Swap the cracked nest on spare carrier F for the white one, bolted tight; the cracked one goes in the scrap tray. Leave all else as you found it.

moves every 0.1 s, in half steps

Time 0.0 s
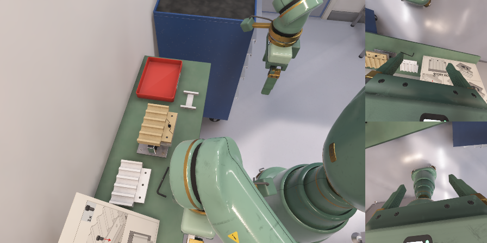C560 R554631361501600500519500598110e590569422 L506621270500600500481500402110e553583218

L502498500
L507500503500506500500
R502498500 L513500506500518500500
L526502510500536500500
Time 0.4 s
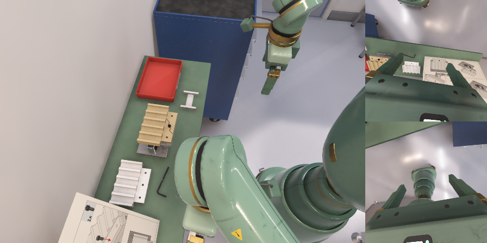C560 R554631361501600500519500598110e590569422 L507621271500600500474500403110e554584218

L541502518500556500500
L554504525500574500500
L565504531500588500500
L571504532500596500500
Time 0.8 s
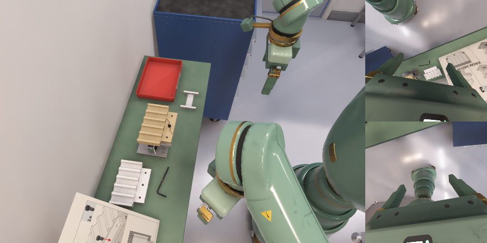C560 R554631361501600500519500598110e590569422 L520622277499600500422500438110e554587216

L571504532500598500500
L565506531500590498500
L556506526498578498500
L543502520500560498500
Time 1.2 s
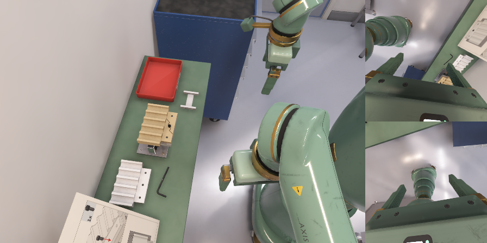C560 R554631361501600500519500598110e590569422 L533623283499600500400499498110e553590216

L530500514500538498500e499492504
L517500508500520500500e502486500
L507500503500508500500
hold
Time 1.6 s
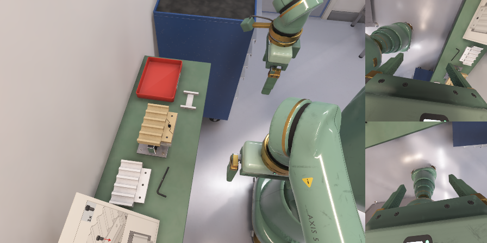C560 R554631361501600500519500598110e590569422 L536624284500600500401500513110e553589217

hold
R500498500 L500498500
R502488500e502490500 L502488500e507470495
R502472500e504478499 L504470499e517438493
R504456499e506468499 L504454499e520426495
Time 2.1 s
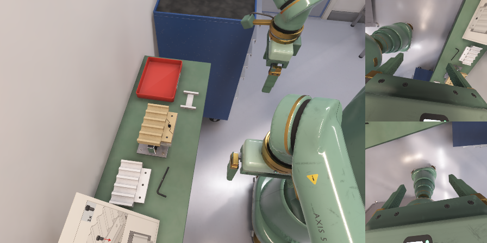C560 R554629361501600500519500598110e591566422 L536622284500600500401500512110e555582216

R504452499e506462497 L502450500e518430497
R502456500e506460497 L500454500e514438498
R500458500e506460497 L500458500e512444498
R500460500e506462497 L500460500e510448499
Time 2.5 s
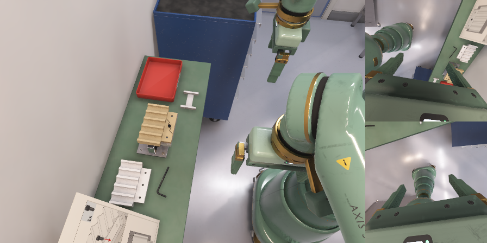C560 R554617361501600500519500598110e592557421 L537610284500600500401500512110e558567216

R500462500e504464497 L500462500e510450501
R500466500e504466497 L500466500e510452499
R500476500e502472500 L500476500e508460499
Le504476499
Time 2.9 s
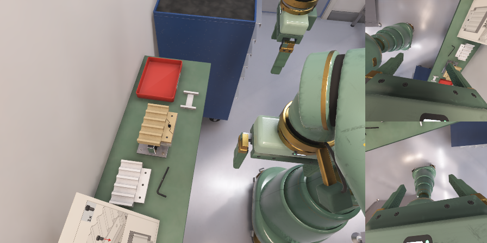C560 R554610361501600500519500598110e593550421 L536603284500600500401500512110e560557216

hold
R500500500
hold
hold
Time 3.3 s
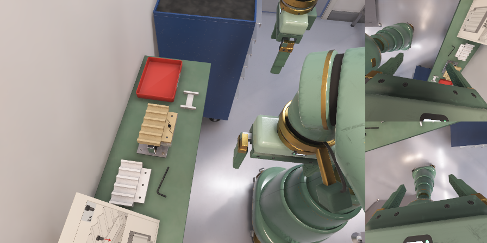C560 R554610361501600500519500598110e593550421 L536603284500600500401500512110e560556216

hold
B502500500
B504501500
L498500500 B507502501
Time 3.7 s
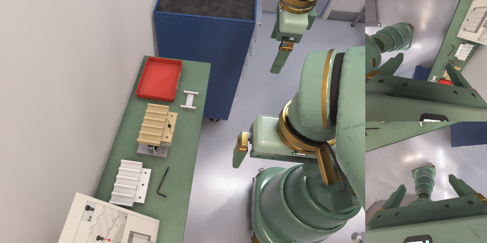C560 R554610361501600500519500598110e592550421 L536603284500600500401500512110e559556216

B510503501
B512504501
B514504501
B517504501
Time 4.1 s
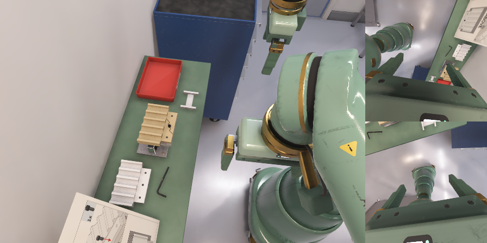C560 R549610360501600500518500598110e586550420 L531603283500600500401500512110e554556215

B519505501
B521506501
B523506501
B524507502
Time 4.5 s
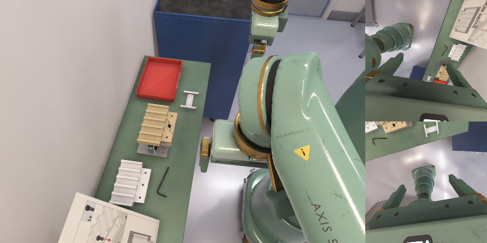C560 R538610359501600500518500598110e576550419 L521603282500600500401500512110e545556214

B525507502
B526507501
B527507502
B528508502
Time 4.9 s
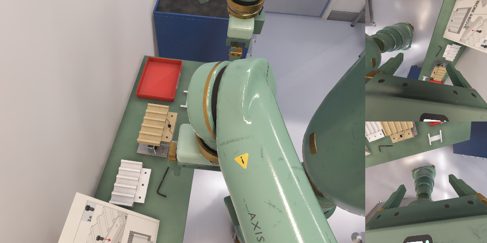C560 R526610357501600500517500598110e564550418 L509603281500600500401500511110e533556213

B528508502
B527507502
B527507501
B527508501
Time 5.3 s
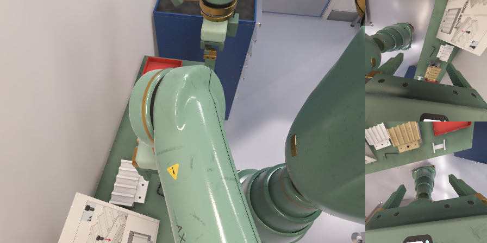C560 R513610356501600500517500599110e550550416 L496603279500600500401500511110e521556211

B526507502
B525506502
B523507502
B521506501
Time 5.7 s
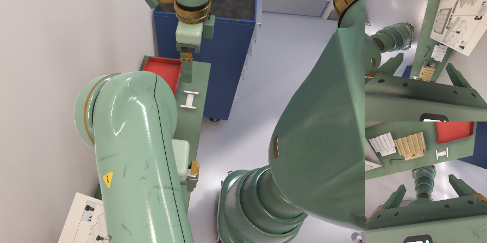C560 R502610354501600500516500599110e538550415 L486603277500600500401500510110e510556210

B520505501
B518505501
B516505501
B513504501
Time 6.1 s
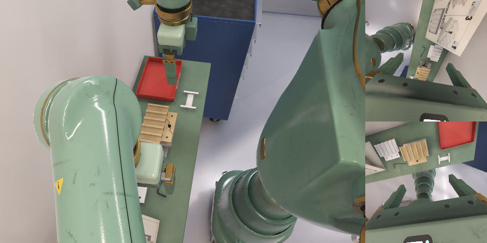C560 R492610353501600500516500599110e529550414 L476603276500600500400500510110e502556208

B511503501
B509502501
B506501500
hold
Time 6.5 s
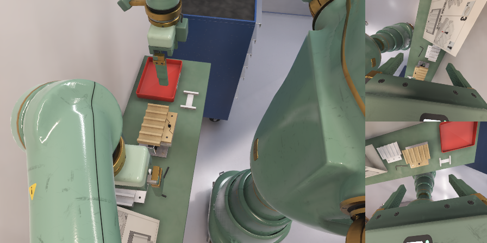C560 R488610352501600500516500599110e525550413 L473603275500600500400500509110e498556208

hold
hold
hold
hold
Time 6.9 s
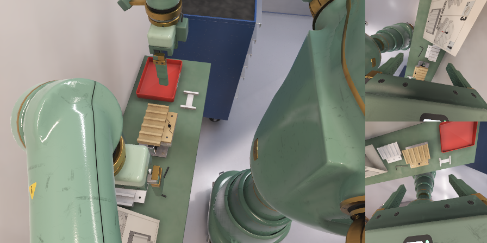C560 R488610352501600500516500599110e525550413 L473603275500600500400500509110e498556208

R500506500500512500460
R500514498500526500460
R499524494500548500460
R499536492500568500460
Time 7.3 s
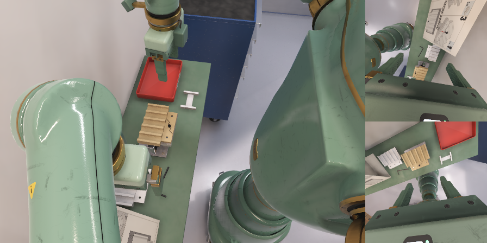C560 R488613352501600500536500593070e524552413 L473603275500600500400500509110e498556208

R499546492498586500460
R499550490498598500460
R499552490500602500479
R499554490500602500500
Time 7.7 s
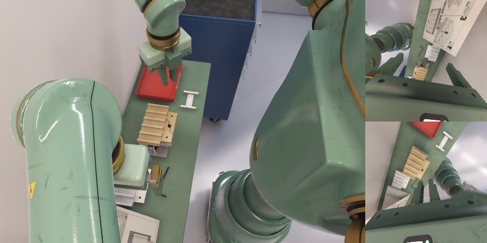C560 R488624350501600500589499546013e520560413 L473603275500600500400500509110e498556208

R496554488500602502500
R497554490500604502500
R499552490498604500500
R499552490498602500500
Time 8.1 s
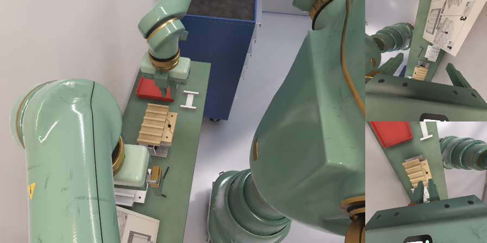C560 R487635348501600500598499478013e517571412 L472603275500600500400500509110e498556208

R499554490500602500500
R497554490500604500500
R497554490500604502500
R499554490500602502500
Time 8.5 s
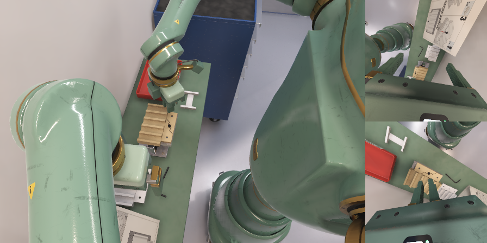C560 R486649345500600500544500410013e516583410 L472603275500600500400500509110e498556208

R499552490498602500500
R499552490498602500500
R499548492500592500500
R499540492500578500500
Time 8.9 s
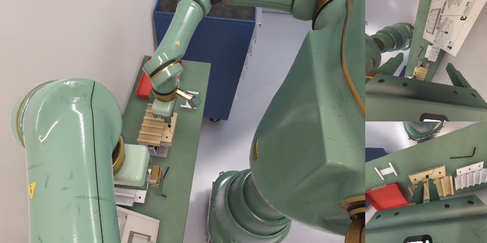C560 R486661343500600500470500405013e516595407 L473603275500600500400500509110e498556208

R499528494500556500500
R499516496500534500500
R500506498
R500502500500504500500
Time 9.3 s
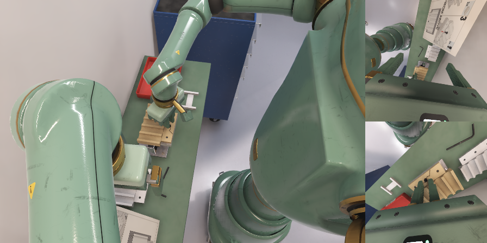C560 R485665342501600500444501417013e517600406 L473603275500600500400500509110e498556208

hold
hold
R502508502498498502500
R504516501
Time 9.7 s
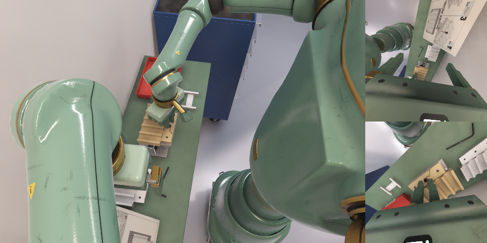C560 R485666342500600500443500418013e517601406 L472603275500600500400500509110e498556208

R504518499
R500516500
R500508500
hold
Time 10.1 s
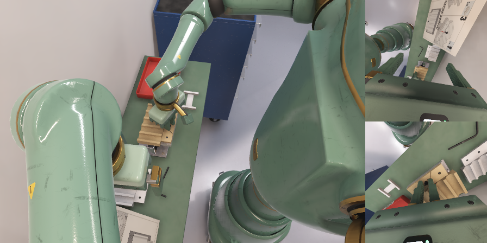C560 R486670343500600500444500417013e518603406 L472603275500600500400500509110e498556208

hold
hold
hold
R500500500500500500486
hold
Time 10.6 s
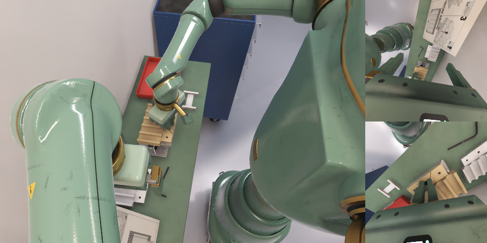C560 R486669343500600500444499417009e518603406 L473603275500600500400500509110e498556208

hold
hold
R502500500500474500500
R502500500502426502500e494486499
R502500500502394502500
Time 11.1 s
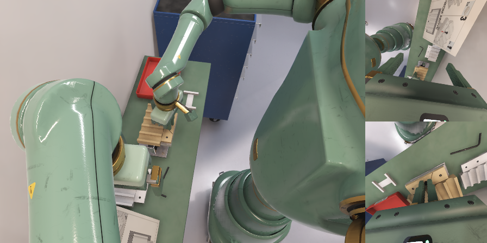C560 R486669343499600500468500405008e517601406 L473603275500600500400500509110e498556208

R500500500502386500500
R500498500500386500500
R500498500500386502500
R500498500502384502500
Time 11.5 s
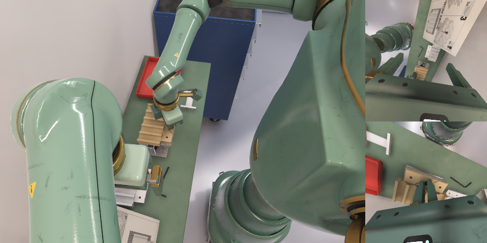C560 R486669343500600500543500410008e515594405 L473603275500600500400500510110e498556208

R502498498502384502500
R502498498500386502500
R502498498500386500500
R502500498502384500500
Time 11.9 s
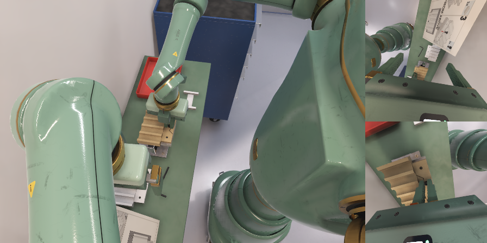C560 R486669343500600500599500487008e513587404 L472603276500600500400500510110e498556208

R502500498502384500500
R504500497502386500500
R504500497500386500500
R504500497500384500500
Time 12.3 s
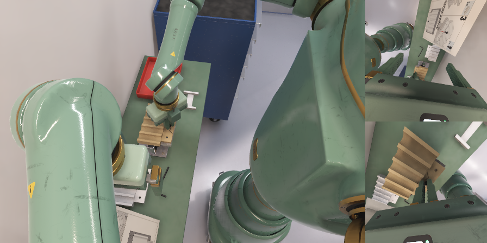C560 R485669343500600500572500569008e511581401 L472603275500600500400500509110e498556208

R504500497502384500500
R504500497502384502500
R506500499502386500500
R506500499502412500500
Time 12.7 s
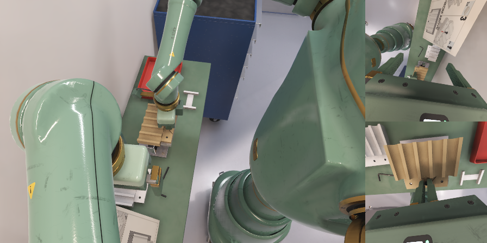C560 R485669343499600500502500600008e510575399 L472603275500600500400500509110e498556208

R506500499500458500500
R504500499500490498510
R504500499500500498506
R502498500
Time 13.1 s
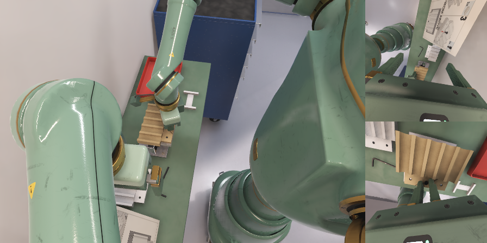C560 R486669343500600500473500596014e509575398 L473603275500600500400500509110e498556208

hold
R500494500500528500500
R500484500500574500500
R500482500500606500500
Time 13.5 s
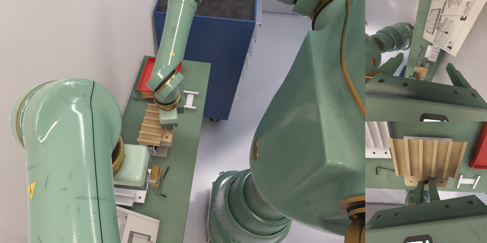C560 R486668343499600500499500600014e510575399 L472603275500600500400500509110e498556208

R502490500498616498500
R500498500498614498500
R500500500498614500500
R500500500500616500500
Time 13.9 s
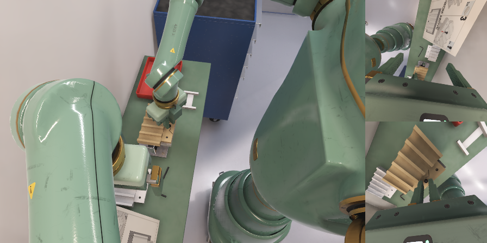C560 R486667343500600500577500563014e511579402 L472603275500600500400500509110e498556208

R502500500500616500500
R502500500498616500500
R500498500498614500500e510534513
R500500500498614500500
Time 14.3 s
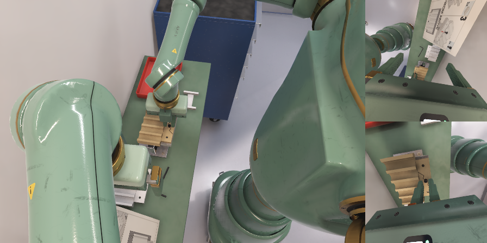C560 R486666342500600500598500480014e513585404 L473603275500600500400500509110e498556208

R502500500498616500500
R502500500498616498500
R500500500500614498500
R500502500500614500500
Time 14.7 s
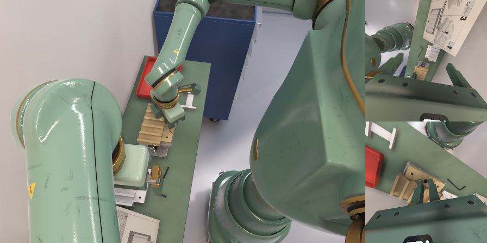C560 R486667342500600500555500416014e515592406 L473603275500600500400500509110e498556208

R502504500500616500500
R502508500498616500500
R500514500498614500500
R500512500500588500500
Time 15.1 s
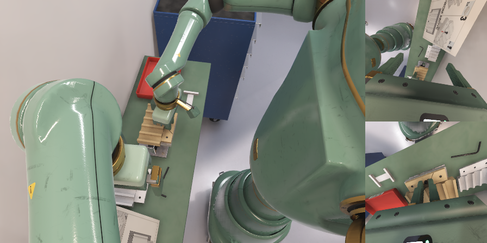C560 R486669342500600500459500409014e517600406 L473603275500600500400500509110e498556208

R500506500500542500500
hold
hold
hold
R502498500500498500486
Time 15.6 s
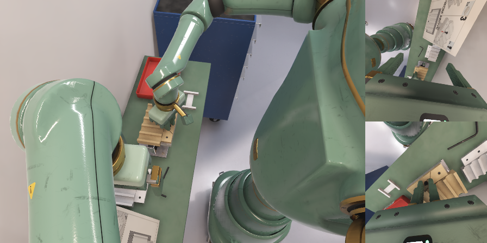C560 R486669343499600500443500418014e518602406 L473603275500600500400500509110e498556208

hold
hold
hold
R500500500500474500500
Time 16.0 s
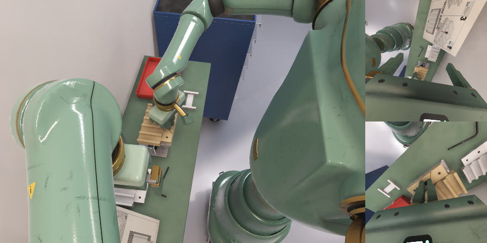C560 R486669343500600500443500418008e518602406 L472603275500600500400500509110e498556208

R500500500500426500500
R502500500502394500500
R502500500502386502500
R502500500500386500500
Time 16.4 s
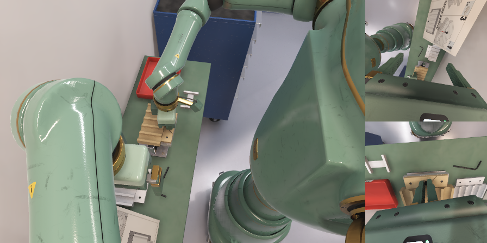C560 R486669343500600500511500401008e515596405 L472603275500600500400500509110e498556208

R502500500500384500500
R502500500500384502500
R502500498502384502500
R502500498502384500500
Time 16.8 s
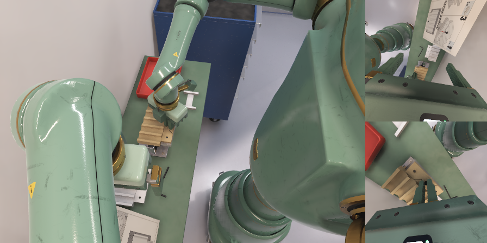C560 R486669343500600500584500446008e513589404 L473603276500600500400500510110e498556208

R502500498500386500500
R502500498500386500500
R502500498502384500500
R504500497502384500500
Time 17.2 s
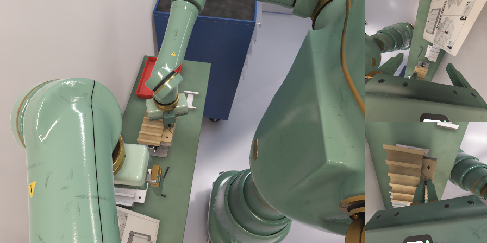C560 R485669343500600500595500532008e511583402 L473603276500600500400500510110e498556208

R504500497500384500500
R504500497500384500500
R504500497500386500500
R504500499500384500500
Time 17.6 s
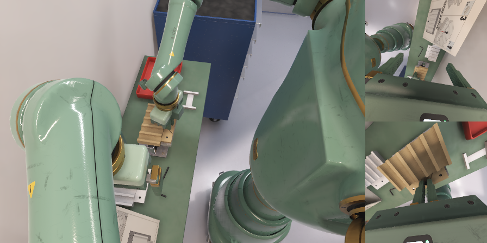C560 R485669343500600500545500589008e510577400 L472603276500600500400500509110e498556208

R504500499502384500500
R504500499502412500500
R504500499500460500500
R504500499500490500510
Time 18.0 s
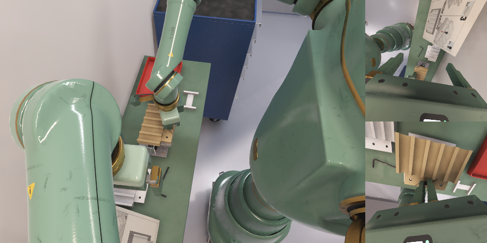C560 R485669343500600500473500596008e509574398 L472603275500600500400500509110e498556208

R504500499500500500506
hold
hold
R500494500500526498500
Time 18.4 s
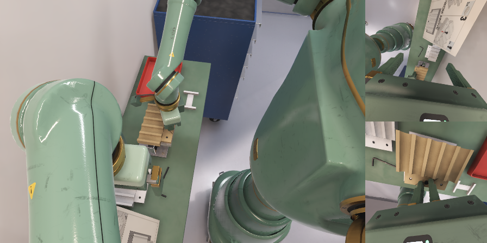C560 R486669343500600500473500596014e509574398 L473603275500600500400500509110e498556208

R500482500500574498500
R500482500500606500500
R500490500500614500500
R500496500500616500500
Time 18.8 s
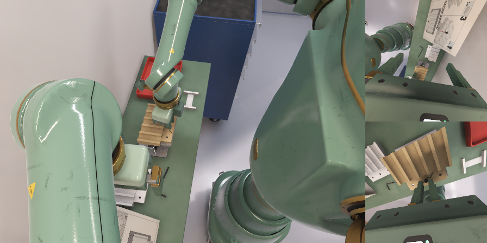C560 R486667343500600500531500595014e510576400 L473603275500600500400500509110e498556208

R500500500500616500500e506530513
R502500500498616500500
R502500500498614500500
R500500502500614500500
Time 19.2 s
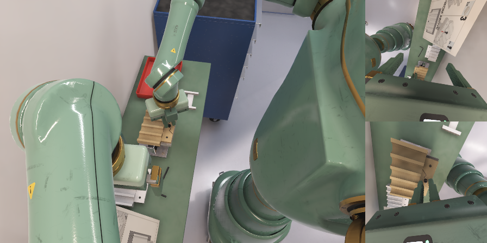C560 R486666342500600500594500535014e512582403 L472603275500600500400500509110e498556208

R500500500500616500500
R500500500498616500500
R502500500498614500500
R502500500500614500500
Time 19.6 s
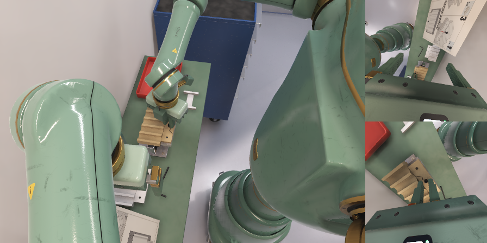C560 R486667343500600500580500440014e513588405 L472603275500600500400500509110e498556208

R500500500500616500500
R500500500500616500500
R500504500498614500500
R500508500498614500500
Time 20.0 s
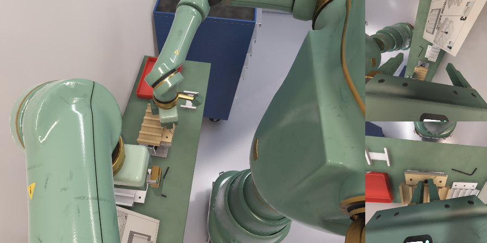C560 R486667343500600500503500400014e515595406 L472603275500600500400500509110e498556208

R500514500500616498500
R500512500500588498500
R502506498500540500500
hold
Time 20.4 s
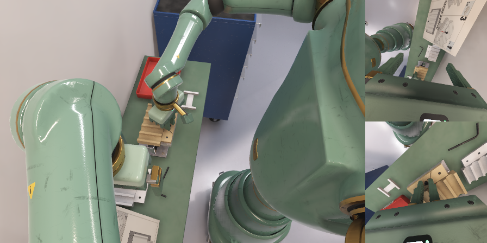C560 R486669343501600500445500417014e517601406 L472603275500600500400500509110e498556208

hold
hold
R500500500500500500486
hold
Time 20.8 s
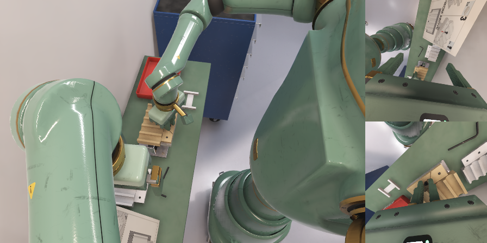C560 R486669343501600500444500417009e517601406 L473603275500600500400500509110e498556208

hold
hold
R500498500500474502500
R500498500500426502500
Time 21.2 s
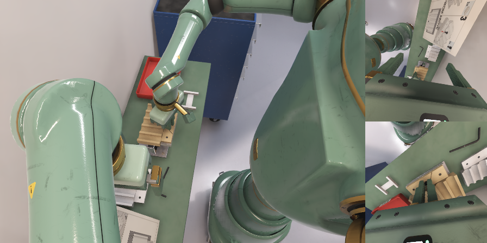C560 R486669343500600500458500409008e517600406 L473603275500600500400500510110e498556208

R500498500502394502500
R500498500502386502500
R502500500502386502500
R502500500500386502500
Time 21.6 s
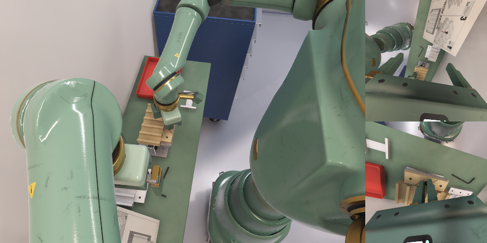C560 R486669343499600500543501410008e514593405 L473603275500600500400500509110e498556208

R502500500502384500500
R502500498502384500500
R502500498502386500500
R502500498502386500500
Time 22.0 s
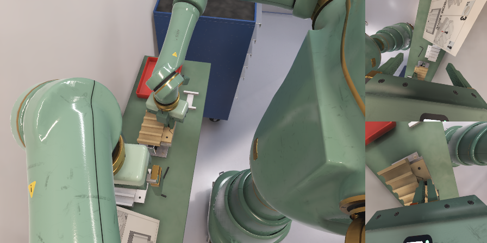C560 R486669343499600500597501477008e512586403 L473603276500600500400500510110e498556208

R502500498502384500500
R502500498500384500500
R504500497500386500500
R504500497502386500500
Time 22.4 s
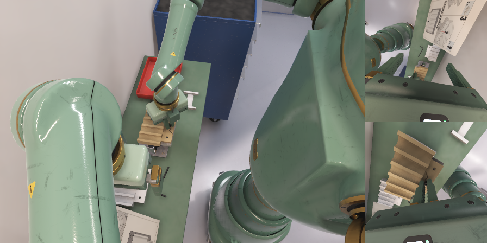C560 R485669343499600500579501561008e511580401 L472603276500600500400500509110e498556208

R504500497502384500500
R504500497502384500500
R504500499502386500500
R504500499502386500500
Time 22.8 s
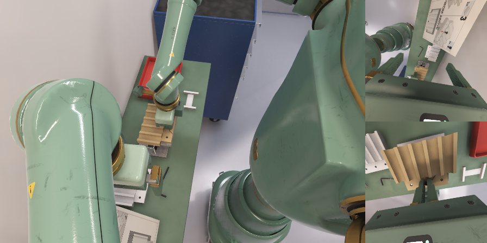C560 R485669343499600500502500600008e510575398 L472603275500600500400500509110e498556208

R504500499502412500500
R504500499502458500500
R504500499500490498510
R504500499500500498506
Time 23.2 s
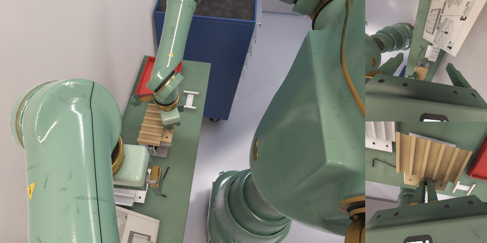C560 R485669343499600500473500596008e509573397 L472603275500600500400500509110e498556208

hold
hold
R500494500500528500500
R500484500500574500500
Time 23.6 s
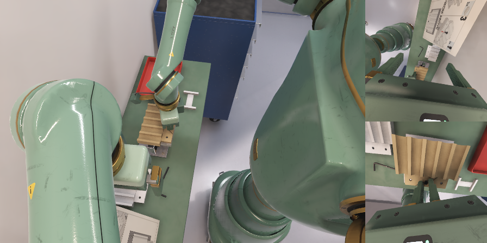C560 R486669343500600500481500598014e509573397 L473603275500600500400500509110e498556208

R500482500498606500500
R500490500498616500500
R502498500498614500500
R500500500498614500500
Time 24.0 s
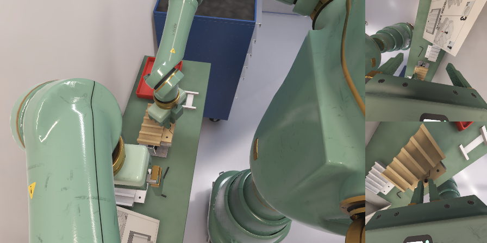C560 R486666342500600500570500572014e510576400 L473603275500600500400500509110e498556208

R500500500498616500500
R500500500500616500500
R502500500498614500500
R502498500498614500500
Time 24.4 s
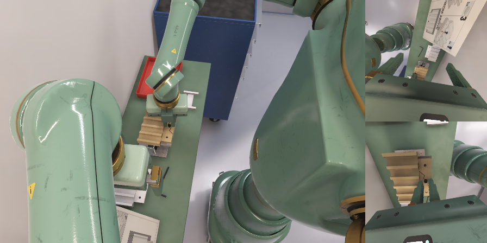C560 R486667343499600500600501502014e512581403 L473603275500600500400500509110e498556208

R500498500498616500500
R500500500498616500500
R502500500498614500500
R500500500498614500500e509536509
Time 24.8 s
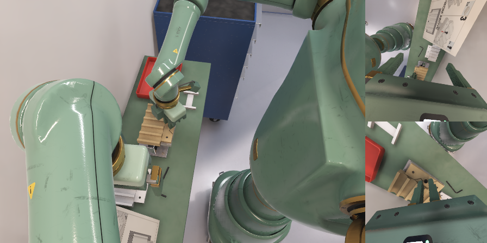C560 R486666343499600500555500417014e513587405 L473603275500600500400500509110e498556208

R500502500498616500500
R502504500500616498500
R502508500500614498500
R500514500498614500500
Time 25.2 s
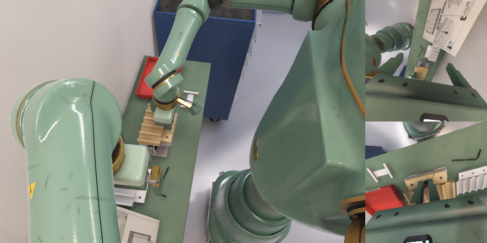C560 R486668342500600500470500405014e515596406 L472603275500600500400500509110e498556208

R500512500498590500500
R500506502500542500500
hold
hold
hold
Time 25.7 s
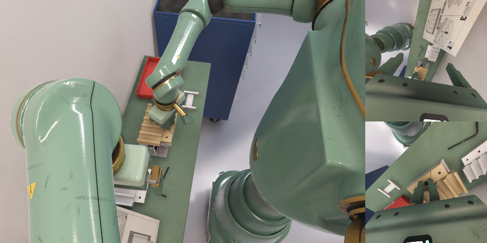C560 R486669343500600500443500418014e517600406 L472603275500600500400500509110e498556208

R502500498
hold
hold
R500500500500500500486
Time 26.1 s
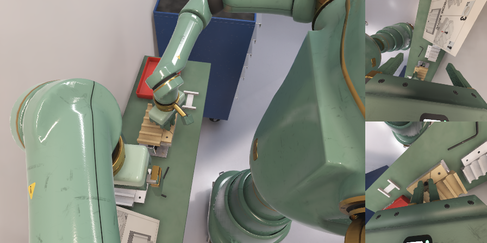C560 R486669342500600500444500417014e517600406 L473603275500600500400500509110e498556208

hold
hold
hold
R500498500500492500500
R502498498500450500500
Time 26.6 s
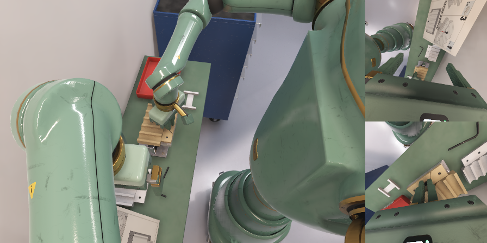C560 R486669343500600500446500416008e516600406 L473603275500600500400500510110e498556208

R502498498500406500500
R502498498502388500500
R502498498502386502500
R502498498500386502500
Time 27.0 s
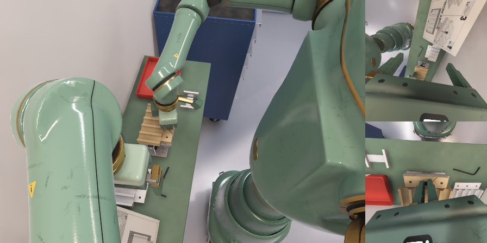C560 R486669343500600501511501401008e514593405 L473603276500600500400500509110e498556208

R502498498500384500500
R502498498500384500500
R502498498500386500500
R502498498502384500500
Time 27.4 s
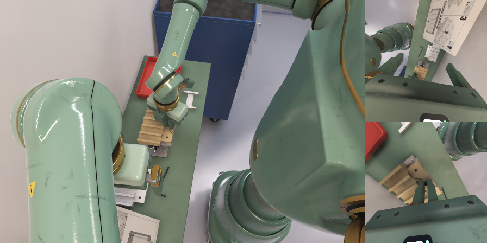C560 R486669343500600500584500446008e512587403 L472603276500600500400500509110e498556208

R502500498502384500500
R502500498500386500500
R504500497500386500500
R504500497500384500500
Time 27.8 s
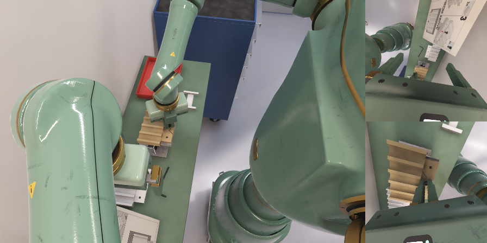C560 R485669343500600500591500542008e511581401 L472603275500600500400500509110e498556208

R504500497500384500500
R504500497500384500500
R504500497502384500500
R504500497502384500500
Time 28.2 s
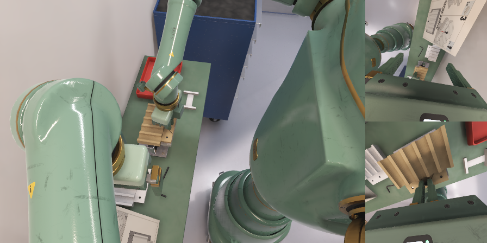C560 R485669343500600500535500594008e510575398 L472603275500600500400500509110e498556208

R504500497502394500500
R504500497500434500500
R504500497500478500510
R504500497500498498505
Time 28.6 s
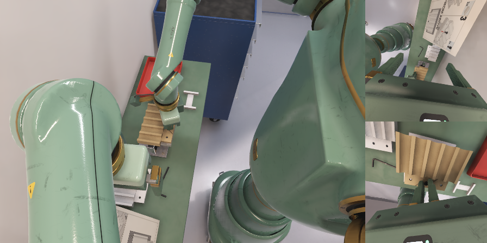C560 R486669342500600500473500596019e509573397 L472603275500600500400500509110e498556208

R502498500500510498500
R500488500500550500500
R500480500500594500500
R502486500500612500500
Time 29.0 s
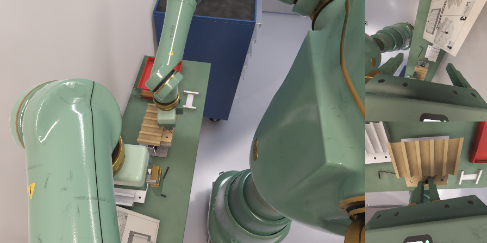C560 R486667342500600500510500599013e509573398 L472603275500600500400500509110e498556208

R502494500500616500500
R500498502498616500500
R500500500498614500500
R500500500500614500500
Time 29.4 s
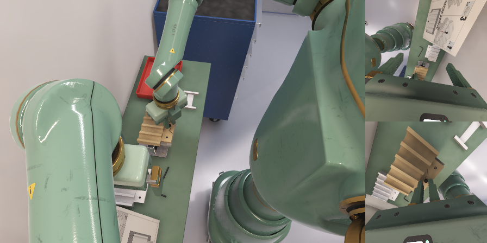C560 R486666342500600500584500555013e511577401 L472603275500600500400500509110e498556208

R500500500500616500500
R502500500498616500500
R502498500498614500500
R500498500500614500500
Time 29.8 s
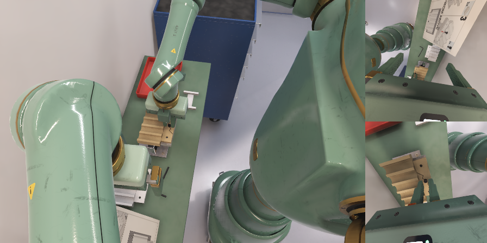C560 R486666342500600500595500469013e512583403 L473603275500600500400500509110e498556208

R500500500500616500500
R500500500500616500500
R500500500500616500500
R502502500498616500500
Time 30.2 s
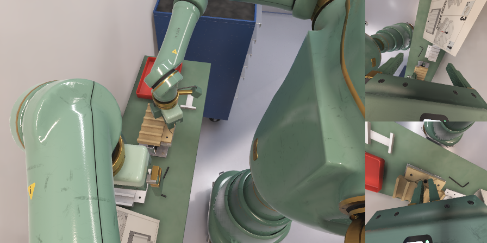C560 R486666342500600500535500406013e513589405 L472603275500600500400500509110e498556208

R502506500498614500500
R500512500500614500500
R500514500500606500500
R502510500500566500500
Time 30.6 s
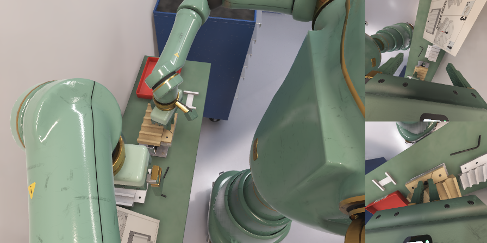C560 R486669342500600500452500412013e515597405 L473603275500600500400500509110e498556208

R502504500500522500500
hold
hold
R500500500500500500486
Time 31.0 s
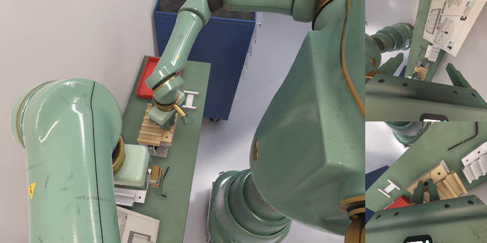C560 R486669342500600500443500418013e516598405 L473603275500600500400500509110e498556208

hold
hold
hold
R500498500500472500500
R502498498500424502500
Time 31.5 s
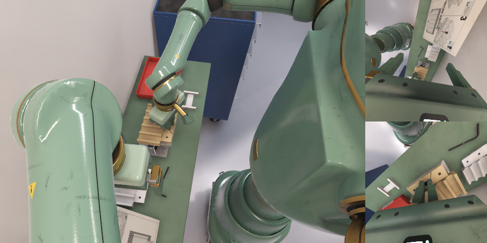C560 R486669343500600500451500413009e516597405 L473603275500600500400500509110e498556208

R502498498500394502500
R502498498500386500500
R502498498502386500500
R502498498502384502500
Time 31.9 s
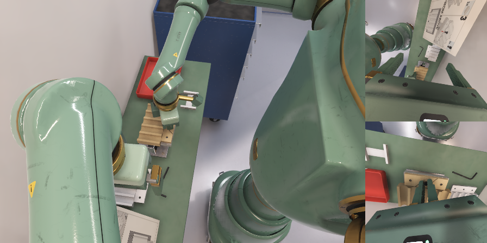C560 R486669343500600500532500405009e513591404 L472603276500600500400500510110e498556208

R502498498500384500500
R502498498500384500500
R501498496500386500500
R501498496500386500500
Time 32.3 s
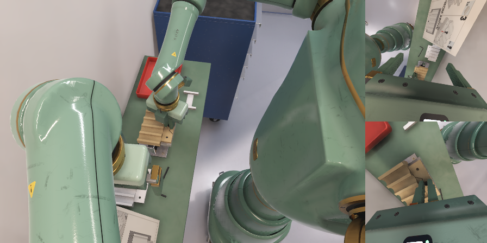C560 R486669343500600500594500466009e512584403 L472603276500600500400500510110e498556208

R501498496500384500500
R503498495500384500500
R503498495500384500500
R503498495500384500500
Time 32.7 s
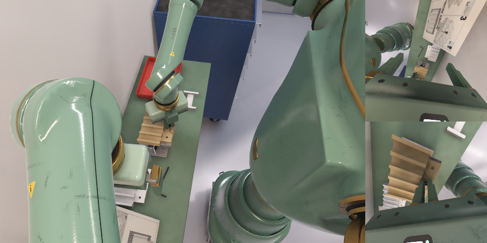C560 R485669343500600500585500552009e510579400 L472603276500600500400500510110e498556208

R504498497500384500500
R504500497500386500500
R504500497502386500500
R504500497502384500500
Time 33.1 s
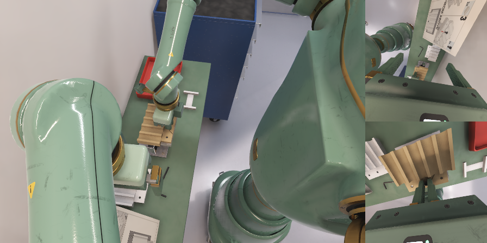C560 R485669343500600500525500597009e509574397 L472603275500600500400500509110e498556208

R504500497500410500500
R504500497500458500500
R504500497500490500510
R504500497500500500505
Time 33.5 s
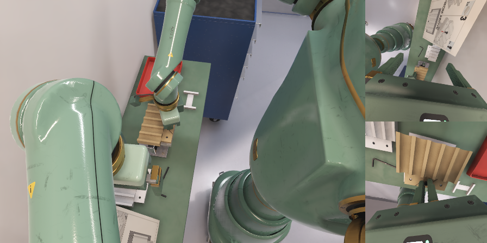C560 R485669343500600500472500596009e509572396 L472603276500600500400500509110e498556208

hold
hold
hold
hold
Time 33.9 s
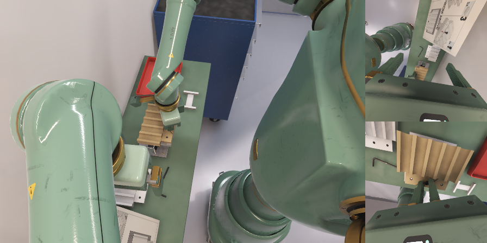C560 R486669342500600500473500596014e509572396 L473603275500600500400500509110e498556208

R500494502500528500500
R500482502500574498500
R502482500498606498500
R502490500498614500500
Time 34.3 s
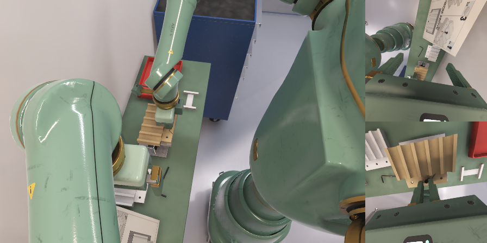C560 R486667342500600500521500598014e510573398 L473603275500600500400500509110e498556208

R500498500500614500500
R500500500500616500500
R500500500500616500500
R502498500498616500500
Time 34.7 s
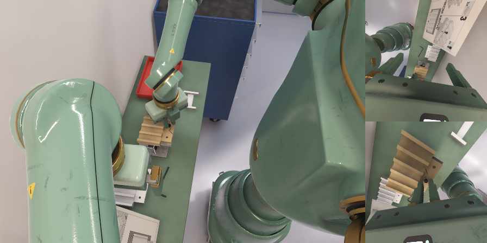C560 R486666342500600500584500555014e510577400 L472603275500600500400500509110e498556208

R502498500498616500500
R500500500498614500500
R500500500500614500500
R500500500500616500500
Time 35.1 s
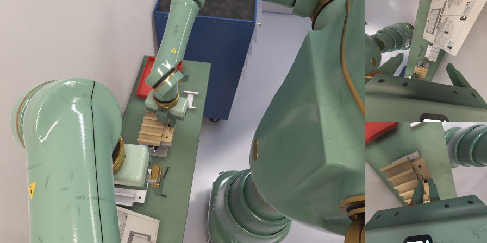C560 R486666342500600500595500469014e512582403 L473603275500600500400500509110e498556208

R500500500498616500500
R502500500498614500500
R502500502500614500500
R502504500500616498500
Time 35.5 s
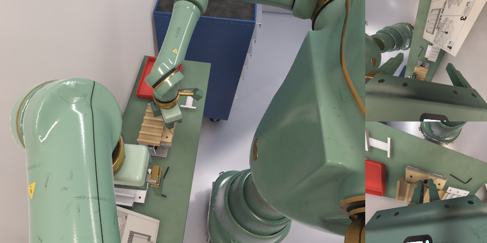C560 R486666343500600500525500403014e513589405 L473603275500600500400500509110e498556208

R500508500498616498500
R500514500500614500500
R500512500500588500500
R502506500500542500500
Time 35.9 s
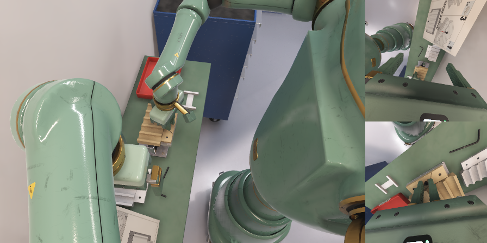C560 R486669342500600500447500415014e515596405 L473603275500600500400500509110e498556208

hold
hold
hold
R500500500500500500486
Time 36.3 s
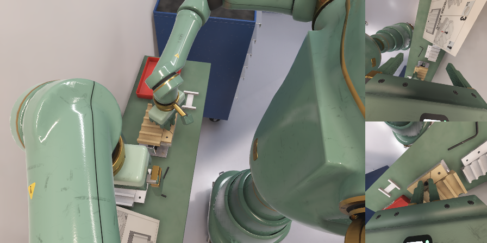C560 R486669342500600500443500418014e515597405 L473603275500600500400500509110e498556208

hold
hold
hold
R502498500500472500500
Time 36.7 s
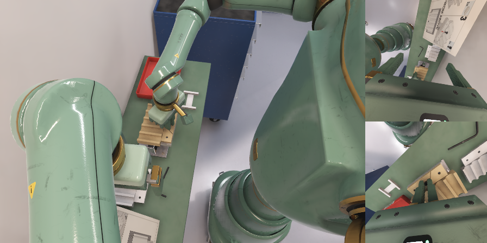C560 R486669343500600500446500416009e515597405 L473603275500600500400500510110e498556208

R502498500500424502500
R502498498500394502500
R502498498500386500500
R502498498500386500500
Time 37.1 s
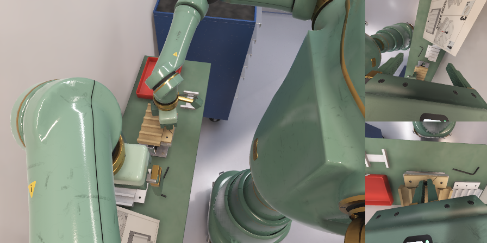C560 R486669343500600500522500402009e514591405 L472603276500600500400500510110e498556208

R502498498502386502500
R502498498502384502500
R502498498500384500500
R502498498500386500500
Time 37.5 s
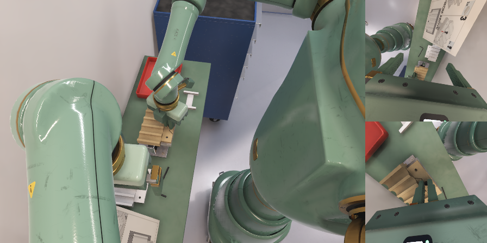C560 R486669343500600500584500446009e512585403 L472603276500600500400500510110e498556208

R502498498500384500500
R502498498500384500500
R502498498500386502500
R504498497500384502500
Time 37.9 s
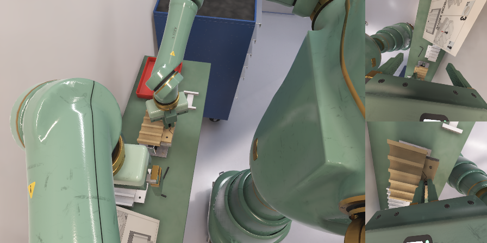C560 R485669343499600500591501542009e511579401 L472603275500600500400500509110e498556208

R504498497502384500500
R504500497502386500500
R504500497502386500500
R504500497500384500500
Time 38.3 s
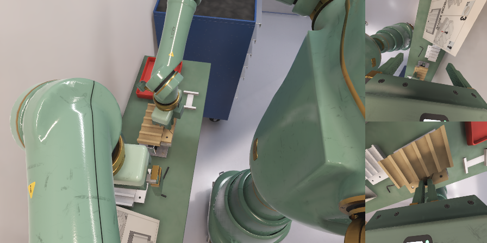C560 R485669343500600500524500597009e509574398 L472603275500600500400500509110e498556208

R504500497500384500500
R504500497502412500500
R504500497502458500500
R504500497500490500510
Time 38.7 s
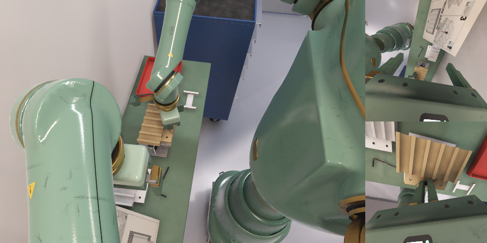C560 R485669343500600500473500596009e509571396 L472603275500600500400500509110e498556208

R504500497500500500505
hold
R500498500
R500492502498528500500
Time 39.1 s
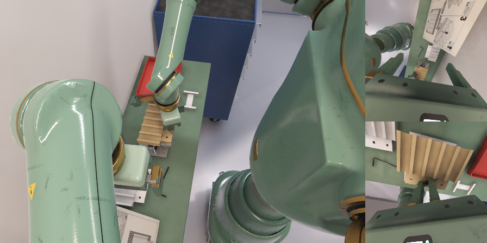C560 R486669342500600500473500596014e509571396 L473603275500600500400500509110e498556208

R500484502498574500500
R500482500500606498500
R502490500500614498500
R500498500498614500500
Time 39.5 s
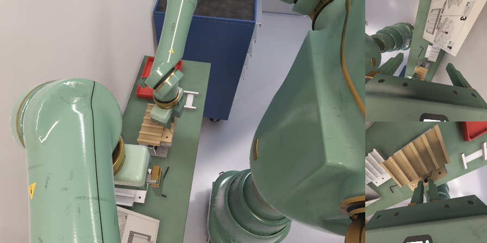C560 R486666342500600500552500586014e510573398 L473603275500600500400500509110e498556208

R500500500498616500500
R502500500498616500500
R500500500500614500500
R500500500500616498500
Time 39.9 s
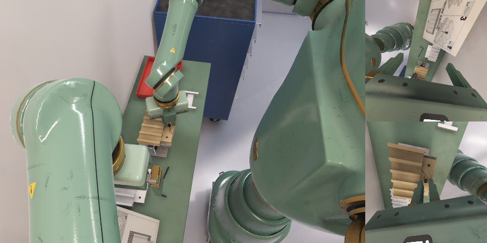C560 R486666342500600500597500524014e511577401 L473603275500600500400500509110e498556208

R500498500498616500500
R502500500498614500500
R502500502498614500500
R500500500500616500500
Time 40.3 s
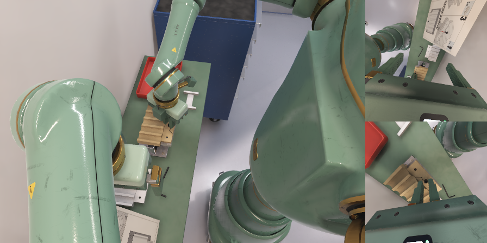C560 R486666343500600500580500440014e512583404 L473603275500600500400500509110e498556208

R500500500500616498500
R500500500498614498500
R500502500498614500500
R502508500500616500500
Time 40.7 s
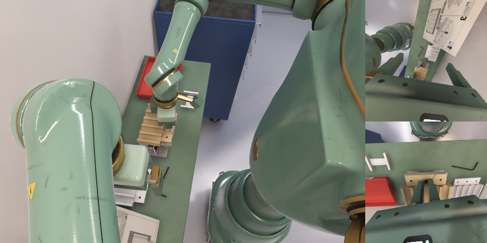C560 R486666343500600499503499400014e514590405 L472603275500600500400500509110e498556208

R502514500500616500500
R500512500500588500500
R500506500500540500500
R500502500500510500500
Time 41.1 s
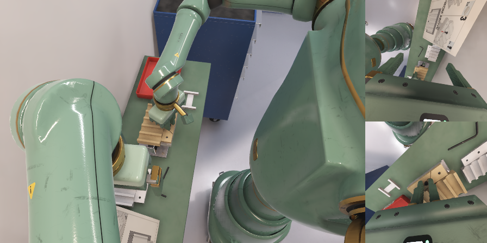C560 R486669343500600500443500418014e515596406 L472603275500600500400500509110e498556208

hold
hold
R502498500500498500486
hold
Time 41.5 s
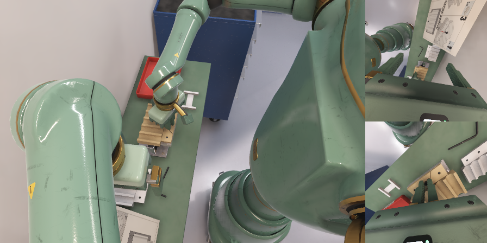C560 R486669343500600500444500417009e515596406 L472603275500600500400500509110e498556208

hold
hold
R502498500500474500500
R502498500500426502500
R502498500500394502500
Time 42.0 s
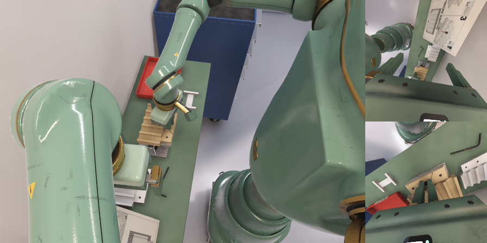C560 R486669343500600500458500409009e515594405 L472603275500600500400500509110e498556208

R502498498502386500500
R502498498502386500500
R502498498500384502500
R502498498500384502500
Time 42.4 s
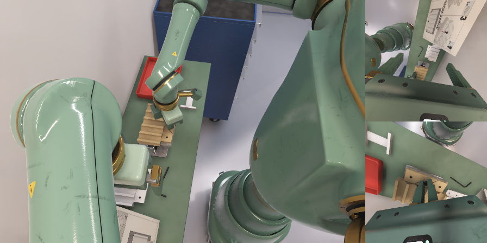C560 R486669343500600500553500415009e513587404 L472603276500600500400500510110e498556208

R502498498502386500500
R502498498502386500500
R502498498500384500500
R502498498500384500500
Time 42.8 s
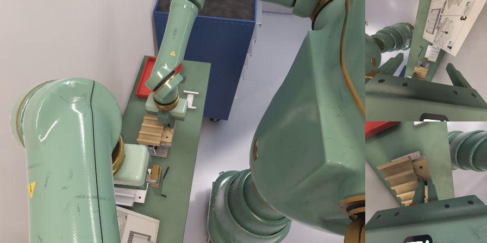C560 R485669343500600500599500488009e511581402 L472603276500600500400500510110e498556208

R502498498500384502500
R502498498500384502500
R504498497500386500500
R504498497502386500500
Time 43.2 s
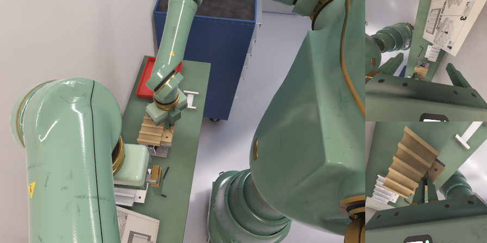C560 R485669343500600500572501570009e510576399 L472603275500600500400500509110e498556208

R504498497502384500500
R504498497502384500500
R502498500500384500500
R502498498500412500500
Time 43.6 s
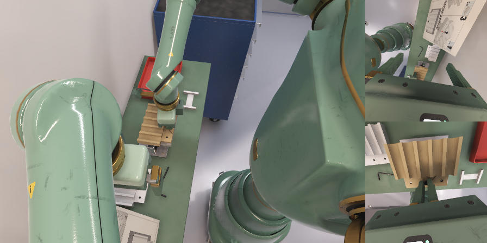C560 R486669343500600500490500600009e509572397 L472603275500600500400500509110e498556208

R502500498500460500500
R502500498500490500510
R502500498500500500505
hold
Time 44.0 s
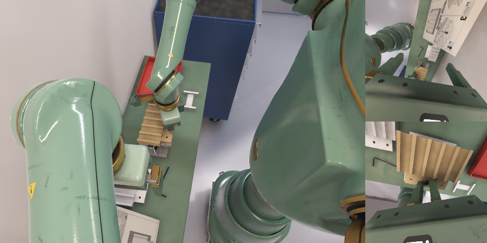C560 R486669342500600500473500596013e509571396 L473603275500600500400500509110e498556208

hold
R500492502500526500500
R500482500500574500500
R500482500498606500500
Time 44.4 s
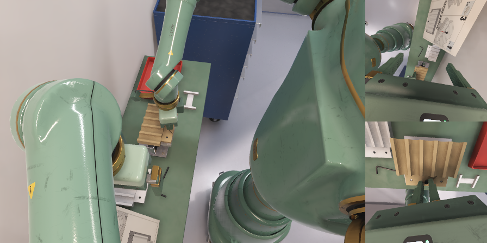C560 R486667342500600500499500600014e509571397 L472603275500600500400500509110e498556208

R500492500498614500500
R502498500500614498500
R502498500500616498500
R500498500498616500500
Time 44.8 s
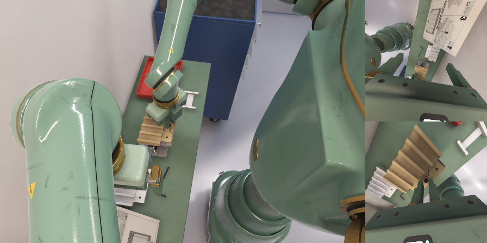C560 R486666342500600500569500572014e510574399 L473603275500600500400500509110e498556208

R500500500498614500500
R502500500500616500500
R502500500500616500500
R500500500498614500500
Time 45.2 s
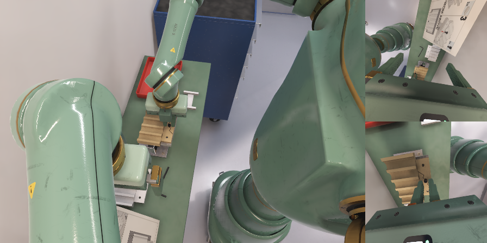C560 R486666342500600500598500480014e511579402 L473603275500600500400500509110e498556208

R500500500498614500500
R500500500500616500500
R500498500500616500500
R502500500498616500500
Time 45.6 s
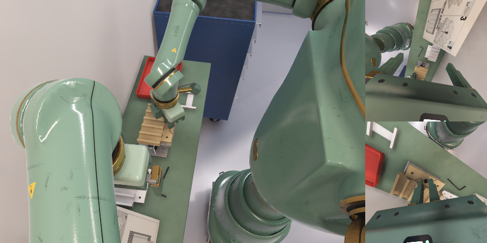C560 R486666342500600500555500417014e512585404 L473603275500600500400500509110e498556208

R502504500498614498500
R502508500500614498500
R500514500500616500500
R500514500500588500500
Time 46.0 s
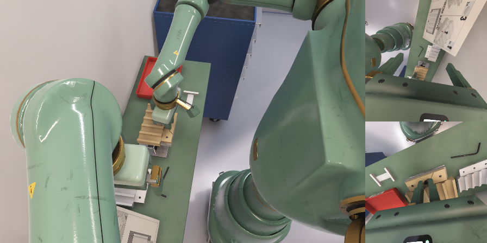C560 R486668342500600500460500408014e514593405 L473603275500600500400500509110e498556208

R502506500500542500500
hold
hold
hold
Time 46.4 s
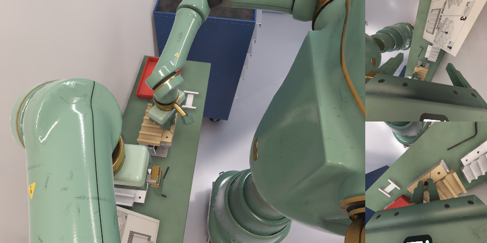C560 R486669342500600500443500418014e515595405 L473603275500600500400500509110e498556208

R500500502
hold
hold
R500500500500500500486
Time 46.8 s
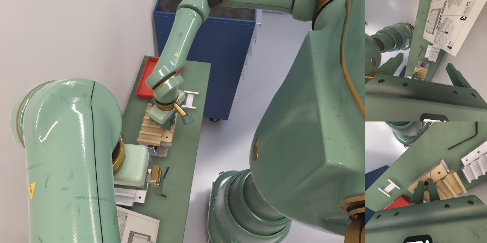C560 R486669343500600500444500417011e515595405 L473603275500600500400500509110e498556208

hold
hold
hold
R500500500500492500500
R500500500500450500500
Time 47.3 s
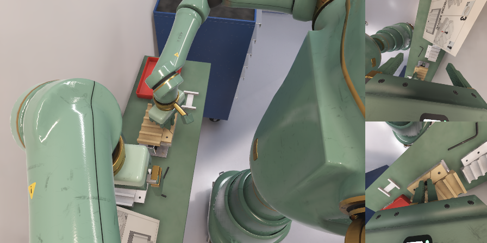C560 R486669343500600500446500416008e515595405 L473603275500600500400500509110e498556208

R502500500500406500500
R502500500500388502500
R502500500500386502500
R502500500502384502500
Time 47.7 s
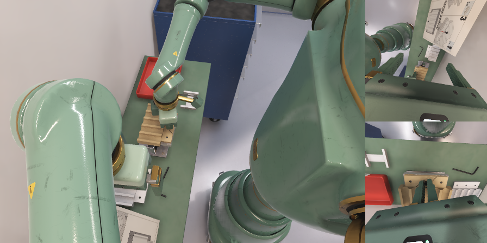C560 R486669343500600499522500402008e513589405 L472603275500600500400500509110e498556208

R502500500502384500500
R502500500502386500500
R502500500500386500500
R502500500500384500500
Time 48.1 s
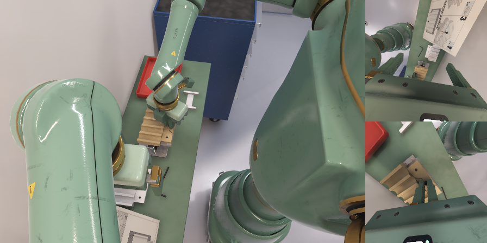C560 R486669343500600500584500446008e511583402 L472603275500600500400500509110e498556208

R502500500500384502500
R502500500500386502500
R502500500502386500500
R502500500502384500500
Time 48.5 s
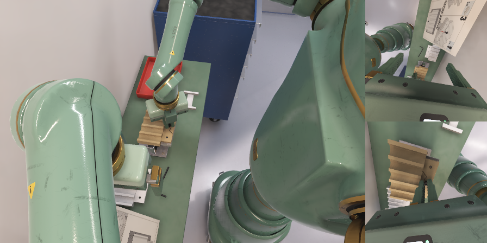C560 R485669343500600500591500542008e510577400 L472603275500600500400500509110e498556208

R502500500502384500500
R502500500502386502500
R502500500500386502500
R502500500500384500500
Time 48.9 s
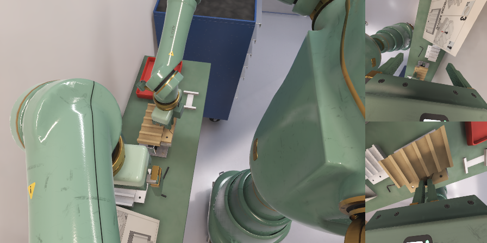C560 R485669343499600499524501597008e509573398 L472603275500600500400500509110e498556208

R502500500502392500500
R502500500502434500500
hold
R502498500500498500500
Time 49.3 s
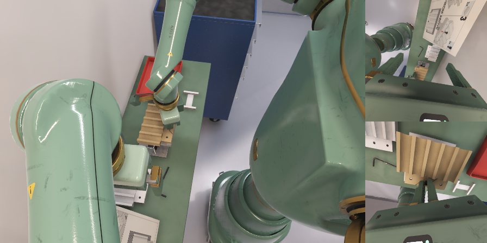C560 R485668343500600500473500596008e509570396 L472603275500600500400500509110e498556208

hold
hold
R502496500
hold
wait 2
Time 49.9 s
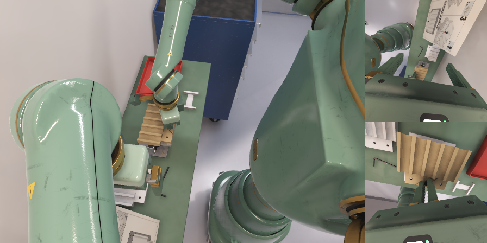C560 R485668343500600500473500596008e509570396 L472603275500600500400500509110e498556208

R502500500500500500510
R502500500500500500506
hold
hold
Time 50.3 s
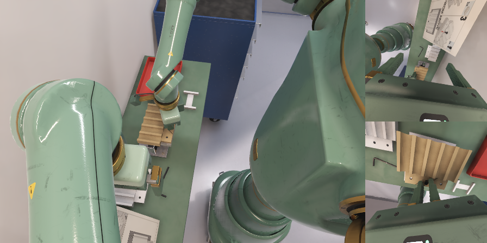C560 R486668343500600500473500596014e509570396 L473603275500600500400500509110e498556208

R500494500
R500488500
R498482502500512500500
R495480505500532500500
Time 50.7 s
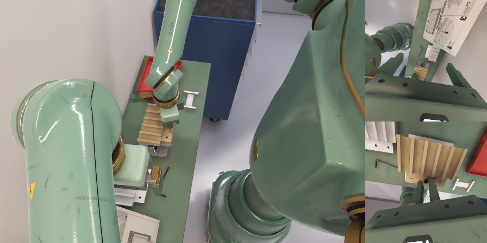C560 R485665343500600500480500598014e509569396 L473603275500600500400500509110e498556208

R489484506500556500540
R483492508500580500540
R481498511500594500540
R481500511500600500540
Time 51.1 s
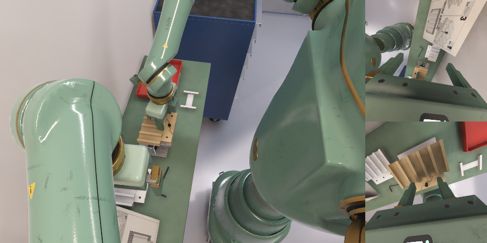C560 R481664345500600500542500591068e510570398 L472603275500600500400500509110e498556208

R479500511498602500534
R479500511498602500500
R481502511500602500500
R479500511500600500500
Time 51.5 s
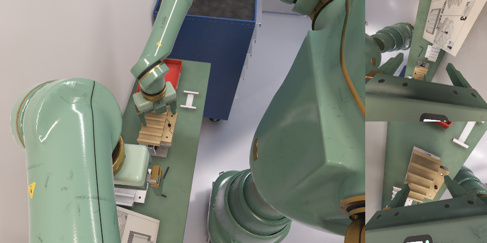C560 R477664347500600500594500534088e510574400 L473603275500600500400500509110e498556208

R481504511498590500500
R485508508498574500500
R493516505500552500500
R496520503500526500500
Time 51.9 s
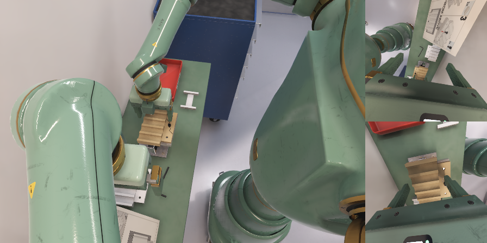C560 R474667349501600500599499485088e511578401 L473603275500600500400500509110e498556208

R498520500500508500500
R500516500
R502508500
hold
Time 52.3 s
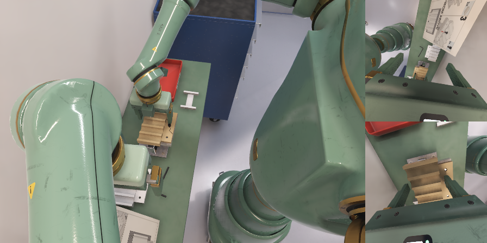C560 R474670349501600500599499483088e510580400 L472603275500600500400500509110e498556208

hold
hold
R500500500500500500472
hold
hold
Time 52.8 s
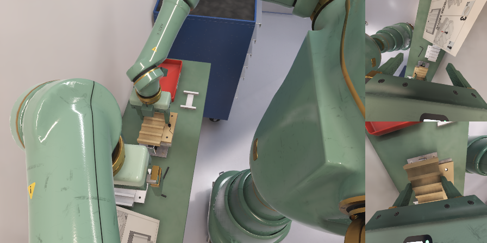C560 R474670349501600500599499483071e510580400 L472603275500600500400500509110e498556208

hold
R502498500
R502496500
R502490500
R502482500
R503476506
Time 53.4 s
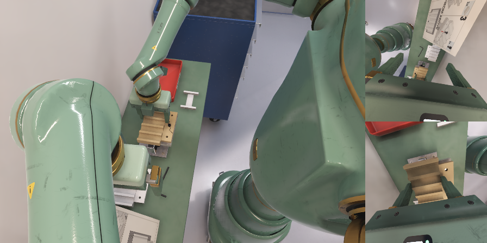C560 R474668349500600500599500483072e510579401 L472603275500600500400500509110e498556208

R503474518
R499476538
R497480561
R497486581
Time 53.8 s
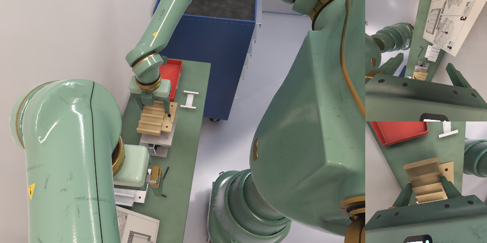C560 R473664357500600500599500484072e514576407 L472603275500600500400500509110e498556208

R498492597
R497496604e540490553
R495498606e539492547
R497504604e538500543
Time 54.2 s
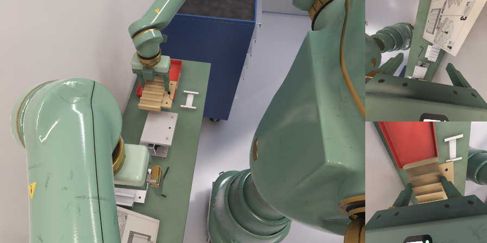C560 R473663380501600500599499483072e523574419 L472603275500600500400500509110e498556208

R496512600500500502500e533506536
R497528595
R497540589
R497548579
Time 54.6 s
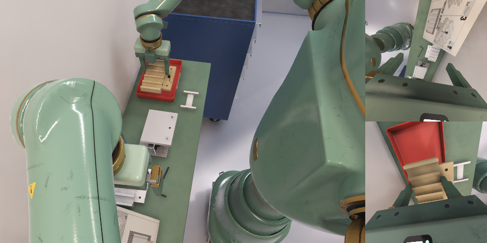C560 R472668399500600499599500484072e529578425 L473603275500600500400500509110e498556208

R497548567
R499540551
R501526532
R501512518
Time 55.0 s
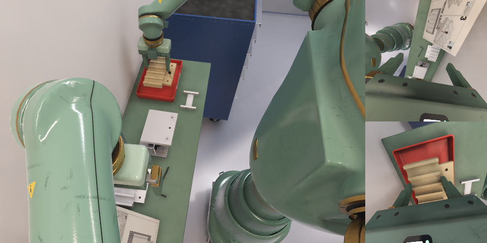C560 R472678413500600500599500484072e530584426 L472603276500600500400500509110e498556208

hold
hold
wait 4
R500496498
hold
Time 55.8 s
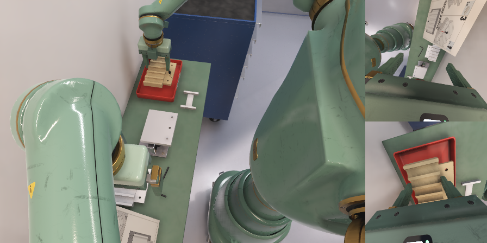C560 R472679414500600500599500484072e530584426 L472603275500600500400500509110e498556208

R502496498
hold
hold
R500504500
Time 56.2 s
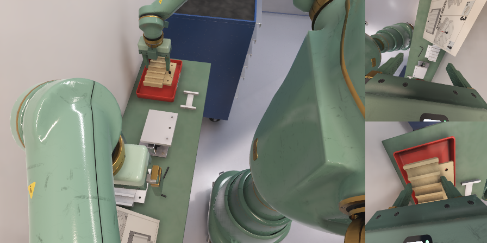C560 R472679414500600500599500484072e531584426 L472603275500600500400500510110e498556208

R500512500
R500522498
R500530500
R500532500
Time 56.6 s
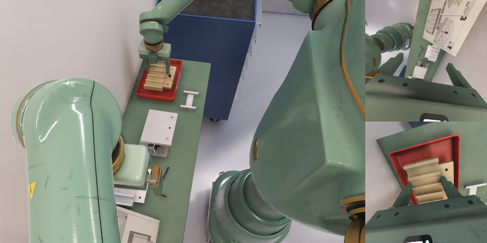C560 R471684414500600500599500484072e529587425 L472603275500600500400500509110e498556208

R500530500
R500524500
R502516500
R502508500
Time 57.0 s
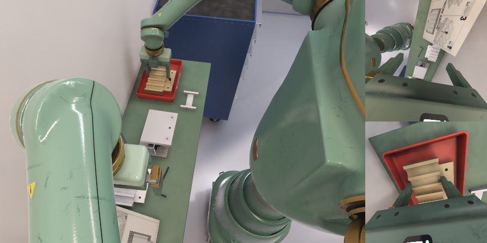C560 R471690414500600500599500484072e528591423 L472603275500600500400500509110e498556208

R502504498
R500502498
hold
R500502500
hold
R500504500500500502511 L500502502500500500478
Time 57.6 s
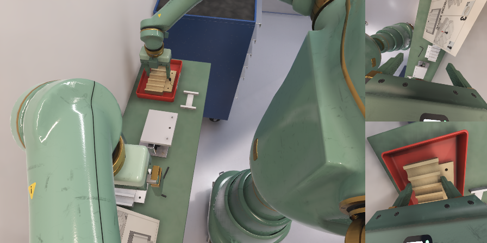C560 R471690414501600500599499484072e528592423 L473603275500600500400500509110e498556208

L499510506
R500502500 L498524512
R500494502 L493546523498500500500
R502486502500498500500 L491568534498502500500
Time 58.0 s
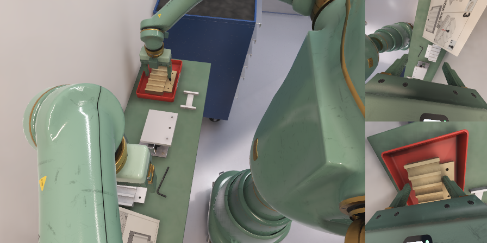C560 R471690414501600500599499484083e528591423 L472607277500600499400500509088e496559211

R504476499500488500500 L488584542498502500500
R507472495500472500460 L486594546496502501500
R515478492500448500460 L486600546
R521486491500428500460 L487600548498502502500
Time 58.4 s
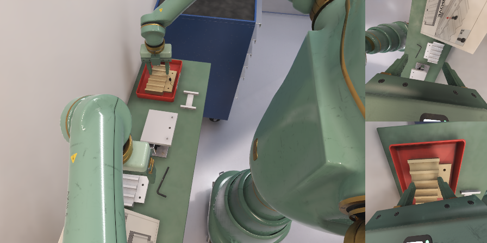C560 R472685413500600500600500500056e530587425 L469626287500600496401501511088e489570221

R525492488500416500480 L486598546498502502500
R527496488502410500500 L482598545498500502500
R524496486502408500500 L475600540498500502500
R524498486500410500500e516496512 L468600533498502502500
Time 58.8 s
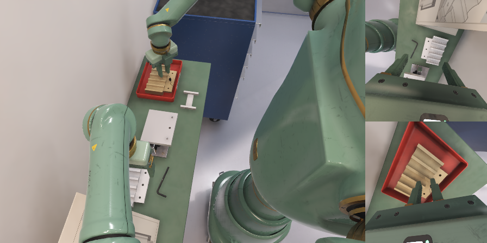C560 R478684410500600501573500568023e532584428 L464651298500600494401501512088e485584233

R525498488500414500500 L463600525498502502500
R523498491500422500500 L461600522498502502500
R517498492500442500500 L462590520498502502500
R511498494500464500500 L466576515
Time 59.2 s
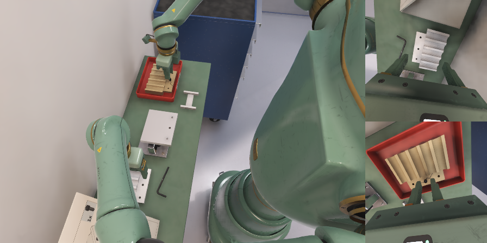C560 R483684408500600500524500597023e535583430 L456673303500600492401501513088e486598245

R506498497500482500500 L473554512
L483534507499500504500
L492516501
hold
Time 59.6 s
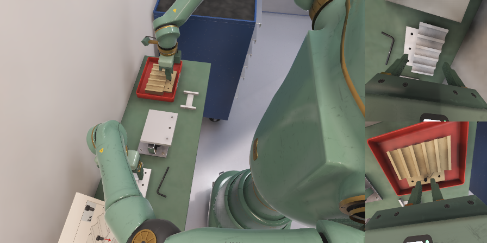C560 R483683408500600500516500599023e535583430 L452682305499600491401500513088e488604251

hold
hold
hold
hold
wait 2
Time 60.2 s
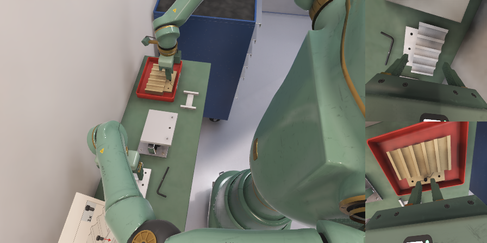C560 R483683408500600500516500599023e535583430 L452682305498600491401500513088e488604251

L500510502
L500520502
L500528502500502498500
L500530502
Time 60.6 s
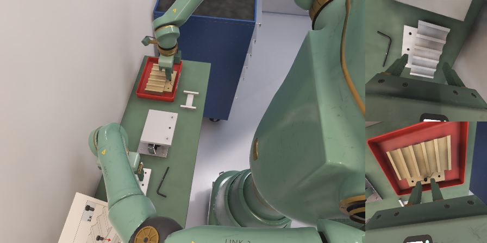C560 R483683408500600500516500599023e535583430 L452686306499600491401500514088e489606253

L502526500502500500500
L500516500
L500506500
hold
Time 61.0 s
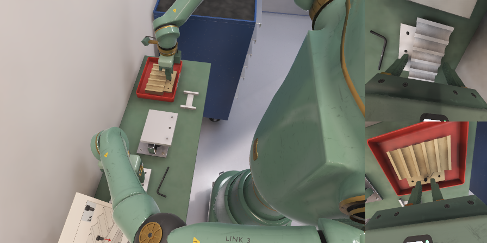C560 R483683408500600500516500599023e535583430 L452690306499600492401501514088e490609254

L502500500
hold
L500500500500500500472
hold
L502498500
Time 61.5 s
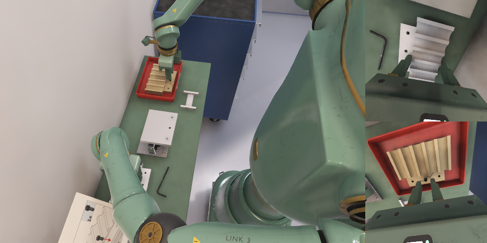C560 R483683408500600500516500599023e535583430 L452690306499600492401500514072e490609254

hold
L500496500
L500490500
L500480500
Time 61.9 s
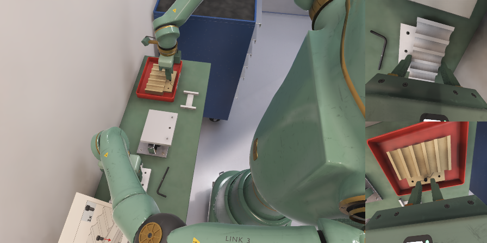C560 R483683408500600500516500599023e535583430 L452690306499600492401501514072e490608254

L502468500
L502466498
L500472498
L500482500
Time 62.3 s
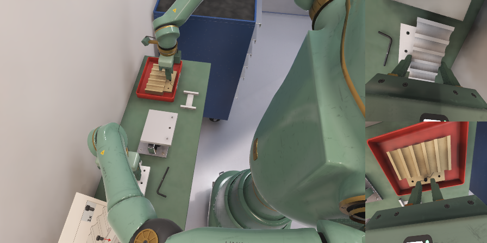C560 R483683408500600500516500599023e535583430 L452684306499600492401500514072e488605251

hold
hold
hold
L509486505
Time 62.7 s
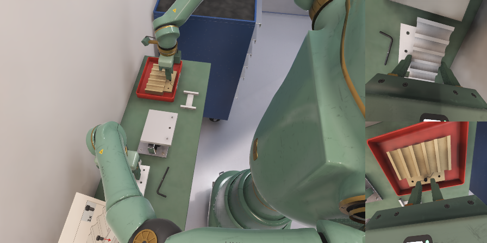C560 R483683408500600500516500599023e535583430 L452682306499600492401501514072e488605251

L516472510
L525454517
L538438525
L548432538498502500500
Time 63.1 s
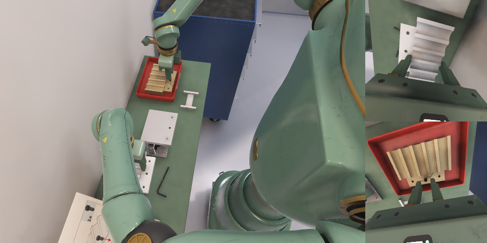C560 R483683408500600500516500599023e535583430 L458671310499600492401500514072e486600250

L556434553
R502500502 L562448568500502498500
L566462577
L566472583
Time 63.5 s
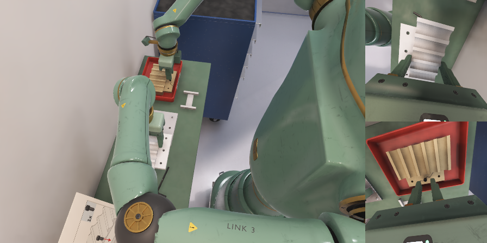C560 R484684408500600500516500599023e535583430 L472661326499600492401500515072e486593258

L565480588500502500500
L565492590
L563502590500502500500
L556510581
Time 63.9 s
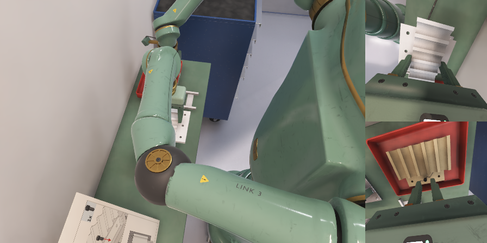C560 R484684408500600500516500599023e535583430 L486661346499600491401501516072e491592277

L546514568
L533510548
L520506529
L510504513
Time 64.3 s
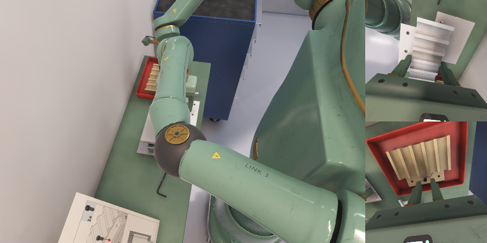C560 R484684408500600500516500599023e535583430 L492663355499600491401501516072e497594289

hold
hold
hold
hold
L491498495
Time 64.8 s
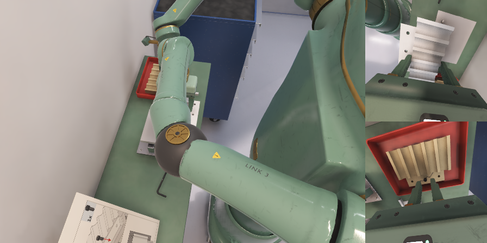C560 R484684408500600500516500599023e535583430 L492663355499600491401501517072e497595289

L479498491
L459500484
L444502476500502500500
L440504474
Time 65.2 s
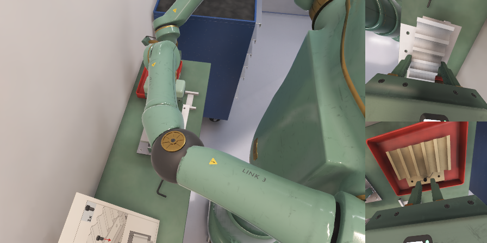C560 R484684408500600500516500599023e535583430 L482664351499600491402501517072e496595286

L442504476500500500500
L457508480
L474510488
L489508493
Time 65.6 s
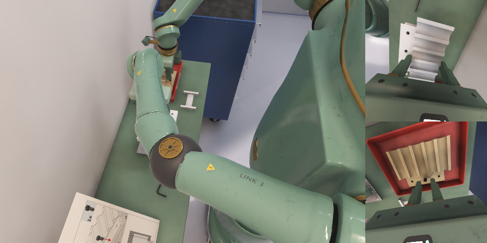C560 R484684408500600500516500599023e535583430 L474666348500600491402501517072e495597284

L498504498
L500502500
L502502500
L502502500
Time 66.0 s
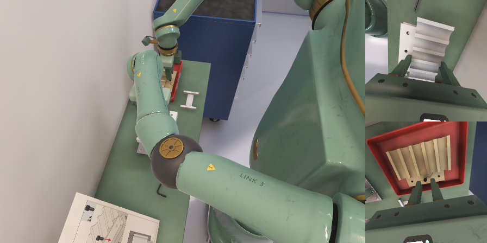C560 R484684408500600500516500599023e535583430 L473667348499600491401501517072e495598285

L502502500
hold
L502500502
L502500500
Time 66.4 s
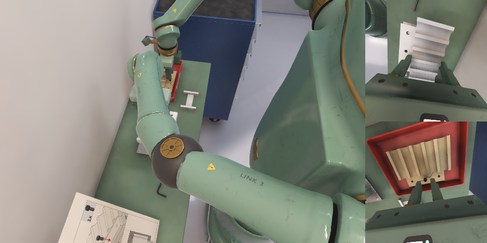C560 R484684408500600500516500599023e535583430 L473668348499600491402501517072e496598285

L502500500
L500500498
hold
hold
hold
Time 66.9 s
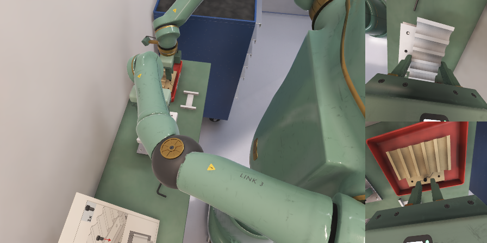C560 R484684408500600500516500599023e535583430 L473668348499600491401501517072e496598285

R500504498499500496500 L502502500
R499512496499500492500 L500504500
R499518496499500490500 L500502500
R500520498501500490500 L500502500500500500516
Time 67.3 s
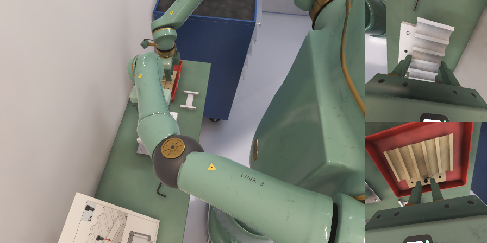C560 R483686407505600499516500599023e533585428 L473669348499600492401501517072e496599285

R500518498
R502512498
L502490498
R500500500500500500477 L502478498e492482499
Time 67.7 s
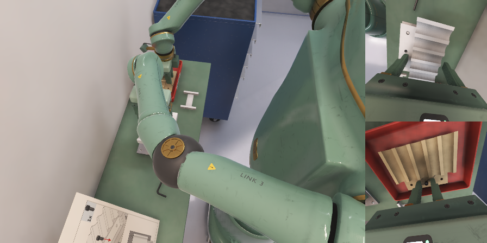C560 R484689407507600500516499599023e531587426 L473669348499600491401501517088e496598285

L500474500
L502476498500502500500
R502496500 L502480484500514498500
R502490500 L501486464500528500500
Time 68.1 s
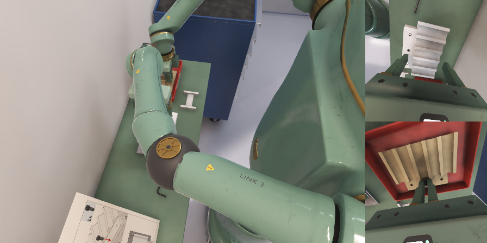C560 R483689407508600499516499599009e531587426 L474664346499600492402501522088e494595282

R500484500 L503486433502548500500
R498482498 L505482406504568497460
R500484498 L509488394503578495460
R500490498 L513498391501582496460
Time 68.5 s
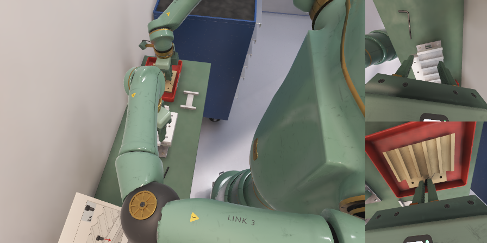C560 R483686407507600499516499599009e531585427 L474660331496600495418500558062e486595259

R500494500 L515514395501584496468
L516532403499582496500
L518556415499582494500
L520574426499582494500
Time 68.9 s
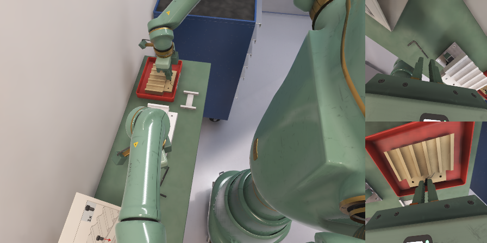C560 R483685407508600499516499599009e531585427 L477665309496600499469500595016e488602236

L519584435499580496500
L518580441499574496500
L516562455499556496500
L510540472500536498500
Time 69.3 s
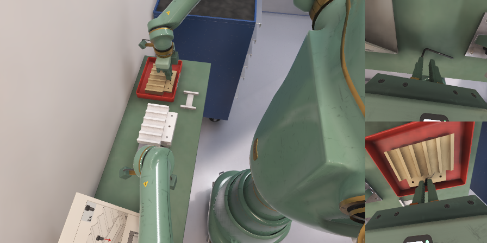C560 R483685407508600500516499599009e531585427 L482684294500600500530500595016e495613225

L504518485500518500500
hold
hold
R502500500
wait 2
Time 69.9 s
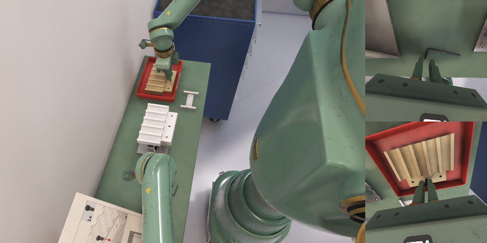C560 R483685407508600500516499599009e531585427 L482687292500600500538500593016e496614223

R503492490500496500500
R505484477500490502500
R510472458500484502500
R516462439498476502500
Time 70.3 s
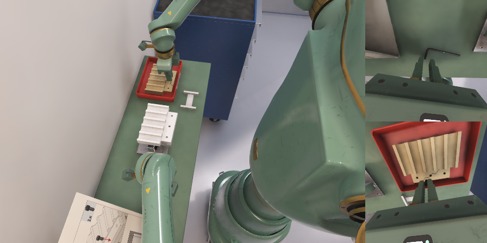C560 R484683404507600500511499599009e531582427 L482687292500600500538500593016e496614223

R519454422498470502500
R522450412500466502500
R519448406500464502500
R519450404498464502500
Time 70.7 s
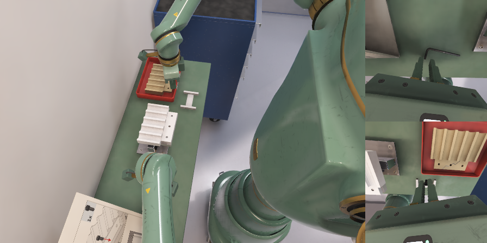C560 R488671383504600501484499599009e528575424 L482687292500600500537500593016e496614223

R516454403498464502500
R512460401498466502500
R502472401498466502500
R494484402498464500500
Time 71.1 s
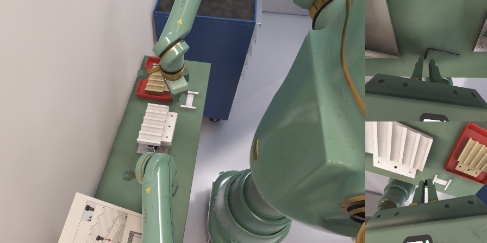C560 R490663364501600501461500592009e519570414 L482687292500600500538500593016e496614223

R487494409498468500500
R481502424498474502500
R484506446496482503500
R489504467498488502500
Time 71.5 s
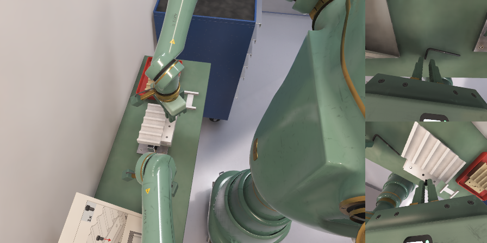C560 R487662345501600501441500581009e511571401 L482687292500600500537500593016e496614223

R496502486498494502500
R499500496
hold
hold
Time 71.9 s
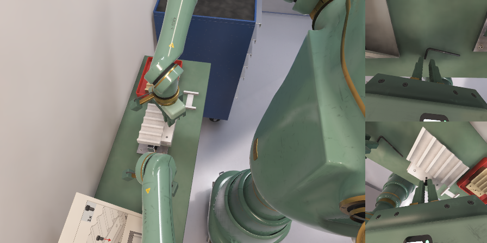C560 R486663342500600499438500578009e510571400 L482687292500600500538500593016e496614223

R500504502500500498500
R500510502501500494500
R500514502501500494500
R500516500499500494500
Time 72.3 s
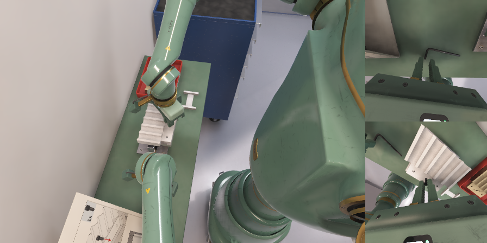C560 R485665343504600500438503578009e510573399 L482687292500600500537500593016e496614223

R500514500
R500508500
hold
hold
R502504500
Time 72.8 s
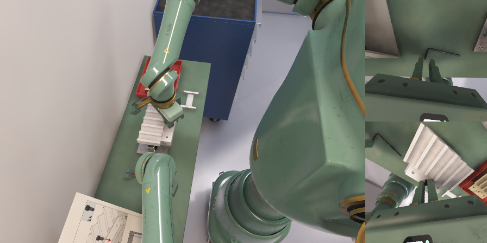C560 R485667343505600499438504578009e510574399 L482687292500600500537500593016e496614223

R500508502
R500508502
R500506500500508500500
R500504500502550500500
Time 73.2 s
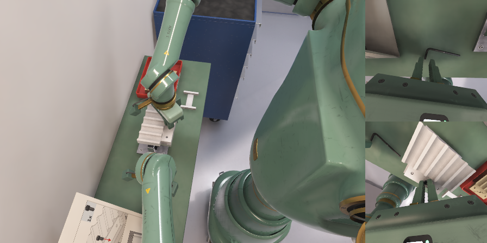C560 R485669343505600499440504580008e510576398 L482687292500600500537500593016e496614223

R500502500500594500500
R500502500498612500500
R498502500500616500500
R498502500500618500500
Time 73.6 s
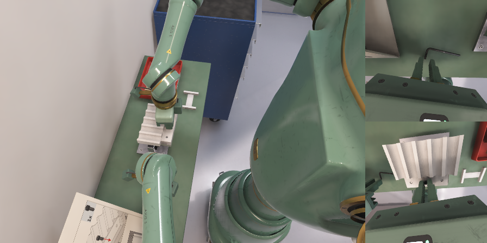C560 R486669343503600497515503599008e511580402 L482687292500600500538500593016e496614223

R498502502500618500500
R498502502500616500500
R498502502500616502500
R498502502500618502500
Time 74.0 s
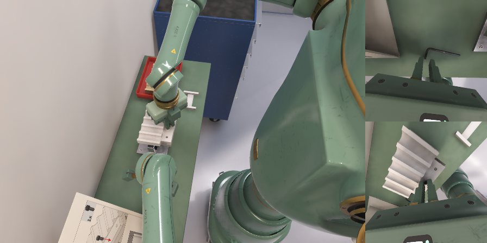C560 R486669343499600496586503550008e513584405 L482687292500600500537500593016e496614223

R498502500498618500500
R498502502498616500500
R498502502500616500500
R498502502500618500500
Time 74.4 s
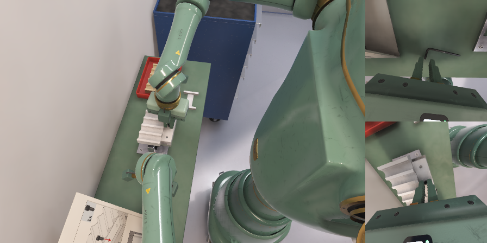C560 R485669343496600499593503464008e514590406 L482687292500600500537500593016e496614223

R498502502500618500500
R498502502500616500500
R500502502500616500500
R499500504500618502500
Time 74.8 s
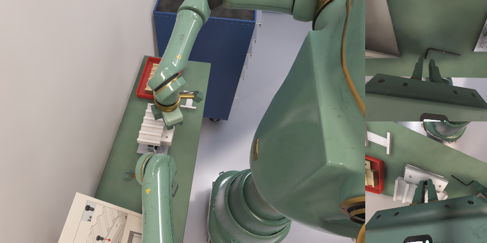C560 R485669343497600502530503405008e515597405 L482687292500600500537500593016e496614223

R499500504500618500500
R499500504500616500500
R501500504500616500500
R500500502500616500500
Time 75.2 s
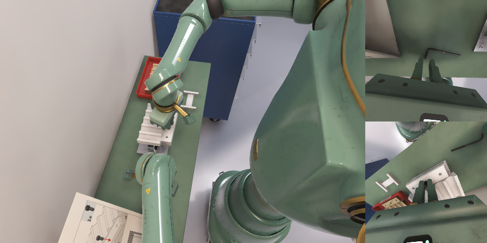C560 R485669343500600504443504418008e517604404 L482687292500600500537500593016e496614223

R500500502500616500500e505522495
R500500502500616500500e502508498
R500500502500616500500 L500500500
R498500502500616500500e506510501
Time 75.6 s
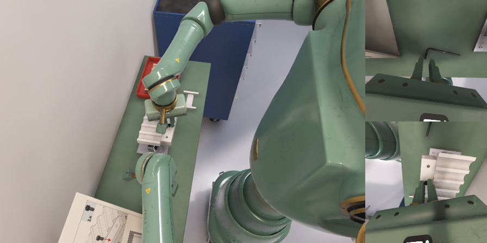C560 R486669343503600504400504493008e519608404 L482687292500600500537500593016e496614223

R498500500500608500500
R498498500500566500500
R498494500500522500500
hold
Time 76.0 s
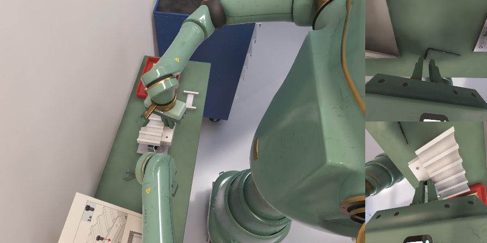C560 R486669343505600502410504544008e520610404 L482687292500600500537500593016e496614223

hold
hold
L500508500
L500518498500502500500
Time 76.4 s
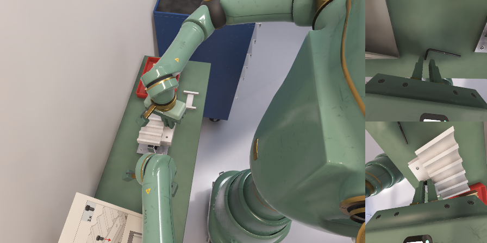C560 R486669343505600502410504544008e520610404 L482688292500600500538500593016e496614224

L502524498
L502526498
L500522500500500502500
L500514500
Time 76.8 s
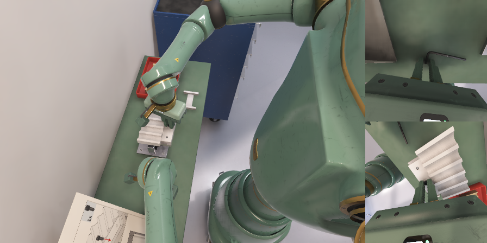C560 R486669343505600502410504544008e520610404 L482693292500600500538500592016e498617224

L500506500
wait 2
R498498500 L502500500
R500500500500498502510 L502498500
R500500500500498502504 L500498500
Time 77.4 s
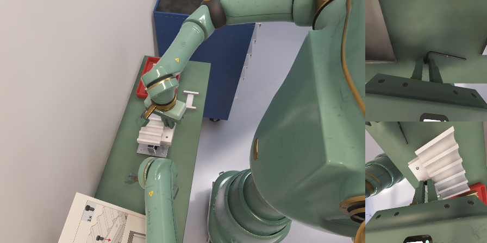C560 R486669343504600502410503544016e520610404 L482693292500600500538500592016e498617224

R502498500 L500498500500500500484
R502492500 L500498500
R502484500
R502482500 L500494500
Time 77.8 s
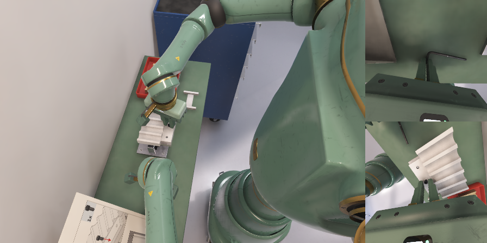C560 R486668343504600502410503543012e519609404 L482693292500600500538500592005e498617224

R502480502 L500488500
R505472505 L500476500
R512462512 L502466500
R521442521 L502468500
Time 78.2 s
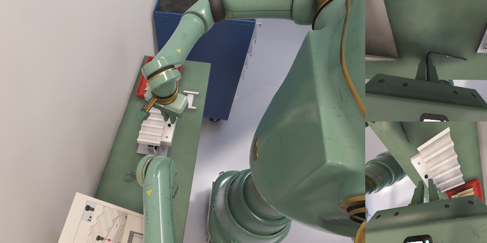C560 R487662344504600502410503543012e519606406 L482689292500600500538500592005e497615223

R526426527 L502476500
R522438523 L500486500
R514458516
R507478507
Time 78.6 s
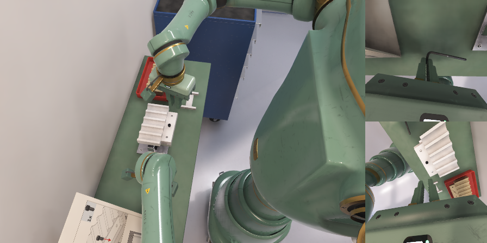C560 R491648349504600502410503543012e521599412 L482685292500600500538500592005e496613223

hold
R502498500
hold
L502498502
L505496505506502501500
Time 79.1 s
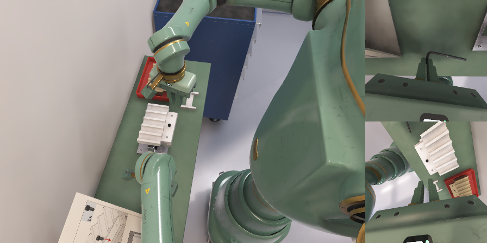C560 R492647349504600502410503543012e521598413 L482685292500600500538500592005e496613223

L506490511512508502500
L509484521521514503500
R500500500500498500510 L515478534531520508500
R502500498500488500500 L516472544540524514500
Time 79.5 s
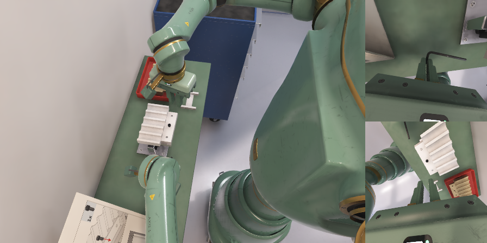C560 R492647349504600502410503543014e521598413 L483682296498599512546490588005e499614218

R501498496500476500500 L513466551545528520500
R501498494500454500500 L510464555546530528500
R503500492500432502500 L508464557547530534500
R502498488498414502500 L507462560546530538500
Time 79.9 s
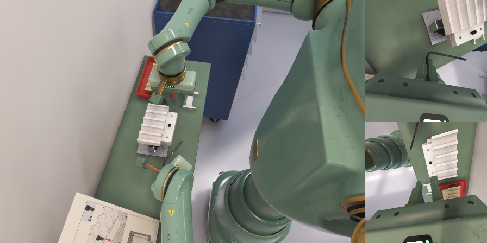C560 R492647348503600503400503509022e519595412 L486674309486586550569472566005e506619211

R502498486498404500500 L506462558544530540500
R502498488498400502500 L506462558544530540500
R502498486498398502500 L508460557546532540500
R502498486498398500500 L509462559546532538500
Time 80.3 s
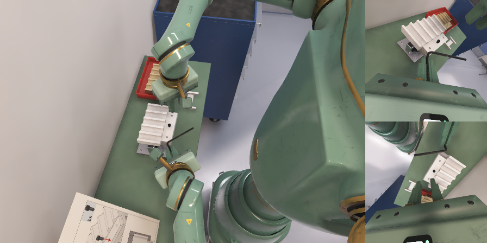C560 R492647345500600502422502437022e517589411 L488666322479558578590479539005e511623208

R502500486498400500500 L510466559547532534500
R502500488498412500500 L512470559549534529500
R503498490498428498500 L512474557550534527500e464490542
R503498493500450498500 L513480549546530522500e475504548
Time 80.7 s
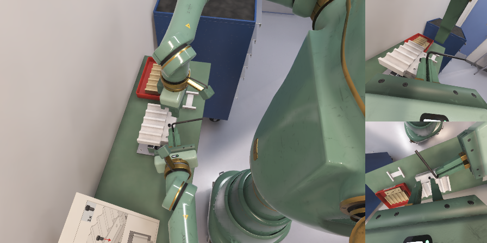C560 R493647342500600501479501402022e516584409 L490659335492522597599493510005e507623214

R501500496500470500500 L516488540536528515500e489518548
L510492529525520508500e497520539
L507494517515512504500e501516524
R500498500500500500500 L503496508508504503500e502508512
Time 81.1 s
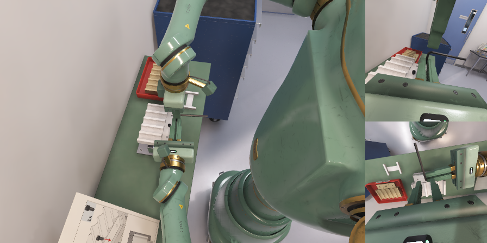C560 R493647342500600501492501400022e515583409 L492657342506501600600501494005e506627222

Le501502504
L502498500500500500500
hold
R502500500
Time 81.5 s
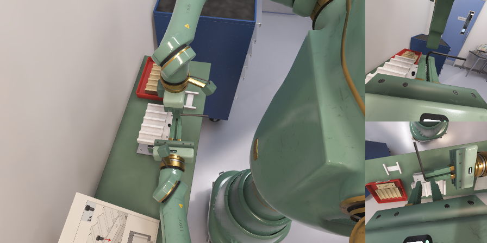C560 R493647342500600501492501400022e515583409 L492657342507500600600501493005e505627223

R504506499498498500500
R504512501498496500500
R504518501500496500500
R504522499500496500500
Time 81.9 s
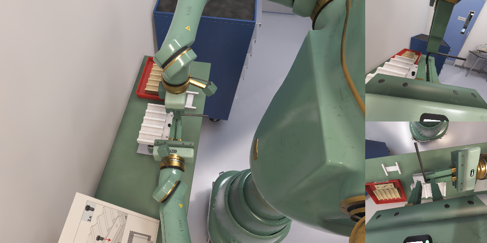C560 R493650342500600500494500400022e516585409 L492657342507500600600501493005e505627223

R502518500 L500500500
R500512500
hold
hold
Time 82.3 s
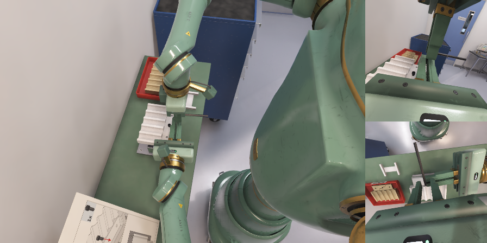C560 R493653342500600500495500400022e516586409 L492657342507500600600501493005e505627223

R502498500500500500478
hold
hold
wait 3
L500498500500500500511
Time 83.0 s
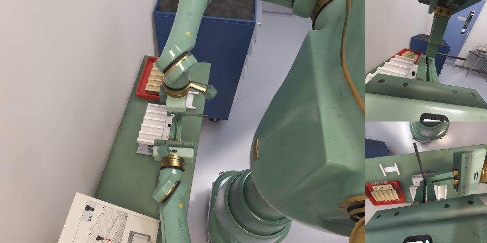C560 R493653342500600500495500400004e516586409 L492657342507500600600501493005e505627223

hold
hold
hold
L501500494
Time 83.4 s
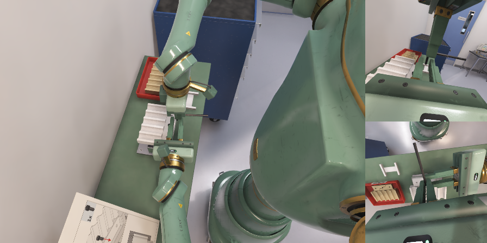C560 R493653342500600500495500400004e516586409 L492656342507500600600501493016e505627223

L499500482
R500500500500492500500 L498500460500500500535e515500465
R498502500500478502500 L496500430e526494444
R496502501500454502500 L497500408
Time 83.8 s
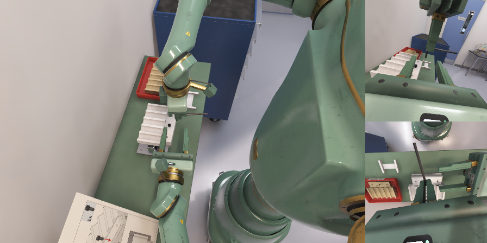C560 R493653342500600500503500400004e516586409 L491657333506500600600501494051e509626215

R492504499500428500500 L495498398
R490506501500412500500 L495498410
R488506504500404500500 L495498436
R488506504502400502500 L497500464
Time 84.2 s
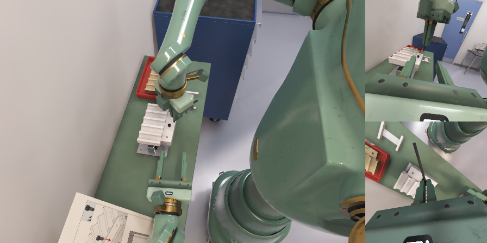C560 R491655342501600500570500429004e515582408 L490657313506500600600501494051e514620202

R490508503502398502500
R490508501502398500500 L502498498
R488506502500398500500
R488506502500398500500
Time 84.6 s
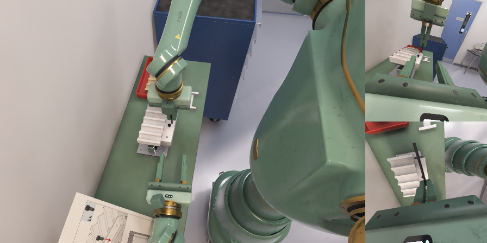C560 R488656343500600500599500490004e513577405 L490656312507500600600501493051e514619201

R488506504502398502500
R488506504502400502500
R490506501500406502500 L500500500
R492506501500422500500
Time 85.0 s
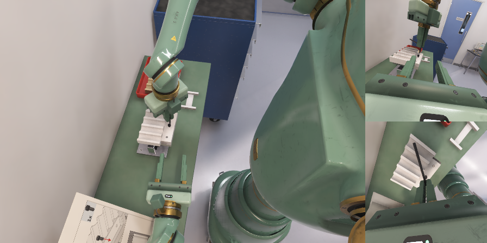C560 R486658343499600500579501561004e512573403 L490657312507500600600501493051e514619201

R494504501502444500500
R498500500500468500500
hold
hold
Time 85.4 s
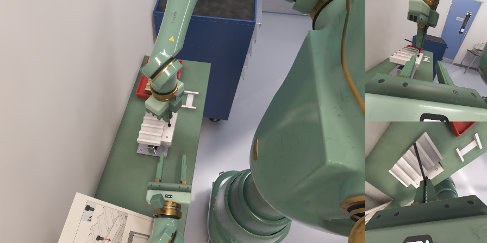C560 R485659343499600500559500581004e512572402 L490657312507500600600501493051e514619201

R500500500
hold
R500502500
R500506500
R500508502502500502500
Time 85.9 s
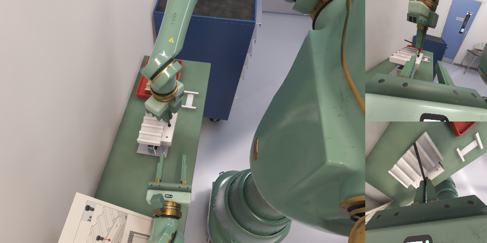C560 R484660343499600500559500581004e512573402 L490657312507500600600501493051e514619201

R500510502
R500510500
R500512500
R502512500
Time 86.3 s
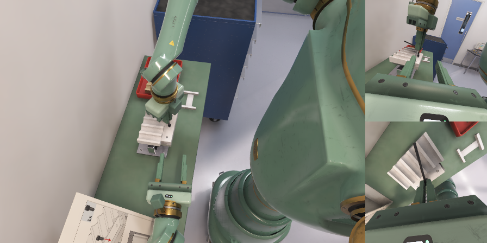C560 R484661344498600501559500581004e511574402 L490656312507500600600501493051e514619201

hold
hold
R500504500
R500498500500496498500
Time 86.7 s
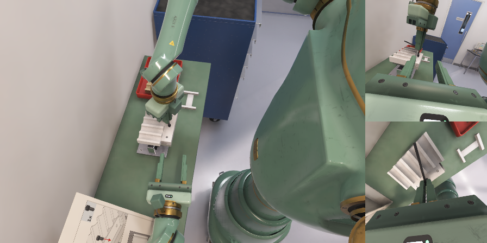C560 R484661343499600501559500581004e511574402 L490657312507500600600501493051e514620201

R500498500500476500500
R500500498500460500500
R502504498500470500500
R500510500
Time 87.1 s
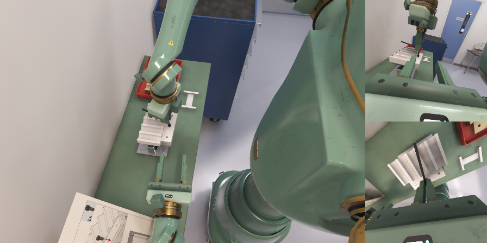C560 R484661343498600501541500591004e511573401 L490656312507500600600501493051e514619201

R502512500
hold
hold
R502504500
R500498500502496500500
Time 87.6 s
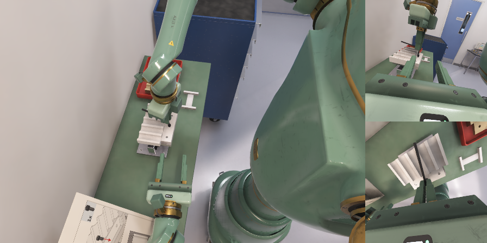C560 R484661343498600501540500591004e511572401 L490657312507500600600501493051e514620201

R500498500502478500500
R500498500500462500500
R502504500500472500500
R502510500500490500500
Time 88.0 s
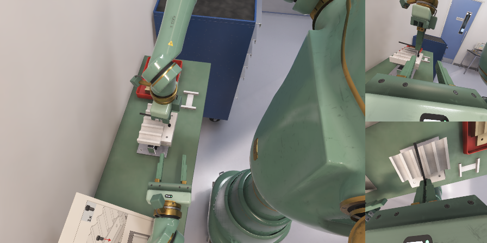C560 R484661343498600501522499598004e511571400 L490656312507500600600501493051e514619201

R502512500
hold
hold
R500504500
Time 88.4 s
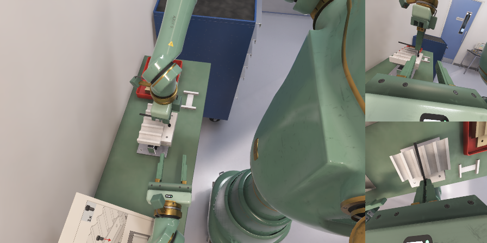C560 R484661343498600501521499598004e511571400 L490657312507500600600501493051e514619201

R500498500500496498500
R500498500500478500500
R502498498500462500500
R502504498500472500500
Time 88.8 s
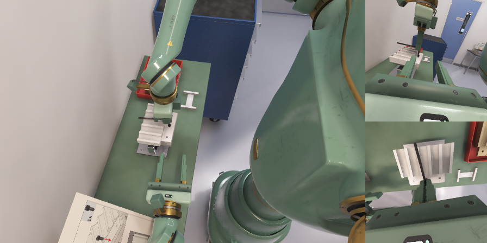C560 R484661343499600500502500600004e510571400 L490657312507500600600501493051e514619201

R500512500500490500500
hold
hold
hold
R500504502
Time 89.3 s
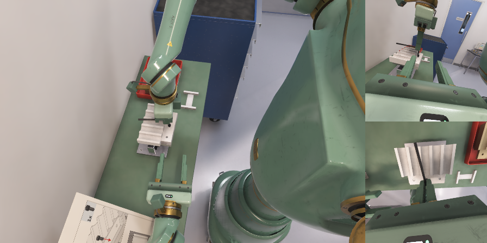C560 R484661343499600500500500600004e510571399 L490657312507500600600501493051e514619201

R500498500500498500500
R500498500500478500500
R502498498500460500500
R502504498500472502500
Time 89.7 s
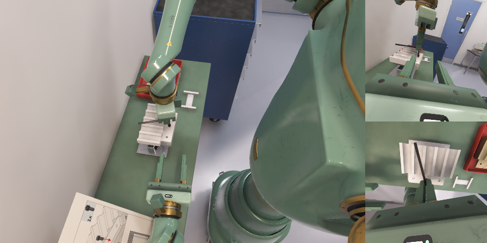C560 R484661342499600500481500598004e510570399 L490657312507500600600501493051e514619201

R502510500500490502500
R500512500500498500500
hold
hold
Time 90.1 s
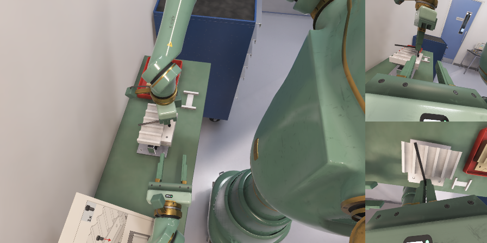C560 R484661342498600500479499598004e510570399 L490657312507500600600501493051e514619201

hold
R502506502
R502500502500506500500
R503492504500526498500
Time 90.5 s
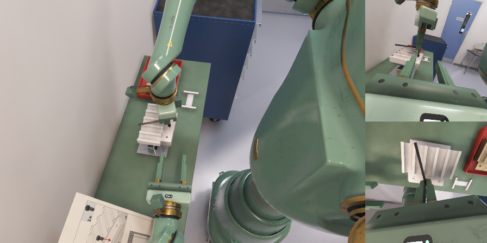C560 R484661342498600500483499599004e510570399 L490657312507500600600501493051e514620201

R503486504500548498500
R502488502500568500500
R503494504500580500500
R503496504498570500500
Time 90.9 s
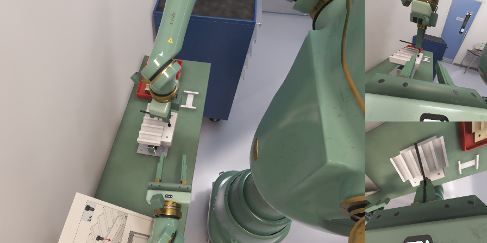C560 R484659343499600501535499594004e511570400 L490657312507500600600501493051e514619201

R503496504498550500500
R502498502500526500500
hold
hold
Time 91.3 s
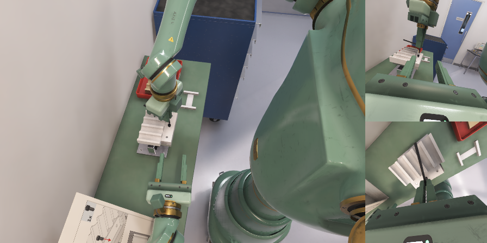C560 R484659344499600501550500587004e511571402 L490657312507500600600501493051e514619201

hold
R500504500500500502500
R500508500
R500508498
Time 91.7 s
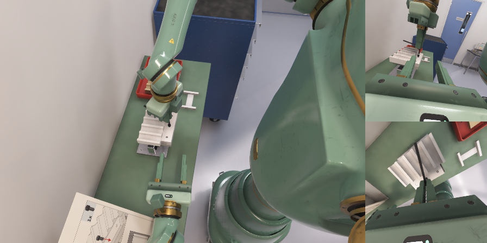C560 R484660343498600501550500587004e511572401 L490657312507500600600501493051e514619201

R498508498502500502500
R500512500
R500512500
R502510502
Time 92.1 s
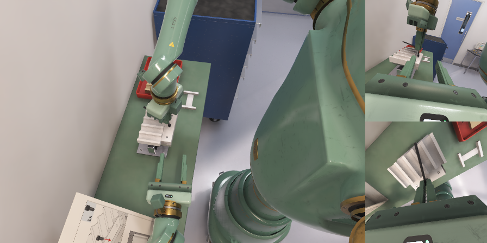C560 R484661343498600502550499587004e511572400 L490656312507500600600501493051e514619201

hold
hold
R502504500
R502498500500496500500
R502498498500476500500
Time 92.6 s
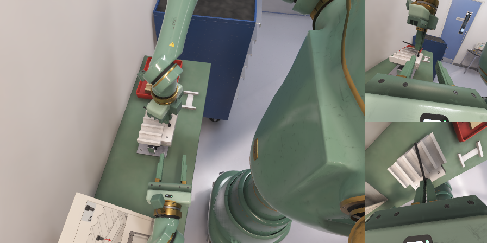C560 R484661343497600502549499587004e511572400 L490657312507500600600501493051e514620201

R502498498500460500500
R502504500500470500500
R500508500
R500508500
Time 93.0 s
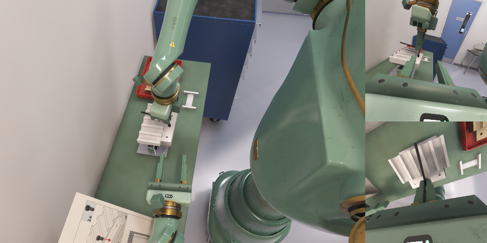C560 R484662343497600501530499595004e511571400 L490656312507500600600501493051e514619201

hold
hold
R500502500
R500498500500496500500
R500498498500478500500
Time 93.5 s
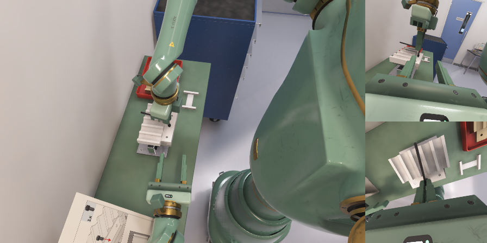C560 R484661343497600501527499596004e511571400 L490657312507500600600501493051e514620201

R502498498500462500500
R502504498500472500500
R500508500500490500500
R500508500
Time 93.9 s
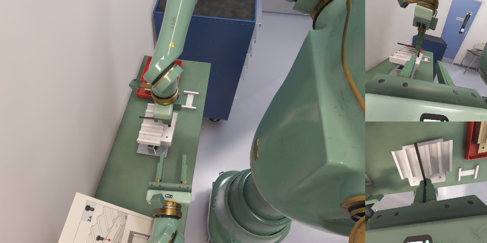C560 R484662343497600501510499599004e510571399 L490656312507500600600501493051e514619201

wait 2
R500502500
R500498500500496502500
R502498498500478502500
R502498498500462500500
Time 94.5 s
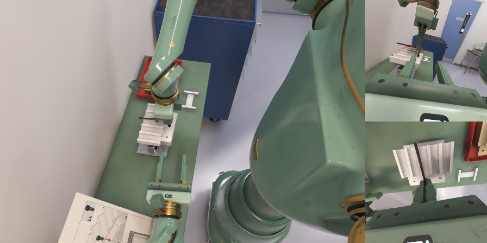C560 R484661343497600501506499600004e510570399 L490657312507500600600501493051e514619201

R500502498500470500500
R500508500
hold
hold
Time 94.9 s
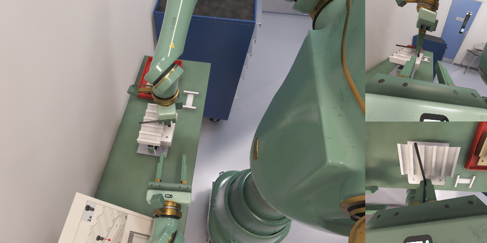C560 R484662342497600500489499599004e510570399 L490657312507500600600501493051e514619201

R500502500500500500510
R500502500500500500508
R500502500500502500500
hold
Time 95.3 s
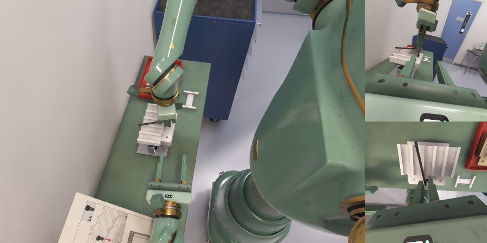C560 R484663342497600500489499599012e510570399 L490657312507500600600501493051e514619201

R502498500
R502490500
R499482496500498500500
R495480482500490498500
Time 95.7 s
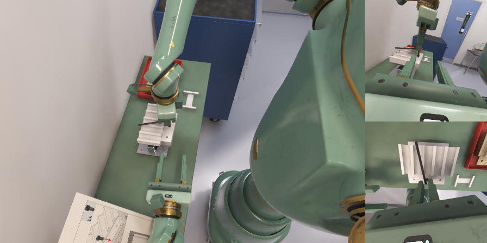C560 R484661342497600500489499599012e510569399 L490657312507500600600501493051e514619201

R492484469499482496488
R489502465501482496500
R489520467502484498500
R493530481500490498500
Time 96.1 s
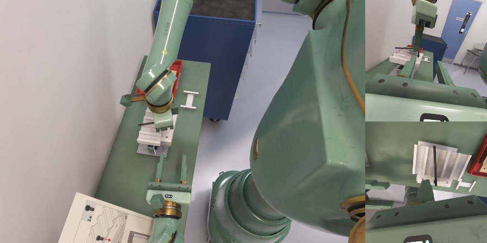C560 R482661335500600501476499597000e507570392 L490657312507500600600501493051e514619201

R495528497
R489516510
R479504519
R477500536
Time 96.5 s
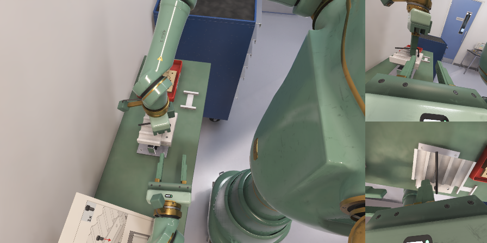C560 R479665336500600500475500597000e507573391 L490657312507500600600501493051e514619201

R483500551
R501498561
R523498561
R547500546
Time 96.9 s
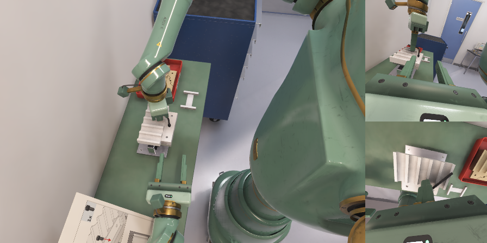C560 R479665349500600500475500597000e511572401 L490657312507500600600501493051e514619201

R562500523
R566500493
R558500467
R539500446
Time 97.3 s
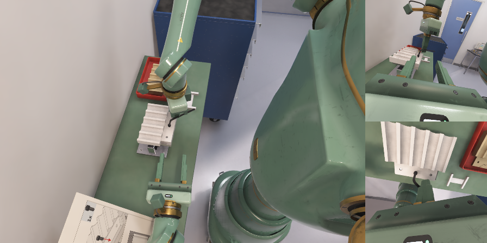C560 R492665348500600500475500597000e513570405 L490657312507500600600501493051e514619201

R515500433
R485498436500498500500
R460498449
R442498474
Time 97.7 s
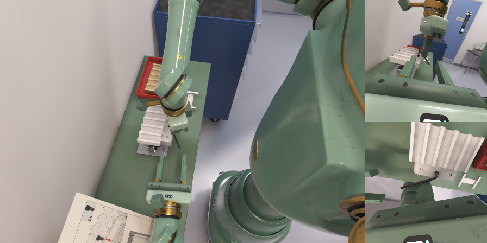C560 R489665335500600501474499597000e508572393 L490657312507500600600501493051e514619201

R435500499
R441498527
R457498551
R483498563
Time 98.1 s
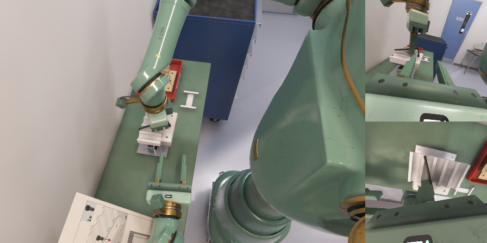C560 R477665340500600500474500596000e508573394 L490657312507500600600501493051e514619201

R509500565
R538500553
R558500536
R566500507
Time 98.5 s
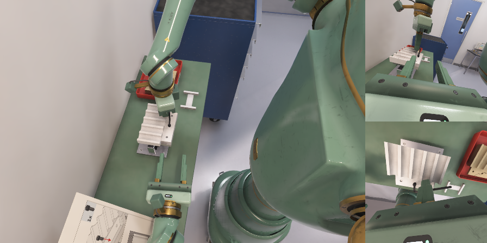C560 R484665351499600500474500596000e513571405 L490657312507500600600501493051e514619201

R564500479
R546500455
R525500438
R497498434
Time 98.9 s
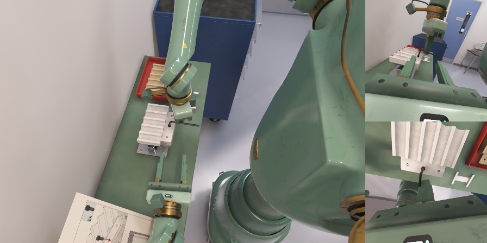C560 R494665343499600500474500597000e511571401 L490657312507500600600501493051e514619201

R471498441
R450500461
R437500485
R437498515
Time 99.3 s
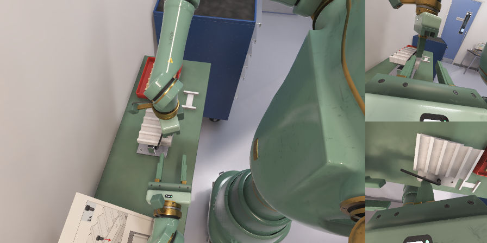C560 R486665334500600501474499597000e507573391 L490657312507500600600501493051e514619201

R447498540
R469498553
R490498554
R502498544
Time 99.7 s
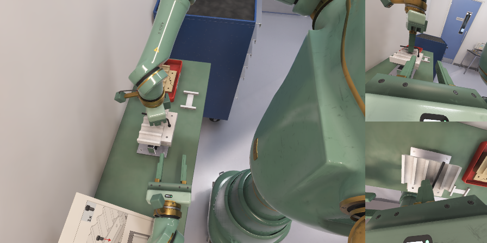C560 R476665344500600500474500596000e509573397 L490657312507500600600501493051e514619201

R510500531
R508500517
hold
hold
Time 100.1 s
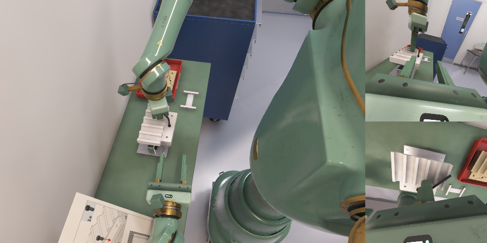C560 R478665348500600500474500596000e511572400 L490657312507500600600501493051e514619201

hold
R512500510
R527500518
R543500518
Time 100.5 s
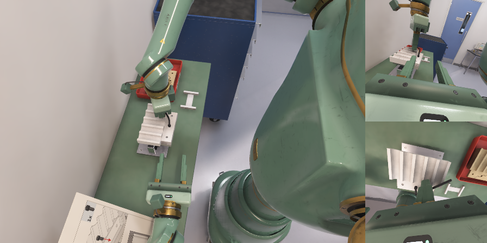C560 R480665350500600500474500597000e512572403 L490657312507500600600501493051e514619201

R556500510
R561500485
R555500460e492506487
R534500441e481512466
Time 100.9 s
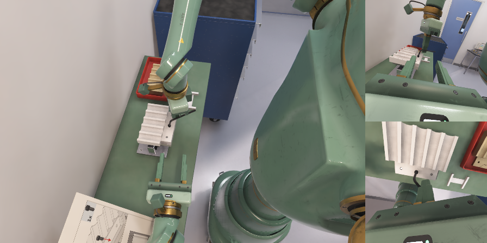C560 R491665349499600500474500597000e513571405 L490657312507500600600501493051e514620201

R508498432
R477498437
R451500452
R437498483
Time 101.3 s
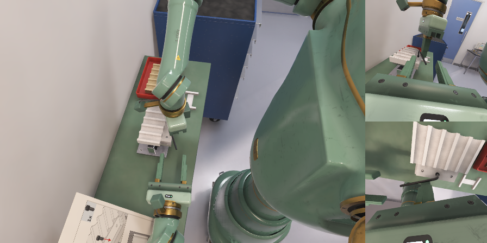C560 R488665334500600501474499597000e508573393 L490657312507500600600501493051e514619201

R435498511
R447498540
R466498561
R497500567
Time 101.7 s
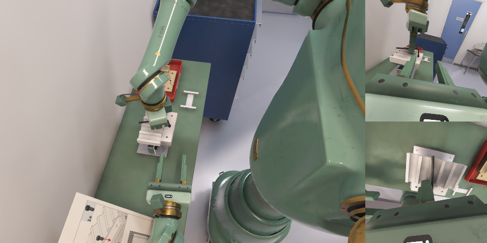C560 R477665342500600500474500597000e509574396 L490657312507500600600501493051e514619201

R527500563
R551500543
R565500519
R567500486
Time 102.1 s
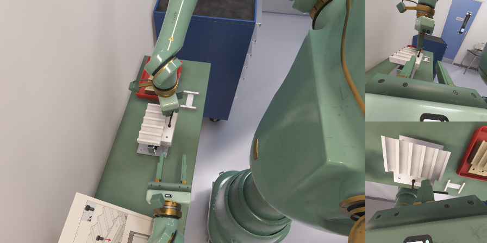C560 R486665351499600500474500596000e514572406 L490657312507500600600501493051e514619201

R557500460
R532500439
R502500431
R471498439
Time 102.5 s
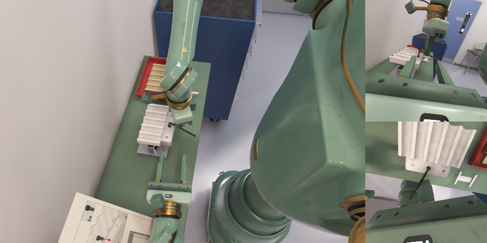C560 R494665341499600500474500597000e510572399 L490657312507500600600501493051e514619201

R449498455
R443498480
R446498504
R458498516
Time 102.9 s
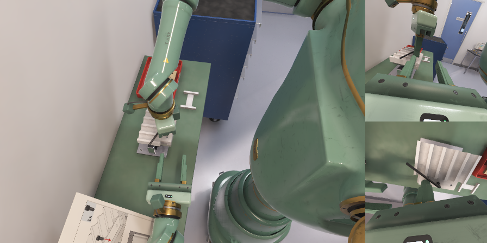C560 R483665334500600500474500597000e507574391 L490657312507500600600501493051e514619201

R472498518
R488492512
R495486505
R488480502
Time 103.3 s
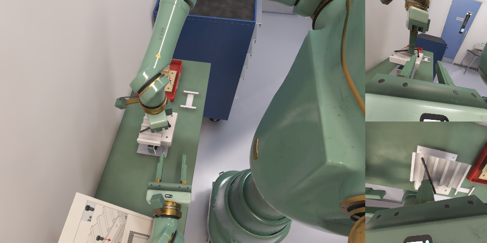C560 R477664337500600500474500596000e507573393 L490657312507500600600501493051e514619201

R476478499500500500522
R460484500
R450494501
R458500502
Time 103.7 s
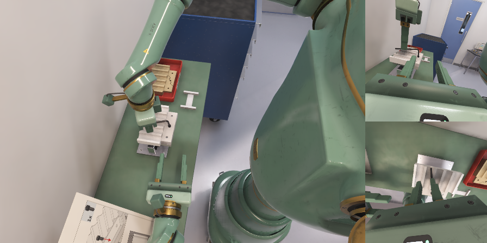C560 R469660337500600500474500596022e506573390 L490657312507500600600501493051e514619201

R472500500
R486500500
hold
hold
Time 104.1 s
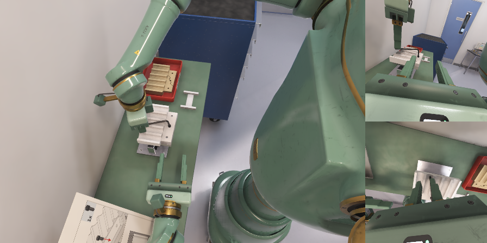C560 R465661337500600500474500596022e506574388 L490657312507500600600501493051e514619201

R501502508501508494500
R500506514502516486500
R502514514504516483500
R502520514504514485500
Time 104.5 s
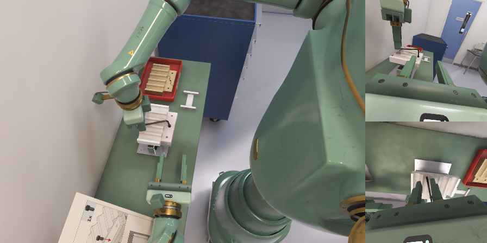C560 R465662340508600501482500598022e505576386 L490657312507500600600501493051e514619201

R501520508503508492500
R502516502
hold
hold
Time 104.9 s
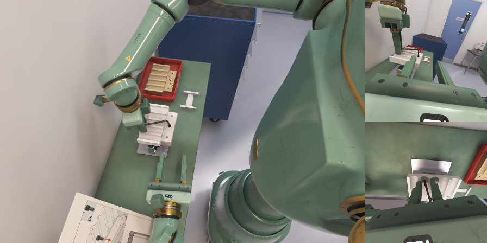C560 R465666341512599502486500599022e505579384 L490657312507500600600501493051e514619201

hold
R500500500500500500478
hold
hold
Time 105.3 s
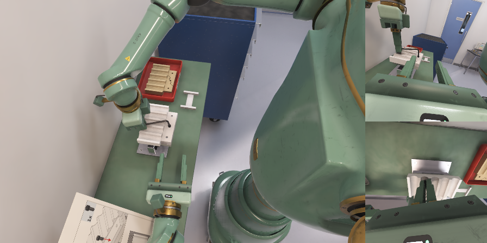C560 R465666341512599502486500599004e505579384 L490657312507500600600501493051e514619201

hold
R500498500498500502500
R502496500499500504500
R502492500499500510500
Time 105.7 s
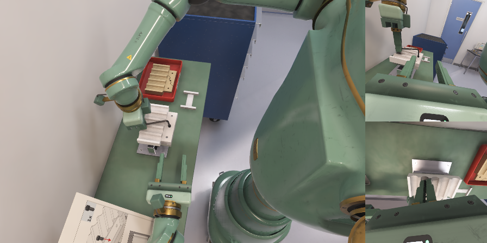C560 R465666341511599501486500599004e505579385 L490657312507500600600501493051e514619201

R502490500498500514500
R502490500498500514500
R502492500497500510500
R502496500499500506500
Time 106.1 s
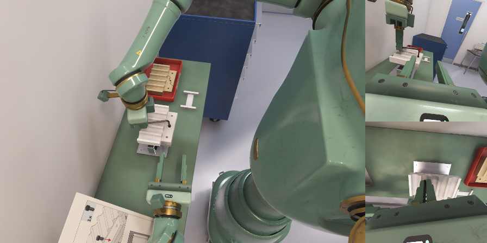C560 R466664340500600500486500599004e506576390 L490657312507500600600501493051e514619201

R502498498
hold
hold
hold
R500500516500522500500
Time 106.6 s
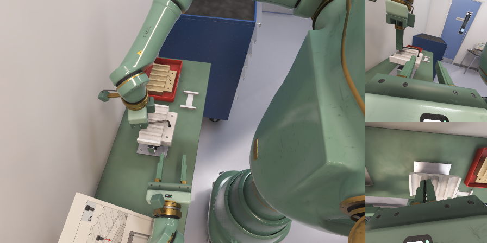C560 R466664340500600500486500599004e506575390 L490657312507500600600501493051e514619201

R503500534500548500500
R509498549498574500500
R517500560498592500500
R531500560500598498500
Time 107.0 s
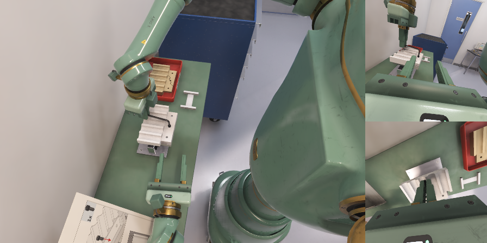C560 R467664350499600500539501592004e510575399 L490657312507500600600501493051e514619201

R540500555500600498500
R549500546500602498500
R558500536500602498500
R564500523500600498500
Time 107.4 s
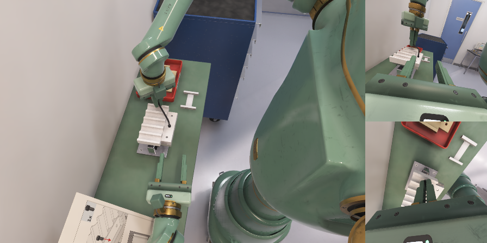C560 R476664360499600500588501547004e517576412 L490657312507500600600501493051e514619201

R566500511498600498500
R566500497498598498500
R564500483498596498500
R560500469498596498500
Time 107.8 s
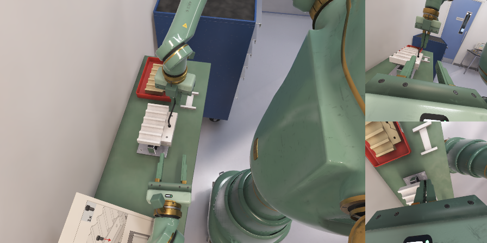C560 R491664362499600500596501473004e523579419 L490657312507500600600501493051e514619201

R555500458498596498500
R545500447498596498500
R534500439498596498500
R521502432498596498500
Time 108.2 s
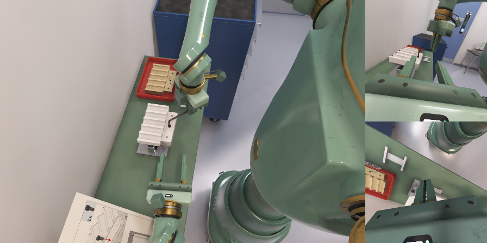C560 R502664352499600501552501414004e521587416 L490657312507500600600501493051e514619201

R508502430496596501500
R492502428496596501500
R480502430498594500500
R465502436498594500500
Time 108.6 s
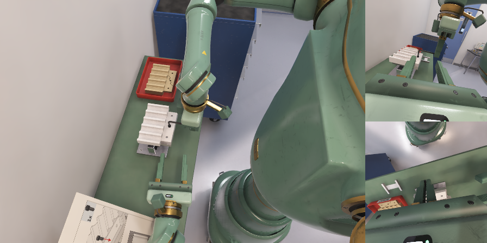C560 R504663336500600501470501404004e515596405 L490656312507500600600501493051e514619201

R455502442496592501500
R449502455496584503500
R449502467498572502500
R459502480498552502500
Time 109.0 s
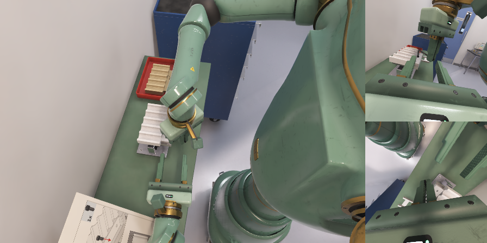C560 R496663327501600501422501438004e512603395 L490656312507500600600501493051e514619201

R470502488499530504500
R481502495499512504500
hold
hold
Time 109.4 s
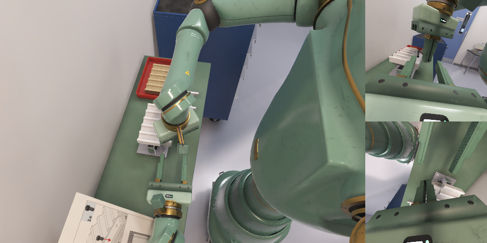C560 R493664325500600501410501456004e512604393 L490656312507500600600501493051e514619201

R477500497498516502500
R463500495498538502500
R453500497498552502500e494498485
R449502499500558502500e492496485
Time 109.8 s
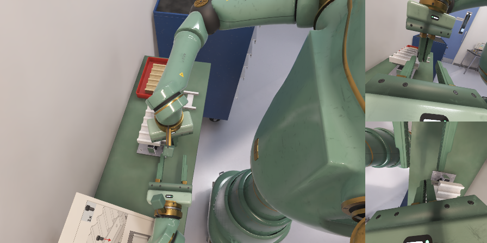C560 R488664323501600500402501481004e512605391 L490656312507500600600501493051e514619201

R456502502500546502500
R468500505501526504500
R479500505501510504500
R486500504501502504500
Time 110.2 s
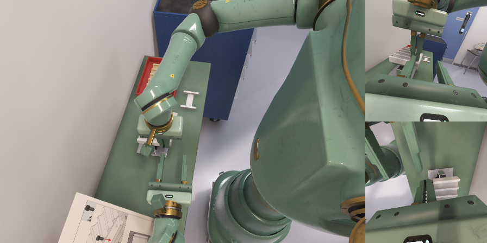C560 R483664323501600500400501506004e511606389 L490656312507500600600501493051e514620201

hold
R488500504
R486500504500502502500
R473500508500520502500
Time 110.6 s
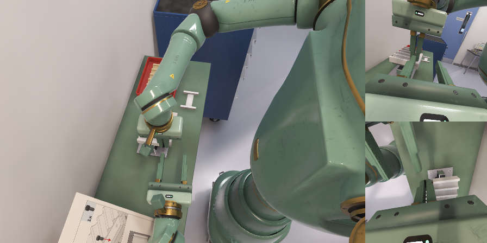C560 R483664323501600500400501507004e511606389 L490656312507500600600501493051e514620201

R463500511501536504500
R469500510501528504500
hold
hold
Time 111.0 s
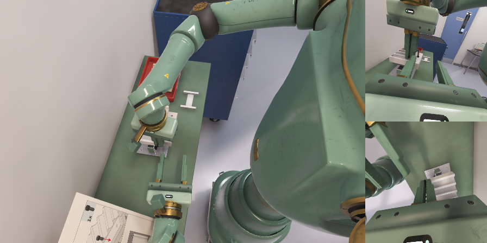C560 R479664324501600500404501527004e511607388 L490656312507500600600501493051e514620201

hold
R474498514501522504500
R462498520501540504500
R470500516500528502500
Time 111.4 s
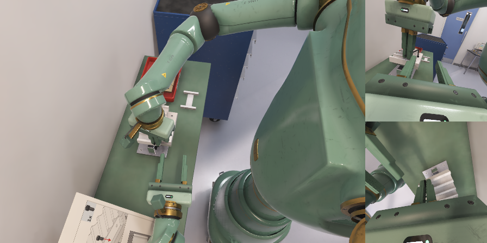C560 R476664326501600500409501542004e512608388 L490656312507500600600501493051e514620201

hold
hold
R487498508
R485498510501502504500
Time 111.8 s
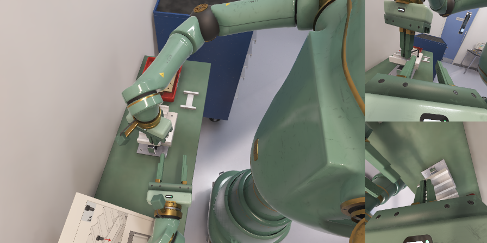C560 R475664326501600500411501546004e512608388 L490656312507500600600501493051e514620201

R477498520501522504500
R467498527503538504500
R473500522503528504500
hold
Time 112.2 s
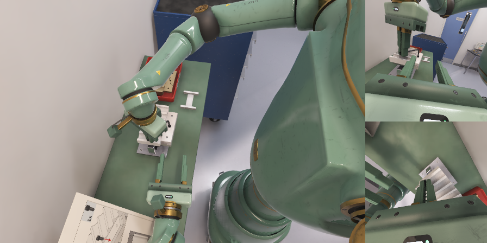C560 R473664328501600499422501562004e512609388 L490656311507500600600501493051e514620201

R488498512
hold
R488498512500502502500
R484498516500512502500
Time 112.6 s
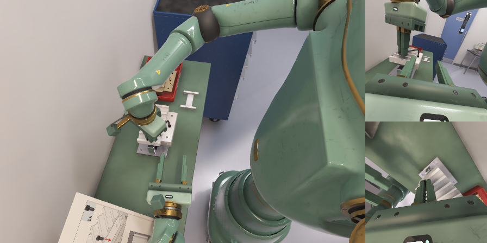C560 R472664328501600499423501564004e512609388 L490656311507500600600501493051e514620201

R481498521503518504500
R482498519503514504500
hold
hold
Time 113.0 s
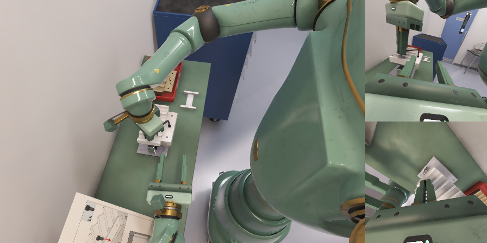C560 R471664330501600499430501571004e513609389 L490656311507500600600501493051e514620201

hold
R484498518502510502500
R481498525502520502500
R483498523502514502500
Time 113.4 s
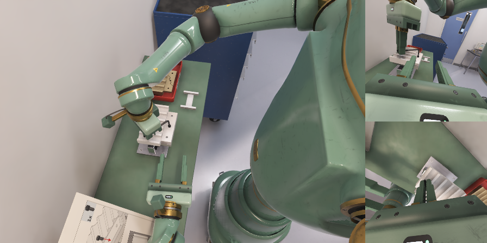C560 R470664331501600499436501577004e513610389 L490656311507500600600501493051e514620201

R488498516
R490498514503500504500
hold
R490498516503502504500
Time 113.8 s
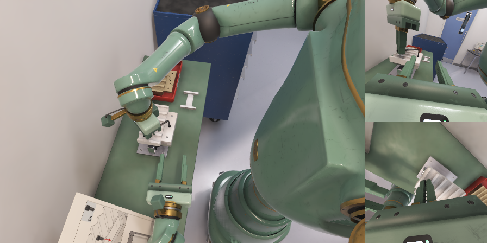C560 R470664331501600499438501578004e513610389 L490657311507500600600501493051e514620201

R487498520502510502500
R484498527502518502500
R485498524502514502500
hold
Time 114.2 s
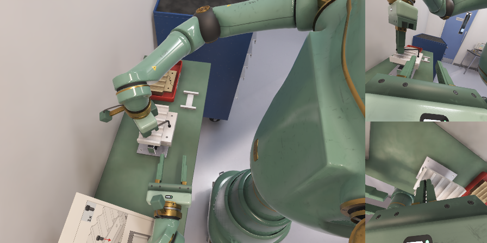C560 R469664333501600499446502584004e513610390 L490657311507500600600501493051e514620201

hold
R487496522503512504500
R486496528503522504500
R488498526502514502500
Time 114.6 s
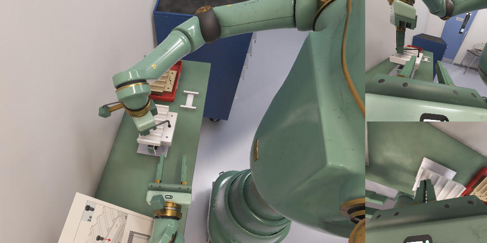C560 R468664334500600499454501589004e514611390 L490657311507500600600501493051e514620201

hold
hold
hold
R489496524504512501500
R488496530504522501500
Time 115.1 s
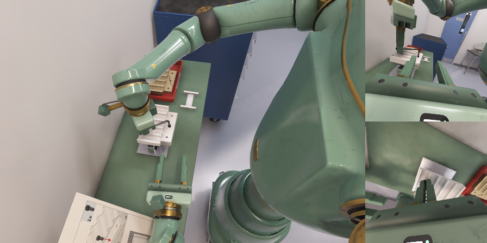C560 R467664335500600499458501591004e514611391 L490657311507500600600501493051e514620201

R490496528502514502500
R493498521502504502500
hold
hold
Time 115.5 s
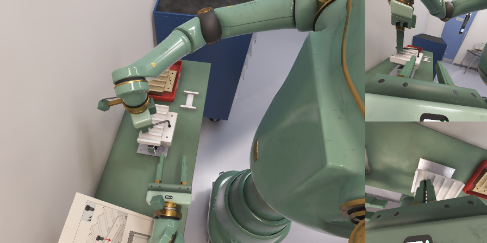C560 R467664336500600499465502594004e515612391 L490657311507500600600501493051e514620201

R492496525504512501500
R490496532502520500500
R490496528502514500500
hold
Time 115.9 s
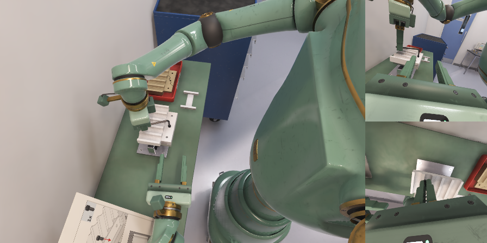C560 R466664338501600498474502597004e516616391 L490657311507500600600501493051e514620201

R493496519
hold
hold
R494500515506498499500
R495502509505496495500
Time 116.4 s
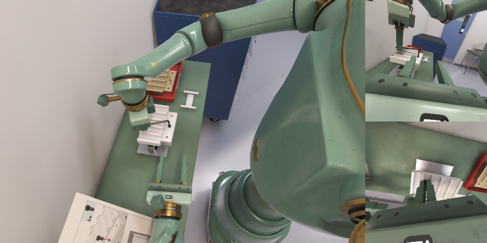C560 R466664338502600499475501597004e516615390 L490656311507500600600501493051e514620201

R498506500507492491500
R499510494508490487500
R501512490506490487500
R501510492503492490510
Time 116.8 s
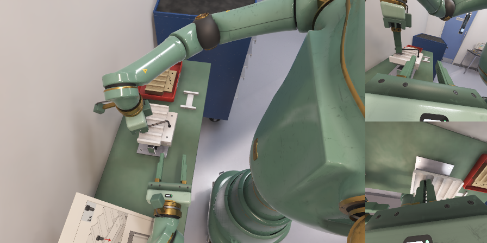C560 R466665337510599504470499595004e513612385 L490657312507500600600501493051e514620201

R501506494501496496508
R502500498
R510496503
R523496507
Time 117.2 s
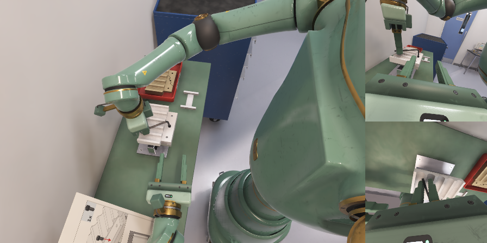C560 R468666337512599505468499595012e513612384 L490657312507500600600501493051e514620201

R536494513
R547492518
R553492519
R553492517
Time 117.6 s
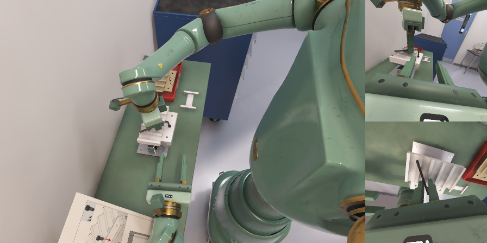C560 R478664341511599504468499595012e516614393 L490657312507500600600501493051e514620201

R542494512
R528494510
R515496506
R506500501500500498488
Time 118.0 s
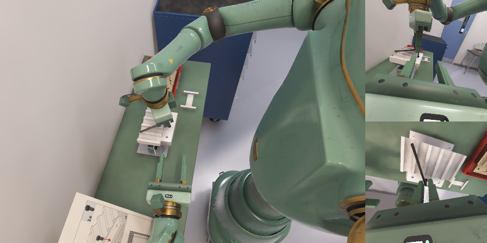C560 R484663342512599504468500595012e519616397 L490657312507500600600501493051e514620201

hold
hold
hold
R500498500
R500494500
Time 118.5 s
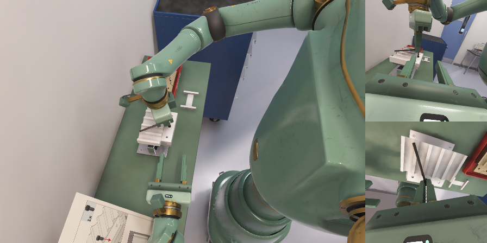C560 R484663342512599504468500595004e519616397 L490657312507500600600501493051e514620201

R498490500500498500500
R500484500500484502500
R502482500499466504500
R504486499495440507500
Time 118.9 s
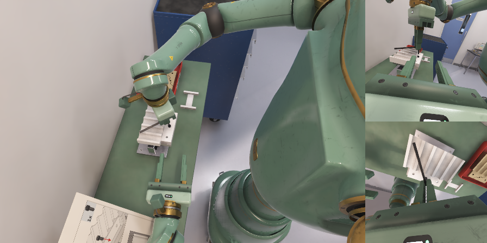C560 R483660342509599505451500587004e518613398 L490657312507500600600501493051e514620201

R506492499493416509500
R506496499493404509500e500470526
R508500497493406507500e498460529
R506500497493428505500e499468522
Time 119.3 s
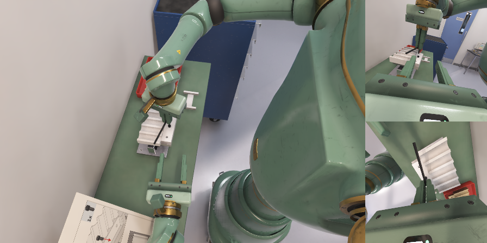C560 R485660342500600502406499535004e518607403 L490657312507500600600501493051e514620201

R504498499494454503500
R504498499496478501500
hold
R500500500500500500500
hold
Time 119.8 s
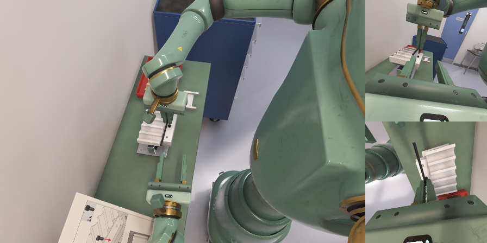C560 R485660341500600500402500520004e518605405 L490657312507500600600501493051e514620201

hold
R500502500
R500508500
R500510500498500500500
R502510500
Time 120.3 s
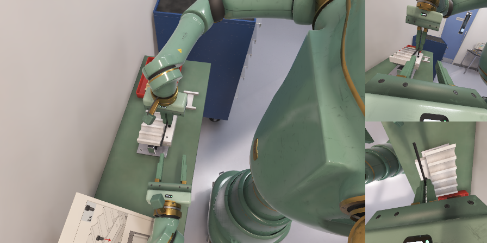C560 R485661341500600500402500520004e519606405 L490657312507500600600501493051e514620201

R502510500
R500512500
hold
R500502500500500500500
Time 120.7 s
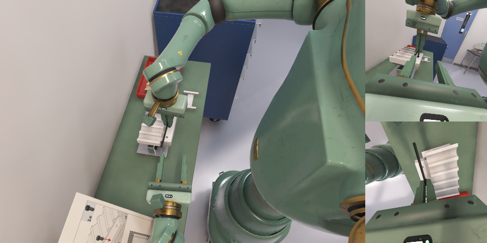C560 R485663341500600499402500520004e519607405 L490657312507500600600501493051e514620201

R500502500
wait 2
R500496500
R500492500500492500500
R502492500500454500500
R504498501500420502500
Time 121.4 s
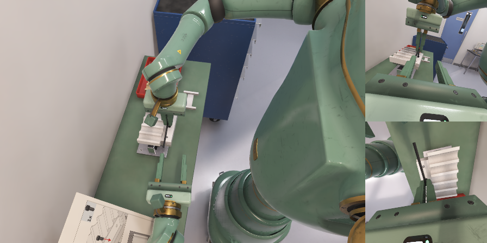C560 R485663341500600499400500505004e518605405 L490657312507500600600501493051e514620201

R504504501500442500500
R502508500
R500508500500498500500
hold
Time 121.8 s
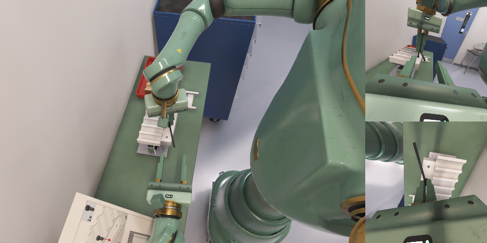C560 R486663341500600499402500479004e518603406 L490657312507500600600501493051e514619201

hold
R500502500
R500498500500508500500
R498496500500548500500
R496498501500582500500
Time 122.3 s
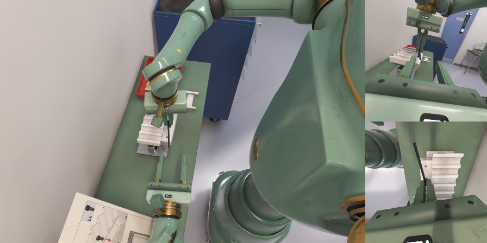C560 R485663341500600499400500494004e518604406 L490657312507500600600501493051e514620201

R498504500500560500500
R500508500
R500506500
hold
hold
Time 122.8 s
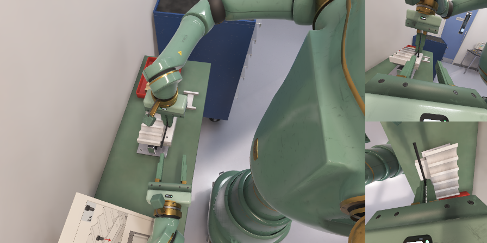C560 R485663341500600499402500521004e519607405 L490657312507500600600501493051e514619201

R500502500500500500510
R500502500500500500508
hold
hold
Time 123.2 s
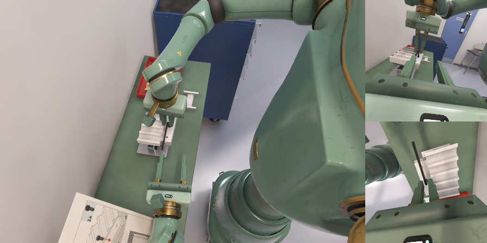C560 R485664341500600499402500521012e519607405 L490657312507500600600501493051e514620201

R502496500
R500490500
R498484488
R495482468
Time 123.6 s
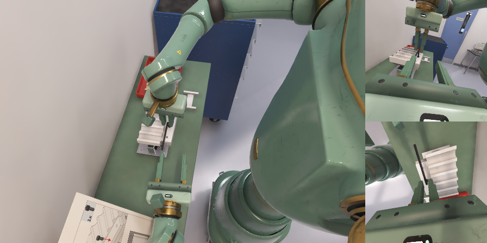C560 R485662340500600499402500521012e518606404 L490657312507500600600501493051e514620201

R490486445500500500510
R485496425502500500500
R487502425e466488432
R492502445e477486451
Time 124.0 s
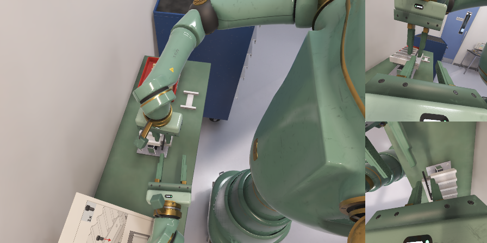C560 R482661324500600501402500521022e511605391 L490657312507500600600501493051e514620201

R494500471
R499498490
hold
hold
hold
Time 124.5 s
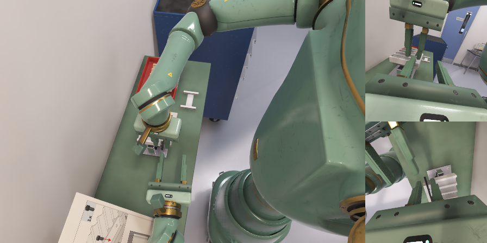C560 R481661322500600500402500521022e510604388 L490657312507500600600501493051e514620201

R500504502508496499500
R501510504516492498500
R500516502516492498500
R500520502514494498500
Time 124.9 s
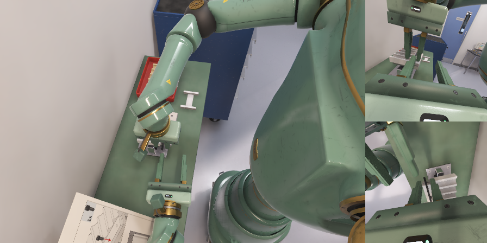C560 R481663323501600509401500516022e508602384 L490657312507500600600501493051e514620201

R500518502
R500514502
hold
hold
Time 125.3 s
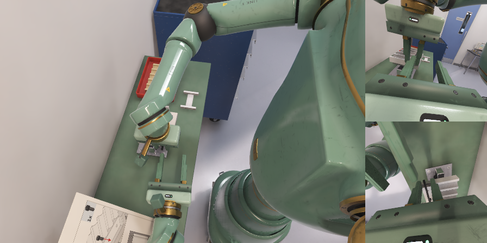C560 R481666323502599512401500515022e508603382 L490657312507500600600501493051e514620201

R502500500500500500478
hold
hold
hold
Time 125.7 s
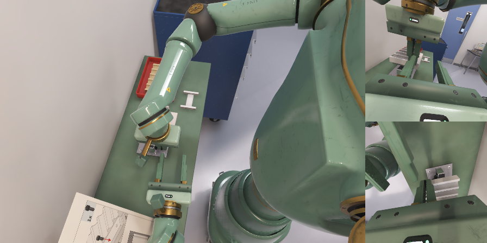C560 R481666323502599512401500515004e508603382 L490657312507500600600501493051e514620201

R498498500
R500496500498498500500
R500494502494498503500
R502492502488500504500
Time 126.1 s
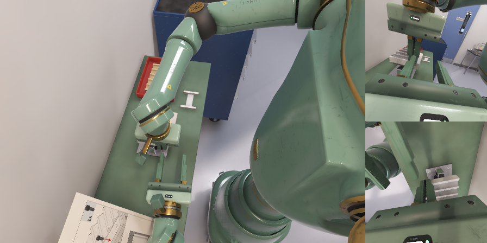C560 R481666323501600509401500515004e509603383 L490657312507500600600501493051e514620201

R505490503484500502500
R505490503486498502500
R503492504492500501500
hold
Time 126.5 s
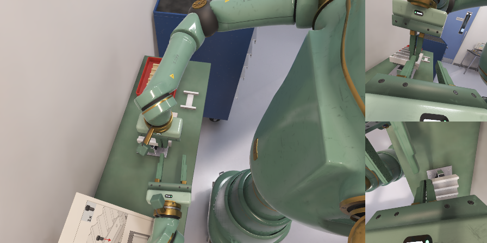C560 R482664323500600500401500515004e511605389 L490657312507500600600501493051e514620201

R500500502500500500500
R500500502
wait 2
R492500503500504500500
R483500507500512500500
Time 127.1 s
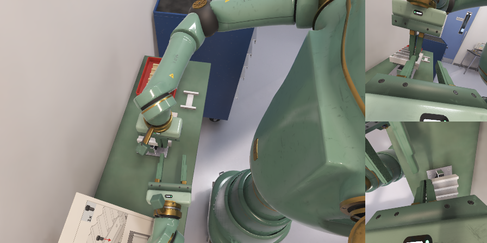C560 R481664323500600499401500517004e511605389 L490657312507500600600501493051e514620201

R473500510500526500500
R467500513500534500500
R468498515501530504500
R472498514501522506500
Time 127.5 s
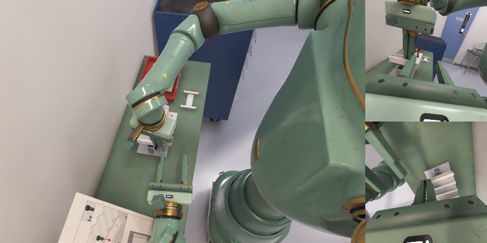C560 R478664324502600499407502536004e511606388 L491656312507500600600501493051e514620201

hold
hold
hold
R478498513501514504500
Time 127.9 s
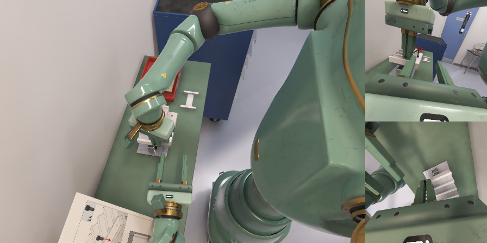C560 R477664325501600499408501540004e511607388 L490656312507500600600501493051e514620201

R472498518501522504500
R476498516503516504500
R482498513503508504500
hold
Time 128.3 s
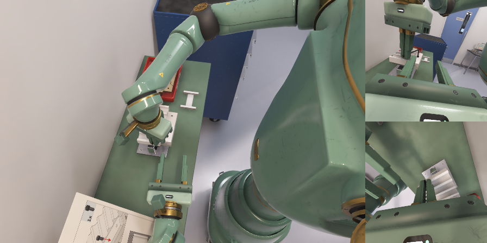C560 R475664326502600499412502548004e511607388 L490656312507500600600501493051e514620201

hold
R478498517503514504500
R473498522503522504500
R477498520503516504500
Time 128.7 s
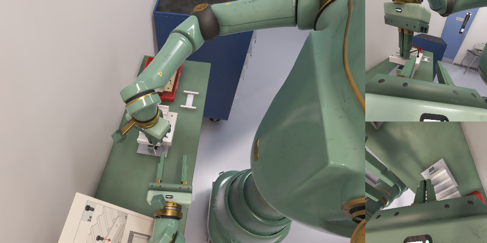C560 R474664326502600499417502555004e512607388 L490656311507500600600501493051e514620201

hold
hold
R479498519503514504500
R473498524503522504500
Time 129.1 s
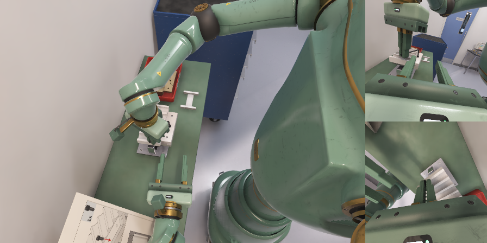C560 R474664327502600499418502558004e512608388 L490656311507500600600501493051e514620201

R477498522503518504500
hold
R484498516
hold
R484498516503504504500
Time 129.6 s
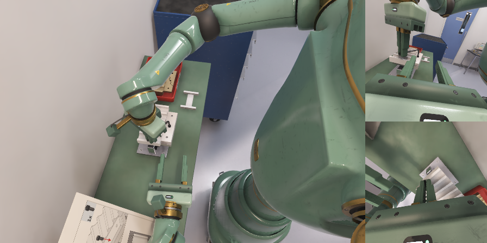C560 R472664328502600499424502565004e512608388 L490656311507500600600501493051e514620201

R479498521503512504500
R476498528503522504500
hold
R483498521
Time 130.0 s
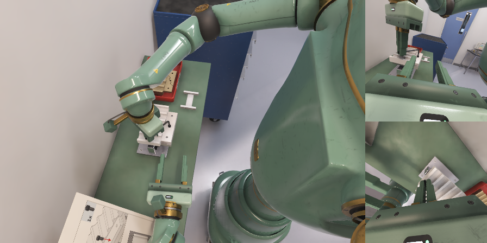C560 R471664329502600498430503572004e512608389 L490656311507500600600501493051e514620201

hold
hold
R481498523505512503500
R480498527505518503500
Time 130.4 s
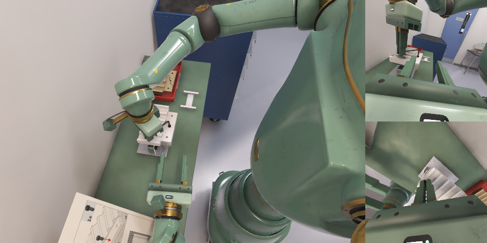C560 R471664330502600498434502575004e512609389 L490656311507500600600501493051e514620201

R481498525503514504500
hold
hold
R483498525505512503500
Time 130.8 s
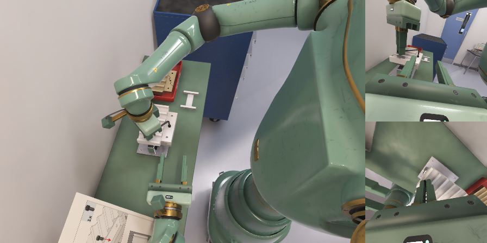C560 R470664330501600498437502578004e513609389 L490656311507500600600501493051e514620201

R480498529505518503500
R482498527503514504500
hold
hold
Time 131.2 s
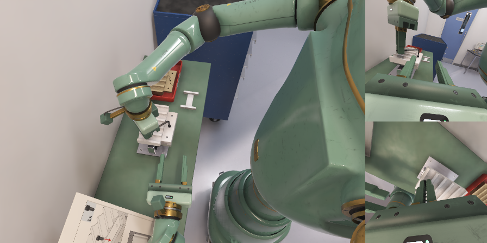C560 R469664331501600498443502582004e513609389 L490656311507500600600501493051e514620201

R484498527505512503500
R482498531505518503500
R484498529505514503500
hold
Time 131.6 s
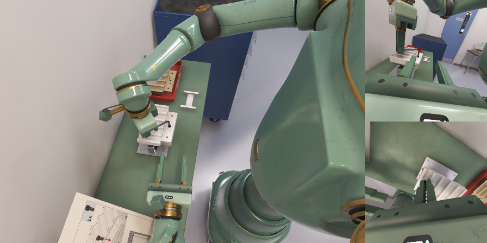C560 R469664333501600498449502586004e513610390 L490656311507500600600501493051e514620201

hold
R486498528502512502500
R484498533502520502500
R486498530505514503500
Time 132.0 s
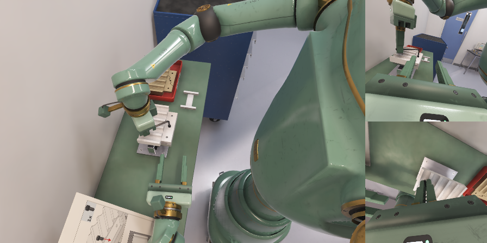C560 R468664334501600498455503589004e514610391 L490656311507500600600501493051e514620201

hold
hold
R488498528504512501500
R487498534504520501500
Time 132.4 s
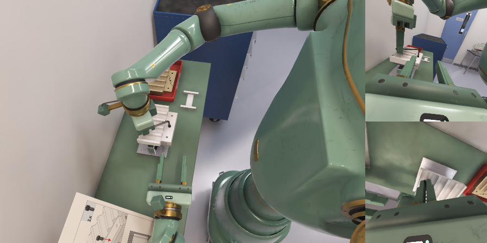C560 R467664335501600498460502592004e514610391 L490656311507500600600501493051e514620201

hold
hold
R492498525505504503500
hold
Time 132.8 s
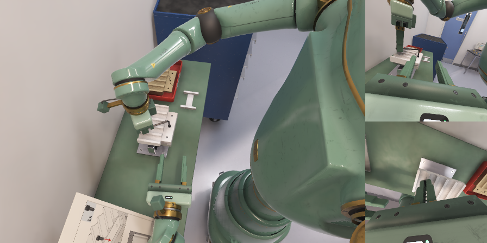C560 R467664335501600498463502593004e515612391 L490657311507500600600501493051e514620201

hold
R490500530504512501500
R489500534504520501500
R490500532
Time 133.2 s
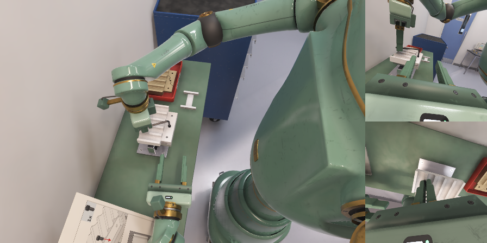C560 R467664336501600498469502595004e516615390 L490657311507500600600501493051e514620201

R492500527
hold
R492500525504504501500
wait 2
R490500532504510501500
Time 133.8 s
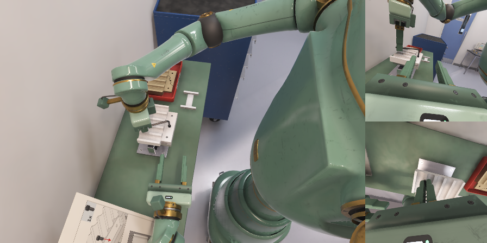C560 R467664337501600498470503595004e516615390 L490657311507500600600501493051e514620201

R488500532
R490500530504506501500
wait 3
R490500530
hold
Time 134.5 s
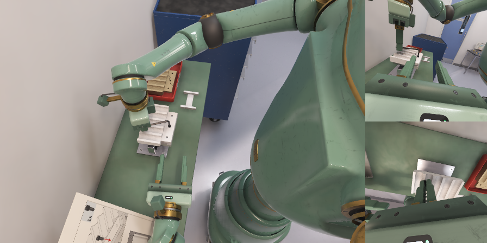C560 R467664338501600497474503597004e517616390 L490656311507500600600501493051e514620201

hold
R490500532506498501500
R489500534506496501500
hold
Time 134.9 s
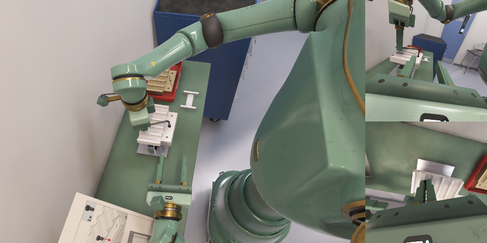C560 R467664338502600497473503596004e517616390 L490656311506500600600501494051e514620201

hold
R490502528506496499500
R493504519508494497500
R495508509509490493500
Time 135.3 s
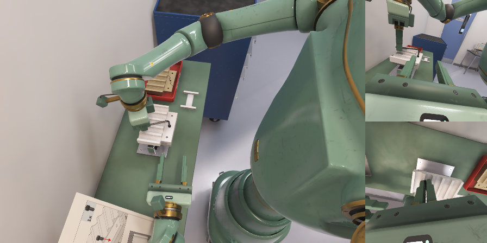C560 R467664338504600498472503596004e516615389 L490656311507500600600501493051e514619201

R497512496510486486500
R499514492508486489500
R499512492505490493510e487486482
R499504496502494498508
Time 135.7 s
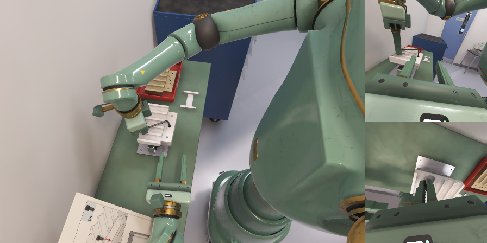C560 R466666337513599504465501594015e512611383 L490657312507500600600501493051e514620201

R504498497
R512496502
R521496507
R534494513
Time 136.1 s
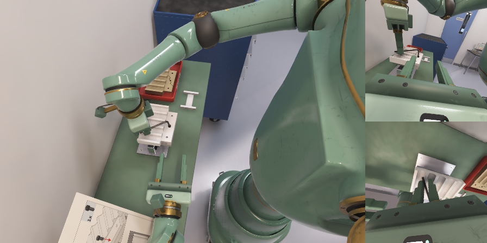C560 R469666337512599504463501593012e512611386 L490657312507500600600501493051e514620201

R547492520
R554492523
R551492521
R541494516
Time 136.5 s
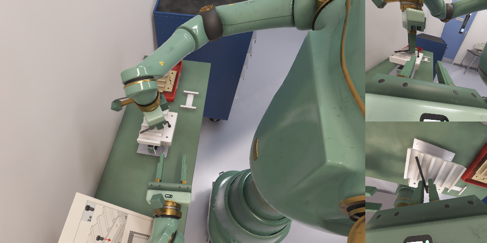C560 R480664341512599504463501593012e517613395 L490657312507500600600501493051e514620201

R528496510
R513496506
R504498501500500498488
hold
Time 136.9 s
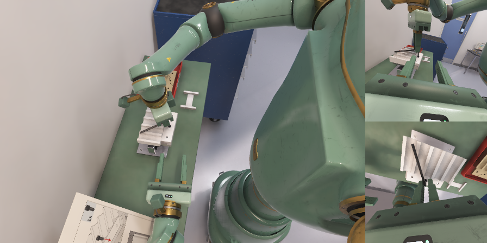C560 R483663342513599504463501593005e518614398 L490657312507500600600501493051e514620201

hold
hold
hold
R498496502
R498490502502498502500
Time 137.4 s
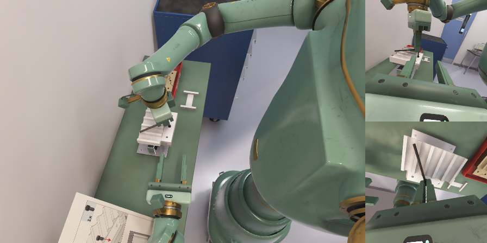C560 R483663342513599504463502593004e518613398 L490657312507500600600501493051e514620201

R500484502502486502500
R502480502500470502500
R506480501498444502500
R508484501499420504500
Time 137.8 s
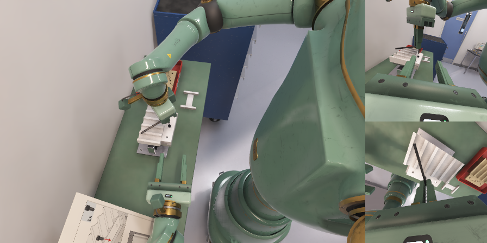C560 R483659343510599507441501581004e517609399 L490657312507500600600501493051e514620201

R510488501496406503500
R510490501496398503500e495458519
R510490503496396503500e495456521
R512490500496396501500 L502500502500500500468
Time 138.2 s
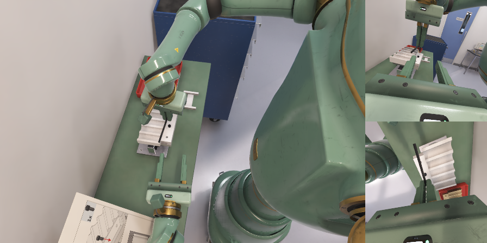C560 R486657343502600508402500517004e515600403 L490657312507500600600501493051e514620201

R512490500496396501500 L502500512500496500500
R510490501496396501500 L504498528500492500500
R512492500496398499500 L507500551500486500500
R514492500495398497500 L508500572500480500500
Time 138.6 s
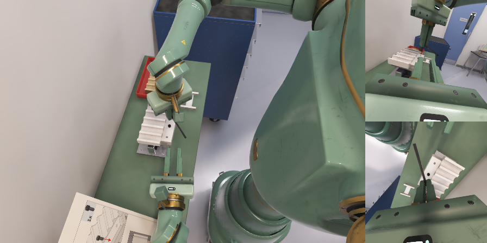C560 R488656343498600504419500441004e516593407 L491657318501500600600501499019e516624204

R514490500497396496500 L511500579500478498500e537568543
R514490500498396498500 L511500577500478498500e546570550
R514490500497400496500 L506500558500482500500e540554543
R512492500499408496500 L505498536498488500500e530536528
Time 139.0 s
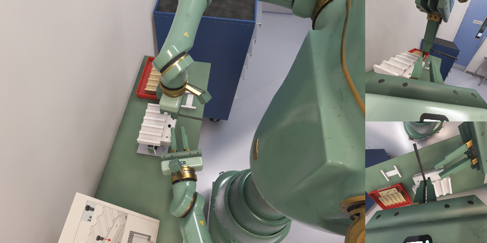C560 R491654343499600500486500401004e516587410 L492657334486500599599500514019e523637214

R510494499500430498500 L502500516498492500500e516518514
R506496499500456498500 L501500504500496500500e507506503
R504498499500478500500
R502498500
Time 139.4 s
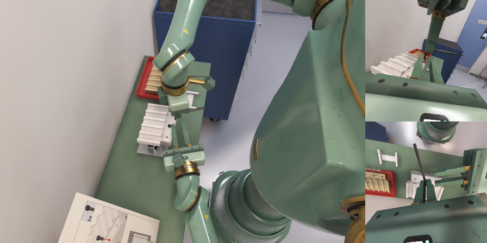C560 R492653343501600499523499403004e516584410 L493657336482500598598500518019e525640215

hold
hold
L497500507500496500500
L494500515500494500500
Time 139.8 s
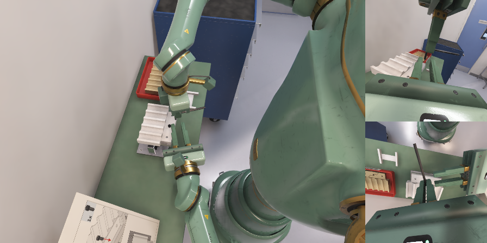C560 R492653343500600499524499403004e516583410 L492657337481500598598500519019e526640216

L493498523500492500500
L494498527500492500500
L497500521
L498498512
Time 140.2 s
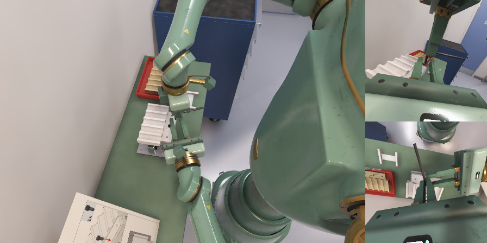C560 R492653343500600499524499403004e516584410 L491657342477500597597500523019e528644221

hold
L500500502
L500500500500500500482
hold
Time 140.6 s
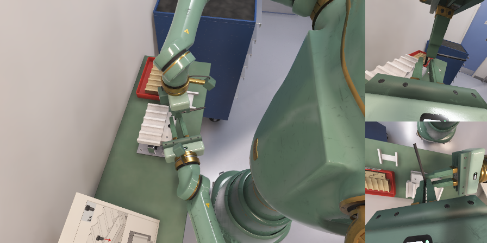C560 R493653343500600499524499403004e516584410 L491657343477500597597500523005e527644222

hold
hold
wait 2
R500500500500500500516
hold
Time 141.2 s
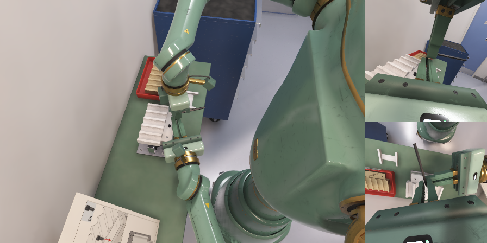C560 R492653343500600499524499403020e516584410 L491657343477500597597500523005e527644222

hold
hold
R502494500
R502486500
R503476506500496500500
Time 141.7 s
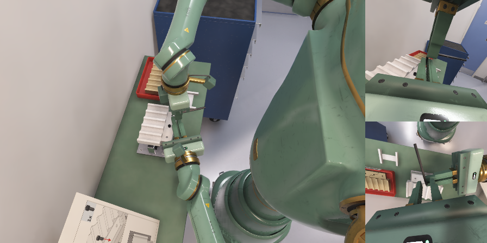C560 R492651343500600499524499403020e516583410 L491657343477500597597500523005e527644222

R507466517500488500500
R513466536500476500500 L501500496
R522472557502462500500 L505500489500500498500
R529480577502448500500 L507502481495504493500
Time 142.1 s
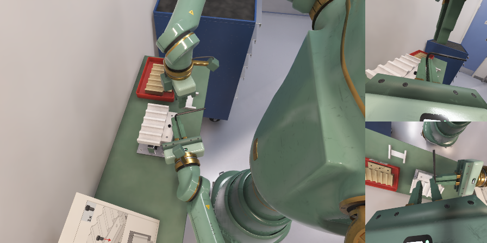C560 R495645351500600500541500409020e521577417 L491657342477501597597499523005e527643221

R535486588502440500500 L510504468487508482500
R533488590502438500540 L512512458479514469500
R533488590502440500540 L511520452470518458500
R533490586502442500540 L507526449459516451500
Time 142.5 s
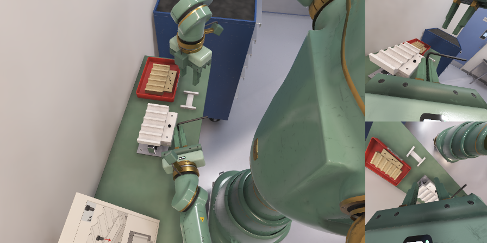C560 R503642370500600500578500437056e538572432 L493659333488519597597480516005e514629211

R532492580502446500514 L501530449453512452500
R526492571502452498500 L495534448449506455500
R520494552502466498500 L488538445444498460500
R513496533502480500500 L483540440441490468500
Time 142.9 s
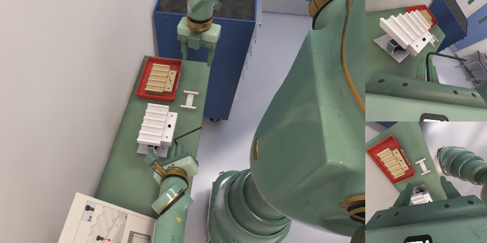C560 R508640385500600499595500468070e553571440 L493667322505554584586455524005e493596216

R506498515502490500500 L479538438440482476500
L479538438439476482500
L479536440439470486500e479410594
L475534441440464490500e489440580
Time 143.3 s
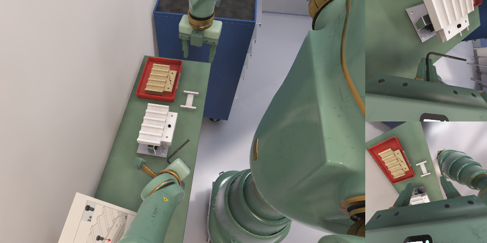C560 R509640387500600500596500472070e555571440 L489675310504581558574459553005e485573233

L475536441442462492500e494468570
L480534442445462494500e496486559
L481528450449464495500e497500551
L484522462459468494500e497514537
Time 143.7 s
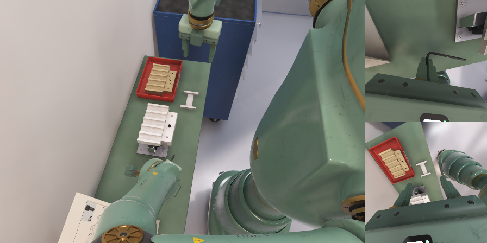C560 R509639387500600500596500472070e555570440 L484682297498598520551484584005e484569245

L492516473471478494500e498522514
L496508484483488496500e498518502
L497504492492494499500e499512504
hold
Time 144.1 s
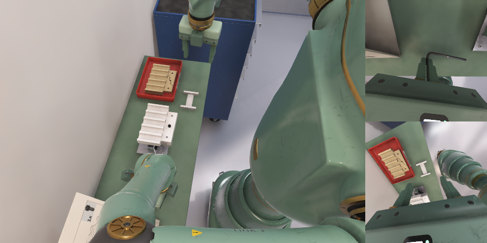C560 R509640387500600500596500472070e555571440 L482686292500600500538500593005e484573247

hold
hold
L502510500
L502522500e499528492
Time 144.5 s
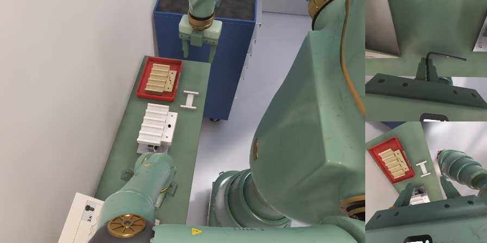C560 R509640387500600500596500472070e555571440 L482686292500600500538500593005e484574247

L500528502502500502500e499542482
L500528502502500502500e501544480
L502522500e502534484
L502514500e501522492
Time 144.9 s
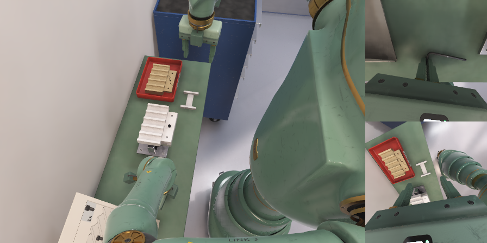C560 R509640387500600500596500472070e555570440 L482692292500600500538500593005e484583244

Le501510492
hold
hold
hold
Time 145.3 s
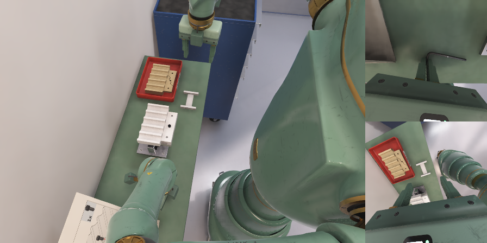C560 R509640387500600500596500472070e555571440 L482693292500600501538500593005e484584243

L500500500500500500510
L500500500500500500509
hold
hold
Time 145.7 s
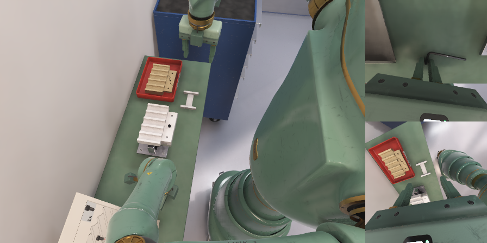C560 R509640387500600500596500472070e555571440 L482693292500600501538500593014e484584243

L502494500
L502484500e501494490
L502468500e501492478
L508450497e503488463
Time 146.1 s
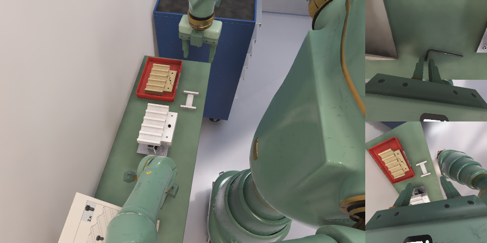C560 R509640387500600500596500472070e555571440 L482688292500600501538500593014e484583241

L514434496500500500540e505486453
L520424497500500500540e506476459
L522432497500500500539e505464475
L516450498e504468483
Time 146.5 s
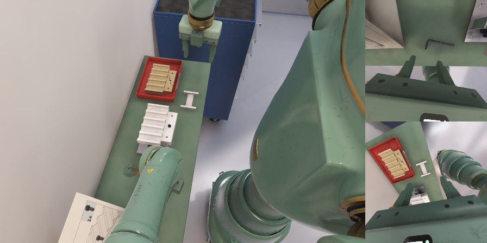C560 R509640387500600500596500472070e555571440 L486674291499600501538499593054e485577232

L510472499
L504488499
hold
hold
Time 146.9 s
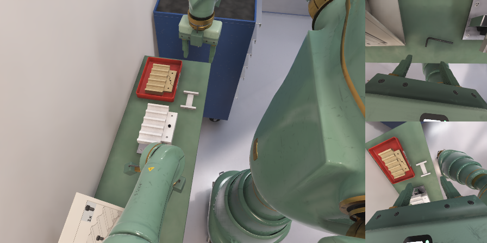C560 R509640387500600500596500472070e555571440 L487670291499600501538500593070e485574231

hold
hold
hold
hold
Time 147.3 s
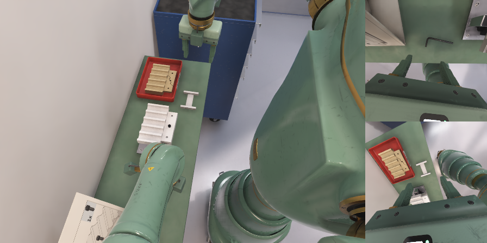C560 R509640387500600500596500472070e555571440 L487671291499600501538500593070e485574231

hold
hold
hold
hold
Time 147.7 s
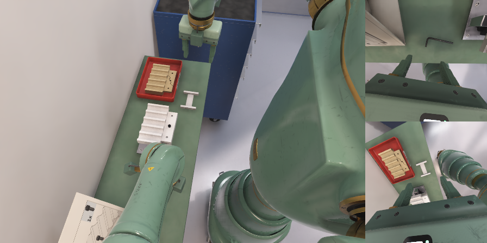C560 R509640387500600500596500472070e555571440 L487671291499600501538500593070e485574231

done
